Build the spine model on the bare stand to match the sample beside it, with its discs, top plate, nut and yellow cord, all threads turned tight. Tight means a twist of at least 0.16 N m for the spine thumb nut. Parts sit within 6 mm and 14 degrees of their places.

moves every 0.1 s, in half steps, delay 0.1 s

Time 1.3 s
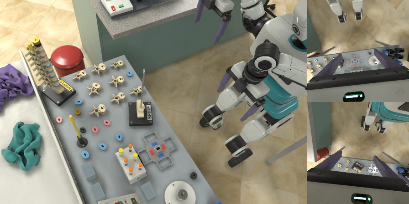C559 R574679447500600500550500413128e600633514 L592691365500600500550500413128e663636342

hold
L509502491500490500500
L522504476500474500500
L533504462502456498500
L539504455502442498500
L542506451502436498500e550490478
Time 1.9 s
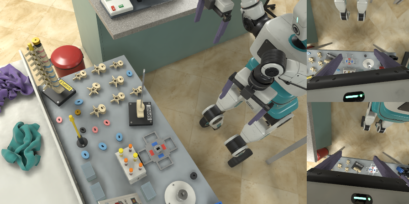C559 R574679447500600500550500413128e600633514 L599692357501600501574500433128e670636337

L544506451502434498500e552488480
L544504451502432498500e552492478
L544506449504432498500
L546508447504432498500e551512466
L546506447502432498500e549524458
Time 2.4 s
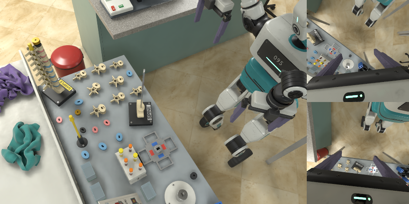C559 R574679447500600500550500413128e600633514 L611694343500600504600500491128e685635329

L544506447502432500500e551524462
L544506447502434500500e553526464
L546506445502434500500e551532464
L546506445502432500500e551536466
L544506445502432500500e550534472
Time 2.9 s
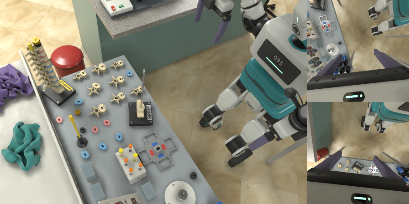C559 R574679447500600500550500413128e600633514 L622695330497600506588500547128e696641320

L544506447502434500500e548536473
L537506455502442500500
L529506466502454500500
L518504479500472500500e519516491
L507500490
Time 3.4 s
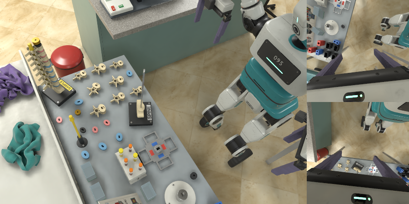C559 R574679447500600500550500413128e600633514 L632697318493600505552500585128e708650314

L500500498500498500500
hold
hold
B502500497
B507500491
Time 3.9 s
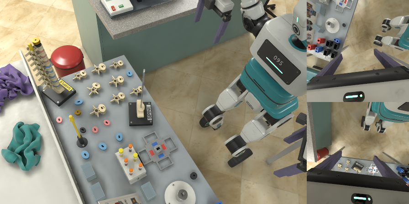C559 R574679447500600500550500413128e600633514 L632697317492600505550500586128e709651314

B513500481
B520499472
B527499463
R498502502 L496500502 B533499454
B538498446
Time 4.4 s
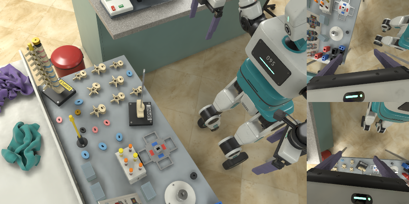C559 R567679454500600500541500409128e599633517 L611697318493600505559500581128e691651308

B543498440
B547497435
B550497430
R500500502 B553496425
L498500502 B555496422
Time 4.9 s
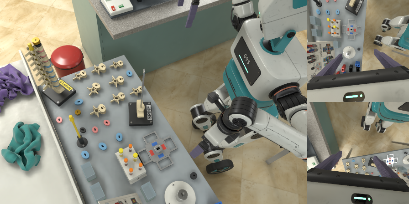C559 R551679472500600500517500401128e598633525 L560697330495600507577500564128e638651301

B556496421
B557496420
B556496420
B555496422
B553496425
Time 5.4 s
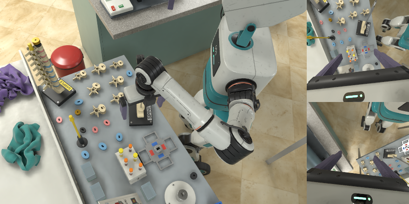C559 R538679500500600500487500401128e600633536 L504697362497600508593499538128e570651310

B551496429
B547497434
B542498440
B538498447
L502498498 B533498454
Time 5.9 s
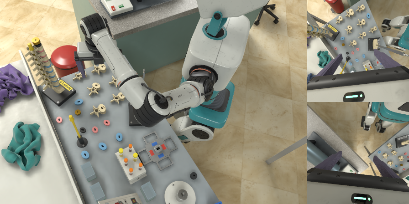C559 R534679525500600500462500408128e603633545 L466697400499600509599499513128e515651334

R500500500 L502500498 B527499462
B520500471
L502498496 B514500481
R500498496 B507500490
B502500499
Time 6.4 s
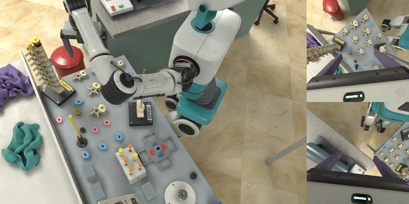C559 R534679536500600500451500413128e605633549 L453697420500600509600500502128e490651351

L502500498 B499500508
B499500516
B500500524
R498500500 L498500498 B501500531
R498500500 B501500539
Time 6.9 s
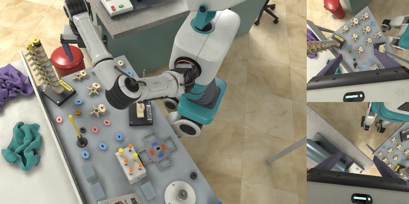C559 R529679533500600500456500410128e601633549 L454697412500600509600500507128e494651348

L500500498 B500500546
B500500553
B500500559
R498500500 B500500565
L500500498 B500500569
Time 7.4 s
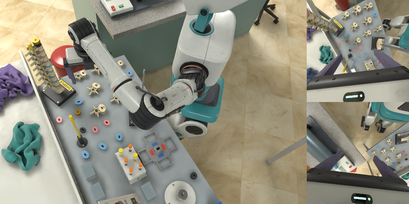C559 R511679521500600500475500403128e580633550 L462697387498600509596500527128e512651332

R500500498 B500500573
B500500577
B500500579
B500500581
R500500500 B500500582
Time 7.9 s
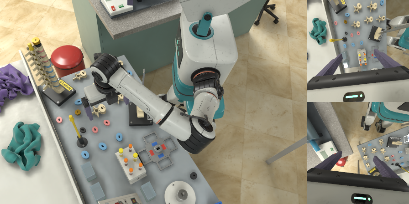C559 R488679493500600500507500400128e541633542 L484697351495600508583500556128e552651314

L502500500 B500500582
B500500581
B500500579
B500500576
B500500573
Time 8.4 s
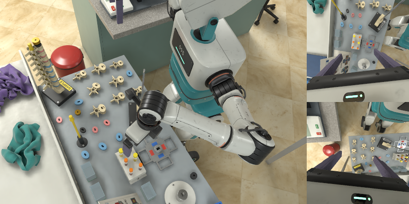C559 R477679465500600500534500406128e517633528 L512697327493600506564500577128e584651310

B500500570
B500500565
B500500559
L498500500 B500500553
B500500547
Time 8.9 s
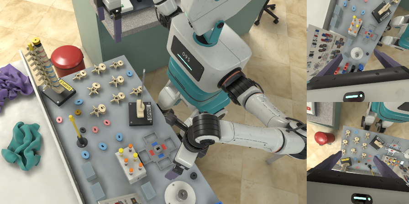C559 R474679437500600500556500417128e496633508 L542697313492600504543500590128e617651314

B500500540
R500500502 B500500532
L498500502 B500500524
B500500516
R498500502 B500500508
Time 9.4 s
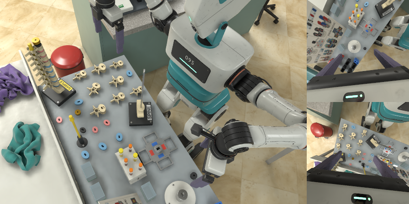C559 R475679423500600500567500425128e487633495 L558697308491600503531500595128e634651320

L498500500
hold
hold
hold
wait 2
R498500504498504500500
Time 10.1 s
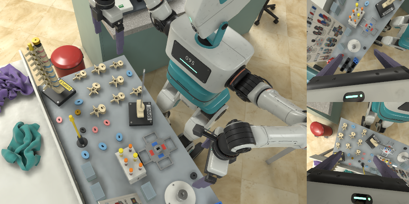C559 R474679423500600500567500426128e486633494 L559697308492600503531500595128e635651321

R493498508496508500500
R489498511494512498500e507502519
R487498515492518497500e512500527
R485496519490522497500e511504535
R480496523488526495500e511510541
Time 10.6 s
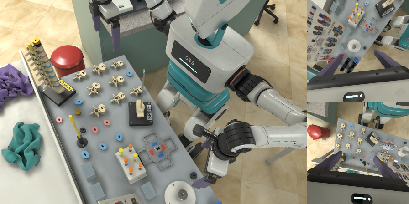C559 R472678426501600494558495419128e487634498 L559697308491600503531500595128e635651321

R478498526484530493500e515514547
R476500528481534491500e516518553
R478500530479536488500e516524557
R478504530479538486500e516528559
R478506528477540482500e514536559
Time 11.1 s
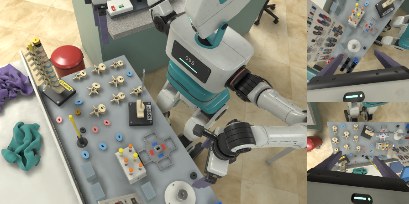C559 R466678433505597476529476408128e491638512 L559697308491600503531500595128e635651321

R478508524474540478500e514542559
R481512519472540476500e512550557
R483514513470538472500e508556553
R486516505470536468500e505560546
R490518497470532466500e499564540
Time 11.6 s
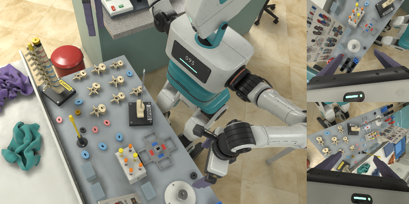C559 R461681438513584447485449415128e494651528 L559697308491600503531500595128e635651321

R495518488473530462500
R500516478473526458500
R502516468473520458500e483570517
R509514459475516458500e479566508
R516510451479512456500e474560498
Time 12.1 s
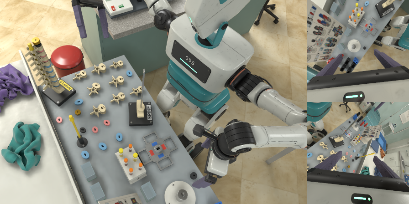C559 R460685433525559423446443439128e492670536 L559697308491600503531500595128e635651321

R522506447483508457500e469560490
R526502444487504457500e465554483
R531498440489500459500e465544479
R535498440491498461500e466534475
R538496443495496464500
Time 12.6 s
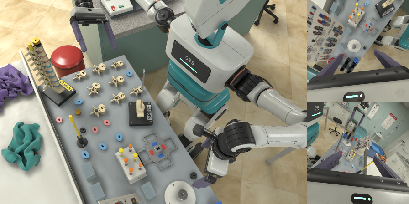C559 R467686417540534415423462449128e484685533 L559697308492600503531500595128e635651321

R540494445498494468500
R540496449502494472500e470516470
R539496455504494474500e476506472 Le502494500
R537496459504494478500e478500474 Le500498502
R535494464503496482500e478502476
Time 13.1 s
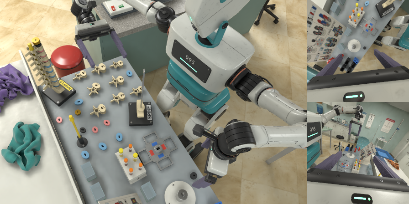C559 R478685403552521418418485444128e475691525 L559697308492600503531500595128e635650321

R530498470505496484500e482500479
R526500476505496486500e487496481 Le500498502
R521500482505498490500e489496485
R517500487505498492500e493500487
R511500491e495498492
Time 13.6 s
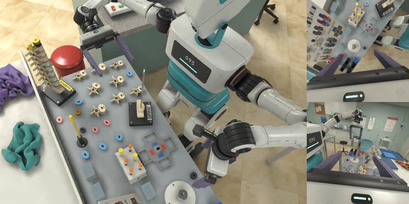C559 R485684396558518420419498441128e470690519 L559697308492600503531500595128e635650322

Re498496498 Le498506496
R500500500500500500500
hold
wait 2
R498502498500500502500
R492504495497502508500
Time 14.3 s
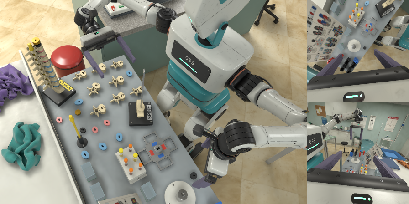C559 R486684395558518421420500441128e470690518 L559697308491600503531500595128e635651321

R487508491493504516500
R479512484490504523500
R471516480490506531500
R462518475487508541500
R454520471484506549500
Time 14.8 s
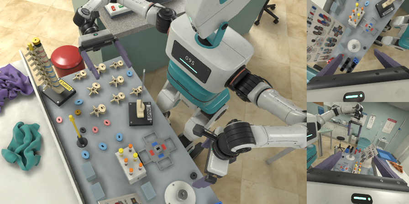C559 R481687392552522418419482444128e469690517 L559697308492600503531500595128e635651321

R446518468482506557500e495492486
R436516465479508567500e495488490
R428510465478508577500
R422504464480506583500
R416494464481506591500e491492483
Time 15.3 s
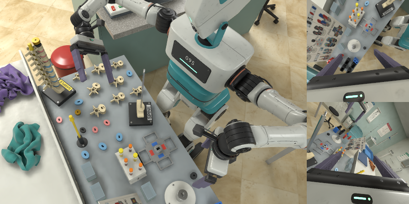C559 R466691383530531410443430456128e467689513 L559697308491600503531500595128e635651321

R412484463483504599500e491488483
R410472467482502607500e491486481
R410460467486502613500e491488481
R416446470489502620500e492484479
R424434472491502624500e492484477
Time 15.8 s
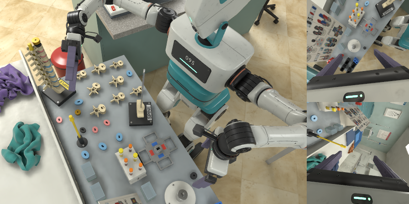C559 R439684373494528404538412472128e463685506 L559697308492600503531500595128e635651321

R434420473494502628500e494478479
R448410476498502632500e494476477
R464400477500502636500e494480477
R473396480502506637500e494482475
R485390483500508632500e496476476
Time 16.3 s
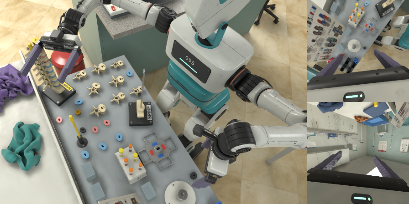C559 R426663366474505404596496473128e462681501 L559697308491600503531500595128e635651321

R497390486497510624500e498472478
R509398491497508618500
R525412490499506616500
R539428489502506612500
R547448485506506609500
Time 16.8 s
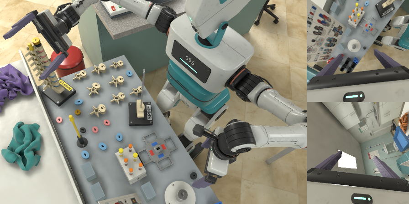C559 R427635362480474405538587468128e462672495 L559697308491600503531500595128e635651321

R553468486508504605500
R553486486511502601500
R545504485513500595500
R539516487513500589500
R531528490516498583500
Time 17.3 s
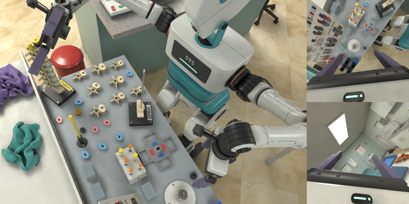C559 R440628358505476403446581477128e463664491 L559697308492600503531500595128e635651321

R523534494516498575500
R512536497517498567500
R506538500518498559500
R500536502516498551500
R496532504515498543500
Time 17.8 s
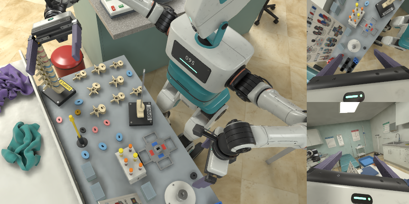C559 R446637357516500401406530485128e465659489 L559697308492600503531500595128e635651321

R494526506513498535500
R492520505510500525500
R492516503509500517500
R496510504505500510500
hold
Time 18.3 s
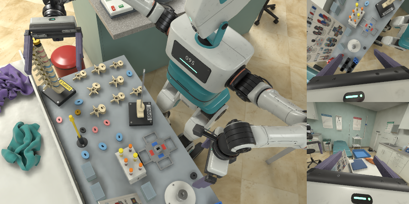C559 R444644358515516402401502485128e466656488 L559697308492600503531500595128e635651321

hold
hold
R510524499504494500460
R524552500508486501460
R538578503516474503460e491516485
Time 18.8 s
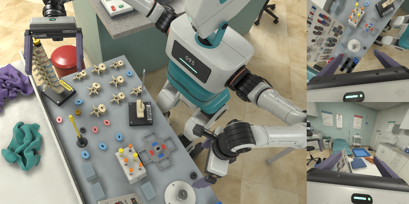C559 R445646358516518403401500484128e466656488 L559697308491600503531500595128e635651321

R546594505521464508500e488512467
R550602506525458510460e489512455
R552604508525456510463
R550602508525458512500
R548602508523460516500
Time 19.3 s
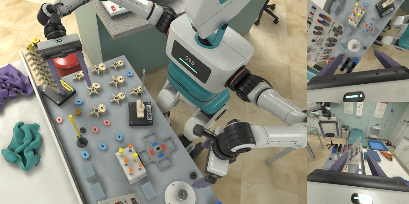C559 R457672359544538419412500452065e463660479 L559697308491600503531500595128e635651321

R545602509521460518500
R543602511521460518500e502508442
R541602509519462519500e504506440
R539602509516462521500e504512440
R537602511514462521500e506514442
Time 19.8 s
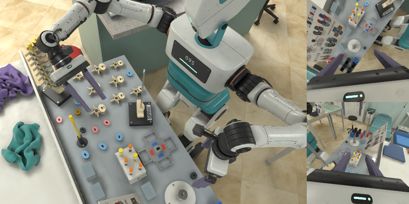C559 R469700362562560449436500423061e462664463 L559697308492600503531500595128e635651321

R535600509514462523500
R533602509512462525500
R531602508510462525500
R529602508508462525500
R529600508506462525500e516514453
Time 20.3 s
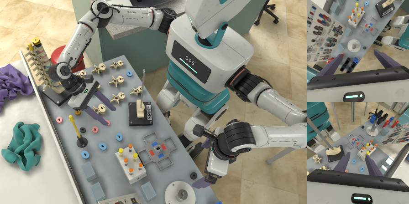C559 R479728364559578480468500405061e464669448 L559697308492600503531500595128e635651321

R526602506504462526500e517512455
R522602506502462526500e517516457
R520600505500462526500e517518461
R516598503498462526500e517520465
R508580501497468520500e514518473
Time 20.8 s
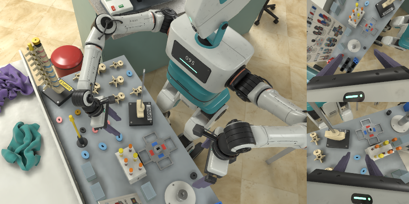C559 R486756366542591502505500400061e469674436 L559697308492600503531500595128e635651321

R502558502497478514500
R502528502497490508500
R502508500
R498500500500500502500
hold
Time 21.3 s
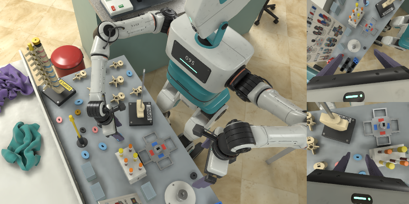C559 R487769366530595507522500403061e471677431 L559697308492600503531500595128e635651321

R500502500
R500516498
R500532498
R498544498
R498546498
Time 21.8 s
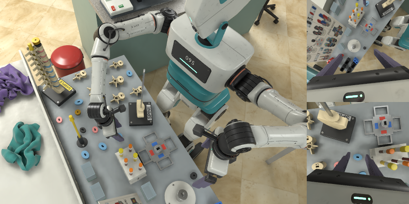C559 R487773366530595507523500403061e471679430 L559697308491600503531500595128e635651321

R500538500500498500500
R500528500
hold
R500504500
hold
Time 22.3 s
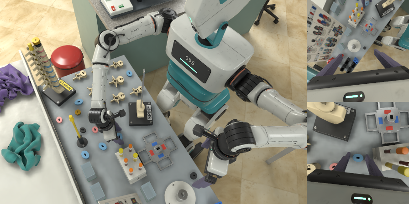C559 R487782366530595507523500403061e471685428 L559697308491600503531500595128e635651321

R500500500500500500479
hold
hold
hold
hold
hold
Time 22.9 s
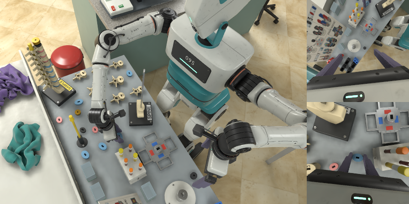C559 R487782366530595508523500403044e471685428 L559697308492600503531500595128e635651321

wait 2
R502472500
R502444502500502500500
R505418508e497442520
R509404513500502500500e496436526
R511396515500502500500e498434530
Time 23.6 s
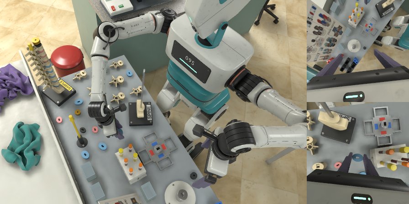C559 R488768367530595507522500403044e470677431 L559697308492600503531500595128e635651321

R511396515500504498500e502438530
R513396515502504498500
R513396517
R513396517502502500500
R511398517500504500500e512450527
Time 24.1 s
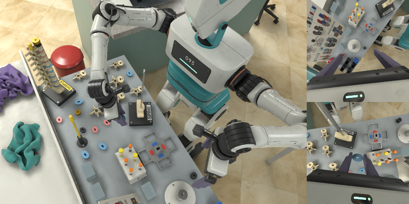C559 R491736372530595506519500402044e472658442 L559697308492600503531500595128e635651321

R513398517500504498500e516450525
R513398517
R515398517500504500500
R517398519
R518400523502504500500e523460520
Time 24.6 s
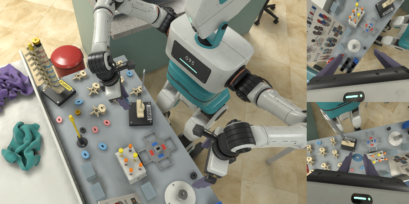C559 R495711376530595504516500401044e475648448 L559697308492600503531500595128e635651321

R520402528e524458522
R526404532500504498500e522462526
R529408538500504498500e522466532
R536422551500504500500e519468542
R544442557500504500500e512472551
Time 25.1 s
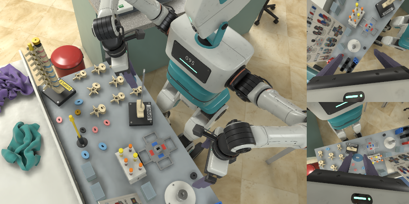C559 R502684385530595503512500401044e481637455 L559697308492600503531500595128e635651321

R544474559e504482554
R538504553502502498500e498492550
R526522534502502498500
R513526517
R506518506
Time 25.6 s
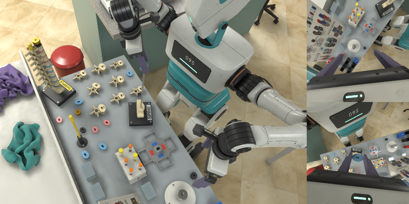C559 R512683398531595503510500400044e482633469 L559697308492600503531500595128e635651321

hold
R500500500500502500500
hold
hold
hold
R498504500500498500500
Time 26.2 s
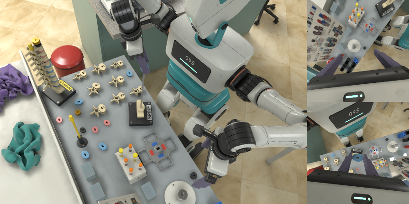C559 R512684398531595503509500400044e482633470 L559697308492600503531500595128e635651321

R498506500500496500500
R500508498
R500510498
R500512500
R500510502
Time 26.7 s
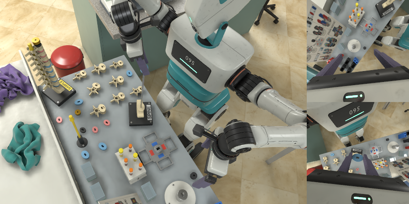C559 R512686398531595504511500401044e481634469 L559697308491600503531500595128e635651321

R500506502
R500502500
hold
hold
R500510500
R500522500
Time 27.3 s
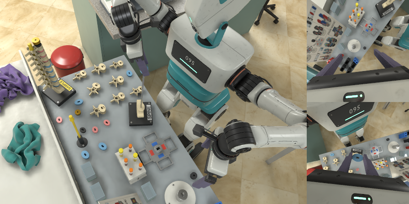C559 R512687398531595504511500401044e480635469 L559697308491600503531500595128e635651321

R500530500500500496500
R500538500500500494500e488512503
R500556500501500488500e480522503
R500574500501500484500e468536500
R498588500501500480500e460548497
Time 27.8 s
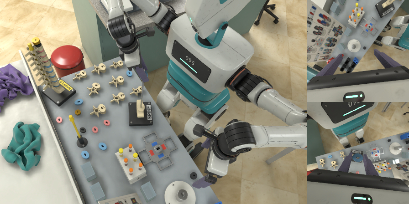C559 R512699398537593504511500401044e477638470 L559697308491600503531500595128e635651321

R500594500502500478500e458554495
R500598500504500478500e461558491
R500598500503500482500e467556489
R500598500501500490500e475548488
R500598500e481540487
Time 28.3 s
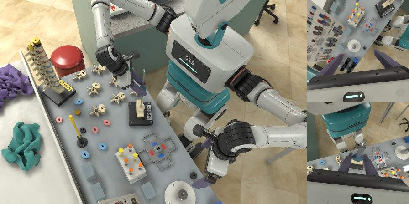C559 R512725398554584507511501401044e466653468 L559697308491600503531500595128e635651321

R500598500e483538485
R500596500e485538481
R500588500e490534479
R500578500e491532483
R500562500e493528485
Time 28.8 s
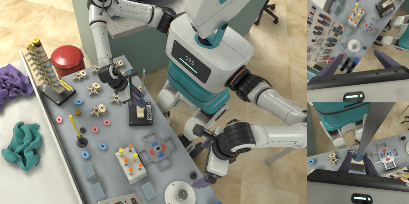C559 R512751398554584506511500401044e462664462 L559697308492600503531500595128e635651321

R500546500500500500513e495522490
R500526500e496514494
Re498504500
hold
hold
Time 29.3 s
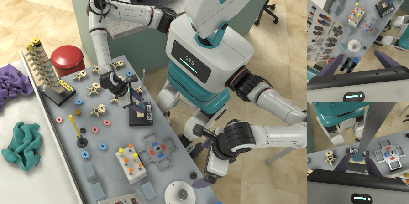C559 R512760398554584506511500401057e461669460 L559697308491600503531500595128e635651321

R498500500
hold
hold
hold
R486494503
R467488508
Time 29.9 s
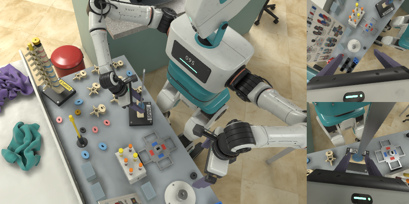C559 R511760399554584506511500401057e461669460 L559697308492600503531500595128e635651321

R452484521500496500500
R443484536500492500511
R434484553500490500500
R429486569500488500500e491522570
R430488579500486500500e494522576
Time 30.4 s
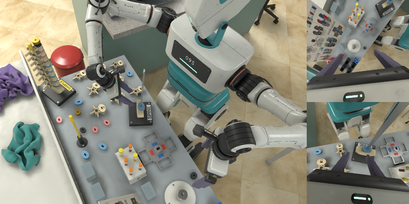C559 R496755408554584509517500401068e459670470 L559697308491600503531500595128e635651321

R434490583502486500500
R440492584502488500500e503518568
R439494586502488500500e505528569
R441498590502486502500e509522565
R443502590502486502500e513514561
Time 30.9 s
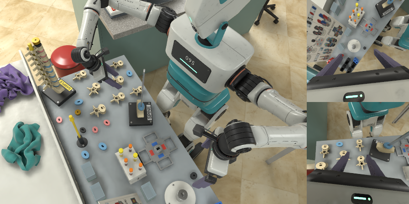C559 R479753432553584515528500404068e459676490 L559697308491600503531500595128e635651321

R443504588500486500500e514512553
R443508590502486500500e515514547
R445516588502486500500e515516543
R445524586502486500500e513514535
R448538582502486500500
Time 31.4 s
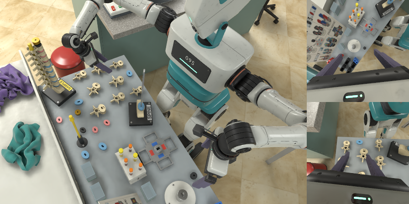C559 R464756456550584521540499408068e464681505 L559697308491600503531500595128e635651321

R452548573502488500500
R468552550502490502500
R482546527500492502500
R491526511
Re500510502
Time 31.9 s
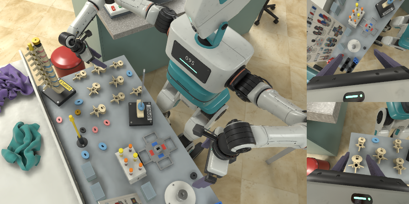C559 R455767471548584526548500412068e465685509 L559697308491600503531500595128e635651321

hold
hold
R500518498
R500534496500498500500
R500544498
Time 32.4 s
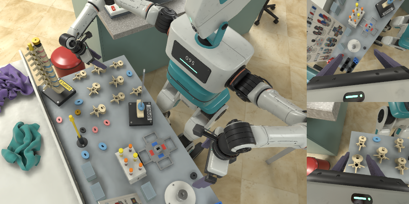C559 R455770470548584526548500412068e465687509 L559697308491600503531500595128e635651321

R500546498
R500540500e495516492
R500528500e498514498
R500514500
hold
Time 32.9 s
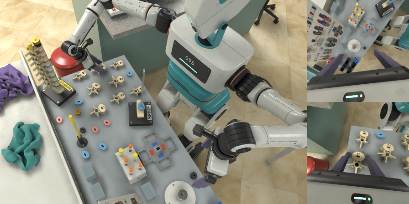C559 R455780470548584527549500413068e463690506 L559697308492600503531500595128e635651321

hold
R500500500500500500480
hold
hold
hold
hold
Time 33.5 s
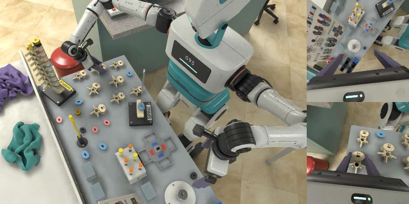C559 R455780470548584526549500413051e463690506 L559697308491600503531500595128e635651321

hold
R504478496500502500500
R509454489500504502500
R520432475500508502500
R531418462500512500500
R540416453500516500500
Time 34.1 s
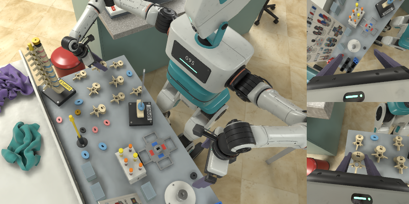C559 R458769466548585524545500410051e465688509 L559697308492600503531500595128e635651321

R544418449500516500500
R546418449500516498500
R546418449500514498500e499474492
R546420447498514500500
R546418449498514500500
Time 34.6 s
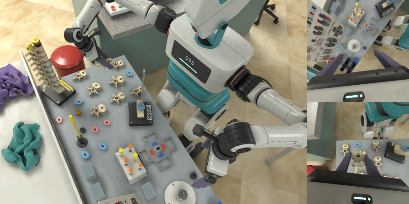C559 R470746452550585517531501405051e465683510 L559697308492600503531500595128e635651321

R546418451500514498500
R544418451500514498500
R542418451500514500500
R542416451500512500500e496462474
R544414453500512498500e498456470
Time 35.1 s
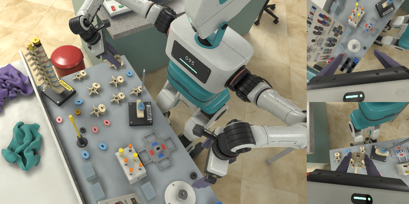C559 R482724439551586510519501402051e464676505 L559697308492600503531500595128e635651321

R542414453500512498500e500456468
R540414453498510498500e501458464
R540414453498508498500e503456460
R540416453500506498500e505452456
R540418451500506498500e508452450
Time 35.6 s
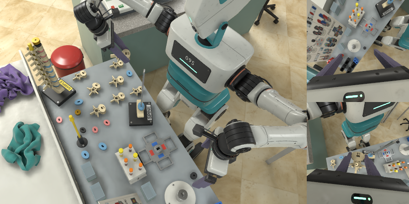C559 R493700426552585505510500400051e464664495 L559697308492600503531500595128e635651321

R542420447e512450447
R542424443e516452441
R545434435500502498500e519454433
R547450429e519462429
R541478433498500498500e515476437
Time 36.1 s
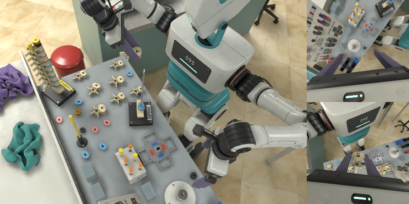C559 R504680409553585505507501400051e468650479 L559697308492600503531500595128e635651321

R534504442498498498500e510490449
R521520461498498498500e502502468
R509526481e497508486
R502518494e496506498
R500506500e498502500
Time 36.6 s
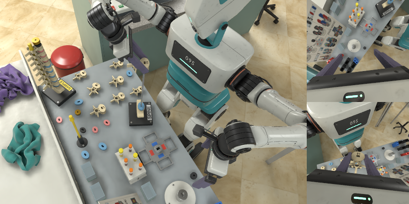C559 R511682398554584505509500400051e470647467 L559697308492600503531500595128e635651321

hold
R500500500
hold
R500504500500498498500
R500508500
R500510500
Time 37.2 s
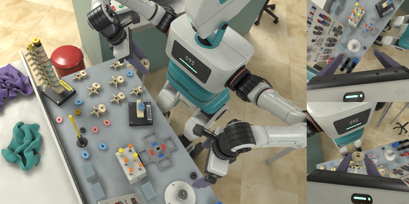C559 R511683398555584505509500400051e470648467 L559697308491600503531500595128e635651321

R500510500
R500510500
R500510500
hold
hold
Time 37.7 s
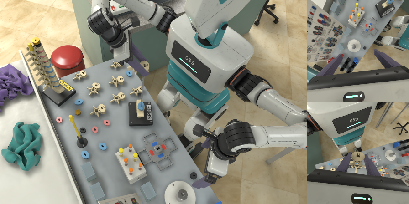C559 R511686398555584505509500400051e469649467 L559697308492600503531500595128e635651321

hold
R500510500
R500522500
R500538500e494508506
R500548500
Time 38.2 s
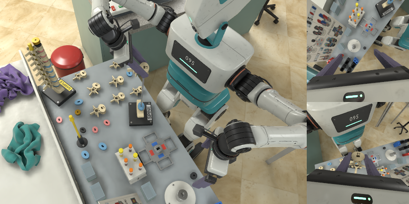C559 R511689398555584505509500400051e468650467 L559697308491600503531500595128e635651321

R500556500
R500562500
R500576500
R500588500e486528503
R500594500e488528501
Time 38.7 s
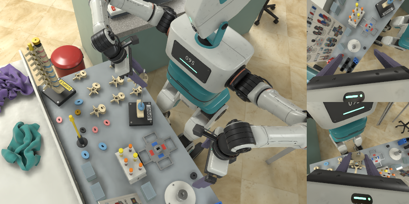C559 R511707398555584505509500400051e464657469 L559697308491600503531500595128e635651321

R500598500500500502500e486534497
R500600500e484538495
R498598500e486538493
R498596500e489538491
R500590500e491536489
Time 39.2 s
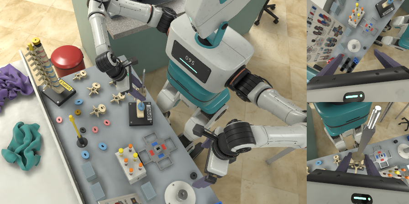C559 R511734398554584505510500400051e460666468 L559697308491600503531500595128e635651321

R500576500e493530489
R500562502e495524492
R500554500
R500550500500500500513
R500532500
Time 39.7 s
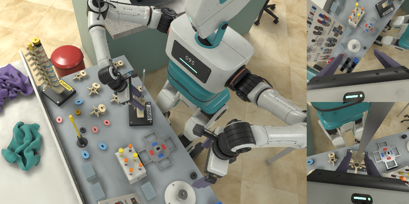C559 R511753398554584505509500400051e458674465 L559697308491600503531500595128e635651321

hold
hold
hold
hold
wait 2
R490482499
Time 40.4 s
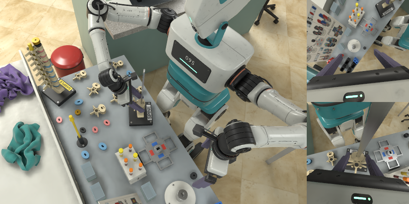C559 R511756398554584505509500400064e458677464 L559697308492600503531500595128e635651321

R478464500500502502500
R467450510
R460446523500498504497
R453452543500496504500e504474550
R451466563500494504500
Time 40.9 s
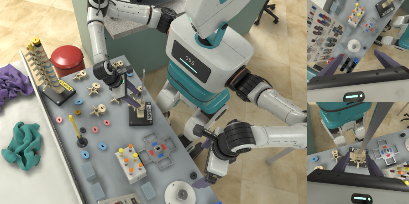C559 R505746401553585505509500400064e458673470 L559697308491600503531500595128e635651321

R456486585500492506500
R463504599502488506500
R470516604502488506500
R478526605500486506500e518524588
R486532605500484504500e524528588
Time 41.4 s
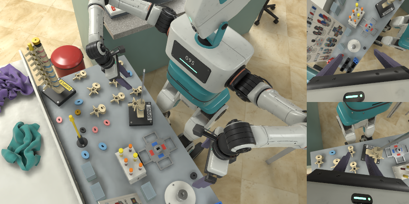C559 R494743424548588508517500401061e460674493 L559697308491600503531500595128e635651321

R492536606502484504500e528536584
R498542604502484504500e534542583
R504548603500484504500
R509556593500484502500
R510564579502484502500
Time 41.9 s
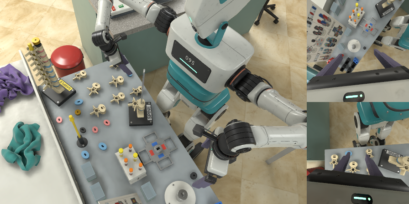C559 R492754452543589513531499405061e470685518 L559697308491600503531500595128e635651321

R508564553502486502500
R504554526502490502500
R501532508
hold
R500500500500500500500
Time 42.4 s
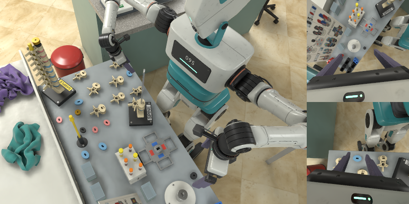C559 R494768465540590518540500409061e476691525 L559697308491600503531500595128e635651321

hold
R500502500
R500516500
R500532500500498500500
R500542500
R498546500
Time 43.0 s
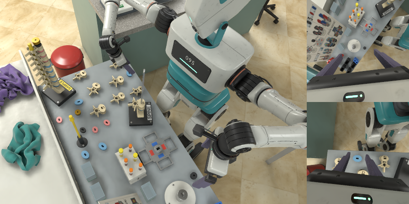C559 R494772465540590518541500409061e475691524 L559697308491600503531500595128e635651321

R500540500
R500528500
R500514500
hold
hold
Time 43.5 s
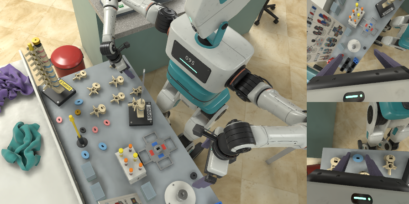C559 R494781465540590518541500409061e472691521 L559697308492600503531500595128e635651321

R500498500500500500480
hold
R500500500
hold
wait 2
R502474496500500500497
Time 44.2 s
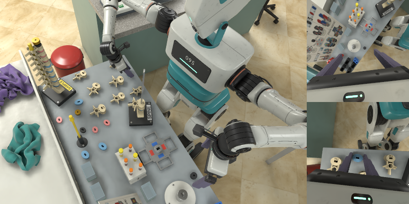C559 R494781465540590518541500409044e472691522 L559697308492600503531500595128e635651321

R503446488500502500500
R506424478500504500500
R510410469500506500500
R513404461500508500500
R513404459500508498500
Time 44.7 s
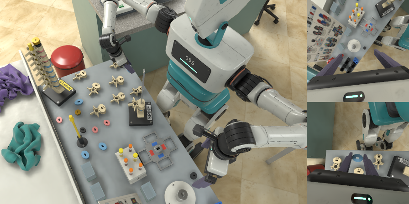C559 R496763459540590516538500407044e473689523 L559697308492600503531500595128e635651321

R513404459500508498500
R513404457502508498500
R513404455502510498500
R513406455500510498500
R513406455500508498500
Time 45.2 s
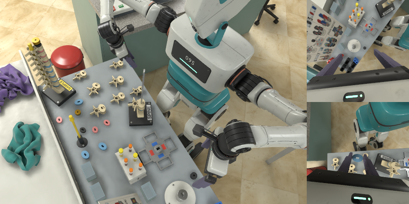C559 R499736448541590514530501405044e468682514 L559697308492600503531500595128e635651321

R515404455500508498500
R516404453500508498500e491446455
R514406453500508498500e497440456
R514406451500508500500e498446452
R516408449500508500500e502446450
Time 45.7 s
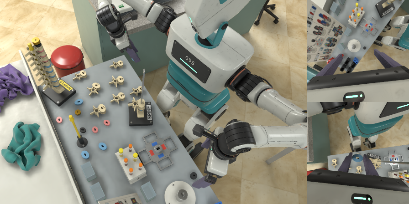C559 R502710435542590511523501403044e465668502 L559697308492600503531500595128e635651321

R516410447500508498500
R516412445500510498500
R517416439498508500500
R517422431498508500500
R520436423500508498500e521450427
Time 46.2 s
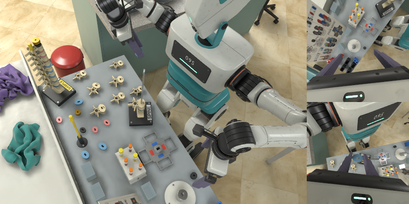C559 R507686420543590507516500401044e467654487 L559697308492600503531500595128e635651321

R522452417500508500500e526456426
R520480421500506500500e519474433
R517508431498506500500e512488447
R509524455
R504528478498504500500
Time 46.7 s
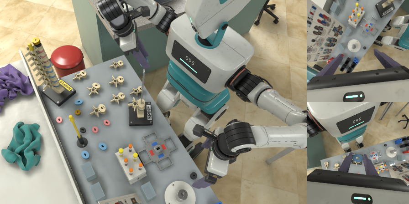C559 R512680400543590505510501400044e472644468 L559697308492600503531500595128e635651321

R503518492
R500506498
hold
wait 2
R500504500
R502506500
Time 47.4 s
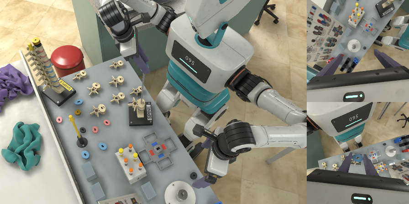C559 R512683398544590504508500400044e471646466 L559697308492600503531500595128e635651321

R500508500
R500510500
R500512500
R500510500
hold
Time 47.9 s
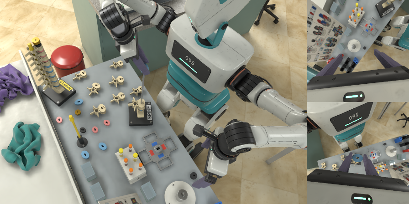C559 R512685398543590504508500400044e470647467 L559697308491600503531500595128e635651321

hold
R500500500
hold
R500502500
R500510500
R500520500
R500530500500498498500
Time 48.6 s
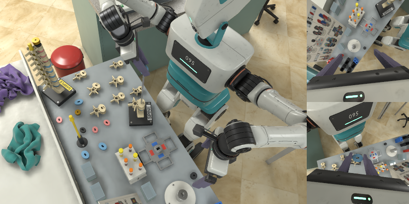C559 R512687398544590503508500400044e470647467 L559697308491600503531500595128e635651321

R500540500500498496500
R500558500500500494500e485522507
R500578500501502492500e481530509
R500590500501500490500e475544506
R498596500501500490500e476550502
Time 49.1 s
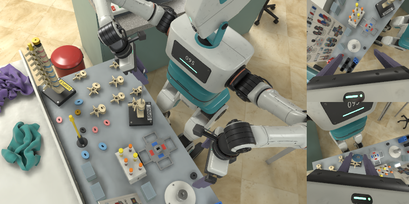C559 R512703398548588504509500400044e466653468 L559697308491600503531500595128e635651321

R498600500501500490500e478548502
R500600500501500492500
R500600500500500496500
R500598500
R500592500e490536493
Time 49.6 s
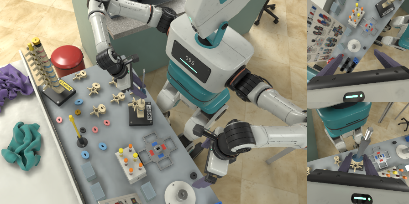C559 R512731398554584505509500400044e460667468 L559697308491600503531500595128e635651321

R500582500e495526490
R500564500
R500546500500500500513
R500524500
hold
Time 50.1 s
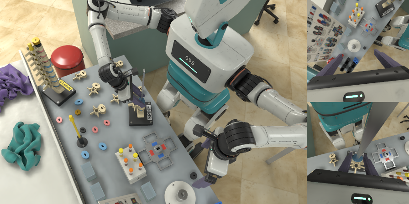C559 R512749398555584505509500400046e458675466 L559697308491600503531500595128e635651321

hold
hold
hold
R480486501
R456474501500496498500
R428474503500490498500
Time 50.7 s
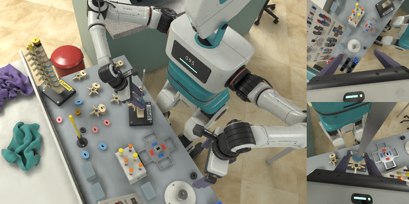C559 R511748398554584505509500400057e458675467 L559697308491600503531500595128e635651321

R405486507500482502509
R395504510500478504500
R393524512499476508500e501506482
R395542512499474510500
R399554511497474512500
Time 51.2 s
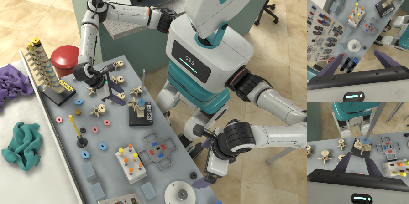C559 R486747401552585513525500403066e458677466 L559697308491600503531500595128e635651321

R407568509497474512500
R417574508495476510500
R443570506497480508500
R470560504497486508500
R488536501498492506500
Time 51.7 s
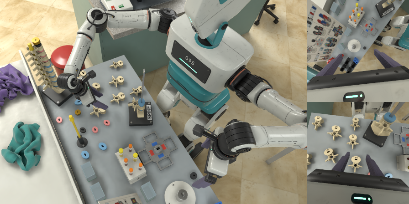C559 R463763403541589521545500411066e458685458 L559697308491600503531500595128e635651321

hold
hold
hold
R500516498
R500534498500502500500e501512490
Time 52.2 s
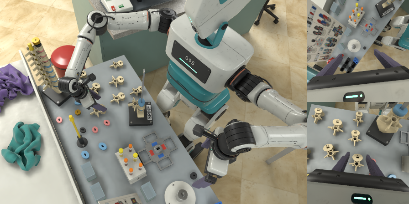C559 R461768403538590521549500413066e458687458 L559697308491600503531500595128e635651321

R500546498e503516490
R500548498
R500540500
R500526500
R500514500
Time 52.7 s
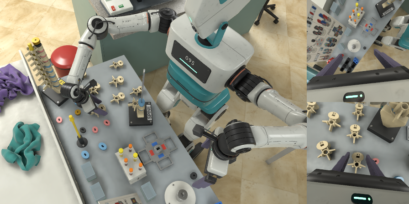C559 R461779403539590521548500412066e459692455 L559697308492600503531500595128e635651321

hold
hold
R500500500500500500480
hold
hold
hold
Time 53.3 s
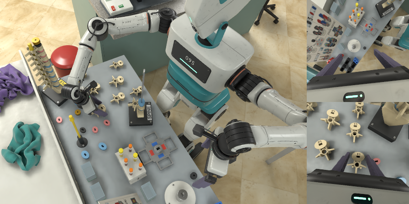C559 R461781403539590521548500412060e459693455 L559697308492600503531500595128e635651321

hold
hold
R504472500500502500500
R508442499500504500500
R514416499500506500500
R522404500500510500500
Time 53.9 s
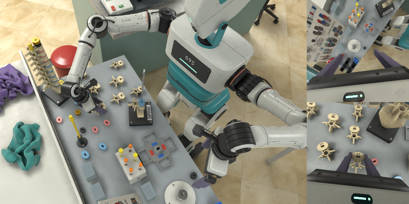C559 R462775403539590520547500411049e458690457 L559697308492600503531500595128e635651321

R528398498500514500500e500442528
R532396496502514498500
R532396496502514498500
R532398496500514500500
R532400498500514500500
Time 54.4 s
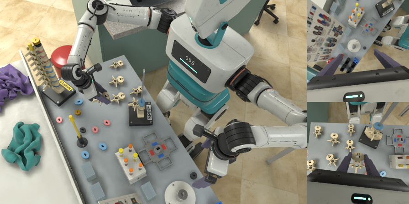C559 R470747402540590516536500407049e458676464 L559697308492600503531500595128e635651321

R532400498500516500500e511454517
R532398496500516500500e513452513
R532398496500514500500e513458509
R534400497500512498500e516458505
R536400497500512498500e518456503
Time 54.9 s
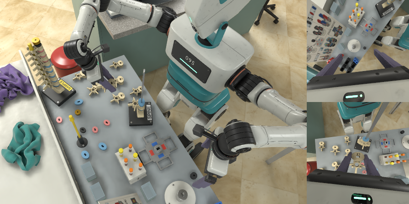C559 R478719401541591509522500402049e461663469 L559697308492600503531500595128e635651321

R538400495500512500500e520456499
R542402495500510500500e522458496
R548406496500508500500e525458494
R554410496500508498500e527458492
R565422495500506498500e527460488
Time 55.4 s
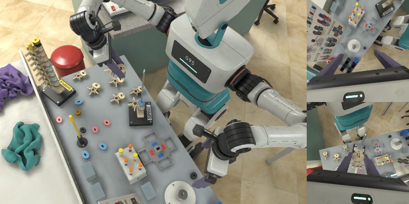C559 R490692400542591505512500401049e467651469 L559697308492600503531500595128e635651321

R573438493500504498500e525466488
R571468493e519476491
R563498495e508488497
R542518497500500496500
R522524498
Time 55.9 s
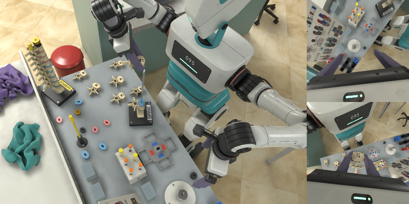C559 R508679398542591504509500400049e473643467 L559697308491600503531500595128e635651321

R508516499
hold
hold
hold
R498504500
R500508500
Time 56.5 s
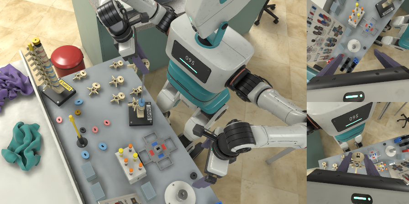C559 R511683398544590504508500400049e472644467 L559697308492600503531500595128e635651321

R500510500
R500510500
R500510500
R500510500
hold
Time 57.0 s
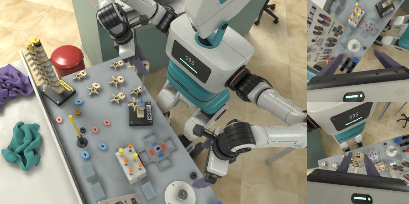C559 R511685398544590504509500400049e471645467 L559697308492600503531500595128e635651321

hold
hold
R500510500
R500522500
R500530500e496506506
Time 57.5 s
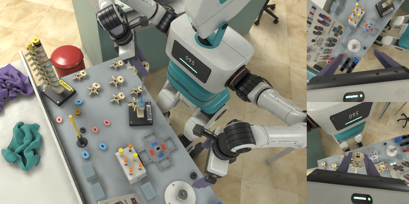C559 R511687398544590504508500400049e471646467 L559697308491600503531500595128e635651321

R500536500500500498500e494510506
R500552500498500494500e485522507
R500572500501500492500
R500586500501500492500
R500594498501500492500
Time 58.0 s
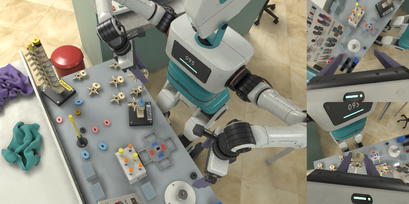C559 R511700398547588504509500400049e467651469 L559697308491600503531500595128e635651321

R500598500501500490500e478544500
R500598500501500490500e480544499
R500598500501500492500e482544495
R500598500
R500590500
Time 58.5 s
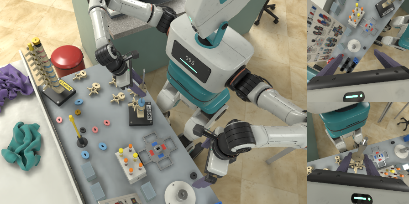C559 R511726398554584505509500400049e461664469 L559697308491600503531500595128e635651321

R500580500
R500562500
R500540500500500500513
R500520500e500500494
Re502494496
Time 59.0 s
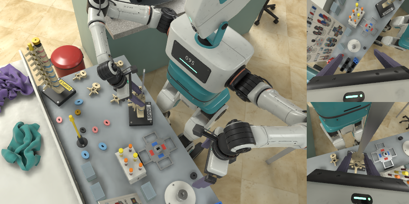C559 R511746398554584505509500400049e459673467 L559697308492600503531500595128e635651321

hold
hold
hold
hold
hold
R494482500500508502500
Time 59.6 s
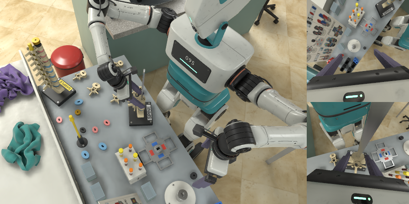C559 R511746398555584505509500400062e459672466 L559697308491600503531500595128e635651321

R486462501500518502500
R478444500500536502500
R470432500500552502500
R460428499500560502500
R448436498502564502500e518476580
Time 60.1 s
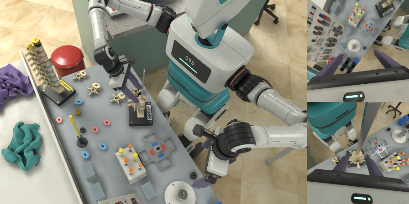C559 R505733398551585487477500403062e460667478 L559697308491600503531500595128e635651321

R434454493502562500500e517484565
R425474484502560500500e512494549
R420502470502562500500e506500529
R421526456500564500500e503500510
R430544445500564502500e501494492
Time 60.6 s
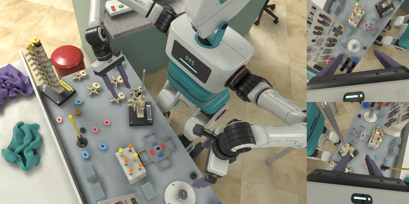C559 R486726394535585462426501433062e464664494 L559697308491600503531500595128e635651321

R438552439500564502500e494498475
R449556432498564500500e491498461
R457560429498564500500e488502443
R463562425500564502500e488506423
R470562422498564502500e495498405
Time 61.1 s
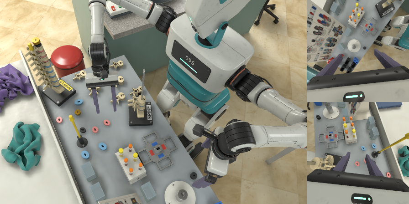C559 R471741376507586449401501487062e462664485 L559697308492600503531500595128e635651321

R480562422498562502500e500504394
R486562425498562502500e504516386
R489568427496562502500
R493572435496560504500
R497566456498550504500
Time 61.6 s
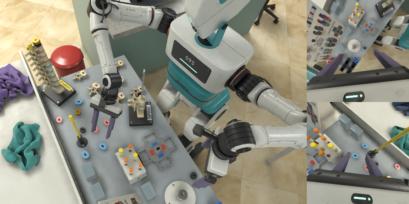C559 R465759356477585452410500545062e462667456 L559697308492600503531500595128e635651321

R500554476498536502500
R501532490498520502500
hold
hold
R500500500500500500500
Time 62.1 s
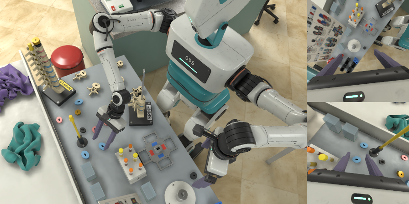C559 R465768351465584458423500564062e465675441 L559697308492600503531500595128e635651321

R500502500
R500516500500496500500
R502530500500490500500
R500542500500490500500e498520496
R500548500e501524490
R502542500500498500500
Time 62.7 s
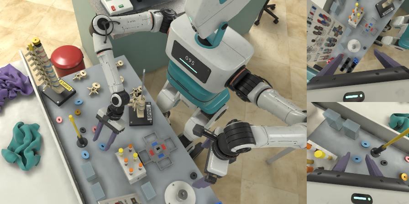C559 R465774351467584457420500560062e465678441 L559697308492600503531500595128e635651321

R502532500
R500516500
hold
R500500500
R500500500500500500479
hold
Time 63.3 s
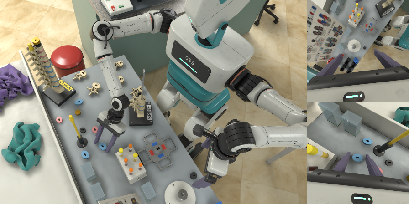C559 R465781351467584456420500559062e465683440 L559697308491600503531500595128e635651321

hold
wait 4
R500500500500500500497
hold
hold
R502474502500492500500
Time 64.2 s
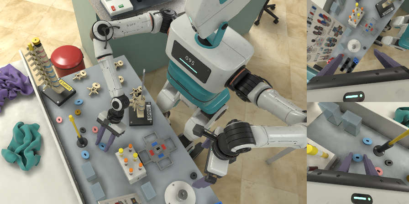C559 R465781351467584456420500559044e465683440 L559697308492600503531500595128e635651321

R506444502500484500500
R512420507500468500500e493436544
R519408509500452498500e487440565
R523400514500446498500e484456579
R525400518500446500500e488466575
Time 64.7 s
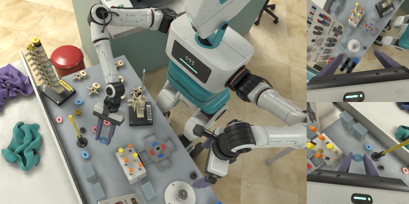C559 R468762353481584449406500534044e463672449 L559697308491600503531500595128e635651321

R527400518502446500500
R529400518502446500500
R529400520500446500500
R528402524500446500500
R528402524500446500500
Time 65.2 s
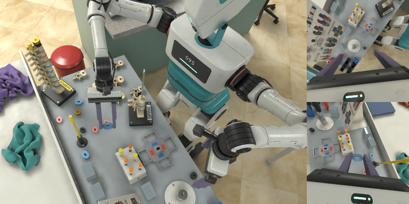C559 R476734358508584446401500485044e461666467 L559697308491600503531500595128e635651321

R530402526502448498500
R532404528502448498500
R532404530500448500500
R534406533500450500500e509478485
R536406535500450500500e514470479
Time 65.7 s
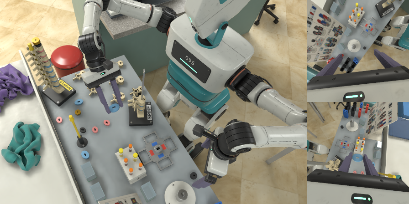C559 R484707366533584456420500440044e461665470 L559697308492600503531500595128e635651321

R539408539500448500500
R541414545502448500500
R544420551502450500500e518468475
R550426558500450500500e519466483
R557440566500448500500
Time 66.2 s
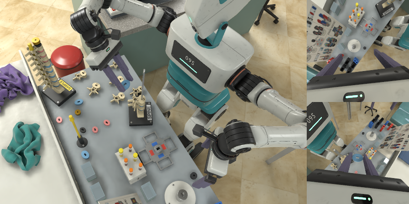C559 R496683379549584477457500410044e465657464 L559697308492600503531500595128e635651321

R561458573500450500500
R557490570502452500500
R549518564502456500500
R533536543502466498500e492516503
R514536521500476498500
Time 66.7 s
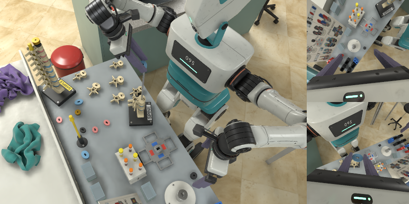C559 R511679397554584500501500400044e466655463 L559697308491600503531500595128e635651321

R505522508
R502508502
R500502500500500500500
hold
hold
R500502498
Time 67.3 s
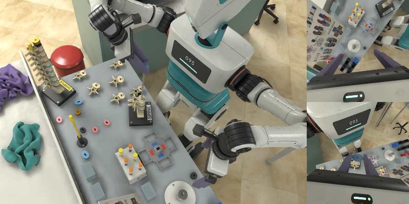C559 R512683398554584504508500400044e465657463 L559697308492600503531500595128e635651321

R500506498
R500508498
R500510500
R500512500
R498510500
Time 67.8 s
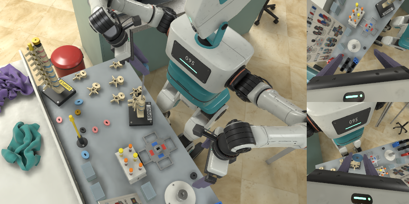C559 R512685398554584504508500400044e464658463 L559697308492600503531500595128e635651321

R498506500
R500502500
R502500500500498500500
hold
R500502500
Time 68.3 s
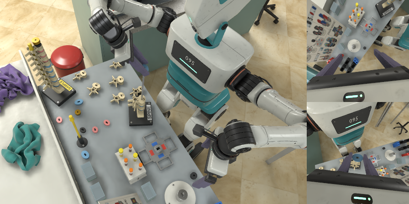C559 R512686398554584505509500400044e464659463 L559697308491600503531500595128e635651321

R500510500
R500522500
R500536500
R500550500
R500564498e489522511
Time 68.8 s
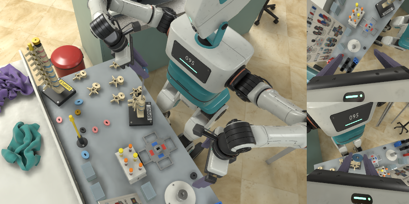C559 R512692398554584505509500400044e463661464 L559697308491600503531500595128e635651321

R500574498
R498588498
R498600498
R500604498e487542509
R500600498e489538509
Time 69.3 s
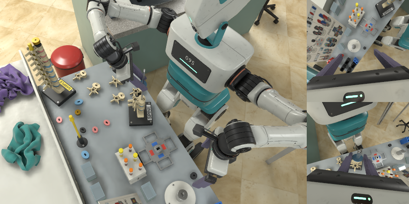C559 R512716398555584505509500400044e459671467 L559697308492600503531500595128e635651321

R500588498e492536505
R500576498e494534502
R500566498e496526500
R500554498500500500513
R500532498
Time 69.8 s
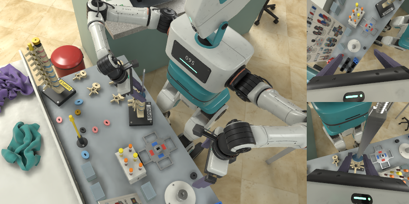C559 R512737398555584505509500400044e457680468 L559697308492600503531500595128e635651321

hold
hold
hold
hold
R498500502
hold
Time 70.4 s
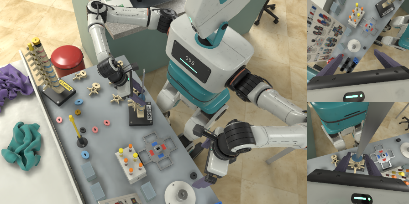C559 R512740398555584505509500400057e457682467 L559697308491600503531500595128e635651321

R500500500
hold
hold
R488488505500500498500
R471478510500500494500
R458474521501500492500
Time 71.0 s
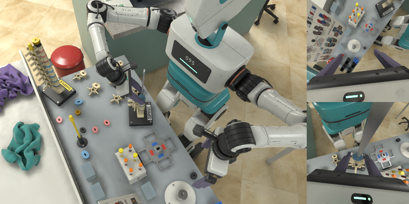C559 R510738399556583505509500400057e457682468 L559697308491600503531500595128e635651321

R451478534501496492507
R446492554503492492500
R441508572502490494500e502506558
R444524582500488498500
R453536587500486502500
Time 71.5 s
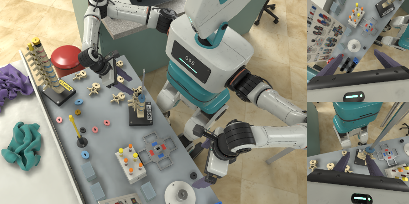C559 R494737415560579509516499401064e457684484 L559697308491600503531500595128e635651321

R461548589502484504500
R465554588502484506500
R468560586500484506500
R472562586498484506500
R474566580500486506500
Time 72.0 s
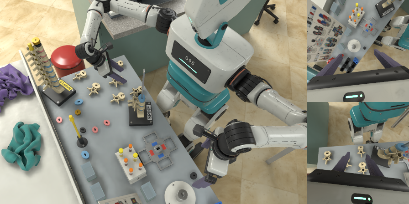C559 R486751437556581516529499404064e460689498 L559697308491600503531500595128e635651321

R479570569500488506500e519512546
R485566545500492506500e512508527
R492554523500496504500e504506506
R497530508
R500510502
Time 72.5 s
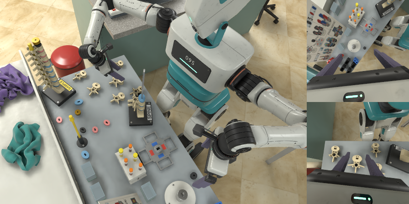C559 R482767450551583520536500407064e464693508 L559697308491600503531500595128e635651321

hold
hold
R498516498500498500500
R498532498
R500544498
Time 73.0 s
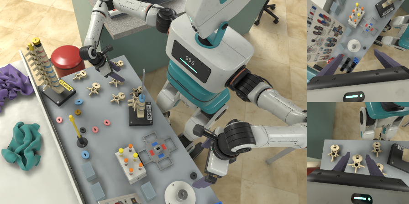C559 R482771450551584520537500407064e464694507 L559697308492600503531500595128e635651321

R502546498
R500540500
R500528500
R500514500
hold
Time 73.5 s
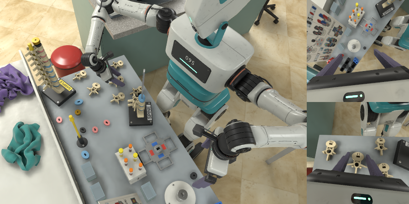C559 R482780450551583520537500407064e463696505 L559697308492600503531500595128e635651321

hold
R500500500500500502480
hold
hold
hold
hold
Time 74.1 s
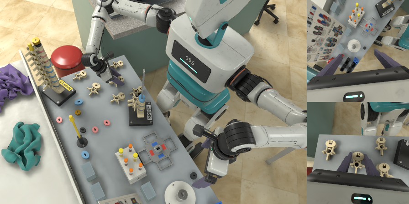C559 R482780450550584520537500407047e463696505 L559697308491600503531500595128e635651321

hold
R502470496500502498497
R505440492500502498497
R511416483500504500497
R518402473500508498497
R522396470500510498500
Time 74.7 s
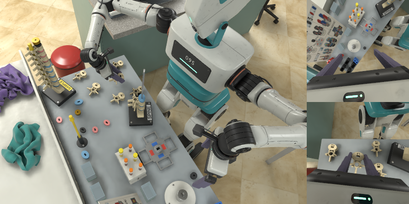C559 R483769448551584519535500406047e463694507 L559697308492600503531500595128e635651321

R526396470502510498500e497470492 Le498500500
R528396468502512496500e495470488
R529396466500514496500e495470484
R530398468500514498500
R530398470500514498500
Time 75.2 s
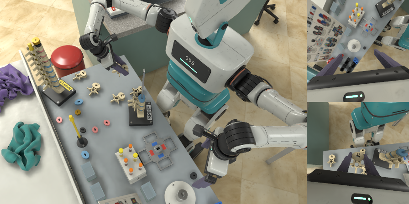C559 R490740439554583514525500403047e463686505 L559697308492600503531500595128e635651321

R530398468500512498500
R531398466500512498500
R533400464500512498500e496458470
R531400464500512498500e499452466
R531402462500510498500e501450462
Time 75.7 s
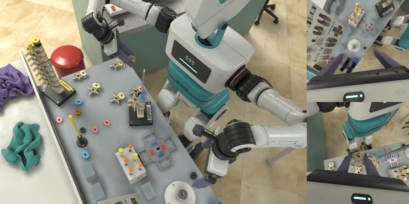C559 R498712430555583507513500401047e461677498 L559697308492600503531500595128e635651321

R531404458500508498500
R532406450500506500500
R530412444498504500500
R529424432498502500500
R526440422e518450417
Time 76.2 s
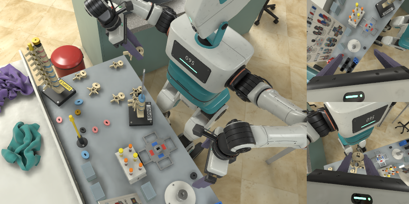C559 R507686418556583504506500400047e462662483 L559697308492600503531500595128e635651321

R520472419500498502500e520464423
R513500429500496502500e515484435
R506520452
R500528476498498500500
R499520492
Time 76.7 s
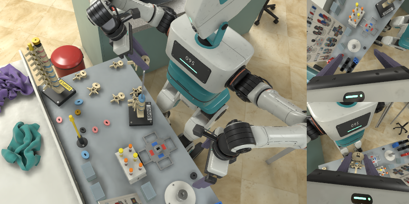C559 R511680399555584505508501400047e466655463 L559697308492600503531500595128e635651321

hold
R500500500500500502500
R500500500
hold
R502504500
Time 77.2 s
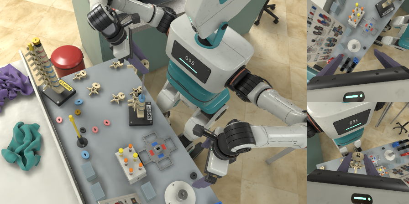C559 R511682398554584505509500400047e465656463 L559697308491600503531500595128e635651321

R502506500
R502508500
R500510500
R500510500
R500510500
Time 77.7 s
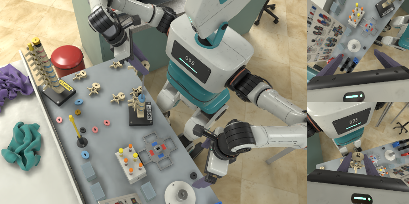C559 R511684398554584505509500400047e465657463 L559697308491600503531500595128e635651321

hold
hold
hold
R500510500
R500522500
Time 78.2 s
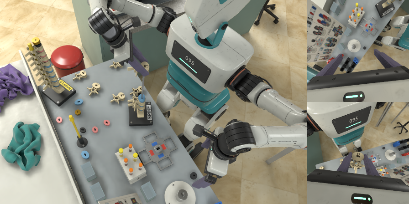C559 R511685398554584505509500400047e465657463 L559697308492600503531500595128e635651321

R500536500
R500546500
R502560498e489522511
R502570498e489524511
R502582498e487530511
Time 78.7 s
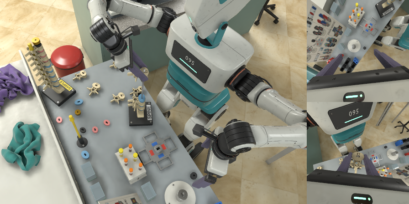C559 R511696398554584505509500400047e462662465 L559697308492600503531500595128e635651321

R502594498
R502600498
R502598498
R502586498
R502574498e494528502
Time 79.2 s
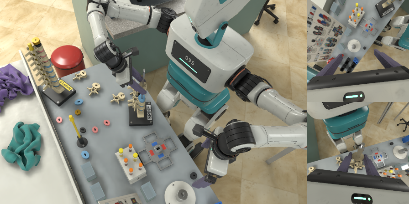C559 R511721398554584505509500400047e459673468 L559697308492600503531500595128e635651321

R502562498e496520502
R502552500500500500513
R502530500
R502510500
hold
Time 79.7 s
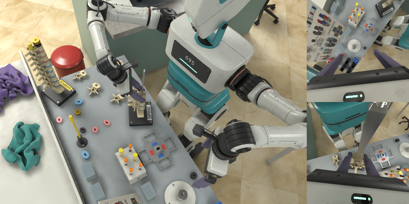C559 R511737398554584505509500400047e457679468 L559697308492600503531500595128e635651321

hold
hold
hold
hold
R490482499
R478464498500504502500
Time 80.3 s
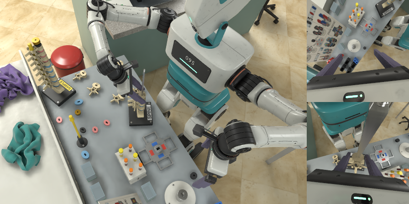C559 R511736398554584505509500400060e457679468 L559697308491600503531500595128e635651321

R458452499500514506500
R440448502499524510500
R417458506499530512500
R399476509501534514500e504482548
R391500510505536516500e505488544
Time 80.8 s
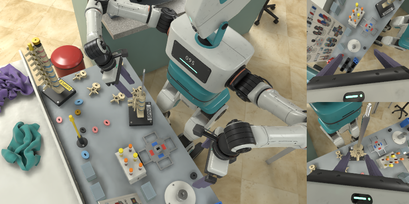C559 R495724399547588495489500401060e458674476 L559697308491600503531500595128e635651321

R389520512505538518500e503500538
R391534514507538519500e503504536
R395544516507540519500
R398550517509540519500
R400556517511540519500
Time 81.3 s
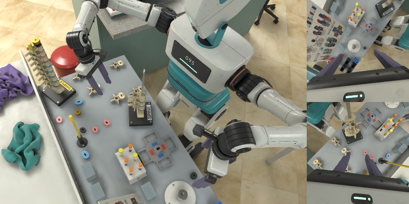C559 R465732403529595486454501411060e459674486 L559697308491600503531500595128e635651321

R402560517511540519500
R406564519513540517500
R412568522513542515500
R418574520515542515500
R428582519515540513500e494514473
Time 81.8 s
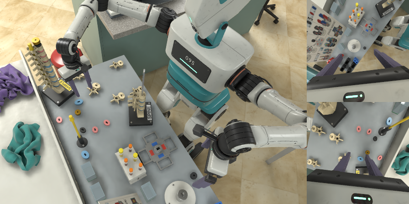C559 R440750409510599490423501436060e458678487 L559697308491600503531500595128e635651321

R445588516513538511500e494516471
R467578512511532509500
R486560505508522507500
R496532500504512504500
R500510500
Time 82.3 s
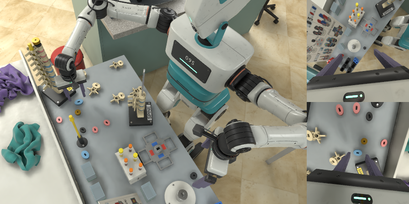C559 R429769412501600500408501460060e457683480 L559697308491600503531500595128e635651321

R500500500
hold
R502502500
R502516500
R502532500
R500544498
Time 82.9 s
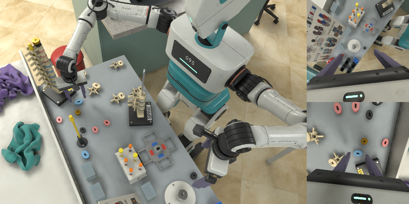C559 R429772412500600500408500461060e457684479 L559697308491600503531500595128e635651321

R500546498
R500538500
R500528500
R500514500
R500504500
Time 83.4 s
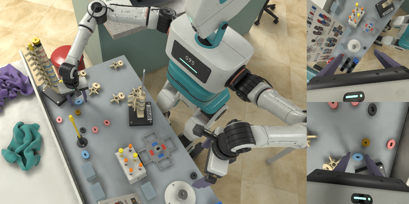C559 R429782412500600500408500461060e456689477 L559697308492600503531500595128e635651321

hold
R500500500500500500481
hold
hold
hold
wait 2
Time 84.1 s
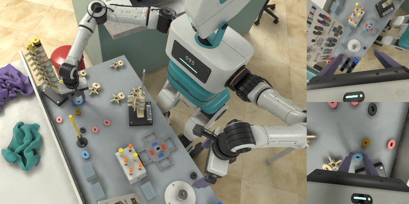C559 R429782412500600500408500461044e456689477 L559697308492600503531500595128e635651321

hold
R500500500500500500497
R500500500500500500497
R500500500500500500497
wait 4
R506472500500496500500
R512442499502490500500
R524418498502480500500
R540406495502472500500e505454514
R549404494502468500500
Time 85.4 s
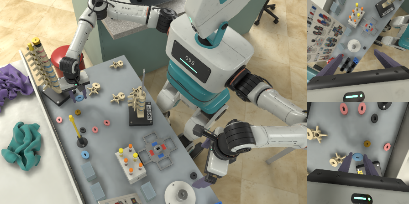C559 R433769411499600500413500451044e457684480 L559697308492600503531500595128e635651321

R555406494502468500500
R557408494502470500500
R557408492502470498500
R559408490500470498500
R561410490500472498500e510460495
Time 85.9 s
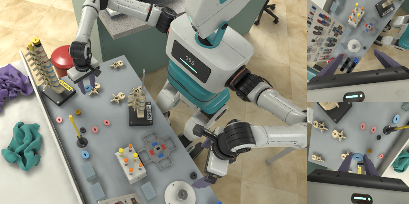C559 R448743409498600501431500428044e459673483 L559697308492600503531500595128e635651321

R561410490500472498500e513456489
R561410489500472498500
R561410489500472498500
R561410489500472498500
R561412489500472498500
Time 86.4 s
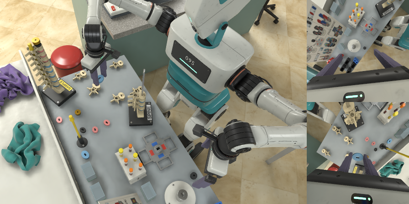C559 R465718406499600500453500412044e462663481 L559697308492600503531500595128e635651321

R563414487500472498500
R565414487500472498500e522452470
R569416487500474498500e526450470
R573422487500474498500e530452468
R577426486500472498500e540444471
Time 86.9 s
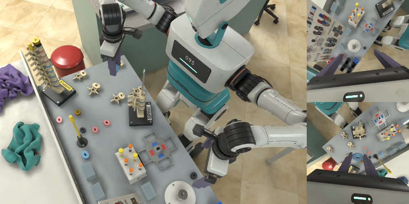C559 R483694403500600500478500403044e467651474 L559697308492600503531500595128e635651321

R583434484500472500500e542446469
R589448485500474500500e539458465
R583474486500476500500e528474468
R569498489500480498500e518484473
R545516493500486498500
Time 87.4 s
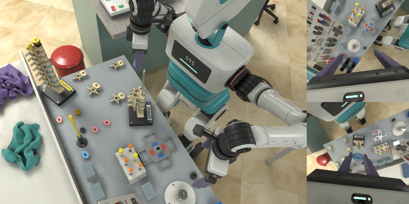C559 R506681399499600500503500400044e478638464 L559697308492600503531500595128e635651321

R522524498500490500500
R508516499
R502506500
hold
R500500500
hold
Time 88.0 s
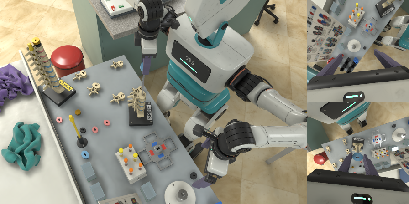C559 R511684398500600500509500400044e478638462 L559697308492600503531500595128e635651321

R500502500500498500500
R500506500
R500508500
R500510500
R500510500
R500510500
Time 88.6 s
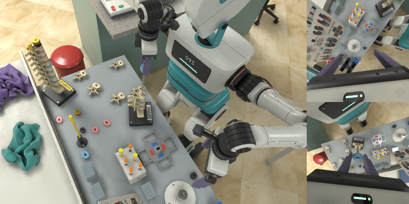C559 R511686398500600500510500400044e477639462 L559697308491600503531500595128e635651321

hold
hold
hold
R500512500
R500524500500500498500
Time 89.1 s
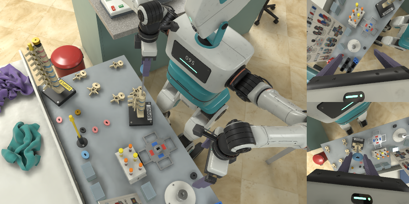C559 R511687398500600500509500400044e477639462 L559697308491600503531500595128e635651321

R500530500500500494500
R500534500501500488500
R500548500502500478500
R500562500502500468500e461552513
R500572500505500464500e461560511
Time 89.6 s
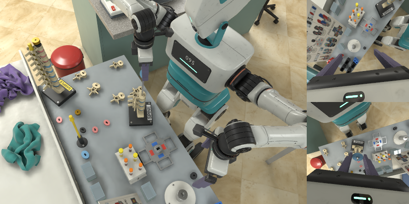C559 R511697398509600501509500400044e471646463 L559697308491600503531500595128e635651321

R500574500505500464500e461568511
R500576500503500464500e463574513
R500576500503500464500e467574512
R500576500504500468500e475566506
R500572498504500474506
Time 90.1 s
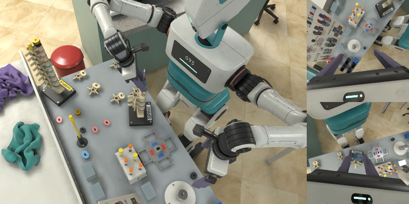C559 R511719398546589505510500400044e460668467 L559697308491600503531500595128e635651321

R500560500501500486500
R500544500498500496513
R500524500
hold
hold
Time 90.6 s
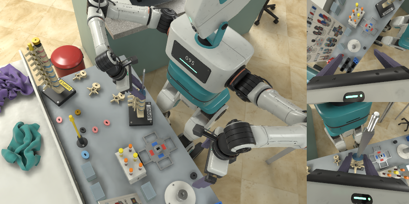C559 R511731398554584505510500400044e458675468 L559697308491600503531500595128e635651321

hold
hold
hold
hold
R484488499500498500500
R462476501500496500500
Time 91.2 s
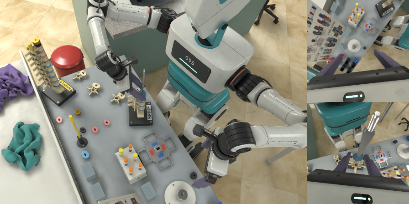C559 R511731398554584505510500400057e458675468 L559697308492600503531500595128e635651321

R439472511500488500500
R420480522500478502505
R407498535500470506500e500498504
R404518547499468508500e499500512
R408534555499466508500
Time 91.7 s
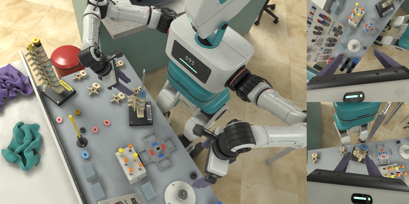C559 R493726403551585513525499403057e458675469 L559697308491600503531500595128e635651321

R413546558497464508500
R419552558497462510500
R425556559495462510500
R430558557495464510500e498518530
R434560557495464510500e499514534
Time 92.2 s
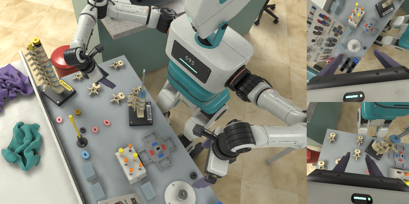C559 R470738418539589525555499417062e457680476 L559697308491600503531500595128e635651321

R438562556493464510500e501516540
R440566556491464509500
R446574554491464509500
R455578545491466507500
R470570530492472505500
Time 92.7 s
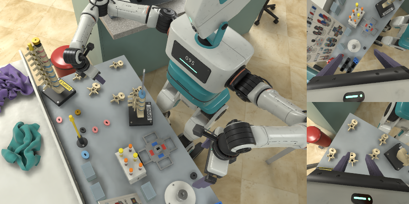C559 R454756434522593529580500440062e457685487 L559697308491600503531500595128e635651321

R485556515494480506500
R494532504496490504500
hold
hold
R500498500500500500500
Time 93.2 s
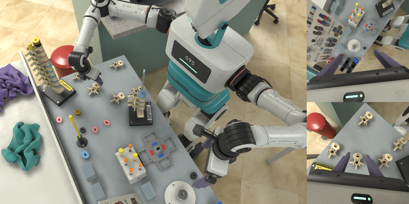C559 R449768438515595528588500453062e458690491 L559697308491600503531500595128e635651321

hold
R500502500
R500516498
R502534498500498500500
R502544500
R500548500
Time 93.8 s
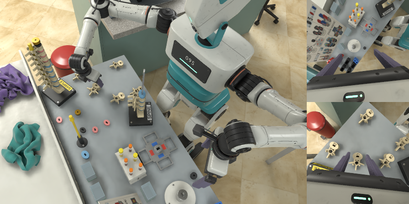C559 R450773438514595528589500454062e458691490 L559697308492600503531500595128e635651321

R500540500
R500528500
R500514500
Re500496500
hold
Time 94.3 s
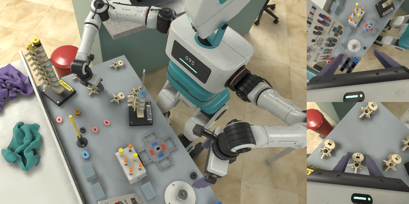C559 R449781438514595528589500454062e458694489 L559697308492600503531500595128e635651321

R500498500500500500480
hold
hold
hold
hold
hold
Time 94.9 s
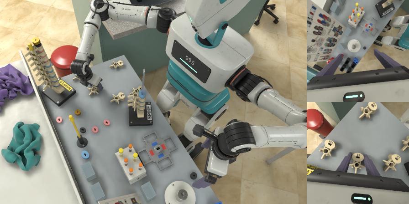C559 R450781438514595528589500454045e458694489 L559697308492600503531500595128e635651321

hold
R500500500500500500497
R500500500500500500497
R500500500500500500497
R500500500500500500497
R500496500500500500497
R502474498500502500497
R508446495502508500497
R521424486502516498497
R532410478502522498497
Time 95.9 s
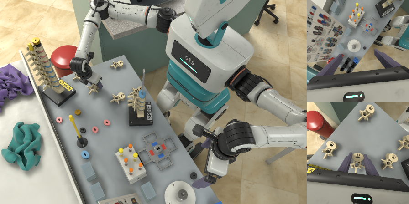C559 R450775438515595528588500452045e458692489 L559697308492600503531500595128e635651321

R540408473502526498497e500466494
R547410467502530498500e499466486
R551410466502532498500e499470484
R551412466500532498500e501468488
R553414468500532498500e503468490
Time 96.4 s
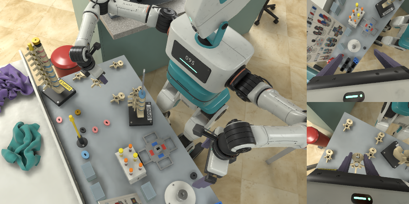C559 R461750430522594524572501431045e458683488 L559697308491600503531500595128e635651321

R551412468500532500500e503468486
R549412468500532500500e505464488
R548412470498532500500
R546410471498530500500
R546410471500530502500
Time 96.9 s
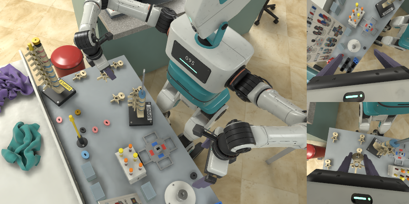C559 R475726421528595516548500412045e459674485 L559697308492600503531500595128e635651321

R546410471500530502500
R546410471500526500500e515448481
R546410473500524500500
R546410471500522502500
R550414470498520500500
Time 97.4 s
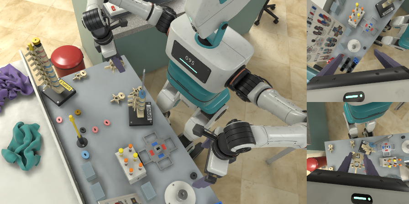C559 R488701413529595508524501403045e462661479 L559697308492600503531500595128e635651321

R555418468498518500500
R559428464500512500500e531450460
R563442461500508498500e531452456
R559472460500506498500e523470462
R549500466e514486469
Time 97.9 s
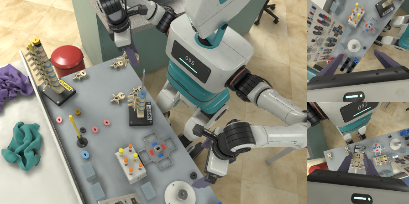C559 R503680404530595503510500401045e470647468 L559697308492600503531500595128e635651321

R532518478
R517522489
R506516496500500498500
hold
hold
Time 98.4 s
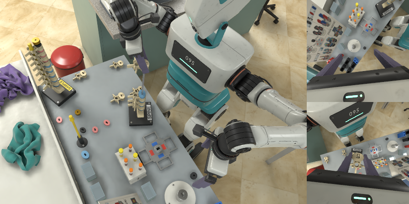C559 R511683398530595503509500400045e471646463 L559697308492600503531500595128e635651321

R500500500
hold
R500502500
R500506500
R500508500
R500510500
R500510500
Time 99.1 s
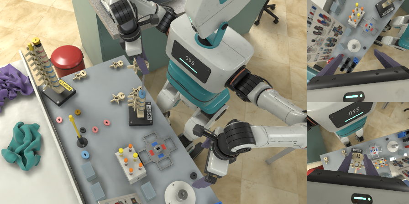C559 R511684398531595503509501400045e471647463 L559697308491600503531500595128e635651321

R500510500
hold
R500502500
hold
hold
R500510500
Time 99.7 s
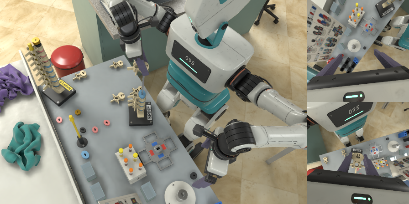C559 R511686398531595503509501400045e470648464 L559697308491600503531500595128e635651321

R500522500
R500532500500500498500
R500540500
R500558500498500494500e483524511
R500578500499500492500e479534512
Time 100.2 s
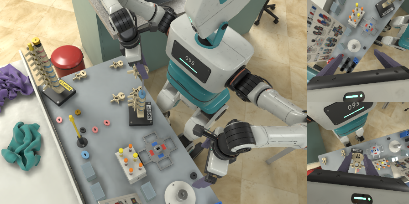C559 R511693398532595503509501400045e468651464 L559697308491600503531500595128e635651321

R500592500501500492500e475546508
R500598500500500494500e478548504
R500594500500500496500e482540505
R500588500
R500568500
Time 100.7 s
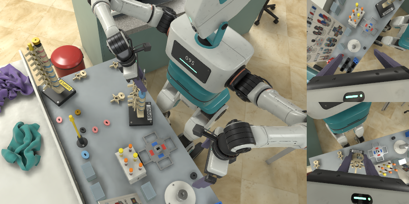C559 R511717398537593503509500400045e462662467 L559697308491600503531500595128e635651321

R500546500500500500513
R500522500
hold
hold
hold
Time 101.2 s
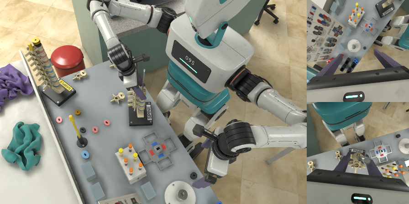C559 R511728398537593503509500400058e460667467 L559697308491600503531500595128e635651321

hold
R488478501500504498500
R476456500500510496500
R460434495500530494500
R449420486501550492496e507476547
R438426471499558492500e509476539
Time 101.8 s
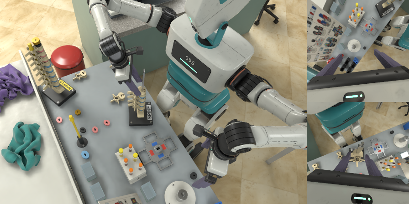C559 R505717397541591497493500400058e461665471 L559697308491600503531500595128e635651321

R431446453497560492500e506486523
R431480435497562492500
R432512423496566494500
R438538419496566494500
R446552422494566496500
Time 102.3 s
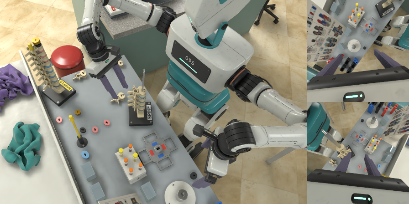C559 R486710382538588471438501422054e462663476 L559697308491600503531500595128e635651321

R450562424492568497500e498504496
R453566428492568497500e501498492
R455568432492566497500
R453572434492566499500
R452576438492568501500
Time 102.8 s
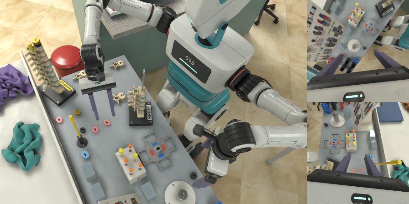C559 R472727362515584448403501474054e461664473 L559697308492600503531500595128e635651321

R452576442490568501500
R454574446490564503500
R453576452492560503500e510514425
R451578454492560503500e500554426
R445582456490562505500
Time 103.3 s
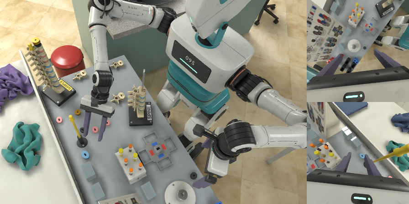C559 R458748348480581444406500534054e464662456 L559697308491600503531500595128e635651321

R451576464489556507500
R462566475491546507500
R473554486494536506500
R484544495496526504500
R494526500498514504500
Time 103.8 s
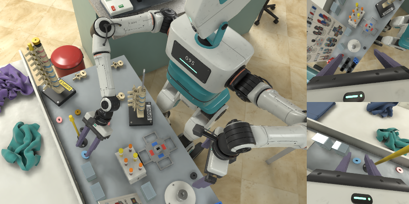C559 R447766341453575454430500571054e466678438 L559697308492600503531500595128e635651321

R500510500
hold
hold
R502516500
R502534500500498500500e503518490
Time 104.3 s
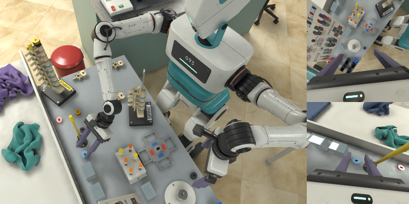C559 R446768341450574455433500574054e467681435 L559697308492600503531500595128e635651321

R500546500e503522492
R500546500
R502540500
R500528500
R500514500
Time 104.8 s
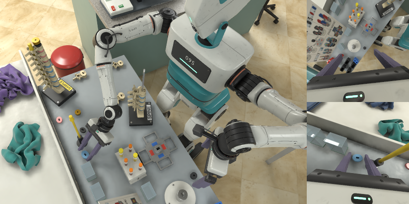C559 R446779341451574455432500574054e468687433 L559697308492600503531500595128e635651321

hold
hold
R500500500500500500487
hold
hold
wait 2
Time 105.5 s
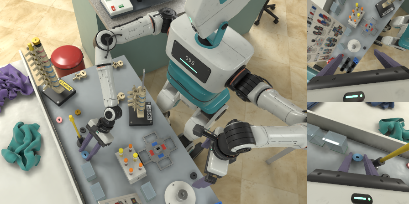C559 R446780341450574455432500574044e468689433 L559697308492600503531500595128e635651321

hold
R512478505500494498497
R523452508500484498500
R535426511500466500500
R547410516500450500500e470444576
R551400518500444500500e476434586
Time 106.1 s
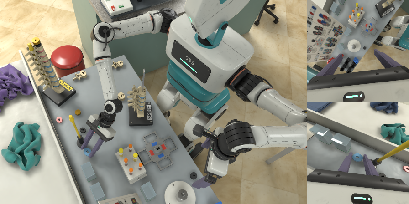C559 R451771342457574449423500564044e465681439 L559697308491600503531500595128e635651321

R549400518500442500500e486434581
R547404518502444500500e492446576
R543408519502446498500e499454566
R539410519500450498500e497472564
R537410519498452500500e490506559
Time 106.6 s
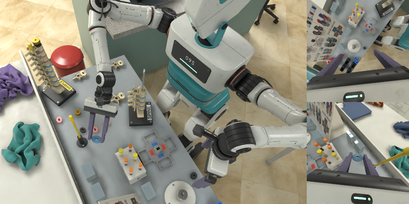C559 R464745348488575435401500517044e462666460 L559697308492600503531500595128e635651321

R538412523500450500500e486524549
R540408527500446498500
R542400531500444498500
R543398537500444500500
R543398541500444500500
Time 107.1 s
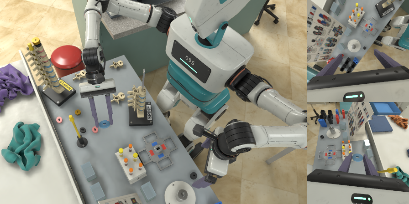C559 R475719354520574436405500469044e459669472 L559697308491600503531500595128e635651321

R543402545500444498500
R544406549502444498500
R546408554502444500500e510476469
R552412560500444500500e512470467
R555418568500444500500e514470473
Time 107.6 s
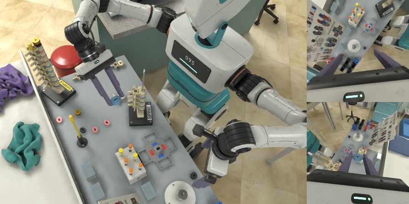C559 R487692367550574455433500426044e460666469 L559697308492600503531500595128e635651321

R557430574502444500500e516468479
R562446581502444500500e513474485
R566468585502444500500e507486490
R564498581502448500500e500502496
R551524566502454500500e494514498
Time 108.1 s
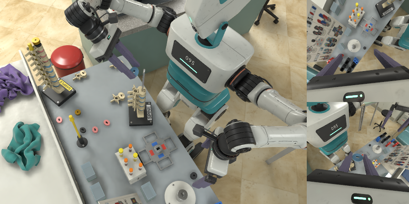C559 R504675388565574486480499402044e464659465 L559697308492600503531500595128e635651321

R531540542502464498500e493520491
R513538519502476498500
R504522506
R502506500500496500500
R500500500
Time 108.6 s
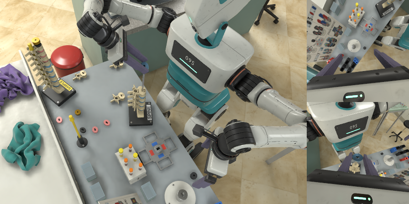C559 R511683398567574506508500400044e462663463 L559697308492600503531500595128e635651321

hold
R500500500500502500500
R502502500500504500500
R502506498
R500510498
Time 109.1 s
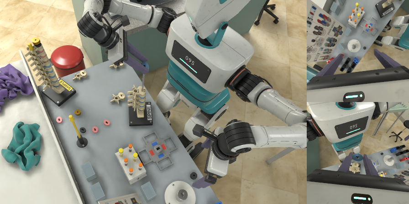C559 R512683398567574505508500400044e462663464 L559697308491600503531500595128e635651321

R498510500
R498510500
R500510500
hold
hold
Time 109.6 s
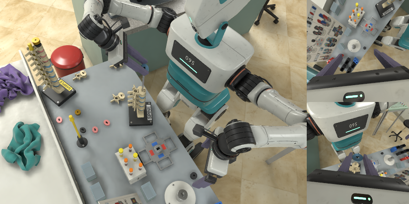C559 R512685398567574505507500400044e462664464 L559697308491600503531500595128e635651321

hold
R500510500
R500520500
R500530500
R500536500
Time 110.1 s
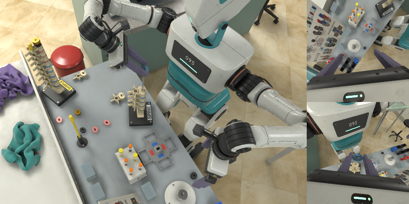C559 R512688398567574505507500400044e461666465 L559697308492600503531500595128e635651321

R500550500
R500562500
R500576500e491528513
R500584500e491530513
R500578500e491534509
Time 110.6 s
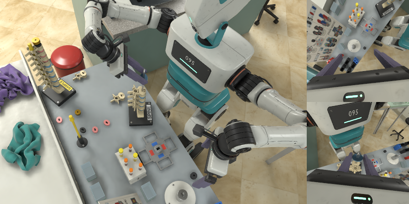C559 R512703398567574505507500400044e459672467 L559697308491600503531500595128e635651321

R500570500e493530508
R500556500e496524506
R500542500500500500513e498516504
R500524500
hold
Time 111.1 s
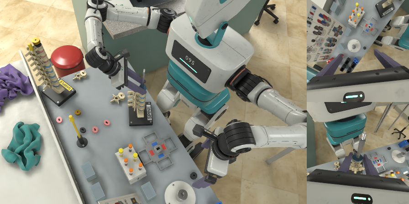C559 R512720398567574505507500400044e457680469 L559697308492600503531500595128e635651321

hold
hold
hold
hold
hold
R478488502500498500500
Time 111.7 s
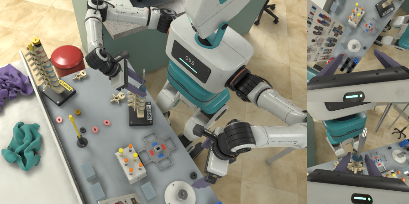C559 R512721398567574505507500400057e457680469 L559697308491600503531500595128e635651321

R456474505500496500500
R437466517500490502500
R425472533500486506503
R424498547499484508500
R432530557499482510500e498506530
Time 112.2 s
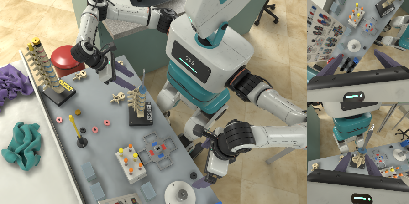C559 R497715403565576510515500401057e457678470 L559697308491600503531500595128e635651321

R443560560499480512500e497514536
R456578555497480512500e497524538
R470592548497480514500e498530532
R481598541497480514500e500528532
R489602533495480514500
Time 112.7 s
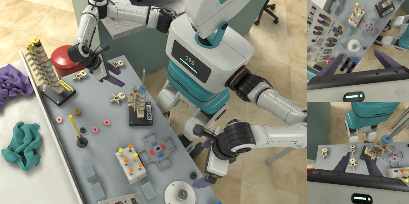C559 R485734418553583519533500406060e457684479 L559697308491600503531500595128e635651321

R496602526495480514500
R501602518495482512500
R505600512493482512500
R506582506493484510500
R504558502496488506500e500516496
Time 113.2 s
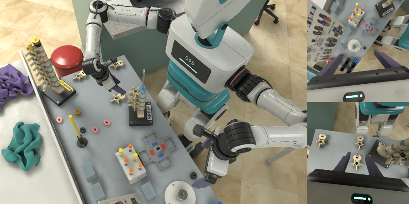C559 R484762424540589523550500413060e457693483 L559697308491600503531500595128e635651321

R502532500e500506496
R500510500500498502500e500500500
Re500498500
hold
hold
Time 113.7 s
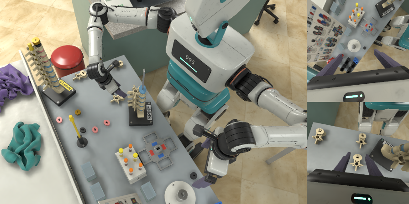C559 R485768424537590524553500415060e457695482 L559697308492600503531500595128e635651321

R500518498
R500534498
R500544500
R500546500
R500540500
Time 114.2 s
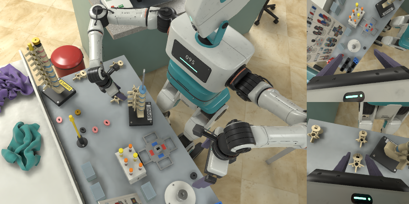C559 R485775424537590524553500415060e457697481 L559697308492600503531500595128e635650321

R500528500
R500514500
R500504500
hold
R500500500500502500480
hold
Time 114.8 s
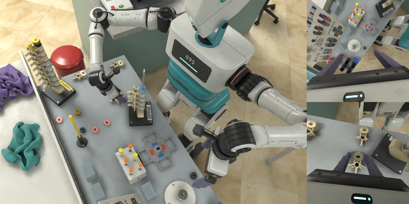C559 R485781424537590524553500415060e457700480 L559697308491600503531500595128e635650321

hold
hold
hold
hold
hold
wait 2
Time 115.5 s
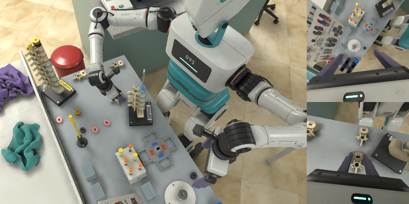C559 R485781424537590523553500415043e457700481 L559697308492600503531500595128e635650321

hold
R502472500
R504442498500502500500
R508416497500508498500
R514402497502514496500e499462516
R520394497502516496500e499456514
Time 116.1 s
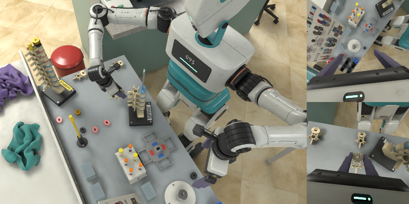C559 R486770424538590522550500413043e457696483 L559697308492600503531500595128e635650321

R522394498502516498500
R526396498502516498500
R528396498502518496500
R530398500500518496500
R530398502500518498500e505460510
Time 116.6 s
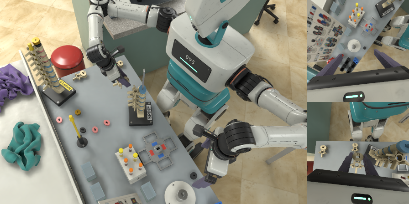C559 R492741423543589517536500407043e457686486 L559697308492600503531500595128e635650321

R530398500500518498500e506458504
R532398498500518498500e506460498
R532398496500516498500e507458492
R533398494502516498500e507456488
R533400488500514498500e509452483
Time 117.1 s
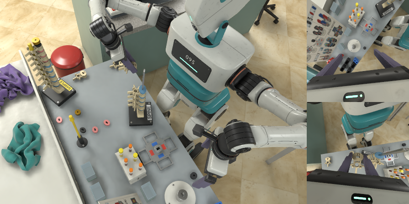C559 R501712423545589509519500402043e459674488 L559697308492600503531500595128e635650321

R531400484500512500500e512448475
R530402474500510500500e513446461
R529408460500508500500e516446449
R524426444500506502500e519448435
R517446431e519458427
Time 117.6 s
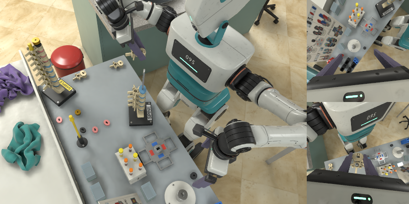C559 R509685417546589504508500400043e462660479 L559697308492600503531500595128e635650321

R509478427e517474431
R503506432498500502500
R499522454
R498526476498498502500
R499518492
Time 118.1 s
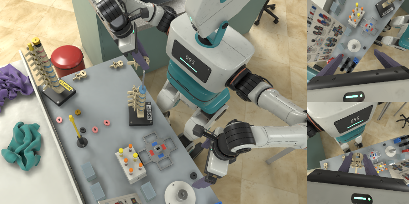C559 R511680399544590504508500400043e466654462 L559697308492600503531500595128e635651321

R498508498
hold
R500500500
hold
R502502500
R502504500500502500500
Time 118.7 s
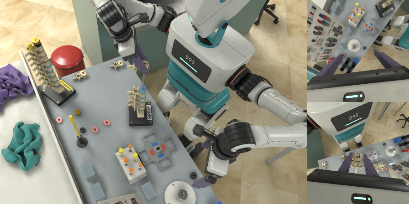C559 R511683398544590503508500400043e466655462 L559697308492600503531500595128e635651321

R502506500
R500510500
R500512500
R500510500
R500506500
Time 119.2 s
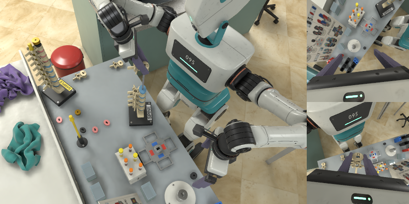C559 R511685398544590503507500400043e465656462 L559697308492600503531500595128e635651321

hold
hold
hold
R500510500
R500524500
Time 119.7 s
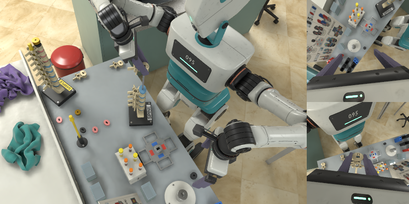C559 R511686398544590503507500400043e465656462 L559697308491600503531500595128e635651321

R500536502
R500546500
R500566500e487526511
R500580500e487528513
R500588500
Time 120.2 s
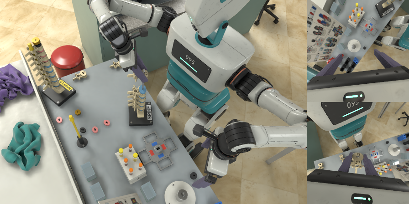C559 R511700398544590503507500400043e462662464 L559697308491600503531500595128e635650321

R500588500
R500572500
R500550500500500500513
R500526500
hold
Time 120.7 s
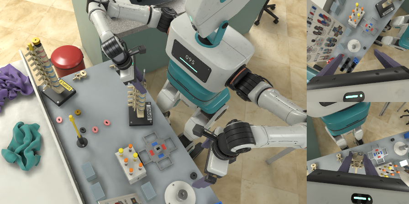C559 R511719398544590503508500400043e459671467 L559697308491600503531500595128e635650321

hold
hold
hold
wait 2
R490482499500500502500
R476462498
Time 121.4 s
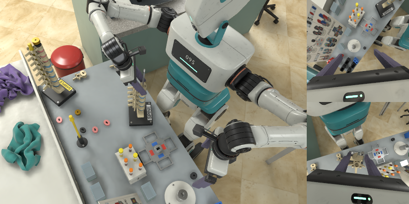C559 R511719398544590503507500400056e459671467 L559697308492600503531500595128e635650321

R454444497502510504500
R432440493502520506489e507470519
R415460488500528506500e504480522
R405490481500534504500e499500520
R406522475500536502500e495512516
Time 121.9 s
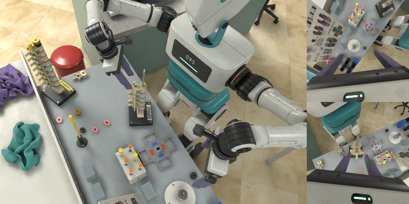C559 R494706396540591496491500400056e460666470 L559697308491600503531500595128e635650321

R414546472500536502500e495516516
R428560471500538504500e493522510
R438564469502538504500e493526508
R446568468500538502500e494524504
R450570466500538502500
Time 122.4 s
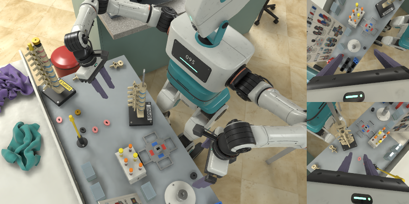C559 R473720388535592484457501410045e458671473 L559697308491600503531500595128e635650321

R454570469500538502500
R460570469500538502500
R464572467502538504500
R468576468502538504500
R472580470502538504500
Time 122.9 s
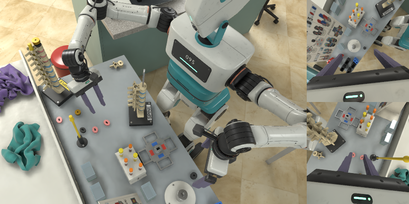C559 R462740380526593474427501431045e457678472 L559697308491600503531500595128e635650321

R474582472502538504500
R478586476504538504500e499518480
R481586481504536502500
R489574487504528502500
R494558494504520504500
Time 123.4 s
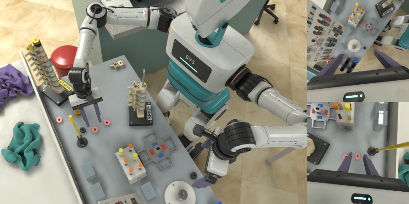C559 R456763373514594470408501460045e457684467 L559697308491600503531500595128e635650321

R498530498502512502500
R500508500
hold
hold
R500516500500496500500
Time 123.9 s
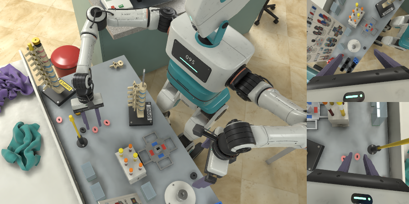C559 R455769373511595471406500467045e457687465 L559697308492600503531500595128e635650321

R500534500500492500500
R502546500
R500548500500498502500
R500540500500498502500
R500526500
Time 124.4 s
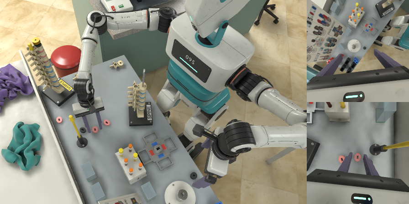C559 R455779373511595471407500463045e457691463 L559697308492600503531500595128e635650321

R500512500
hold
hold
R500500500500500500480
hold
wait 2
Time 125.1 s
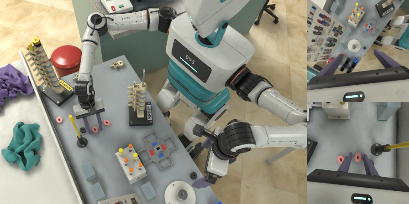C559 R455781373511595471407500463045e457693463 L559697308491600503531500595128e635650321

hold
hold
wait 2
R504470500
R508440503500502500500
R518416507500506500500e498448522
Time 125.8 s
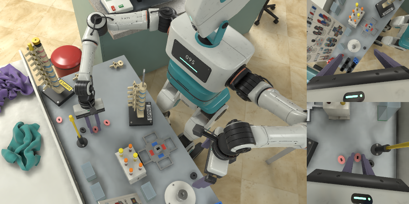C559 R456779373511595471407500463028e457692463 L559697308492600503531500595128e635650321

R527402514502508500500
R531396514502506500500
R535396517500506498500
R537398517500508498500
R535396517500508500500
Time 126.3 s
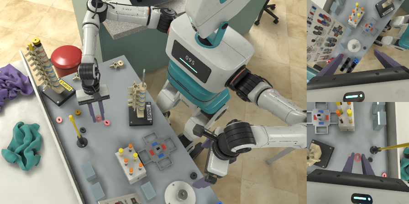C559 R463753376509595471405500469028e457678470 L559697308492600503531500595128e635651321

R535396515500506498500
R537398515502506498500e511450511
R537400517502508500500e513448509
R537398515500508500500e515452509
R539400517500506498500e518456507
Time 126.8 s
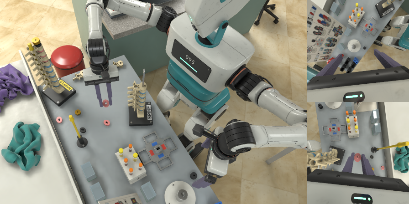C559 R473724380507595470403499476028e460665475 L559697308492600503531500595128e635650321

R541400517500506498500
R543402519502508500500
R547402520502508500500
R553406522500506500500
R556412524500506498500
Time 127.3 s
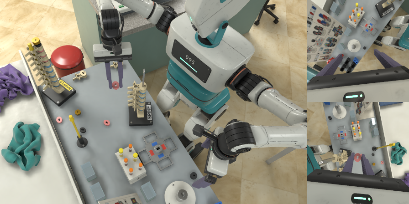C559 R484697385505595470401500483028e465653476 L559697308492600503531500595128e635651321

R566424529500506498500e530452506
R576440534500506500500
R578470534500506500500
R568502529502506500500
R545522519502504498500
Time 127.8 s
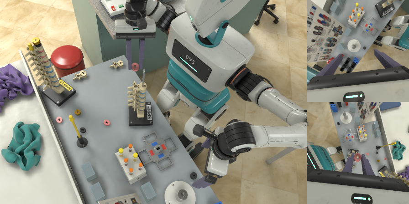C559 R503679394503595469401499489028e473642479 L559697308491600503531500595128e635650321

R523528510500502498500
R510518505
R502506502
hold
hold
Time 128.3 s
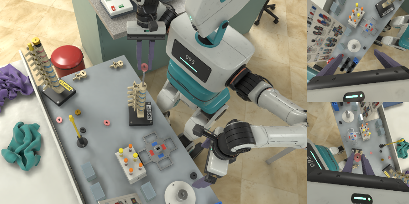C559 R510683396503595469400500491028e473642480 L559697308492600503531500595128e635650321

R500502500
R500506498500502500500
R500508498
R500510500
R500512500
R500512500
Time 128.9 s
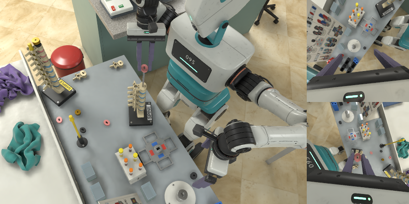C559 R510685396502595469400500492028e473642480 L559697308491600503531500595128e635650321

R500508500
hold
hold
hold
R500510500
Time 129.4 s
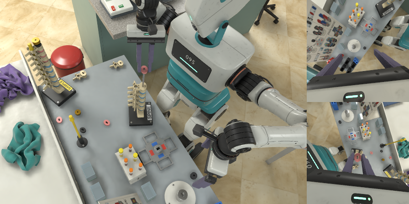C559 R510687396503595469400500492028e472643480 L559697308491600503531500595128e635650321

R500520500
R500528500
R500534500498500500500e495508512
R500550500494500500500
R500568498492500499500
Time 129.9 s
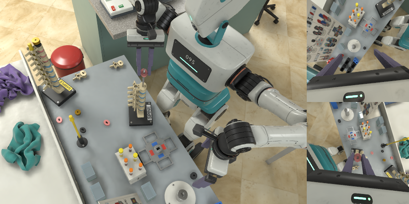C559 R510694396502595468400500492028e471644481 L559697308491600503531500595128e635650321

R500576500492500499500
R500574500492500499500
R500558500
R500540500500500500513
R500520500
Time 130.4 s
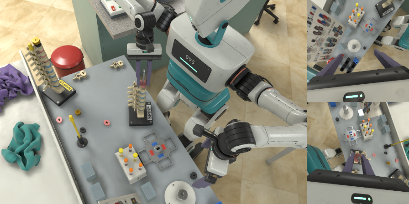C559 R510712396503593463400500492028e467652484 L559697308491600503531500595128e635650321

hold
hold
hold
hold
R494492522502500500500
R489484545506502500500e505502540
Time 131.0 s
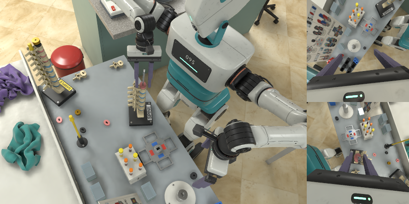C559 R510714397503593463400500492041e466653483 L559697308492600503531500595128e635650321

R476488558510508501500e506506549
R463496563514512499517e504516550
R443510566516516499500e502530556
R427520567516520501500
R421530564514522501500
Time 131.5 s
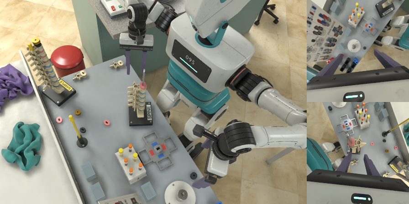C559 R499713413500596473400500503058e467657497 L559697308491600503531500595128e635651321

R417538558514524499500
R416542554512526499500
R414546550512526499500
R414548548510526499500
R416550546510526501500e511534537
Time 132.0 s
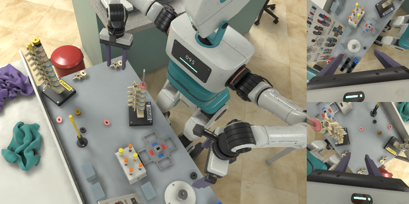C559 R477724429497599484403501525058e468671511 L559697308491600503531500595128e635651321

R417552544508528501500
R417552542506528500500
R419556544506528498500
R421556542506528498500
R423558540506528498500
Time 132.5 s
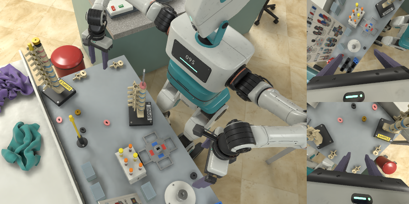C559 R453740443497600492415501552058e472682520 L559697308491600503531500595128e635650321

R425560541506526500500
R425564541504526500500
R429568539504528498500
R435572537504526496500
R443574532504524498500
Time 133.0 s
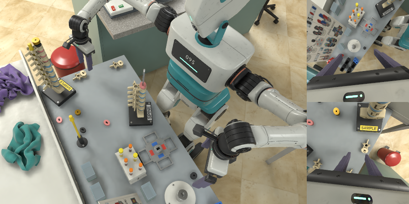C559 R435756453498600497429501570058e472685521 L559697308491600503531500595128e635650321

R462566521504520498500e489498483
R481552511504516498500e489494483
R492526503
hold
R500500500
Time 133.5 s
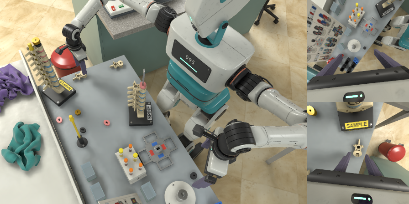C559 R428769457500600501439500579058e469685517 L559697308492600503531500595128e635651321

hold
R500502498
R500516498
R500532498
R500544500
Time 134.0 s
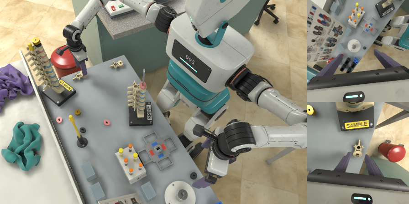C559 R428772457500600501439500579058e469685517 L559697308491600503531500595128e635650321

R500548500
R500540500
R500526500
R500512500
R500504500
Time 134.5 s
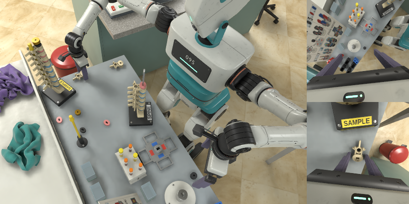C559 R428782457500600501439500579058e468687514 L559697308492600503531500595128e635650321

hold
R500500500500500500480
hold
hold
hold
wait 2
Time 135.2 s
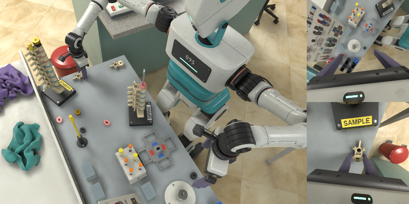C559 R428782457500600501439500579041e468687514 L559697308492600503531500595128e635650321

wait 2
R504476496
R513448491500502500500
R527426482500506500500
R540414471500510498500
R547410465500512498500
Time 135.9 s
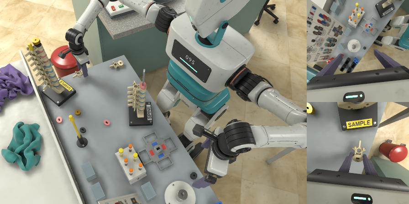C559 R431772455500600500441500581041e469686517 L559697308492600503531500595128e635650321

R551412462500512498500
R555414460500512498500
R555414460502512498500
R555414460502512498500
R555414460500512500500
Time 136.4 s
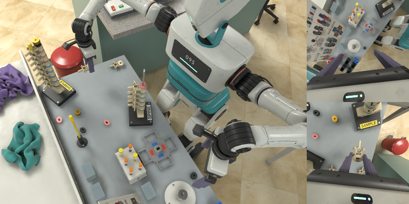C559 R445748444500600500450500587041e469682515 L559697308492600503531500595128e635650321

R555416460500512500500
R555416460500512498500
R555416460500512498500e493450461
R555416460500512498500e497444460
R557416460500512500500
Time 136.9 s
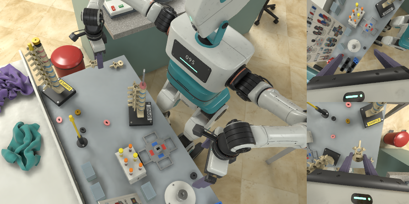C559 R460724433500600501461499592041e466671506 L559697308492600503531500595128e635650321

R557416458500512500500
R557418458500512500500
R557418456498512498500
R559420456498512498500
R563424457500512500500e524436446
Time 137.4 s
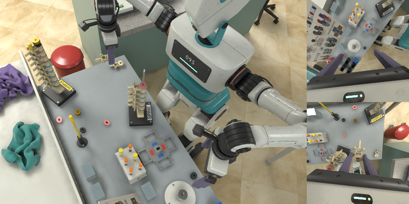C559 R476701422500600500472500596041e467656493 L559697308492600503531500595128e635651321

R568428455500512500500e530436444
R570432451500512500500e534442442
R574444447498512500500e537446439
R578458444498512500500e541452439
R576482448500510498500
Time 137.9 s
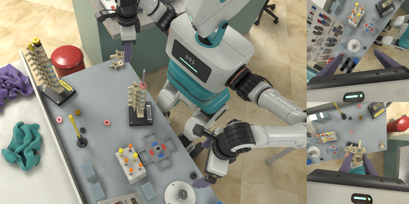C559 R495682408499600500483499599041e475639476 L559697308492600503531500595128e635650321

R566504455500510498500
R542522471498508498500
R521528486
R506520494500502500500
R500508498500502500500
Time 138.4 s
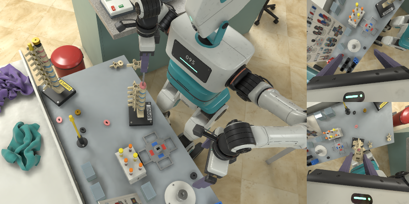C559 R509683398500600500491500600041e481634465 L559697308492600503531500595128e635650321

hold
hold
hold
hold
R502500500
R502502502
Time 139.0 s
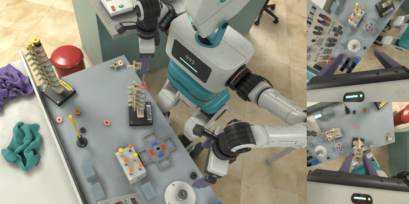C559 R509684398500600500492500600041e481634465 L559697308491600503531500595128e635650321

R502506502
R500510500
R500510500
R500510500
R500508500
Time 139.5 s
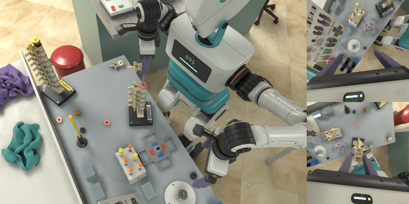C559 R510686398500600500492500600041e480634465 L559697308492600503531500595128e635651321

hold
hold
hold
R500510500
R500520500
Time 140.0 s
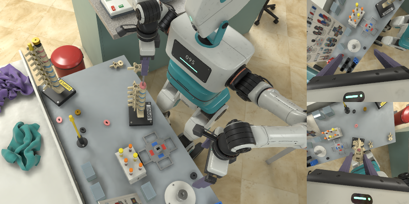C559 R510687398500600500492500600041e480635465 L559697308491600503531500595128e635651321

R500528500
R500534500
R500546500
R500558500
R500566500
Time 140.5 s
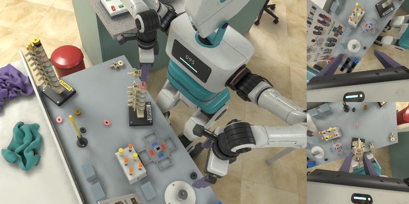C559 R510697398500600500492500600041e477637465 L559697308491600503531500595128e635651321

R500566500e488514497
R500556500
R502538500500498500513
R500520500
hold
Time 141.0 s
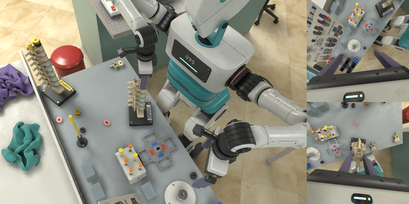C559 R510712398500600501491499600041e474641464 L559697308492600503531500595128e635650321

hold
hold
hold
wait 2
R516490503500496500500
R531482508500490500500
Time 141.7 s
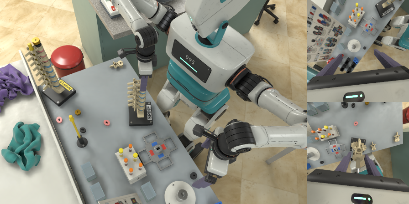C559 R509712398500600500491500600054e474641464 L559697308492600503531500595128e635650321

R533478514500484502500
R527478520500478504491
R518476527498474504500
R507474537498470504500
R488476549498462506500
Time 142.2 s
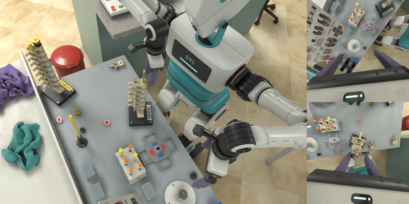C559 R517706403497600499474500597050e476638465 L559697308492600503531500595128e635650321

R469482560498454506500
R442496558497448508500
R420510546495444510500e464558580
R408528523493442510500e466568576
R408544503491442509500
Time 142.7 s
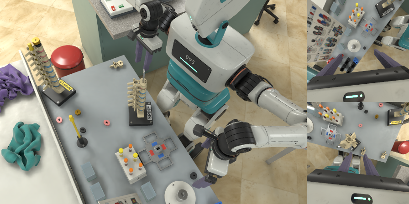C559 R503704417492599491431501572045e467652487 L559697308491600503531500595128e635651321

R413556481489442509500
R420562466489442507500
R431568453490442505500
R440572443488442505500
R450574438486444505500e488544501
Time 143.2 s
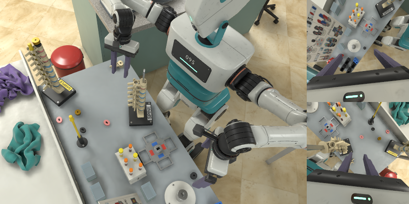C559 R483719412494598479405501531045e463668495 L559697308491600503531500595128e635651321

R459578435484444503500e488542493
R467580433484442499500e487544481
R473582434486442499500e486542469
R481586436486442497500e487540461
R486590443488442497500
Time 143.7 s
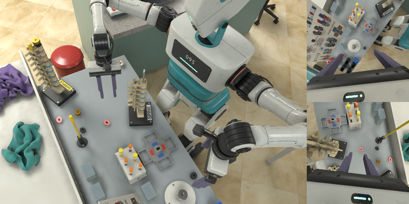C559 R472740395508594467403501477045e459680492 L559697308492600503531500595128e635650321

R492594451488442495500
R497594460490444495500
R500580474492454495500
R503558486494464498500
R502532496496480500500
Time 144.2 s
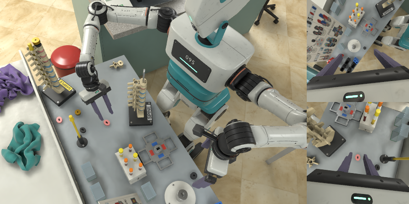C559 R469764384530590469427501432045e456693478 L559697308491600503531500595128e635651321

hold
hold
hold
R498516498500498500500
R498534498
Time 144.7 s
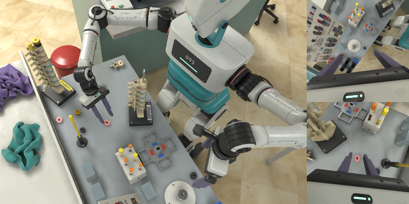C559 R470768383533590471433500425045e456695477 L559697308491600503531500595128e635651321

R500544500
R502546500
R502540500
R500528500
hold
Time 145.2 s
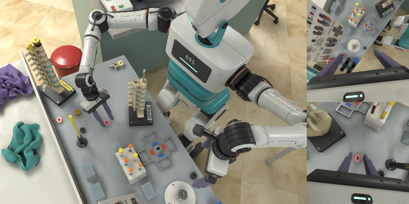C559 R470779383534590471434500425045e457700475 L559697308492600503531500595128e635651321

R500504500
R500500500500498500480
hold
hold
hold
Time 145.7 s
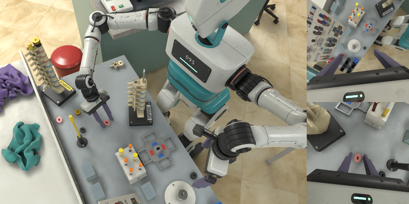C559 R470781383534590471435500424045e457701474 L559697308492600503531500595128e635651321

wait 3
R500500500500500500497
hold
hold
R502474500500504500500e498482504
R504444500500508500500e497468514
R510416503500512502500e496458522
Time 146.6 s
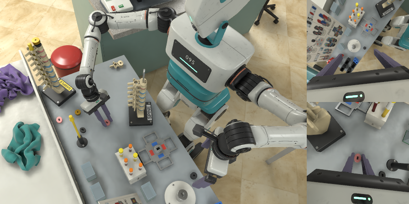C559 R470779383533590471434500425028e457699475 L559697308492600503531500595128e635650321

R516402505500516500500e498454530
R519398507502518500500
R522396506502520500500
R522396506500520498500
R520396505500518498500
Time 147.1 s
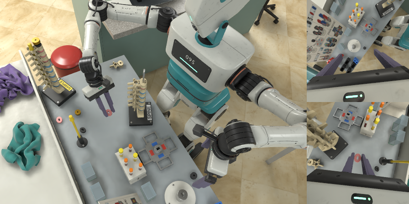C559 R474753384527590467423500436028e457687482 L559697308492600503531500595128e635650321

R522396506500518498500
R522398506500520500500e507454511
R522398506500520500500e508454505
R522398506500518500500e510452503
R523398508500518498500
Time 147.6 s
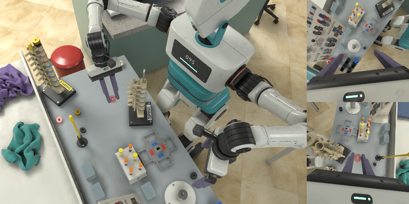C559 R480724386521590461412499452028e458676486 L559697308492600503531500595128e635650321

R527398508500518498500
R529398508500518500500
R533402511502518500500
R539406513500518500500
R547410516500518500500e522444496
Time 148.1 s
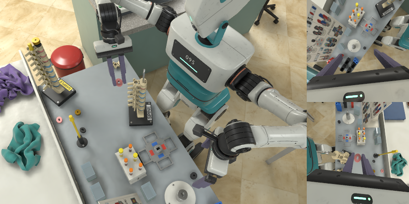C559 R487696388514590459405500468028e462663484 L559697308492600503531500595128e635651321

R561422521500520498500e526442498
R570442523500518498500
R568474523500516500500
R559502520500514500500
R541522513500510498500
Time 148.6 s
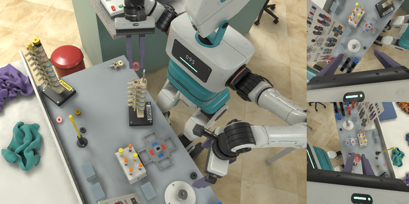C559 R504678394506590457401500485028e468649484 L559697308492600503531500595128e635650321

R523528508500506498500
R508518503
R502506500
R500500500500500500500
R500500500
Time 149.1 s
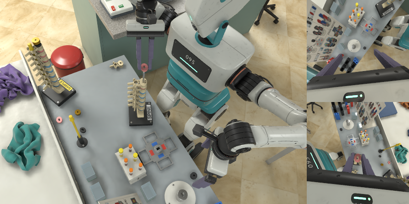C559 R510683396504590456400500491028e469648484 L559697308492600503531500595128e635650321

hold
R500504500
R500506500
R500508500500502500500
R500510500
R500510500
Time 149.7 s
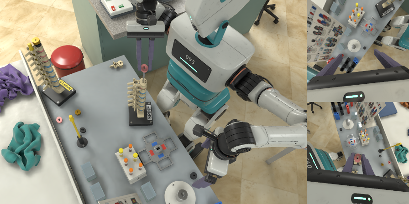C559 R510684396504590456400500492028e469649485 L559697308491600503531500595128e635650321

R500510500
hold
R500502500
hold
hold
R500510500
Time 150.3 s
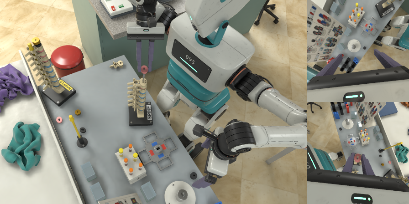C559 R510686396504590456400500492028e468649485 L559697308491600503531500595128e635650321

R500522500
R500532500
R500538500e497510508
R500552500e493516508
R500566500e490520503
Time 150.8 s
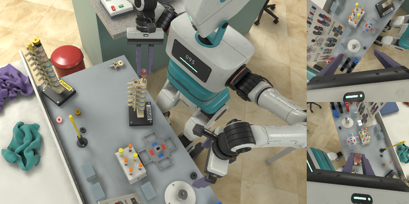C559 R510694396504590456400500492028e467651486 L559697308491600503531500595128e635650321

R500558500
R500542500500500500513
R500522500
hold
hold
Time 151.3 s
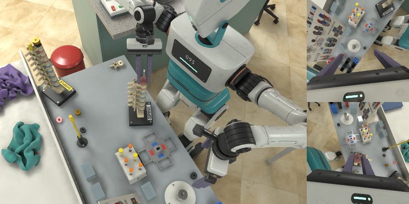C559 R510705396504590456400500492038e465656486 L559697308491600503531500595128e635650321

hold
hold
R495494520500492500500
R489490543500484500500
R479494567498470500500
R470504580496456500515
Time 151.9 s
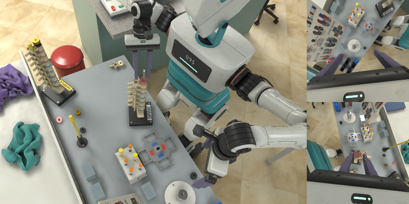C559 R509704402507590456401500483041e465659492 L559697308491600503531500595128e635650321

R463518588496448498500
R461530589496446498500
R461540587496446498500
R464548586496448496500
R466554584496450496500
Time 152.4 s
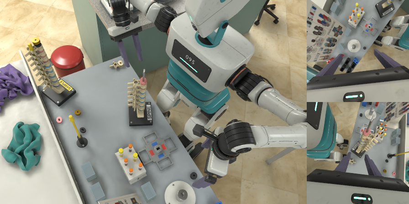C559 R499711426530587461421500439056e471681519 L559697308491600503531500595128e635650321

R468558582496450496500
R468562582496452494500
R470566580498452494500
R472570578498452494500
R472570576498452494500
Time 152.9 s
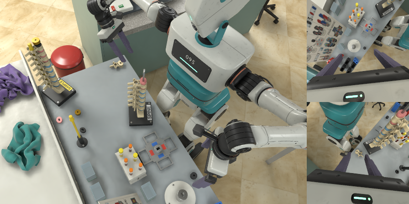C559 R491728448551583476456500410056e483690532 L559697308491600503531500595128e635650321

R472572574498452494500
R473576572498452494500
R475578570500452494500
R475578568500452494500
R475582564500452494500
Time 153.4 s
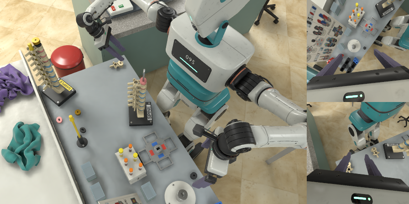C559 R484748468563578500499500400056e482690532 L559697308491600503531500595128e635650321

R478584557500454494500
R485572539502462496500
R490554521502470498500
R495530510500484500500
hold
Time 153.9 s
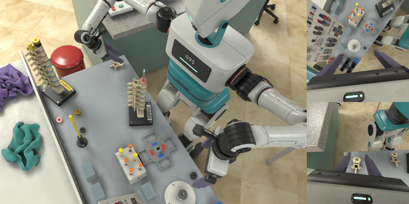C559 R480767480563574523534500406056e475692525 L559697308491600503531500595128e635650321

R500500500500500500500
hold
hold
R500516498500498502500
R500532498
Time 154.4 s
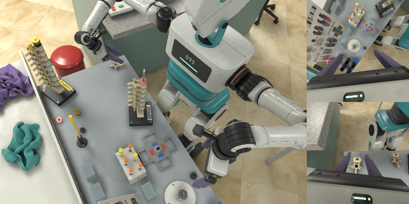C559 R479768480563574523534500406056e475692524 L559697308492600503531500595128e635650321

R500544500500498500500
R500548500
R500540500
R500528500
R500514500
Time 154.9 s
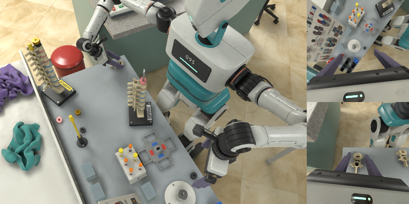C559 R479779480563574524536500407056e472694521 L559697308492600503531500595128e635650321

R500504500
hold
R500500500500500500480
hold
hold
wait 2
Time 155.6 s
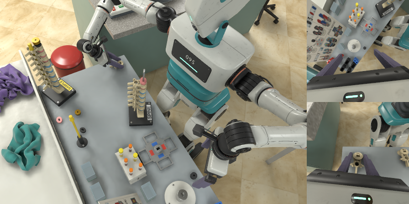C559 R480780480563574524536500407039e472695520 L559697308492600503531500595128e635650321

hold
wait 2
R502478494500502500500
R507456486500504500500
R514436471500508500500
R521422457500512500500
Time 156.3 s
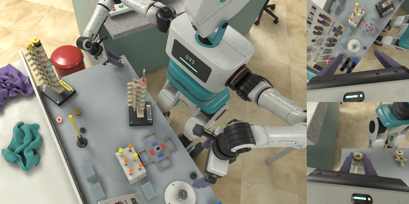C559 R481773477563574523534500406039e473694522 L559697308492600503531500595128e635650321

R526416448500512500500
R530418444500512500500
R532418442500514498500
R530416442500514498500
R530416444500512498500
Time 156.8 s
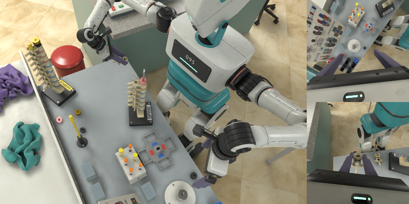C559 R488751463565575515522500402039e473691522 L559697308492600503531500595128e635650321

R530416444500512498500
R530416444500512498500e484482475
R530416446500512498500e482478473 Le502496500
R528414448500510498500e482474469
R528414448500510498500e481476464
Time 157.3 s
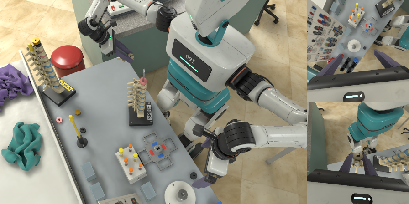C559 R496727448566575508511501401039e468687516 L559697308491600503531500595128e635650321

R526412446498508498500
R526412448498506498500
R524414448500506498500
R524416446500506498500
R524416444
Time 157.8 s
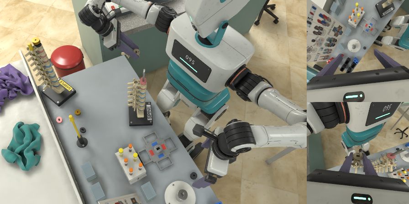C559 R503703433566575504505501400039e463679503 L559697308492600503531500595128e635650321

R524416442e491452435
R523420438
R519428431
R518440423
R516454417498498500500
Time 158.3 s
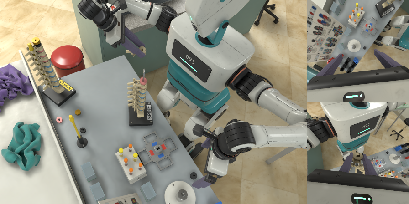C559 R509680413567574503504501400039e461664478 L559697308492600503531500595128e635650321

R512480423498496500500e512474421
R507506434500494500500e511488437
R503522456e505502462
R502528478498498498500e497512484
R499518492e496508498
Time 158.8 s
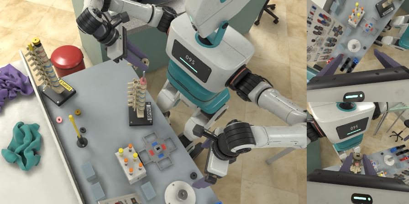C559 R511680399567574506508501400039e463661463 L559697308492600503531500595128e635650321

hold
hold
hold
hold
R502504502
R502506502500502500500
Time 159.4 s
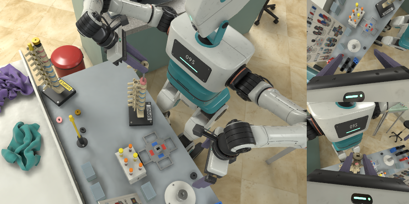C559 R511682398567574506508500400039e462662463 L559697308492600503531500595128e635650321

R502508500
R500510500
R500512500
R500510500
hold
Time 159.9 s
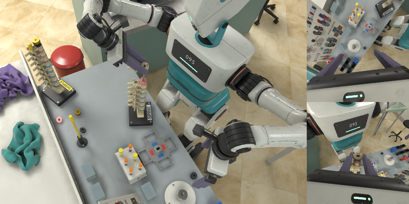C559 R511685398567574505507500400039e461663464 L559697308492600503531500595128e635650321

hold
hold
R500510500
R500522500
R500528500
R502532500
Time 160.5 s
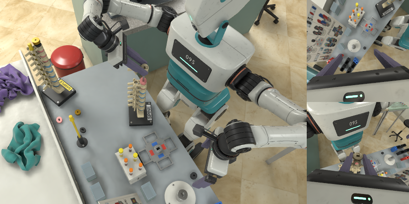C559 R511687398567574505508500400039e461665465 L559697308491600503531500595128e635650321

R502546500
R502556500
R502552500
R502538500500500500513
R502520500e500502506
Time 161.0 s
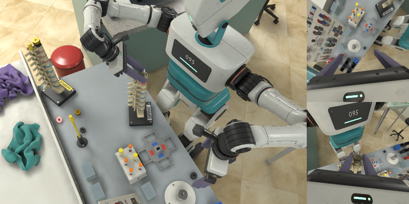C559 R511700398567574505508500400039e459671467 L559697308492600503531500595128e635650321

hold
hold
hold
hold
R474486496500510500500
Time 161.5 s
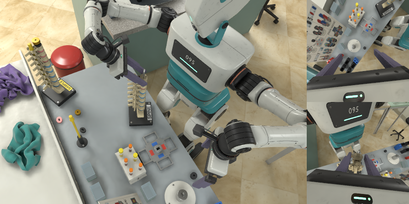C559 R511702398567574505508500400052e459671467 L559697308491600503531500595128e635650321

R446472492500524502500
R423464488500542502500
R407462483500558504500
R397472480502568504500
R393488478502568504500e506492559
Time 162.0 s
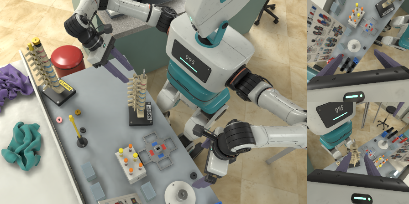C559 R493694395563575481471500404052e459669476 L559697308491600503531500595128e635650321

R391510476504568506500
R389530476504568506500
R394550474504568504500
R400562474506568504500
R403570477506566504500
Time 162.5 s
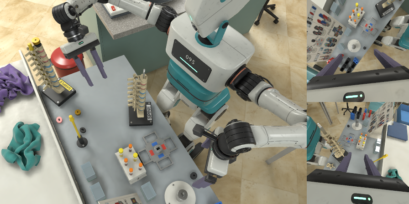C559 R463701389537579451419501441052e460671489 L559697308491600503531500595128e635650321

R407574479506566504500e503510520
R411578481508566505500e503502512
R415580484508566503500
R419584486508566503500
R421588490508566501500
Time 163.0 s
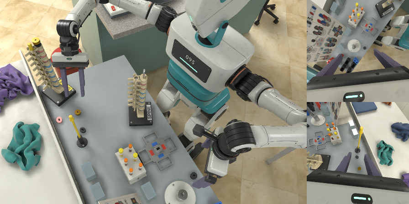C559 R438722384501583445400501500052e460673493 L559697308491600503531500595128e635650321

R424590492508566499500
R428592495508566499500
R430592497508566499500
R434594501508566497500e493506433
R439598506506566496500e494514423
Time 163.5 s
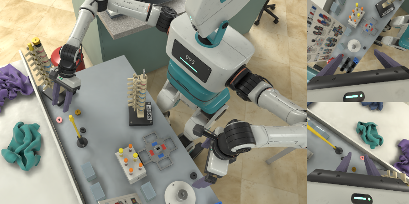C559 R418747383472587460419501559052e458675483 L559697308492600503531500595128e635650321

R447596508506564496500e497524428
R465584507504554496500e499530434
R481562507502540498500e502522452
R492534503502522500500
hold
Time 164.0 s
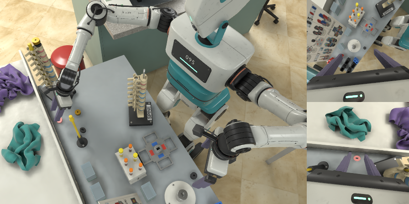C559 R407768385461590481456500590052e457681465 L559697308492600503531500595128e635650321

hold
hold
R500516500500498500500
R500532500500496500500
R502544500
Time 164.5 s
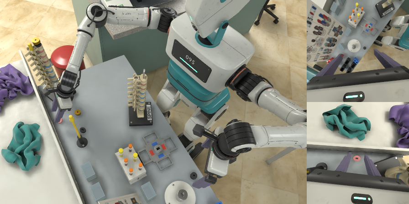C559 R407771385460590481457500590052e457682464 L559697308491600503531500595128e635650321

R502546500500498500500
R500540500
R498528500
R500514500
hold
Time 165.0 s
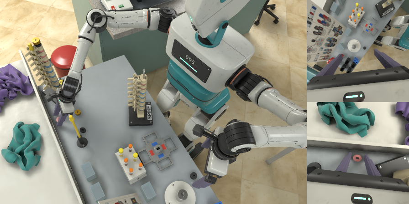C559 R407781385461590481455500589052e457687462 L559697308492600503531500595128e635650321

R502500500
R502500500500500500481
R500500500
hold
hold
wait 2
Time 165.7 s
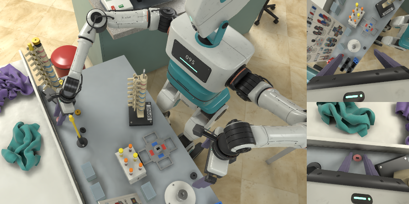C559 R407781385460590481455500589036e457688462 L559697308492600503531500595128e635650321

hold
R500500500500500500497
R500500500500500500497
R500500500500500500497
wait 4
R506472500500492500500
R516442499500482500500
R530416500500464500500
R544406503500448498500
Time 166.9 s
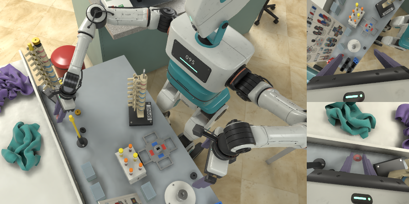C559 R410773385462590477446500584036e457684465 L559697308492600503531500595128e635650321

R554404504500442498500e504460575
R562404505500440500500e507464565
R564404505500440500500
R566406505500440498500
R568408505500442498500
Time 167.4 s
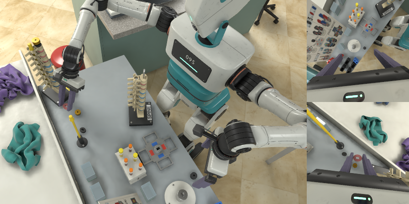C559 R425746386480589460410499544036e458675483 L559697308491600503531500595128e635650321

R568408505500442498500
R570408507500442498500
R570408509500442498500
R572410509500444498500e506474498
R574410507500444500500
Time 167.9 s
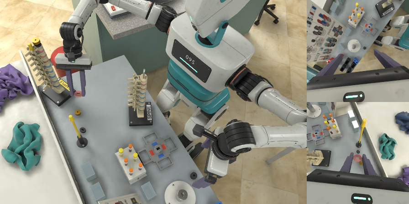C559 R444721388504589455400500492036e460671490 L559697308492600503531500595128e635650321

R576412508500444500500
R575414510502444498500
R577416512502444498500
R579418512500444500500
R581422512500444500500e511464463
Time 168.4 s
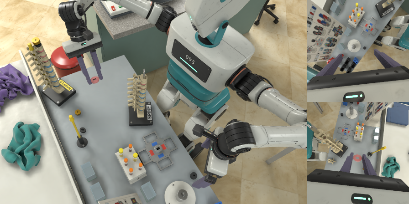C559 R465697391526589463418500442036e462663485 L559697308492600503531500595128e635650321

R585426512502444498500
R591432513502444498500
R595440515500444500500
R599454517500444500500
R603468518500444500500
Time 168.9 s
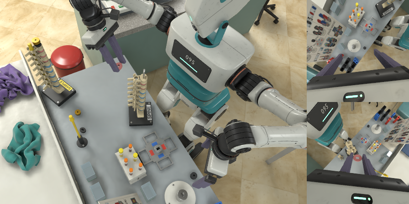C559 R490678394540590482460500409036e465654474 L559697308492600503531500595128e635650321

R599496517500444500500e511486461
R587520517502448498500e507496464
R555534512502460498500
R526538506500472500500
R508526503498486500500
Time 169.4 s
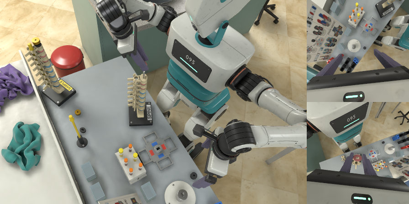C559 R512682398544590503507500400036e466653462 L559697308492600503531500595128e635650321

hold
R500500500500500500500
hold
hold
R500502498
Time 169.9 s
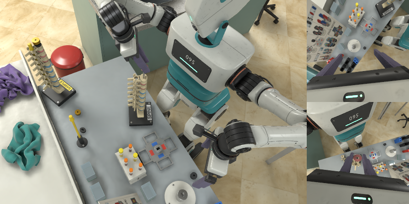C559 R512683398543590504509500400036e466654462 L559697308492600503531500595128e635650321

R500506498
R500508498
R500510500
R500512502
R500510502
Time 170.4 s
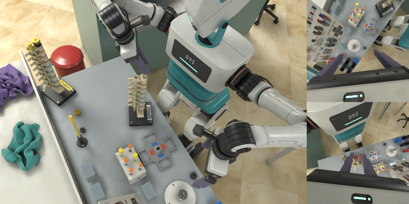C559 R512685398543590504509500400036e466654462 L559697308491600503531500595128e635650321

R500506500
hold
hold
hold
R500510500
R500522500
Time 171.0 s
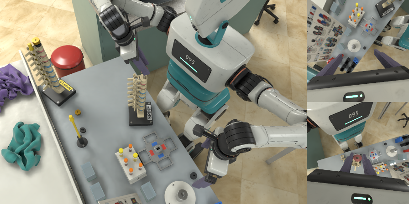C559 R512686398544590504509500400036e465655462 L559697308491600503531500595128e635650321

R500532500
R500538500
R500540498e491516507
R500536498500498500513e494512506
R500522498e496508504
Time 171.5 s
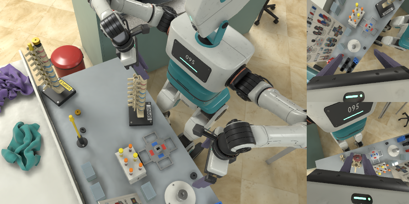C559 R512696398544590504509500400036e463659464 L559697308491600503531500595128e635650321

R500508498500500500500e500500502
Re500500502
hold
hold
hold
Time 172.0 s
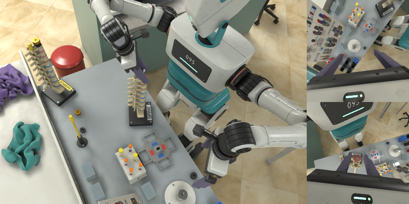C559 R512698398544590504509500400049e463660464 L559697308491600503531500595128e635650321

R482490501500504500500
R462480503500506500500
R449476514500504500500
R448478528500502500505
R452490553500500500500
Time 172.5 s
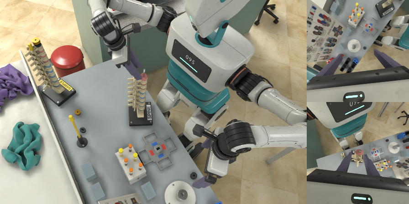C559 R504694400544590503506500400049e462660467 L559697308491600503531500595128e635650321

R458508573500496500500e491518570
R472532584500494500500e492528580
R483550587502490500500e494538580
R494566582502488498500e498542574
R503576572502486498500
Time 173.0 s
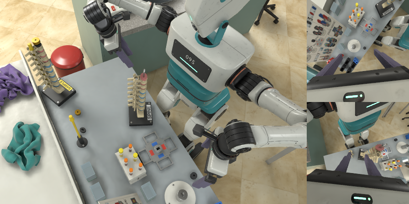C559 R496701421544590505511500401054e460667485 L559697308491600503531500595128e635650321

R509584565500484498500
R512588557500482500500
R515592547502480502500
R517594539502480502500
R522596530500482502500e504528520
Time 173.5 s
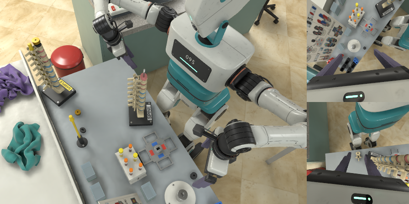C559 R499725437543589513528500404054e462679501 L559697308491600503531500595128e635650321

R522600522498482504500e503522510
R525600512498482506500
R526600502497484508500
R527598490495486512500
R527594482493486514500
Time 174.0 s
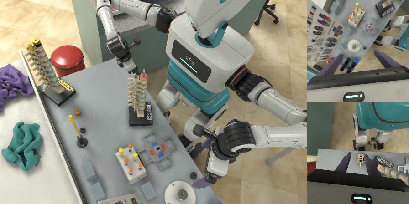C559 R506753441536592518543501410054e461687502 L559697308492600503531500595128e635651321

R522576480491490511500
R513554485493496510500
R505528492496498506500
R502508496
hold
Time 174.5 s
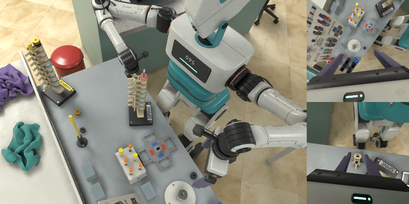C559 R510768437527595515549500413054e459693493 L559697308492600503531500595128e635651321

R500500500
R498502500
R498516500
R500532500500502500500
R500544500e500514494
R500548500e498510494
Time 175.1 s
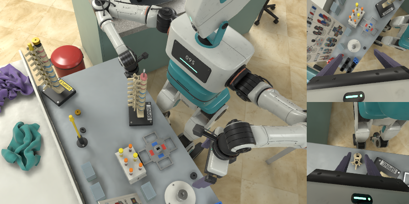C559 R510772437527595515549500413054e459695493 L559697308492600503531500595128e635651321

R500540500e501514492
R500528500e500512496
R500514500
hold
hold
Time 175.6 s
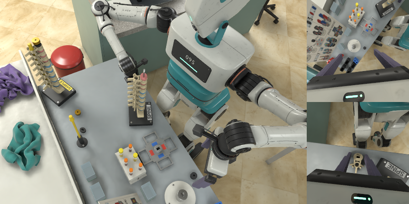C559 R510781437527595515548500412054e459698491 L559697308492600503531500595128e635650321

R500498500500500500480
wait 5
R500500500500500500496
hold
hold
R498476506502498496500
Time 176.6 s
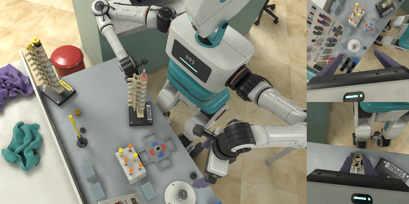C559 R510781437527595515548500413037e459697491 L559697308492600503531500595128e635650321

R497450514505494492500
R497422518507496490500
R497402518507498488500
R499392512507500488500
R503390508507504490500
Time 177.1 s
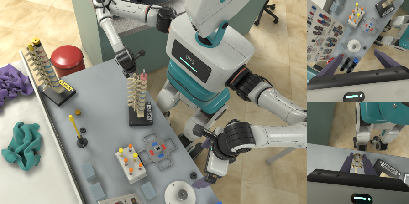C559 R509762440534592519550499414037e460690497 L559697308492600503531500595128e635650321

R504390502507508492500e504458504
R504390496505510492500e504456500
R505390488504512494500
R507392484502514496500
R508394479502516498500
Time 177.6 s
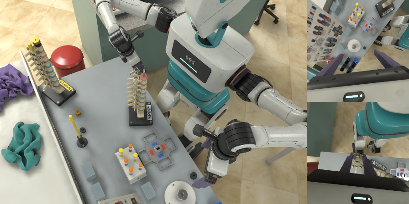C559 R510735440540590519544500410037e461681498 L559697308492600503531500595128e635650321

R506394472502518500500
R507396466500518500500e502450470
R507398460500518502500e505444466
R506400452500520504500e507442456
R506404446500518506500e510442451
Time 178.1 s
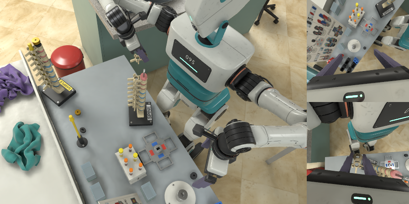C559 R512706432542590513529500404037e461669491 L559697308492600503531500595128e635650321

R505410438498516506500e514442443
R503418430497516508500e519442437
R500430420497514510500e523444428
R498444414497512510500e528450424
R496474415497508508500e525468432
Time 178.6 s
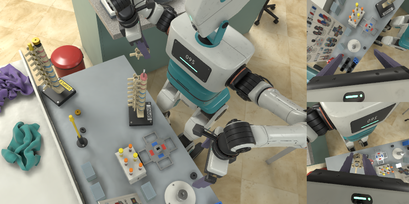C559 R512682414537593506514501401037e465653474 L559697308492600503531500595128e635650321

R493502427497506508500
R493520453498504506500
R496526478500502504500
R497520492
R500508498498500502500
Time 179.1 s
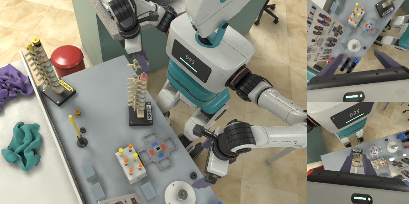C559 R511682398532595504509501400037e469649462 L559697308492600503531500595128e635650321

R500500500
hold
hold
hold
R500502500500502500500
R502504500500504500500
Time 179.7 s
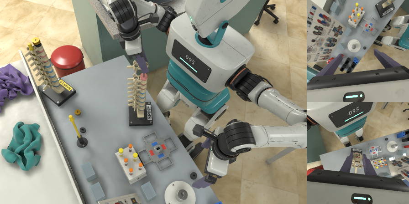C559 R511683398531595503509500400037e469649462 L559697308492600503531500595128e635650321

R502506500
R500508500
R500512500
R500512500
R500508500
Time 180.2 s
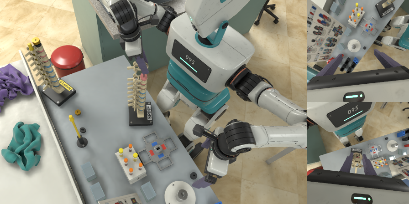C559 R511685398531595502507500400037e468650462 L559697308491600503531500595128e635650321

hold
hold
hold
R500510500
R500520500
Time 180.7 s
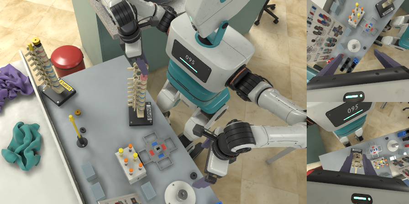C559 R511686398531595502507500400037e468650463 L559697308491600503531500595128e635650321

R500526500
R500528500
R500532500
R500530500500500500513e496506506
R500518500
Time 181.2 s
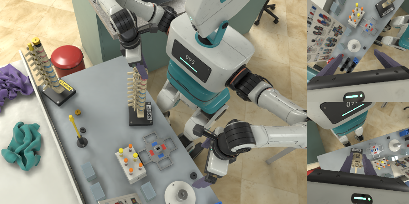C559 R511695398531595502507500400037e466654464 L559697308492600503531500595128e635650321

hold
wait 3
R500500500
hold
hold
R478488498500504498500
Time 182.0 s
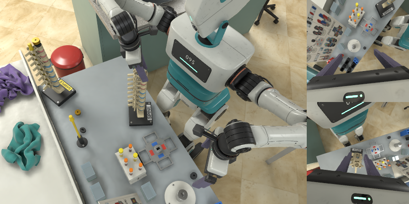C559 R511695398531595502507500400050e466654464 L559697308492600503531500595128e635650321

R452474494500508496500
R433464489500512496500
R421464486500516496492
R421482482500518496500
R423508478500516496500
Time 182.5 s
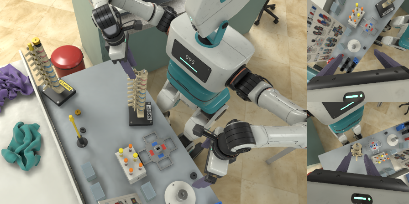C559 R498688396534594499498500400050e465654465 L559697308491600503531500595128e635650321

R426538474500516496500e490520497
R430560473500518496500e488526501
R436572473500518498500
R440578475498518498500
R444580476498518498500
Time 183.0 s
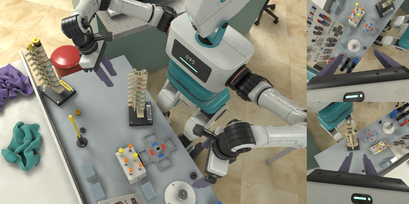C559 R478699390538592494482501402042e462661464 L559697308491600503531500595128e635650321

R444582476498516500500
R446584476498516500500
R448586476500516500500
R448586476500516500500e495532488
R450586476498516498500
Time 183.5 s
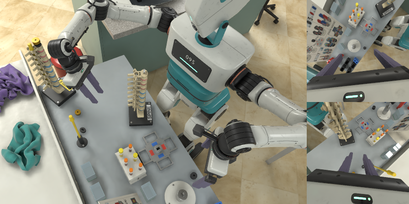C559 R463722383538592487467501406042e459673463 L559697308491600503531500595128e635650321

R451586478498516500500
R452586476498516500500
R454586476498516500500
R458590477498516500500
R462592477498516500500
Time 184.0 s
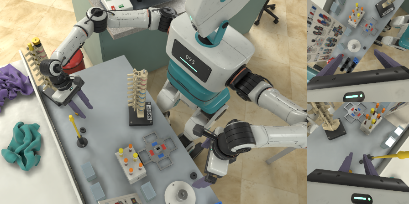C559 R449746377537591481453501412042e458684457 L559697308491600503531500595128e635650321

R468588478498516498500
R477572482498514498500
R489554489498510500500
R496528494
hold
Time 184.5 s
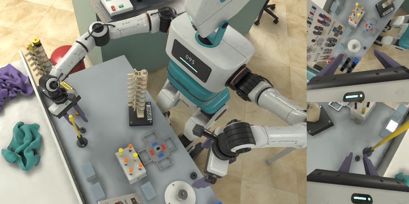C559 R442768372536590475442501418042e460695450 L559697308491600503531500595128e635650321

hold
hold
R500512502500494500500
R500528502500488500500
R502544500500490500500
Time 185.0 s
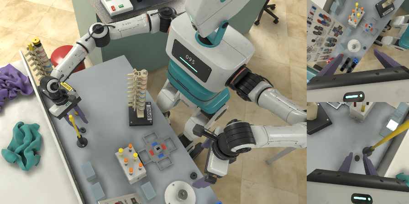C559 R442769372536590475443500418042e461696449 L559697308491600503531500595128e635650321

R500548500500494500500
R500542500
R500530500
R500516500
hold
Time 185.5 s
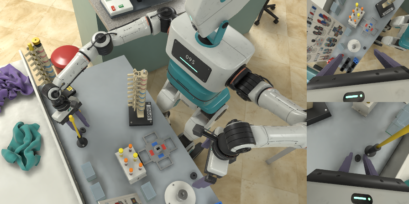C559 R442780372538590477448500415042e464703443 L559697308492600503531500595128e635650321

hold
R500500500500500500480
hold
hold
hold
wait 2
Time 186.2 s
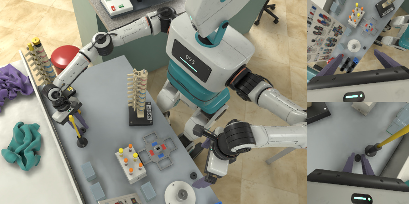C559 R442781372538590477448500415025e464703443 L559697308492600503531500595128e635650321

hold
hold
R504478502500502500497
R510452505500504502500
R519426511500512502500e469444570
R535410519502518500500
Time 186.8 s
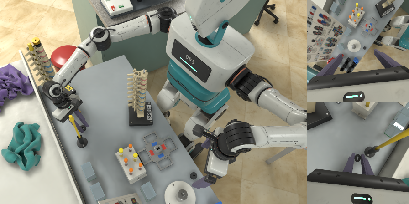C559 R443774373536590476446499416025e461700448 L559697308492600503531500595128e635650321

R542404523500520498500
R545404521500522498500
R545404519500522498500
R543402517500522498500
R543402517500522498500
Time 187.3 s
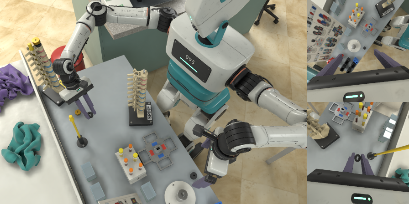C559 R455748378530590469430499429025e457684469 L559697308492600503531500595128e635650321

R545402517500520498500
R545404515500520498500e509452535
R545404513500522498500
R545404513502522498500
R547406514502522498500
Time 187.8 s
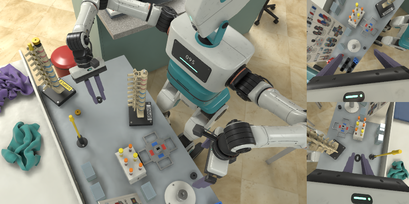C559 R467721382524590463416500445025e459672481 L559697308492600503531500595128e635650321

R549406514500520498500
R549408514500520500500e517454511
R553410514500522500500e521450510
R557412516500522498500e522452506
R563416517500520498500e524452506
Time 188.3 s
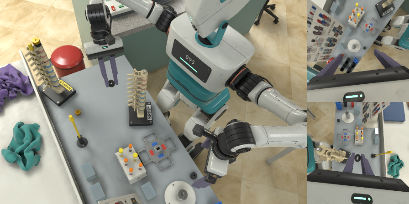C559 R483693387515590459406500466025e464657485 L559697308492600503531500595128e635650321

R569424519500520500500
R576436524500522500500
R582450526500522498500
R580478528500518498500
R568506527500516500500
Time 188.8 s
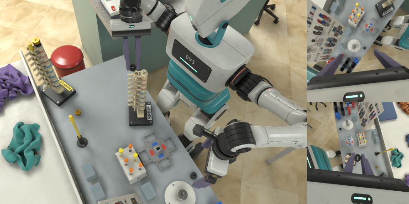C559 R503678393506590457401500485025e472645487 L559697308492600503531500595128e635650321

R545524517500512498500e513486513
R523528508500508498500
R508518503
R502506502
hold
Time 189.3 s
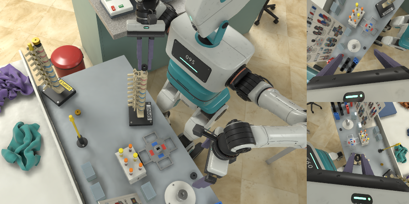C559 R510683396504590456400500492025e473643489 L559697308492600503531500595128e635650321

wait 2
R500502498
R500504498
R500508498
R500510500
R500510500
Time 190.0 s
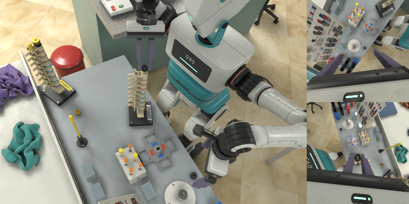C559 R510684396504590456400500491025e473643489 L559697308491600503531500595128e635650321

R500510500
hold
R500502500
hold
hold
R498508500
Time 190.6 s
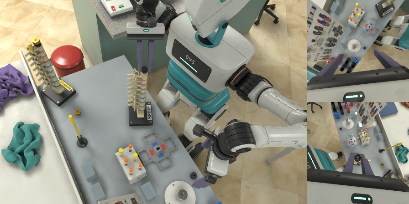C559 R510686396504590456400500491025e473644489 L559697308491600503531500595128e635650321

R498516500
R500518500
R502516502500500500513
hold
R500504500
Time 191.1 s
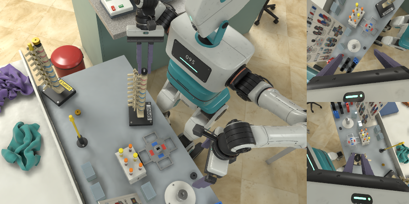C559 R510689396504590456400500491025e472645489 L559697308491600503531500595128e635650321

hold
hold
hold
hold
hold
R496476500502498500500
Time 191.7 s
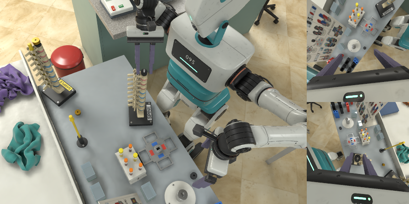C559 R510690396504590456400500491038e472646489 L559697308492600503531500595128e635650321

R490454501
R475450506504496500500
R457458509506494500508
R433482511508492501500
R415508512508490503500e485524511
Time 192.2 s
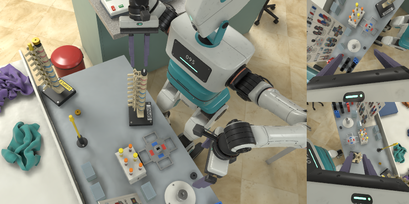C559 R503679397506591460401500487038e472645489 L559697308491600503531500595128e635650321

R409534509510490503500e483530511
R413552508510490503500
R417564504510490503500
R422572502510490503500
R428576499510490505500
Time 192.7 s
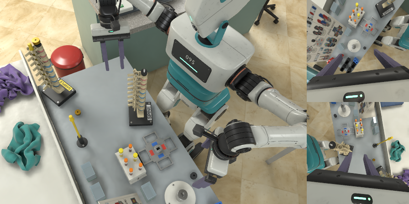C559 R477694400508595470403501476046e466656490 L559697308491600503531500595128e635650321

R430580497510490505500
R432582497510490505500e487524487
R434584497510492505500
R438584495510492505500
R440586494510490505500
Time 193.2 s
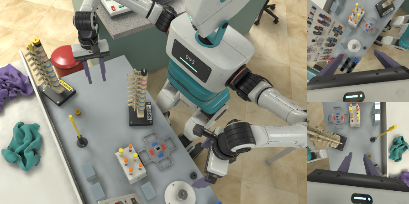C559 R461714399507598479405500468046e462662487 L559697308491600503531500595128e635650321

R440586494510490505500
R442586494510492505500
R444588494510492505500e491524465
R444590494510492505500e493524463
R444590494510490507500e493528461
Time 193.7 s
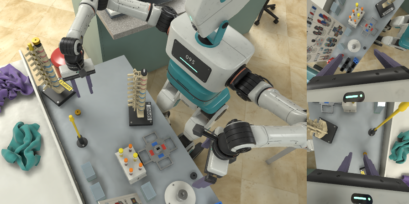C559 R445739398506599490409501460046e459670479 L559697308491600503531500595128e635650321

R446590494508490507500
R452592496508492507500
R458592499510492507500
R472576500508492507500
R486556499504494504500
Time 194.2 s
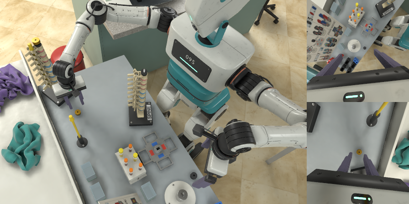C559 R432764397502600499412501452046e457680467 L559697308492600503531500595128e635650321

R494530500
hold
hold
hold
hold
R502516500
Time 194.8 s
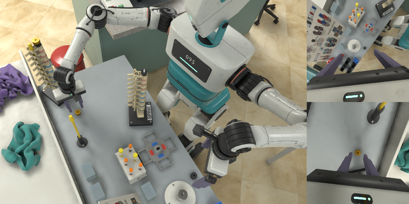C559 R430769397500600500413500450046e457684465 L559697308491600503531500595128e635650321

R502534500
R500546500
R500546500
R500538500
R500528500
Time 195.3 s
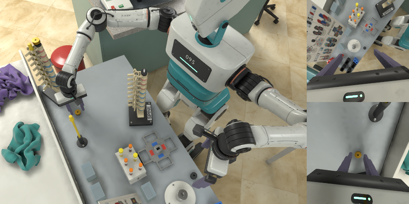C559 R431778397500600500413500450046e457688463 L559697308492600503531500595128e635650321

R500514500
hold
hold
R500500500500500500476
hold
hold
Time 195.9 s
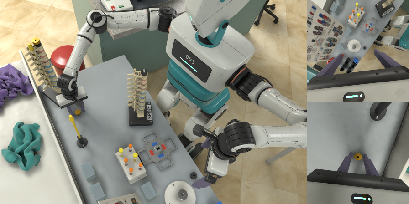C559 R430782397500600500413500450046e457690463 L559697308491600503531500595128e635650321

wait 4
R500500500500500500492
hold
hold
R506472498
R514442499e499464512
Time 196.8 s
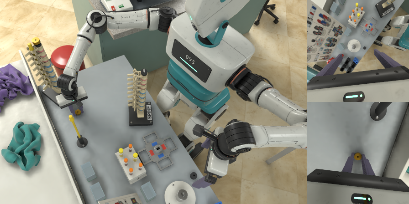C559 R431781397500600500413501450029e457690463 L559697308492600503531500595128e635650321

R526418500e501448518
R540408501e502448524
R548404502
R552404502
R554404502
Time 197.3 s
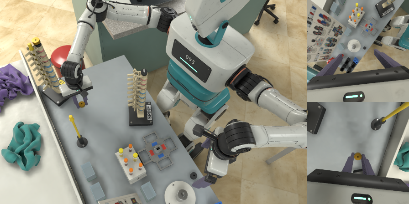C559 R440758397500600500413500450029e457678468 L559697308492600503531500595128e635650321

R554406500
R552406500
R554406500
R554406502e516452505
R554406502
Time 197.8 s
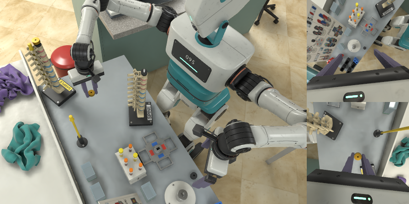C559 R457729397500600500413500450029e461663472 L559697308492600503531500595128e635650321

R554406500
R554406500
R556408502
R558408500
R562412501e527452490
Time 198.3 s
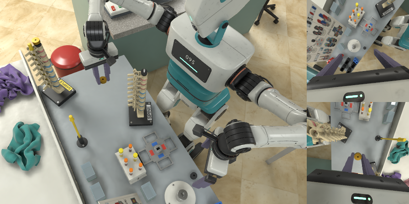C559 R470706397500600500413500450029e465654471 L559697308492600503531500595128e635650321

R566414501e531452488
R570418501e531456486
R576426504e533458486
R586438502
R592452503
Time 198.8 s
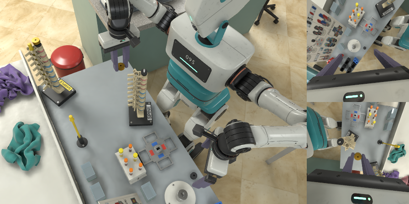C559 R490684398500600500413500450029e473642467 L559697308492600503531500595128e635650321

R588480503
R578506504
R552522502
R526528500
R508520501
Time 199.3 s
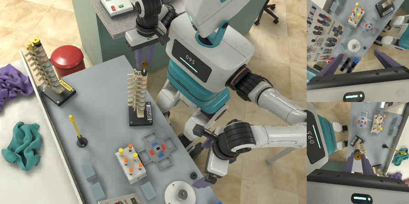C559 R509682398500600500413500450029e479635464 L559697308492600503531500595128e635650321

hold
hold
hold
R500500500
R500502502
R500506502
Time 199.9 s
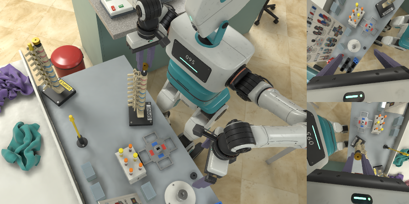C559 R510684398500600500413500450029e479636464 L559697308492600503531500595128e635650321

R500510500
R500512500e502498502
R500510500
R500510500
R500512500
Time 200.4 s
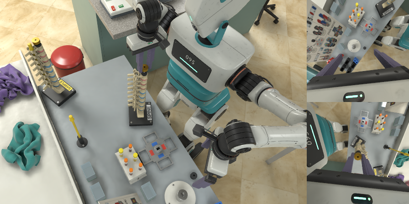C559 R510687398500600500413500450029e478636465 L559697308491600503531500595128e635650321

R500510500
hold
hold
R500506498500542500500
R500506498500584500500
R500506498500600500500e527470518
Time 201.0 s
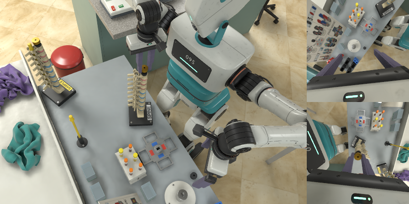C559 R510688399500600500405500470029e479636465 L559697308491600503531500595128e635650321

R498506498500602500500
R498506498500602502500
R498506498502602500500e535472515
R498506498500602500500
R498506500500604502500e527480510
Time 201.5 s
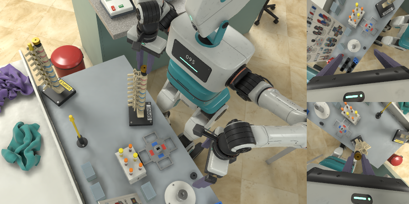C559 R510688399501600500420500560029e487628469 L559697308491600503531500595128e635650321

R496506500500604502500e514490503
R496506500502602500500e506496500
R496506500502602500500e500500498
R496506500502602500500e498502498
R496506500502602500500e500500498
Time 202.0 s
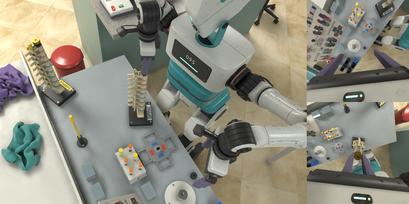C559 R510688398501600500503500600029e490625471 L559697308491600503531500595128e635650321

R496506502502602502500e502498500
R496506502502602502500
R496506502502596500510
R496506502502560500500
R498506502502522500500
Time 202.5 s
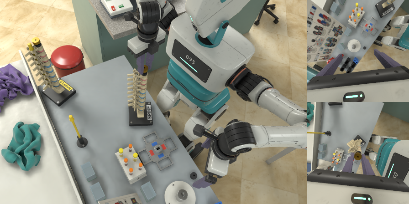C559 R510688398500600499581500559029e495623472 L559697308491600503531500595128e635650321

hold
hold
hold
R500500500500492500500
R500500500500456500500
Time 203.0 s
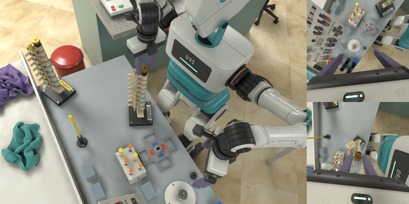C559 R510689398500600500582500558039e495623472 L559697308492600503531500595128e635650321

R500500500500416500500
R500500500500398500500
R500500500500396500500
R500500500500396500500e467526488
R500500500500396500500
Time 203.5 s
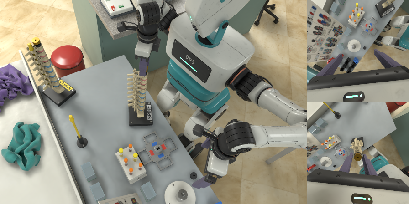C559 R510689398500600500514500599039e486629469 L559697308491600503531500595128e635650321

R500500500500394500500
R500500500500394500500
R500500500500396500500e475528484
R500502500500396500500
R500502500500394500500
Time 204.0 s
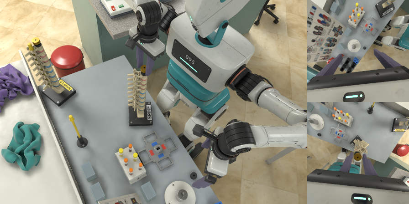C559 R510689398500600500424500565039e478636465 L559697308491600503531500595128e635650321

R500500500500394498500e479528482
R500500500500394498500
R500500500500396500500e493512491
R500502500500396500500e498504496
R502500500500394500500e500502498
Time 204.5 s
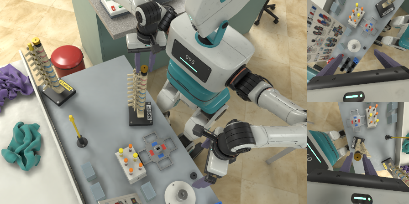C559 R510689398500600500404500471039e473643460 L559697308492600503531500595128e635650321

R500500500500394500500e500500498
R500500500500394500500e500500500
R500500500500394500500e500500500
R500500500500396500500e500500500
R500500500500396500500e498502498
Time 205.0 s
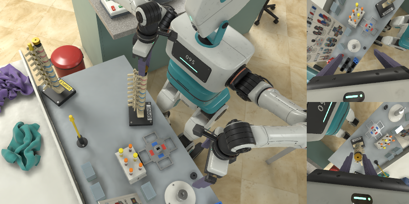C559 R510689398500600500473500404039e473643460 L559697308492600503531500595128e635650321

R500500500500394500500e500500500
R500500500500394500500e502496502
R500500500500394500500e500500500
R500500500500394500500e500500500
R500500500500394500500e498504498
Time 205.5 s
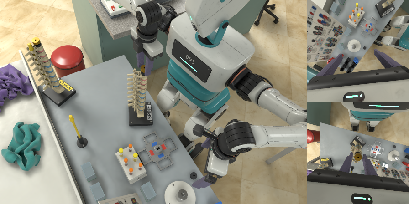C559 R510689398500600500566500425039e473643460 L559697308491600503531500595128e635650321

R500500500500396500500e498502498
R500500500500396500500
R500500500500394500500e489522483
R500502500500402500500
R500500500500440500500
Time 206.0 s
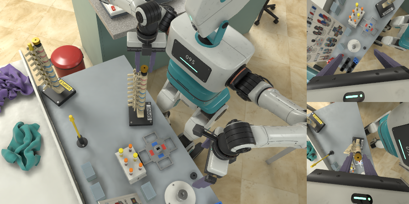C559 R510689398500600500599500514039e471646458 L559697308492600503531500595128e635650321

R500500500500478500500
hold
R500500500500500500483
hold
hold
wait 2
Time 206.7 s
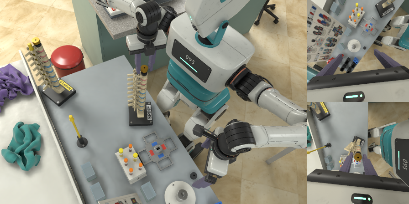C559 R510689398501600500595499532039e470649456 L559697308491600503531500595128e635650321

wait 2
R498500500500502502494
hold
R498500500500500500500
hold
R498500500500508502500
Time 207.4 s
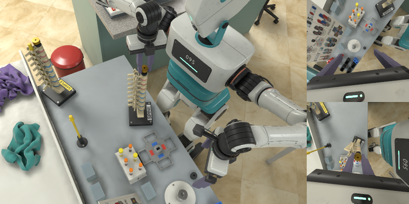C559 R510689398501600500595499532027e470649456 L559697308491600503531500595128e635650321

R498500500500544502500
R498500500500584500500e513472519
R498500500500602500500
R498500500500606502500e520468522
R498500500502606500500
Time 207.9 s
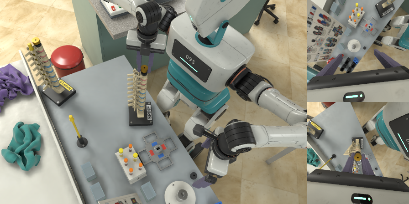C559 R510689398500600500598499480027e472645459 L559697308491600503531500595128e635650321

R498500500500606500500e522468522
R498500500500608502500
R498500500502608500500e525468520
R498500500502606500500
R498500500502606502500e529468518
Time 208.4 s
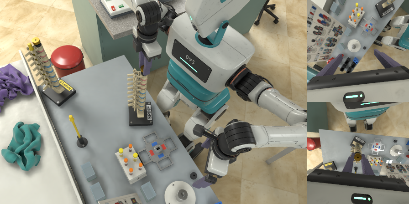C559 R510689398501600500536500407027e478636465 L559697308491600503531500595128e635650321

R498500500502606502500
R498500500502606502500e535468517
R498500502502606500500
R498500502502606500500e539470515
R498500502502606500500e531476510
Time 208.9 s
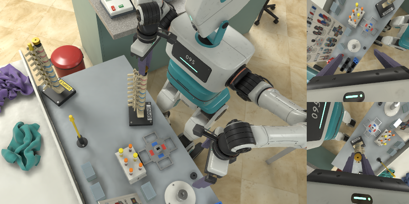C559 R510689398501600500441500419027e486629469 L559697308491600503531500595128e635650321

R498500502502606500500e518488503
R498500502502606500500e504498498
R498500502502606500500e498500498
R498500502502606500500e496502498
R498500502502606500500e498500498
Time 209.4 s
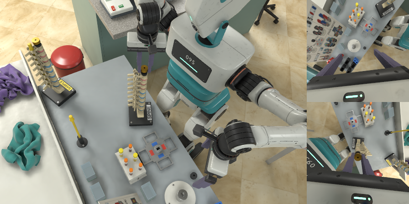C559 R510689398500600500400500505027e490625471 L559697308491600503531500595128e635650321

R498500502502606500500e502498500
R498500502500606500500e500500498
R498500502500606500500e498502498
R498500502502606500500e498502498
R498500500500606500500e500500498
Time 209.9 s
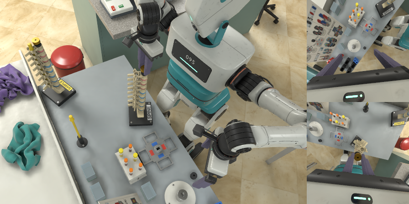C559 R510689398500600500451500587027e490625471 L559697308491600503531500595128e635650321

R498500500500606500500e504498500
R498500500500606500500e504498500
R498500500500606500500e500500500
R500500500500606500500
R498500500500600500512
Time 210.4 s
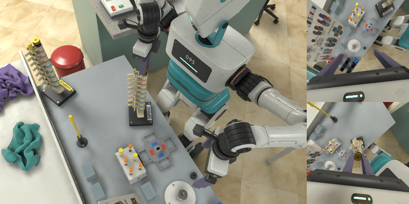C559 R510689398500600500555500583027e492624471 L559697308491600503531500595128e635650321

R498500500500562500500
R498500500500522500500
hold
R502500500500492500500
R502500500500454500500
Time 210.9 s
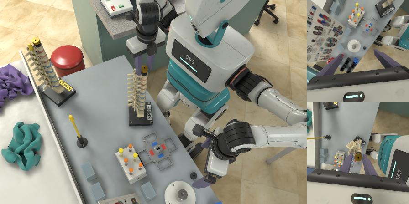C559 R510689398500600500582500557039e495622472 L559697308492600503531500595128e635650321

R500500500500414500500
R498500500500398500500
R500500500500396500500
R502500500500394500500
R500502500500394500500
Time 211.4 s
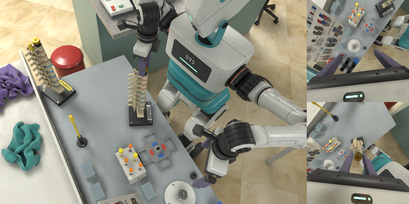C559 R510689398500600500523500597039e486628469 L559697308491600503531500595128e635650321

R500502500500396500500e471526484
R500500500500396500500
R500500500500394500500
R500500500502394500500
R500500500502396500500e481526481
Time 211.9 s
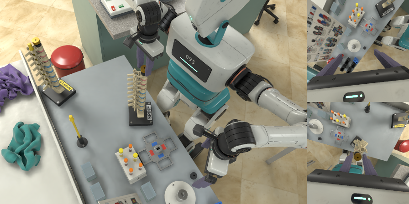C559 R510689398500600500431500572039e478637465 L559697308491600503531500595128e635650321

R500500500500396500500
R500500500500394500500
R500500500500394500500e489518489
R500500500500396498500e498504498
R500500500500396500500e500500502
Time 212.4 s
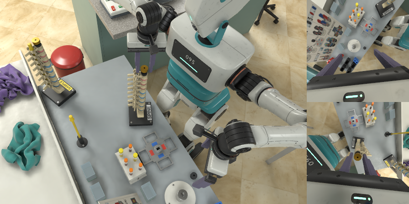C559 R510689398500600500402500481039e473643460 L559697308492600503531500595128e635650321

R500500500500394500500e500498500
R502500500500394500500e498502498
R500500500500394500500e500502500
R500502500500394500500e502498502
R500500500500396500500e500500500
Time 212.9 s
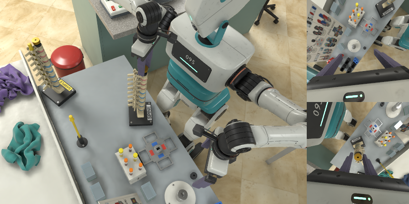C559 R510689398500600500473500404039e473644460 L559697308492600503531500595128e635650321

R500500500500394500500e500500500
R500500500500394500500e498502498
R500500500500396500500e500500498
R500500500500394500500e502496502
R500500500500394500500e500500500
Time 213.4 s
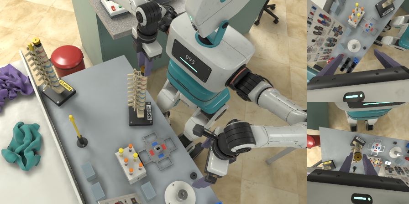C559 R510689398500600500558500419039e473644460 L559697308491600503531500595128e635650321

R500500500500394500500e500502498
R500500500500394500500
R500500500500396500500e489522481
R500500500500402500500
R500500500500438500500
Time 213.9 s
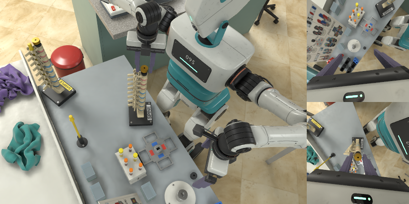C559 R510689398501600500600499505039e471647458 L559697308492600503531500595128e635650321

hold
hold
R500500500500500502483
hold
hold
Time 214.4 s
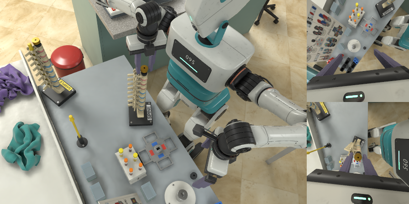C559 R510689398500600500595500532039e470649456 L559697308491600503531500595128e635650321

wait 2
R498500500500502500492
hold
R498500500500500500500
hold
R498500500500508500500
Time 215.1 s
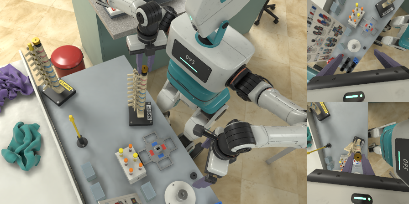C559 R510689398500600500595500532029e470649456 L559697308491600503531500595128e635650321

R498500500500544500500e507484513
R498500500500584500500
R498500500500602500500e514470523
R498500500500606500500
R498500500500608500500e520468524
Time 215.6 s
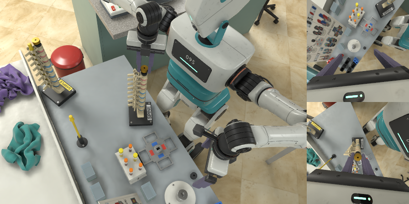C559 R510689398500600500598500481029e472644459 L559697308491600503531500595128e635650321

R498500500500608500500
R498500500500606500500
R498500500500606500500e525468520
R498500500500608500500
R498500500500608500500e529468520
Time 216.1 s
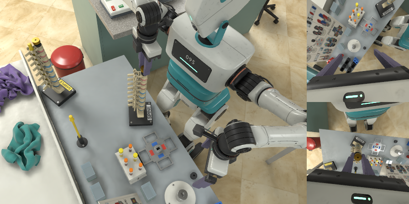C559 R510689398500600500537500407029e478636465 L559697308491600503531500595128e635650321

R498500500500606500500
R498500500500606502500e533470516
R498500500500606500500
R498500500500606500500e539470515
R498500502502606502500e533476511
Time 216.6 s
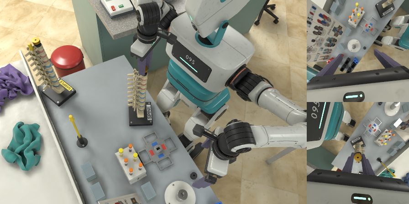C559 R510689398501600500441500419029e486629469 L559697308491600503531500595128e635650321

R498500502502606502500e512492503
R498500502502606500500e502498500
R498500500500606500500e504496500
R498500500500606500500e502498500
R498500500500606500500e500500500
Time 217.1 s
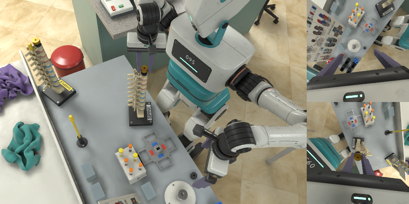C559 R510689398500600500400500506029e490625471 L559697308491600503531500595128e635650321

R498500502500606500500e504498500
R498500502500606500500e500500500
R498500500502604500500e498502498
R498500500502604500500e498502498
R498500500500606500500e500500500
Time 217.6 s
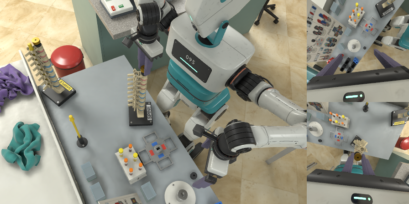C559 R510689398500600500451500587029e490625471 L559697308491600503531500595128e635650321

R498500500500606500500e504498500
R498500500502606500500e500500498
R498500500502606500500e498500498
R498500500500606500500
R498500500502598500510
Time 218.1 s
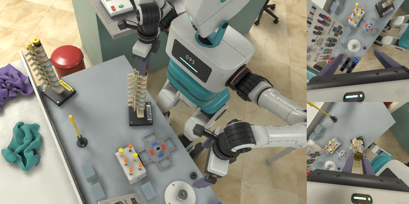C559 R510689398500600500547500588029e490625471 L559697308491600503531500595128e635650321

R498500500502562500500
hold
R500500500500502500500
R502500500500492500500
R502500500500456500500
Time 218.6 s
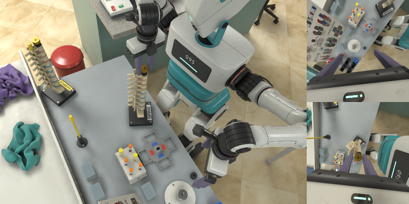C559 R510689398500600500582500557039e495622472 L559697308492600503531500595128e635650321

R500500500500416500500
R498500500500398500500
R500500500500394500500
R500500500500394500500
R500500500500394500500
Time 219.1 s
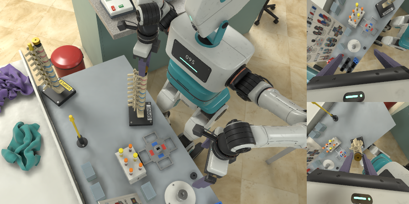C559 R510689398500600500523500597039e486628469 L559697308491600503531500595128e635650321

R500500500500396500500e473526486
R500500500500396500500
R502500500500394500500
R500502500500394500500
R500502500500396500500e479528482
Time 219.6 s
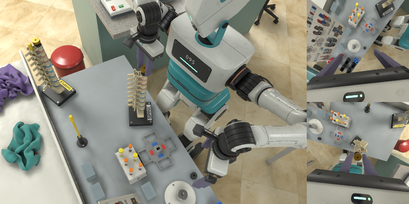C559 R510689398500600500430500572039e478636465 L559697308491600503531500595128e635650321

R500500500500396500500
R500500500500394500500
R500500500502394500500e489516487
R500500500502396500500e496506494
R500500500500396500500e500500500
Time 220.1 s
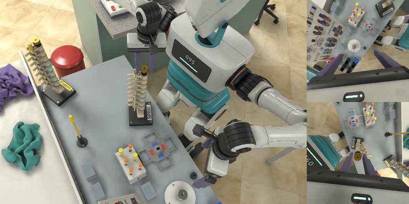C559 R510689398500600500402500480039e473644460 L559697308492600503531500595128e635650321

R500500500500394498500e502496504
R500500500500394500500e500500500
R500500500500394500500e500500500
R500500500500394500500e498502498
R500500500500396500500e498502498
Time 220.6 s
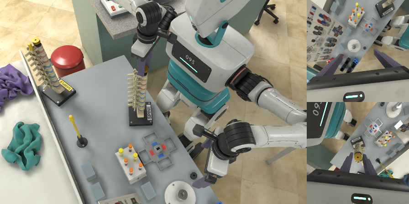C559 R510689398500600500463500407039e473644460 L559697308492600503531500595128e635650321

R500502500500396500500e500502500
R500500500500394500500e502500500
R500498500500394500500e502498500
R500500500500394500500e500498500
R500500500500394500500e498504496
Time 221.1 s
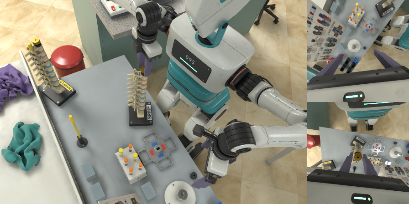C559 R510689398500600500558500419039e473644460 L559697308492600503531500595128e635650321

R500500500500394500500e500502498
R500500500500396500500e496506494
R500500500500396500500
R500502500500402500500e487526481
R500502500500438500500
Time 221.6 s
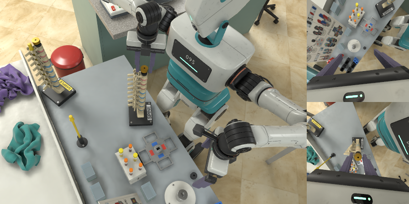C559 R510689398500600500600500505039e471647458 L559697308491600503531500595128e635650321

hold
hold
R500500500500500500483
hold
hold
hold
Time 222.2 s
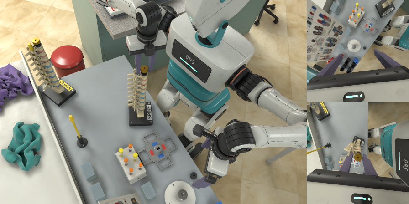C559 R510689398500600500595500532039e470649456 L559697308491600503531500595128e635650321

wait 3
R498500500500500500493
hold
hold
R498500500500544500500
R500500500500590500500e513472519
R498500500500606500500
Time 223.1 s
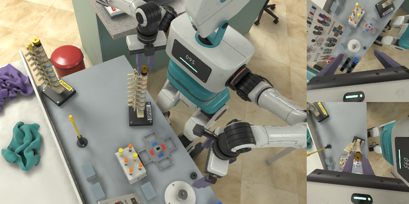C559 R510689398500600500598500520028e471648457 L559697308491600503531500595128e635650321

R498500500500606500500e518468521
R498500500502606500500
R498500500502606500500e523468520
R498500500500606502500
R498500500500608502500
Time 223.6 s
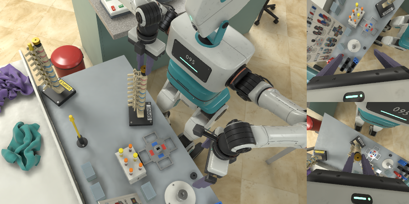C559 R510689398501600501570500429028e476639463 L559697308491600503531500595128e635650321

R498500500500608500500e529468518
R498500500500606500500
R498500500500606502500
R500500500502604502500e535468517
R500500500500604500500
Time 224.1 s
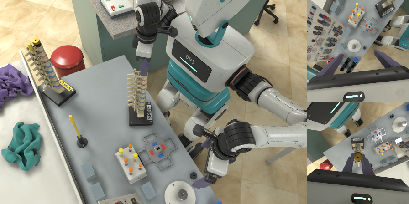C559 R510689398500600500477500403027e482632468 L559697308492600503531500595128e635650321

R500500500500606500500e539470515
R498500500502606500500e525480508
R498500500502606500500e508494501
R498500500500606500500e504498500
R498500500500606500500e504496500
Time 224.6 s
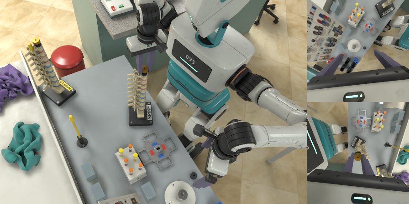C559 R510689398500600500406500467027e490626471 L559697308491600503531500595128e635650321

R498500500502606500500e500500498
R498500500500606500500e496504496
R498500500500606500500e496504498
R498500500500604500500e500498498
R498500500500604500500e504498500
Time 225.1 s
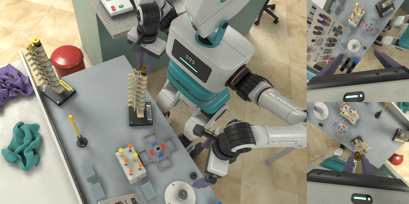C559 R510690398500600500422500562027e490626471 L559697308491600503531500595128e635650321

R498500500500606500500e500500498
R498500500500606500500e494504498
R498500500500606500500e496502498
R498500500500606500500e502498500
R498500500500606500500e506496502
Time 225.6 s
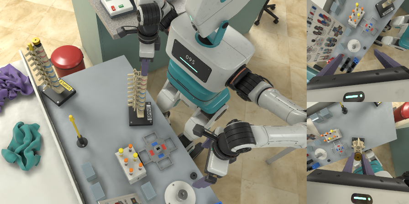C559 R510690398500600500509500600027e490626471 L559697308491600503531500595128e635650321

R498500502500606500500
R498500502500598500512
R498500502500562500500
hold
hold
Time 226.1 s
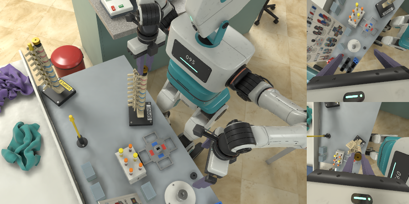C559 R510690398500600500582500557029e495622472 L559697308491600503531500595128e635650321

R500498500500492500500
R500498498500456500500
R500500498500416500500
R500502500500398500500
R500502502500394500500
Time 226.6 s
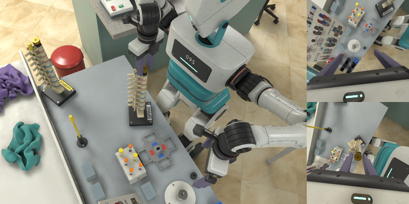C559 R510689398500600500560500580039e491625471 L559697308491600503531500595128e635650321

R500500502500394500500
R500500500500396500500
R500500498500396500500e473526484
R500500500500396500500
R500500500500394500500
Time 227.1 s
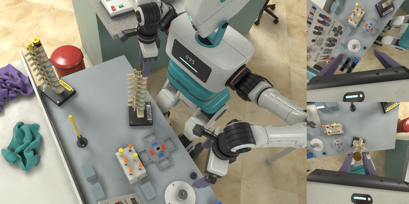C559 R510690398500600500465500594039e481633467 L559697308491600503531500595128e635650321

R500500500500394500500
R500500500500396500500e479526480
R500500500500396500500
R500502500500394500500
R500502500500394500500e487524483
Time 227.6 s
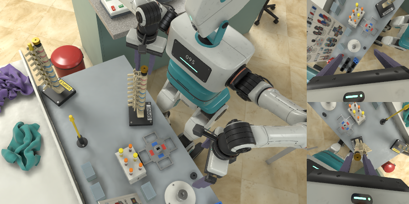C559 R510689398500600500402500522039e474641462 L559697308491600503531500595128e635650321

R502500500502396500500e496506494
R502498500500396500500e504496500
R500500500500394500500e500500500
R498500500500394500500e498502500
R500500500500396500500e500500500
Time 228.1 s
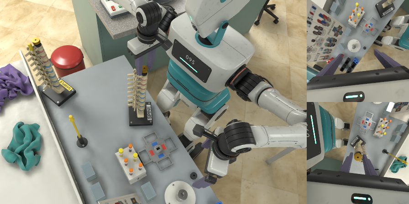C559 R510689398500600500429500430039e473644460 L559697308491600503531500595128e635650321

R500500500500396500500e498502498
R500500500500394500500e500500498
R500500500500394500500e504496502
R500500500500394500500e500500500
R500500500500396500500e500500498
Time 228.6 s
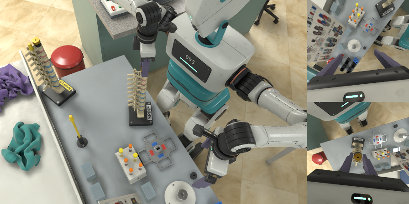C559 R510690398500600500521500402039e473644460 L559697308492600503531500595128e635650321

R500502500500396500500e498502498
R500500500500394500500e500502498
R500500500500394500500e504496502
R500500500500394500500e498504496
R500500500500394500500
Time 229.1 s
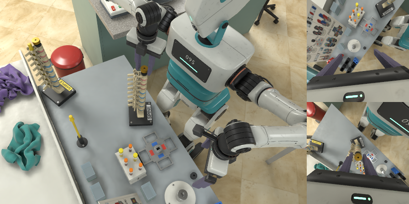C559 R510690398500600500593500464039e473644460 L559697308492600503531500595128e635650321

R500500500500402500500e488524479
R500500500500440500500
hold
hold
R500500500500500500482
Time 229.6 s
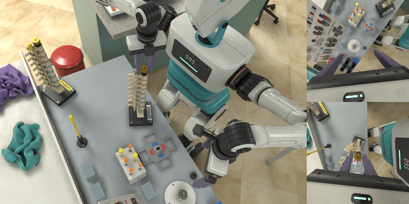C559 R510689398500600500595500530039e470648457 L559697308491600503531500595128e635650321

hold
hold
hold
hold
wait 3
R498500500500542500500
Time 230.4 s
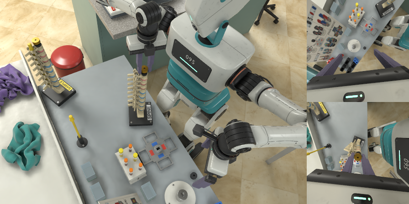C559 R510689398500600500595500530029e470648457 L559697308491600503531500595128e635650321

R498500500500584500500e513476517
R498500500502600500500
R498500500502602500500e519470519
R498500500500602502500
R498502500500602502500e521470520
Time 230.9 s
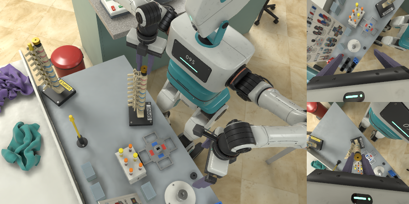C559 R510689398501600500589500454029e473643461 L559697308491600503531500595128e635650321

R498500500500600500500
R498500500500600500500e525470518
R498500500502600502500
R498500500502600502500e527470516
R498502500500600500500
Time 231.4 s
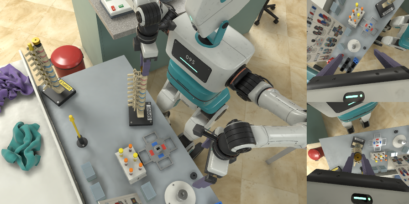C559 R510689398500600500514500401029e479635466 L559697308491600503531500595128e635650321

R498502500500600500500e531470516
R498500502502600500500
R498500502502602500500e537472515
R498500502502602500500
R498500502502600500500e520486505
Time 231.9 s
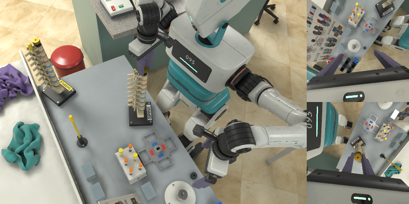C559 R510689398501600500427500432029e488627470 L559697308492600503531500595128e635650321

R498500502502600500500e502496500
R498500502502600500500e496500498
R498500502502600500500e500500498
R498500502500598500500e502500500
R498500502500586500500e498502500
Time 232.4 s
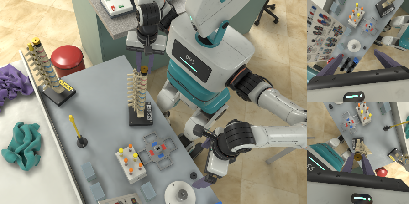C559 R510690398500600500402500519029e490625471 L559697308491600503531500595128e635650321

R498500502502572500500e498500498
R498500502500566500500e498502498
R498500502500564500500e500500500
R500500500500494500500e500500500
hold
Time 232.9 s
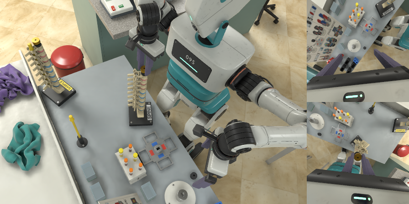C559 R510690398500600500430500571029e490626471 L559697308491600503531500595128e635650321

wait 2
R500500502500500500504
R500500502500502500500
R500500500500520500500
R500500500500544500500e498502500
R500500500500560500500e494504498
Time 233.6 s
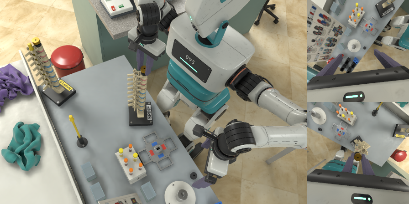C559 R510690398500600500424500565029e490625471 L559697308492600503531500595128e635650321

R500500500500482500490e504496502
hold
hold
hold
hold
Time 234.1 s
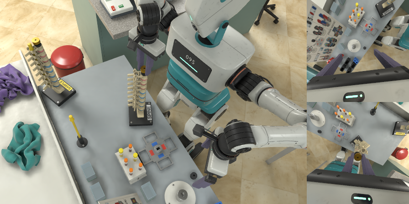C559 R510690398500600500426500567029e491625471 L559697308491600503531500595128e635650321

R500500500500510500500e494506498
R500500500500520500518e488510497
R500500500500518500500
hold
hold
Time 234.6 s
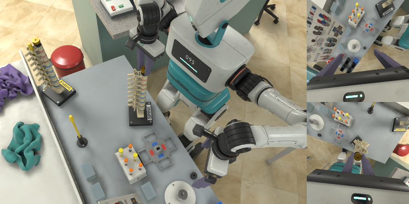C559 R510690398500600500432500573029e489626470 L559697308492600503531500595128e635650321

hold
hold
hold
hold
R494482498498496502500
R485464491496490504500
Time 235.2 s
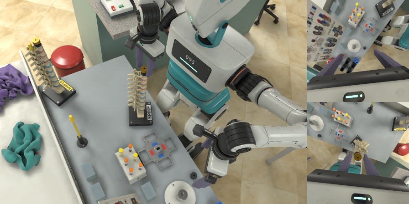C559 R510689398500600500432500574047e489626471 L559697308491600503531500595128e635650321

R462452477491480507500
R438452465487470513490
R419462454483464515500
R408474445479462514500
R402488443477462512500e466526503
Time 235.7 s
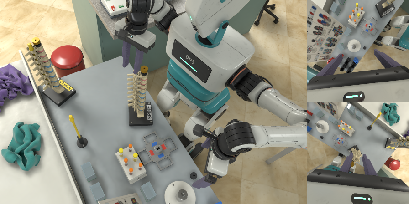C559 R495678389492599487416500554037e487628470 L559697308491600503531500595128e635650321

R402500441477464510500e464530505
R404510441477464510500
R406518443475464508500
R408524443475464506500
R412530443473464506500
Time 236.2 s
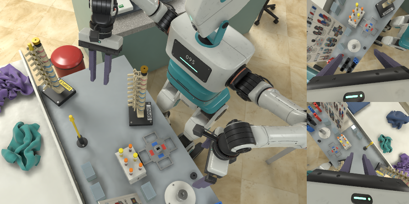C559 R468679374493593463403501522037e476638470 L559697308491600503531500595128e635650321

R416538446474464504500
R420544448474464502500
R427556452476464500500e465566487
R439564457476464498500e469568484
R458560471478470498500e475562490
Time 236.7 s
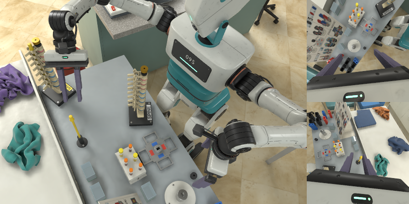C559 R446692360508582443401501488037e464656468 L559697308491600503531500595128e635650321

R479550484484478499500
R494526496492488499500
R500508498
hold
hold
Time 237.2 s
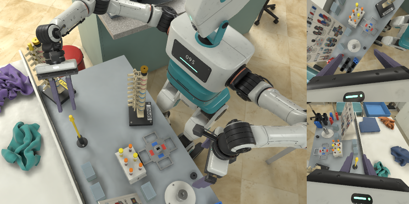C559 R442701357517575437403500474037e460666467 L559697308491600503531500595128e635650321

R500516496
R501532492
R500544494
R500546496
R500540500
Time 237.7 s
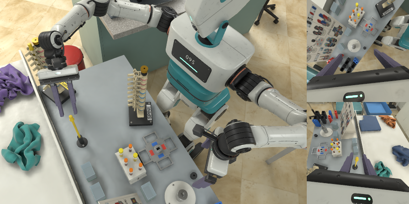C559 R442708356517576437403500474037e459669466 L559697308491600503531500595128e635650321

R500528500
R500514500
hold
hold
R500500500500500500473
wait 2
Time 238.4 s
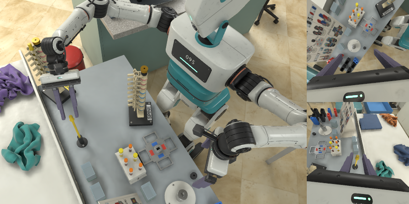C559 R442713356517576437403500474037e459671467 L559697308492600503531500595128e635650321

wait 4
R500500500500500500497
R500500500500500500497
R500500500500500500497
R500500500500500500497
R500488500500500500497
R500466500500500500497
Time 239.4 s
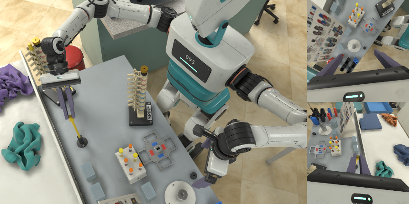C559 R442712356517576437403500474013e459671467 L559697308492600503531500595128e635650321

R500448500500500500497
R502442500500500500497
R500440500500500500505
R500440500
R506430502
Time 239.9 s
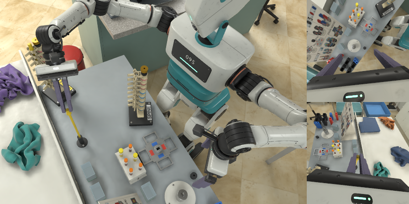C559 R442699356517576437403501474012e460666465 L559697308492600503531500595128e635650321

R515416511498498500500e516458499
R527408520e516458507
R538408527500498500500e517460513
R546412529500498500500
R548412532500496500500
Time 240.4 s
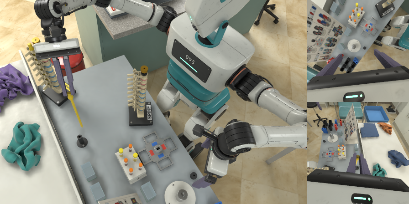C559 R449675360518575437404500473012e464656465 L559697308492600503531500595128e635650321

R548412534
R550414534
R552414534498498500500
R552416534498496500500
R554416534
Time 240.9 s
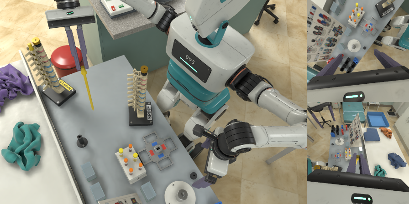C559 R463651370519575436404500471012e470646469 L559697308492600503531500595128e635650321

R554418534500496500500e534456503
R555420536
R559422539
R561426541500498498500
R565430543500496498500
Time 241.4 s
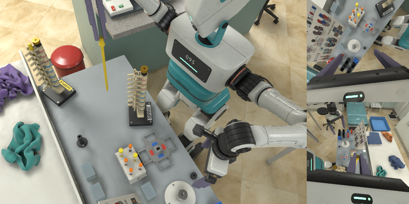C559 R478629380521575437405500469012e478635470 L559697308492600503531500595128e635650321

R569442547
R578456552500498500500
R574480552500498500500
R563506545500496500500
R544524533e491510545
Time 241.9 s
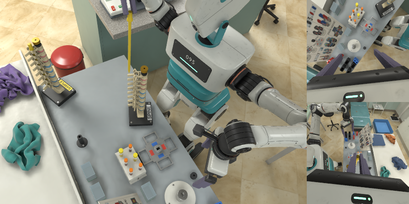C559 R498618393522574437406500467012e485629476 L559697308491600503531500595128e635650321

R523530518
R510524507
hold
hold
hold
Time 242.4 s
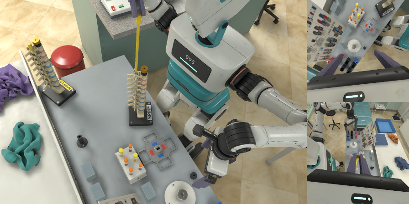C559 R503623396523575437406500466012e483632484 L559697308492600503531500595128e635650321

R500500500
R500504502
R500508502
R500512502
R500512500
R500510500
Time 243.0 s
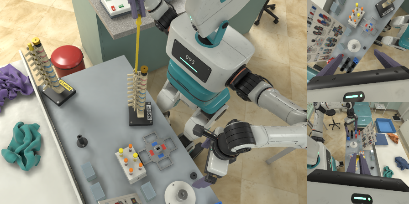C559 R503625397523575437406500465012e482633485 L559697308491600503531500595128e635650321

R500510500
R500512500
R500510500
hold
hold
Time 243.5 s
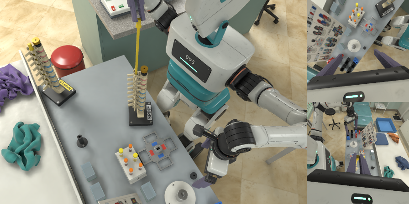C559 R503628396523574437406500466012e480635487 L559697308491600503531500595128e635650321

hold
R500512500500492500500
R500524500500482500500
R500536502500472500500
R502544502500466500500
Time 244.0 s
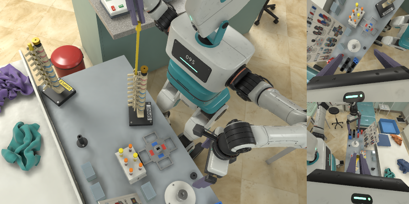C559 R503631396528574440410500457012e478637487 L559697308491600503531500595128e635650321

R502550500502464500500
R502550500502464500500e475528488
R502550500500462500500e477528488
R502550502500462498500
R500552502502462500500
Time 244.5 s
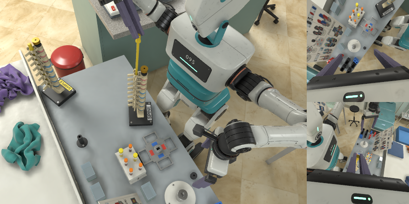C559 R504645397547575453430500429012e471645484 L559697308491600503531500595128e635650321

R500550500500462500500
R502550502500464500500
R502550502500464500500
R502550502500462500500
R500550500500462500500
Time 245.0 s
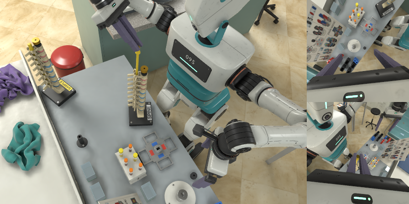C559 R504659397561574473459500409012e465653477 L559697308491600503531500595128e635650321

R500552500502464500500e492518467
R500552502500464502500
R500552502500462502500
R500554502500464500500
R500562500500470500500
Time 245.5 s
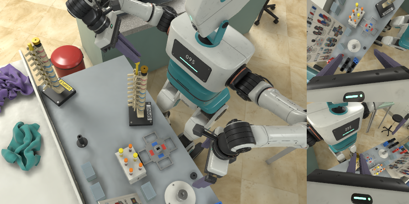C559 R504673398566575496494500400012e463659467 L559697308491600503531500595128e635650321

R500564502500476500500
R500556502500486500500
R500544500500494500510e496514506
R500524500e498506506
hold
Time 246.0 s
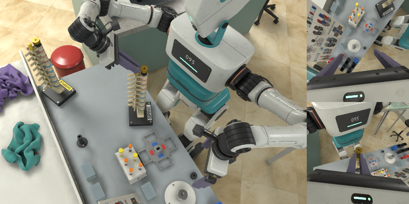C559 R504688398567574507510500400012e461666463 L559697308492600503531500595128e635650321

hold
hold
hold
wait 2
R502480498
R506458496
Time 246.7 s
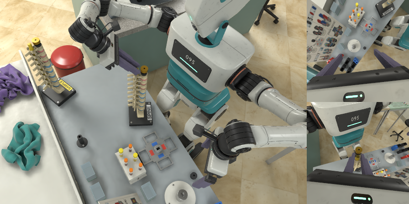C559 R504687398566574506510500400022e461667463 L559697308492600503531500595128e635650321

R521440492
R535432485500500500528
R550438478
R558450474e526460468
R552468476
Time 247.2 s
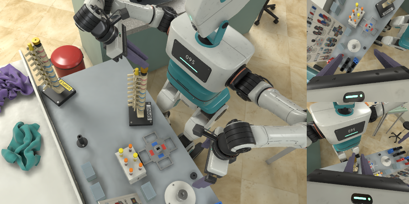C559 R513671394566575506510500400023e465659456 L559697308492600503531500595128e635650321

R539482483
R521492492
hold
R500500500
hold
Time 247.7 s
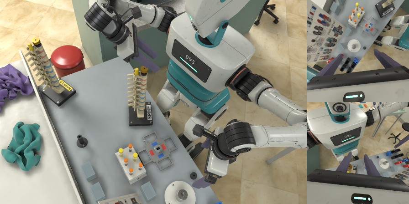C559 R520668391566575506510500400050e468654452 L559697308492600503531500595128e635650321

hold
hold
hold
hold
hold
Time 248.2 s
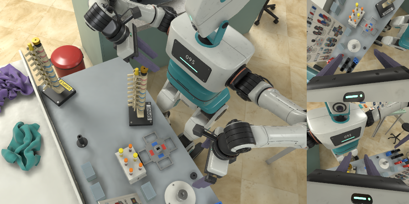C559 R520668391566574506509500400050e468654452 L559697308492600503531500595128e635650321

done
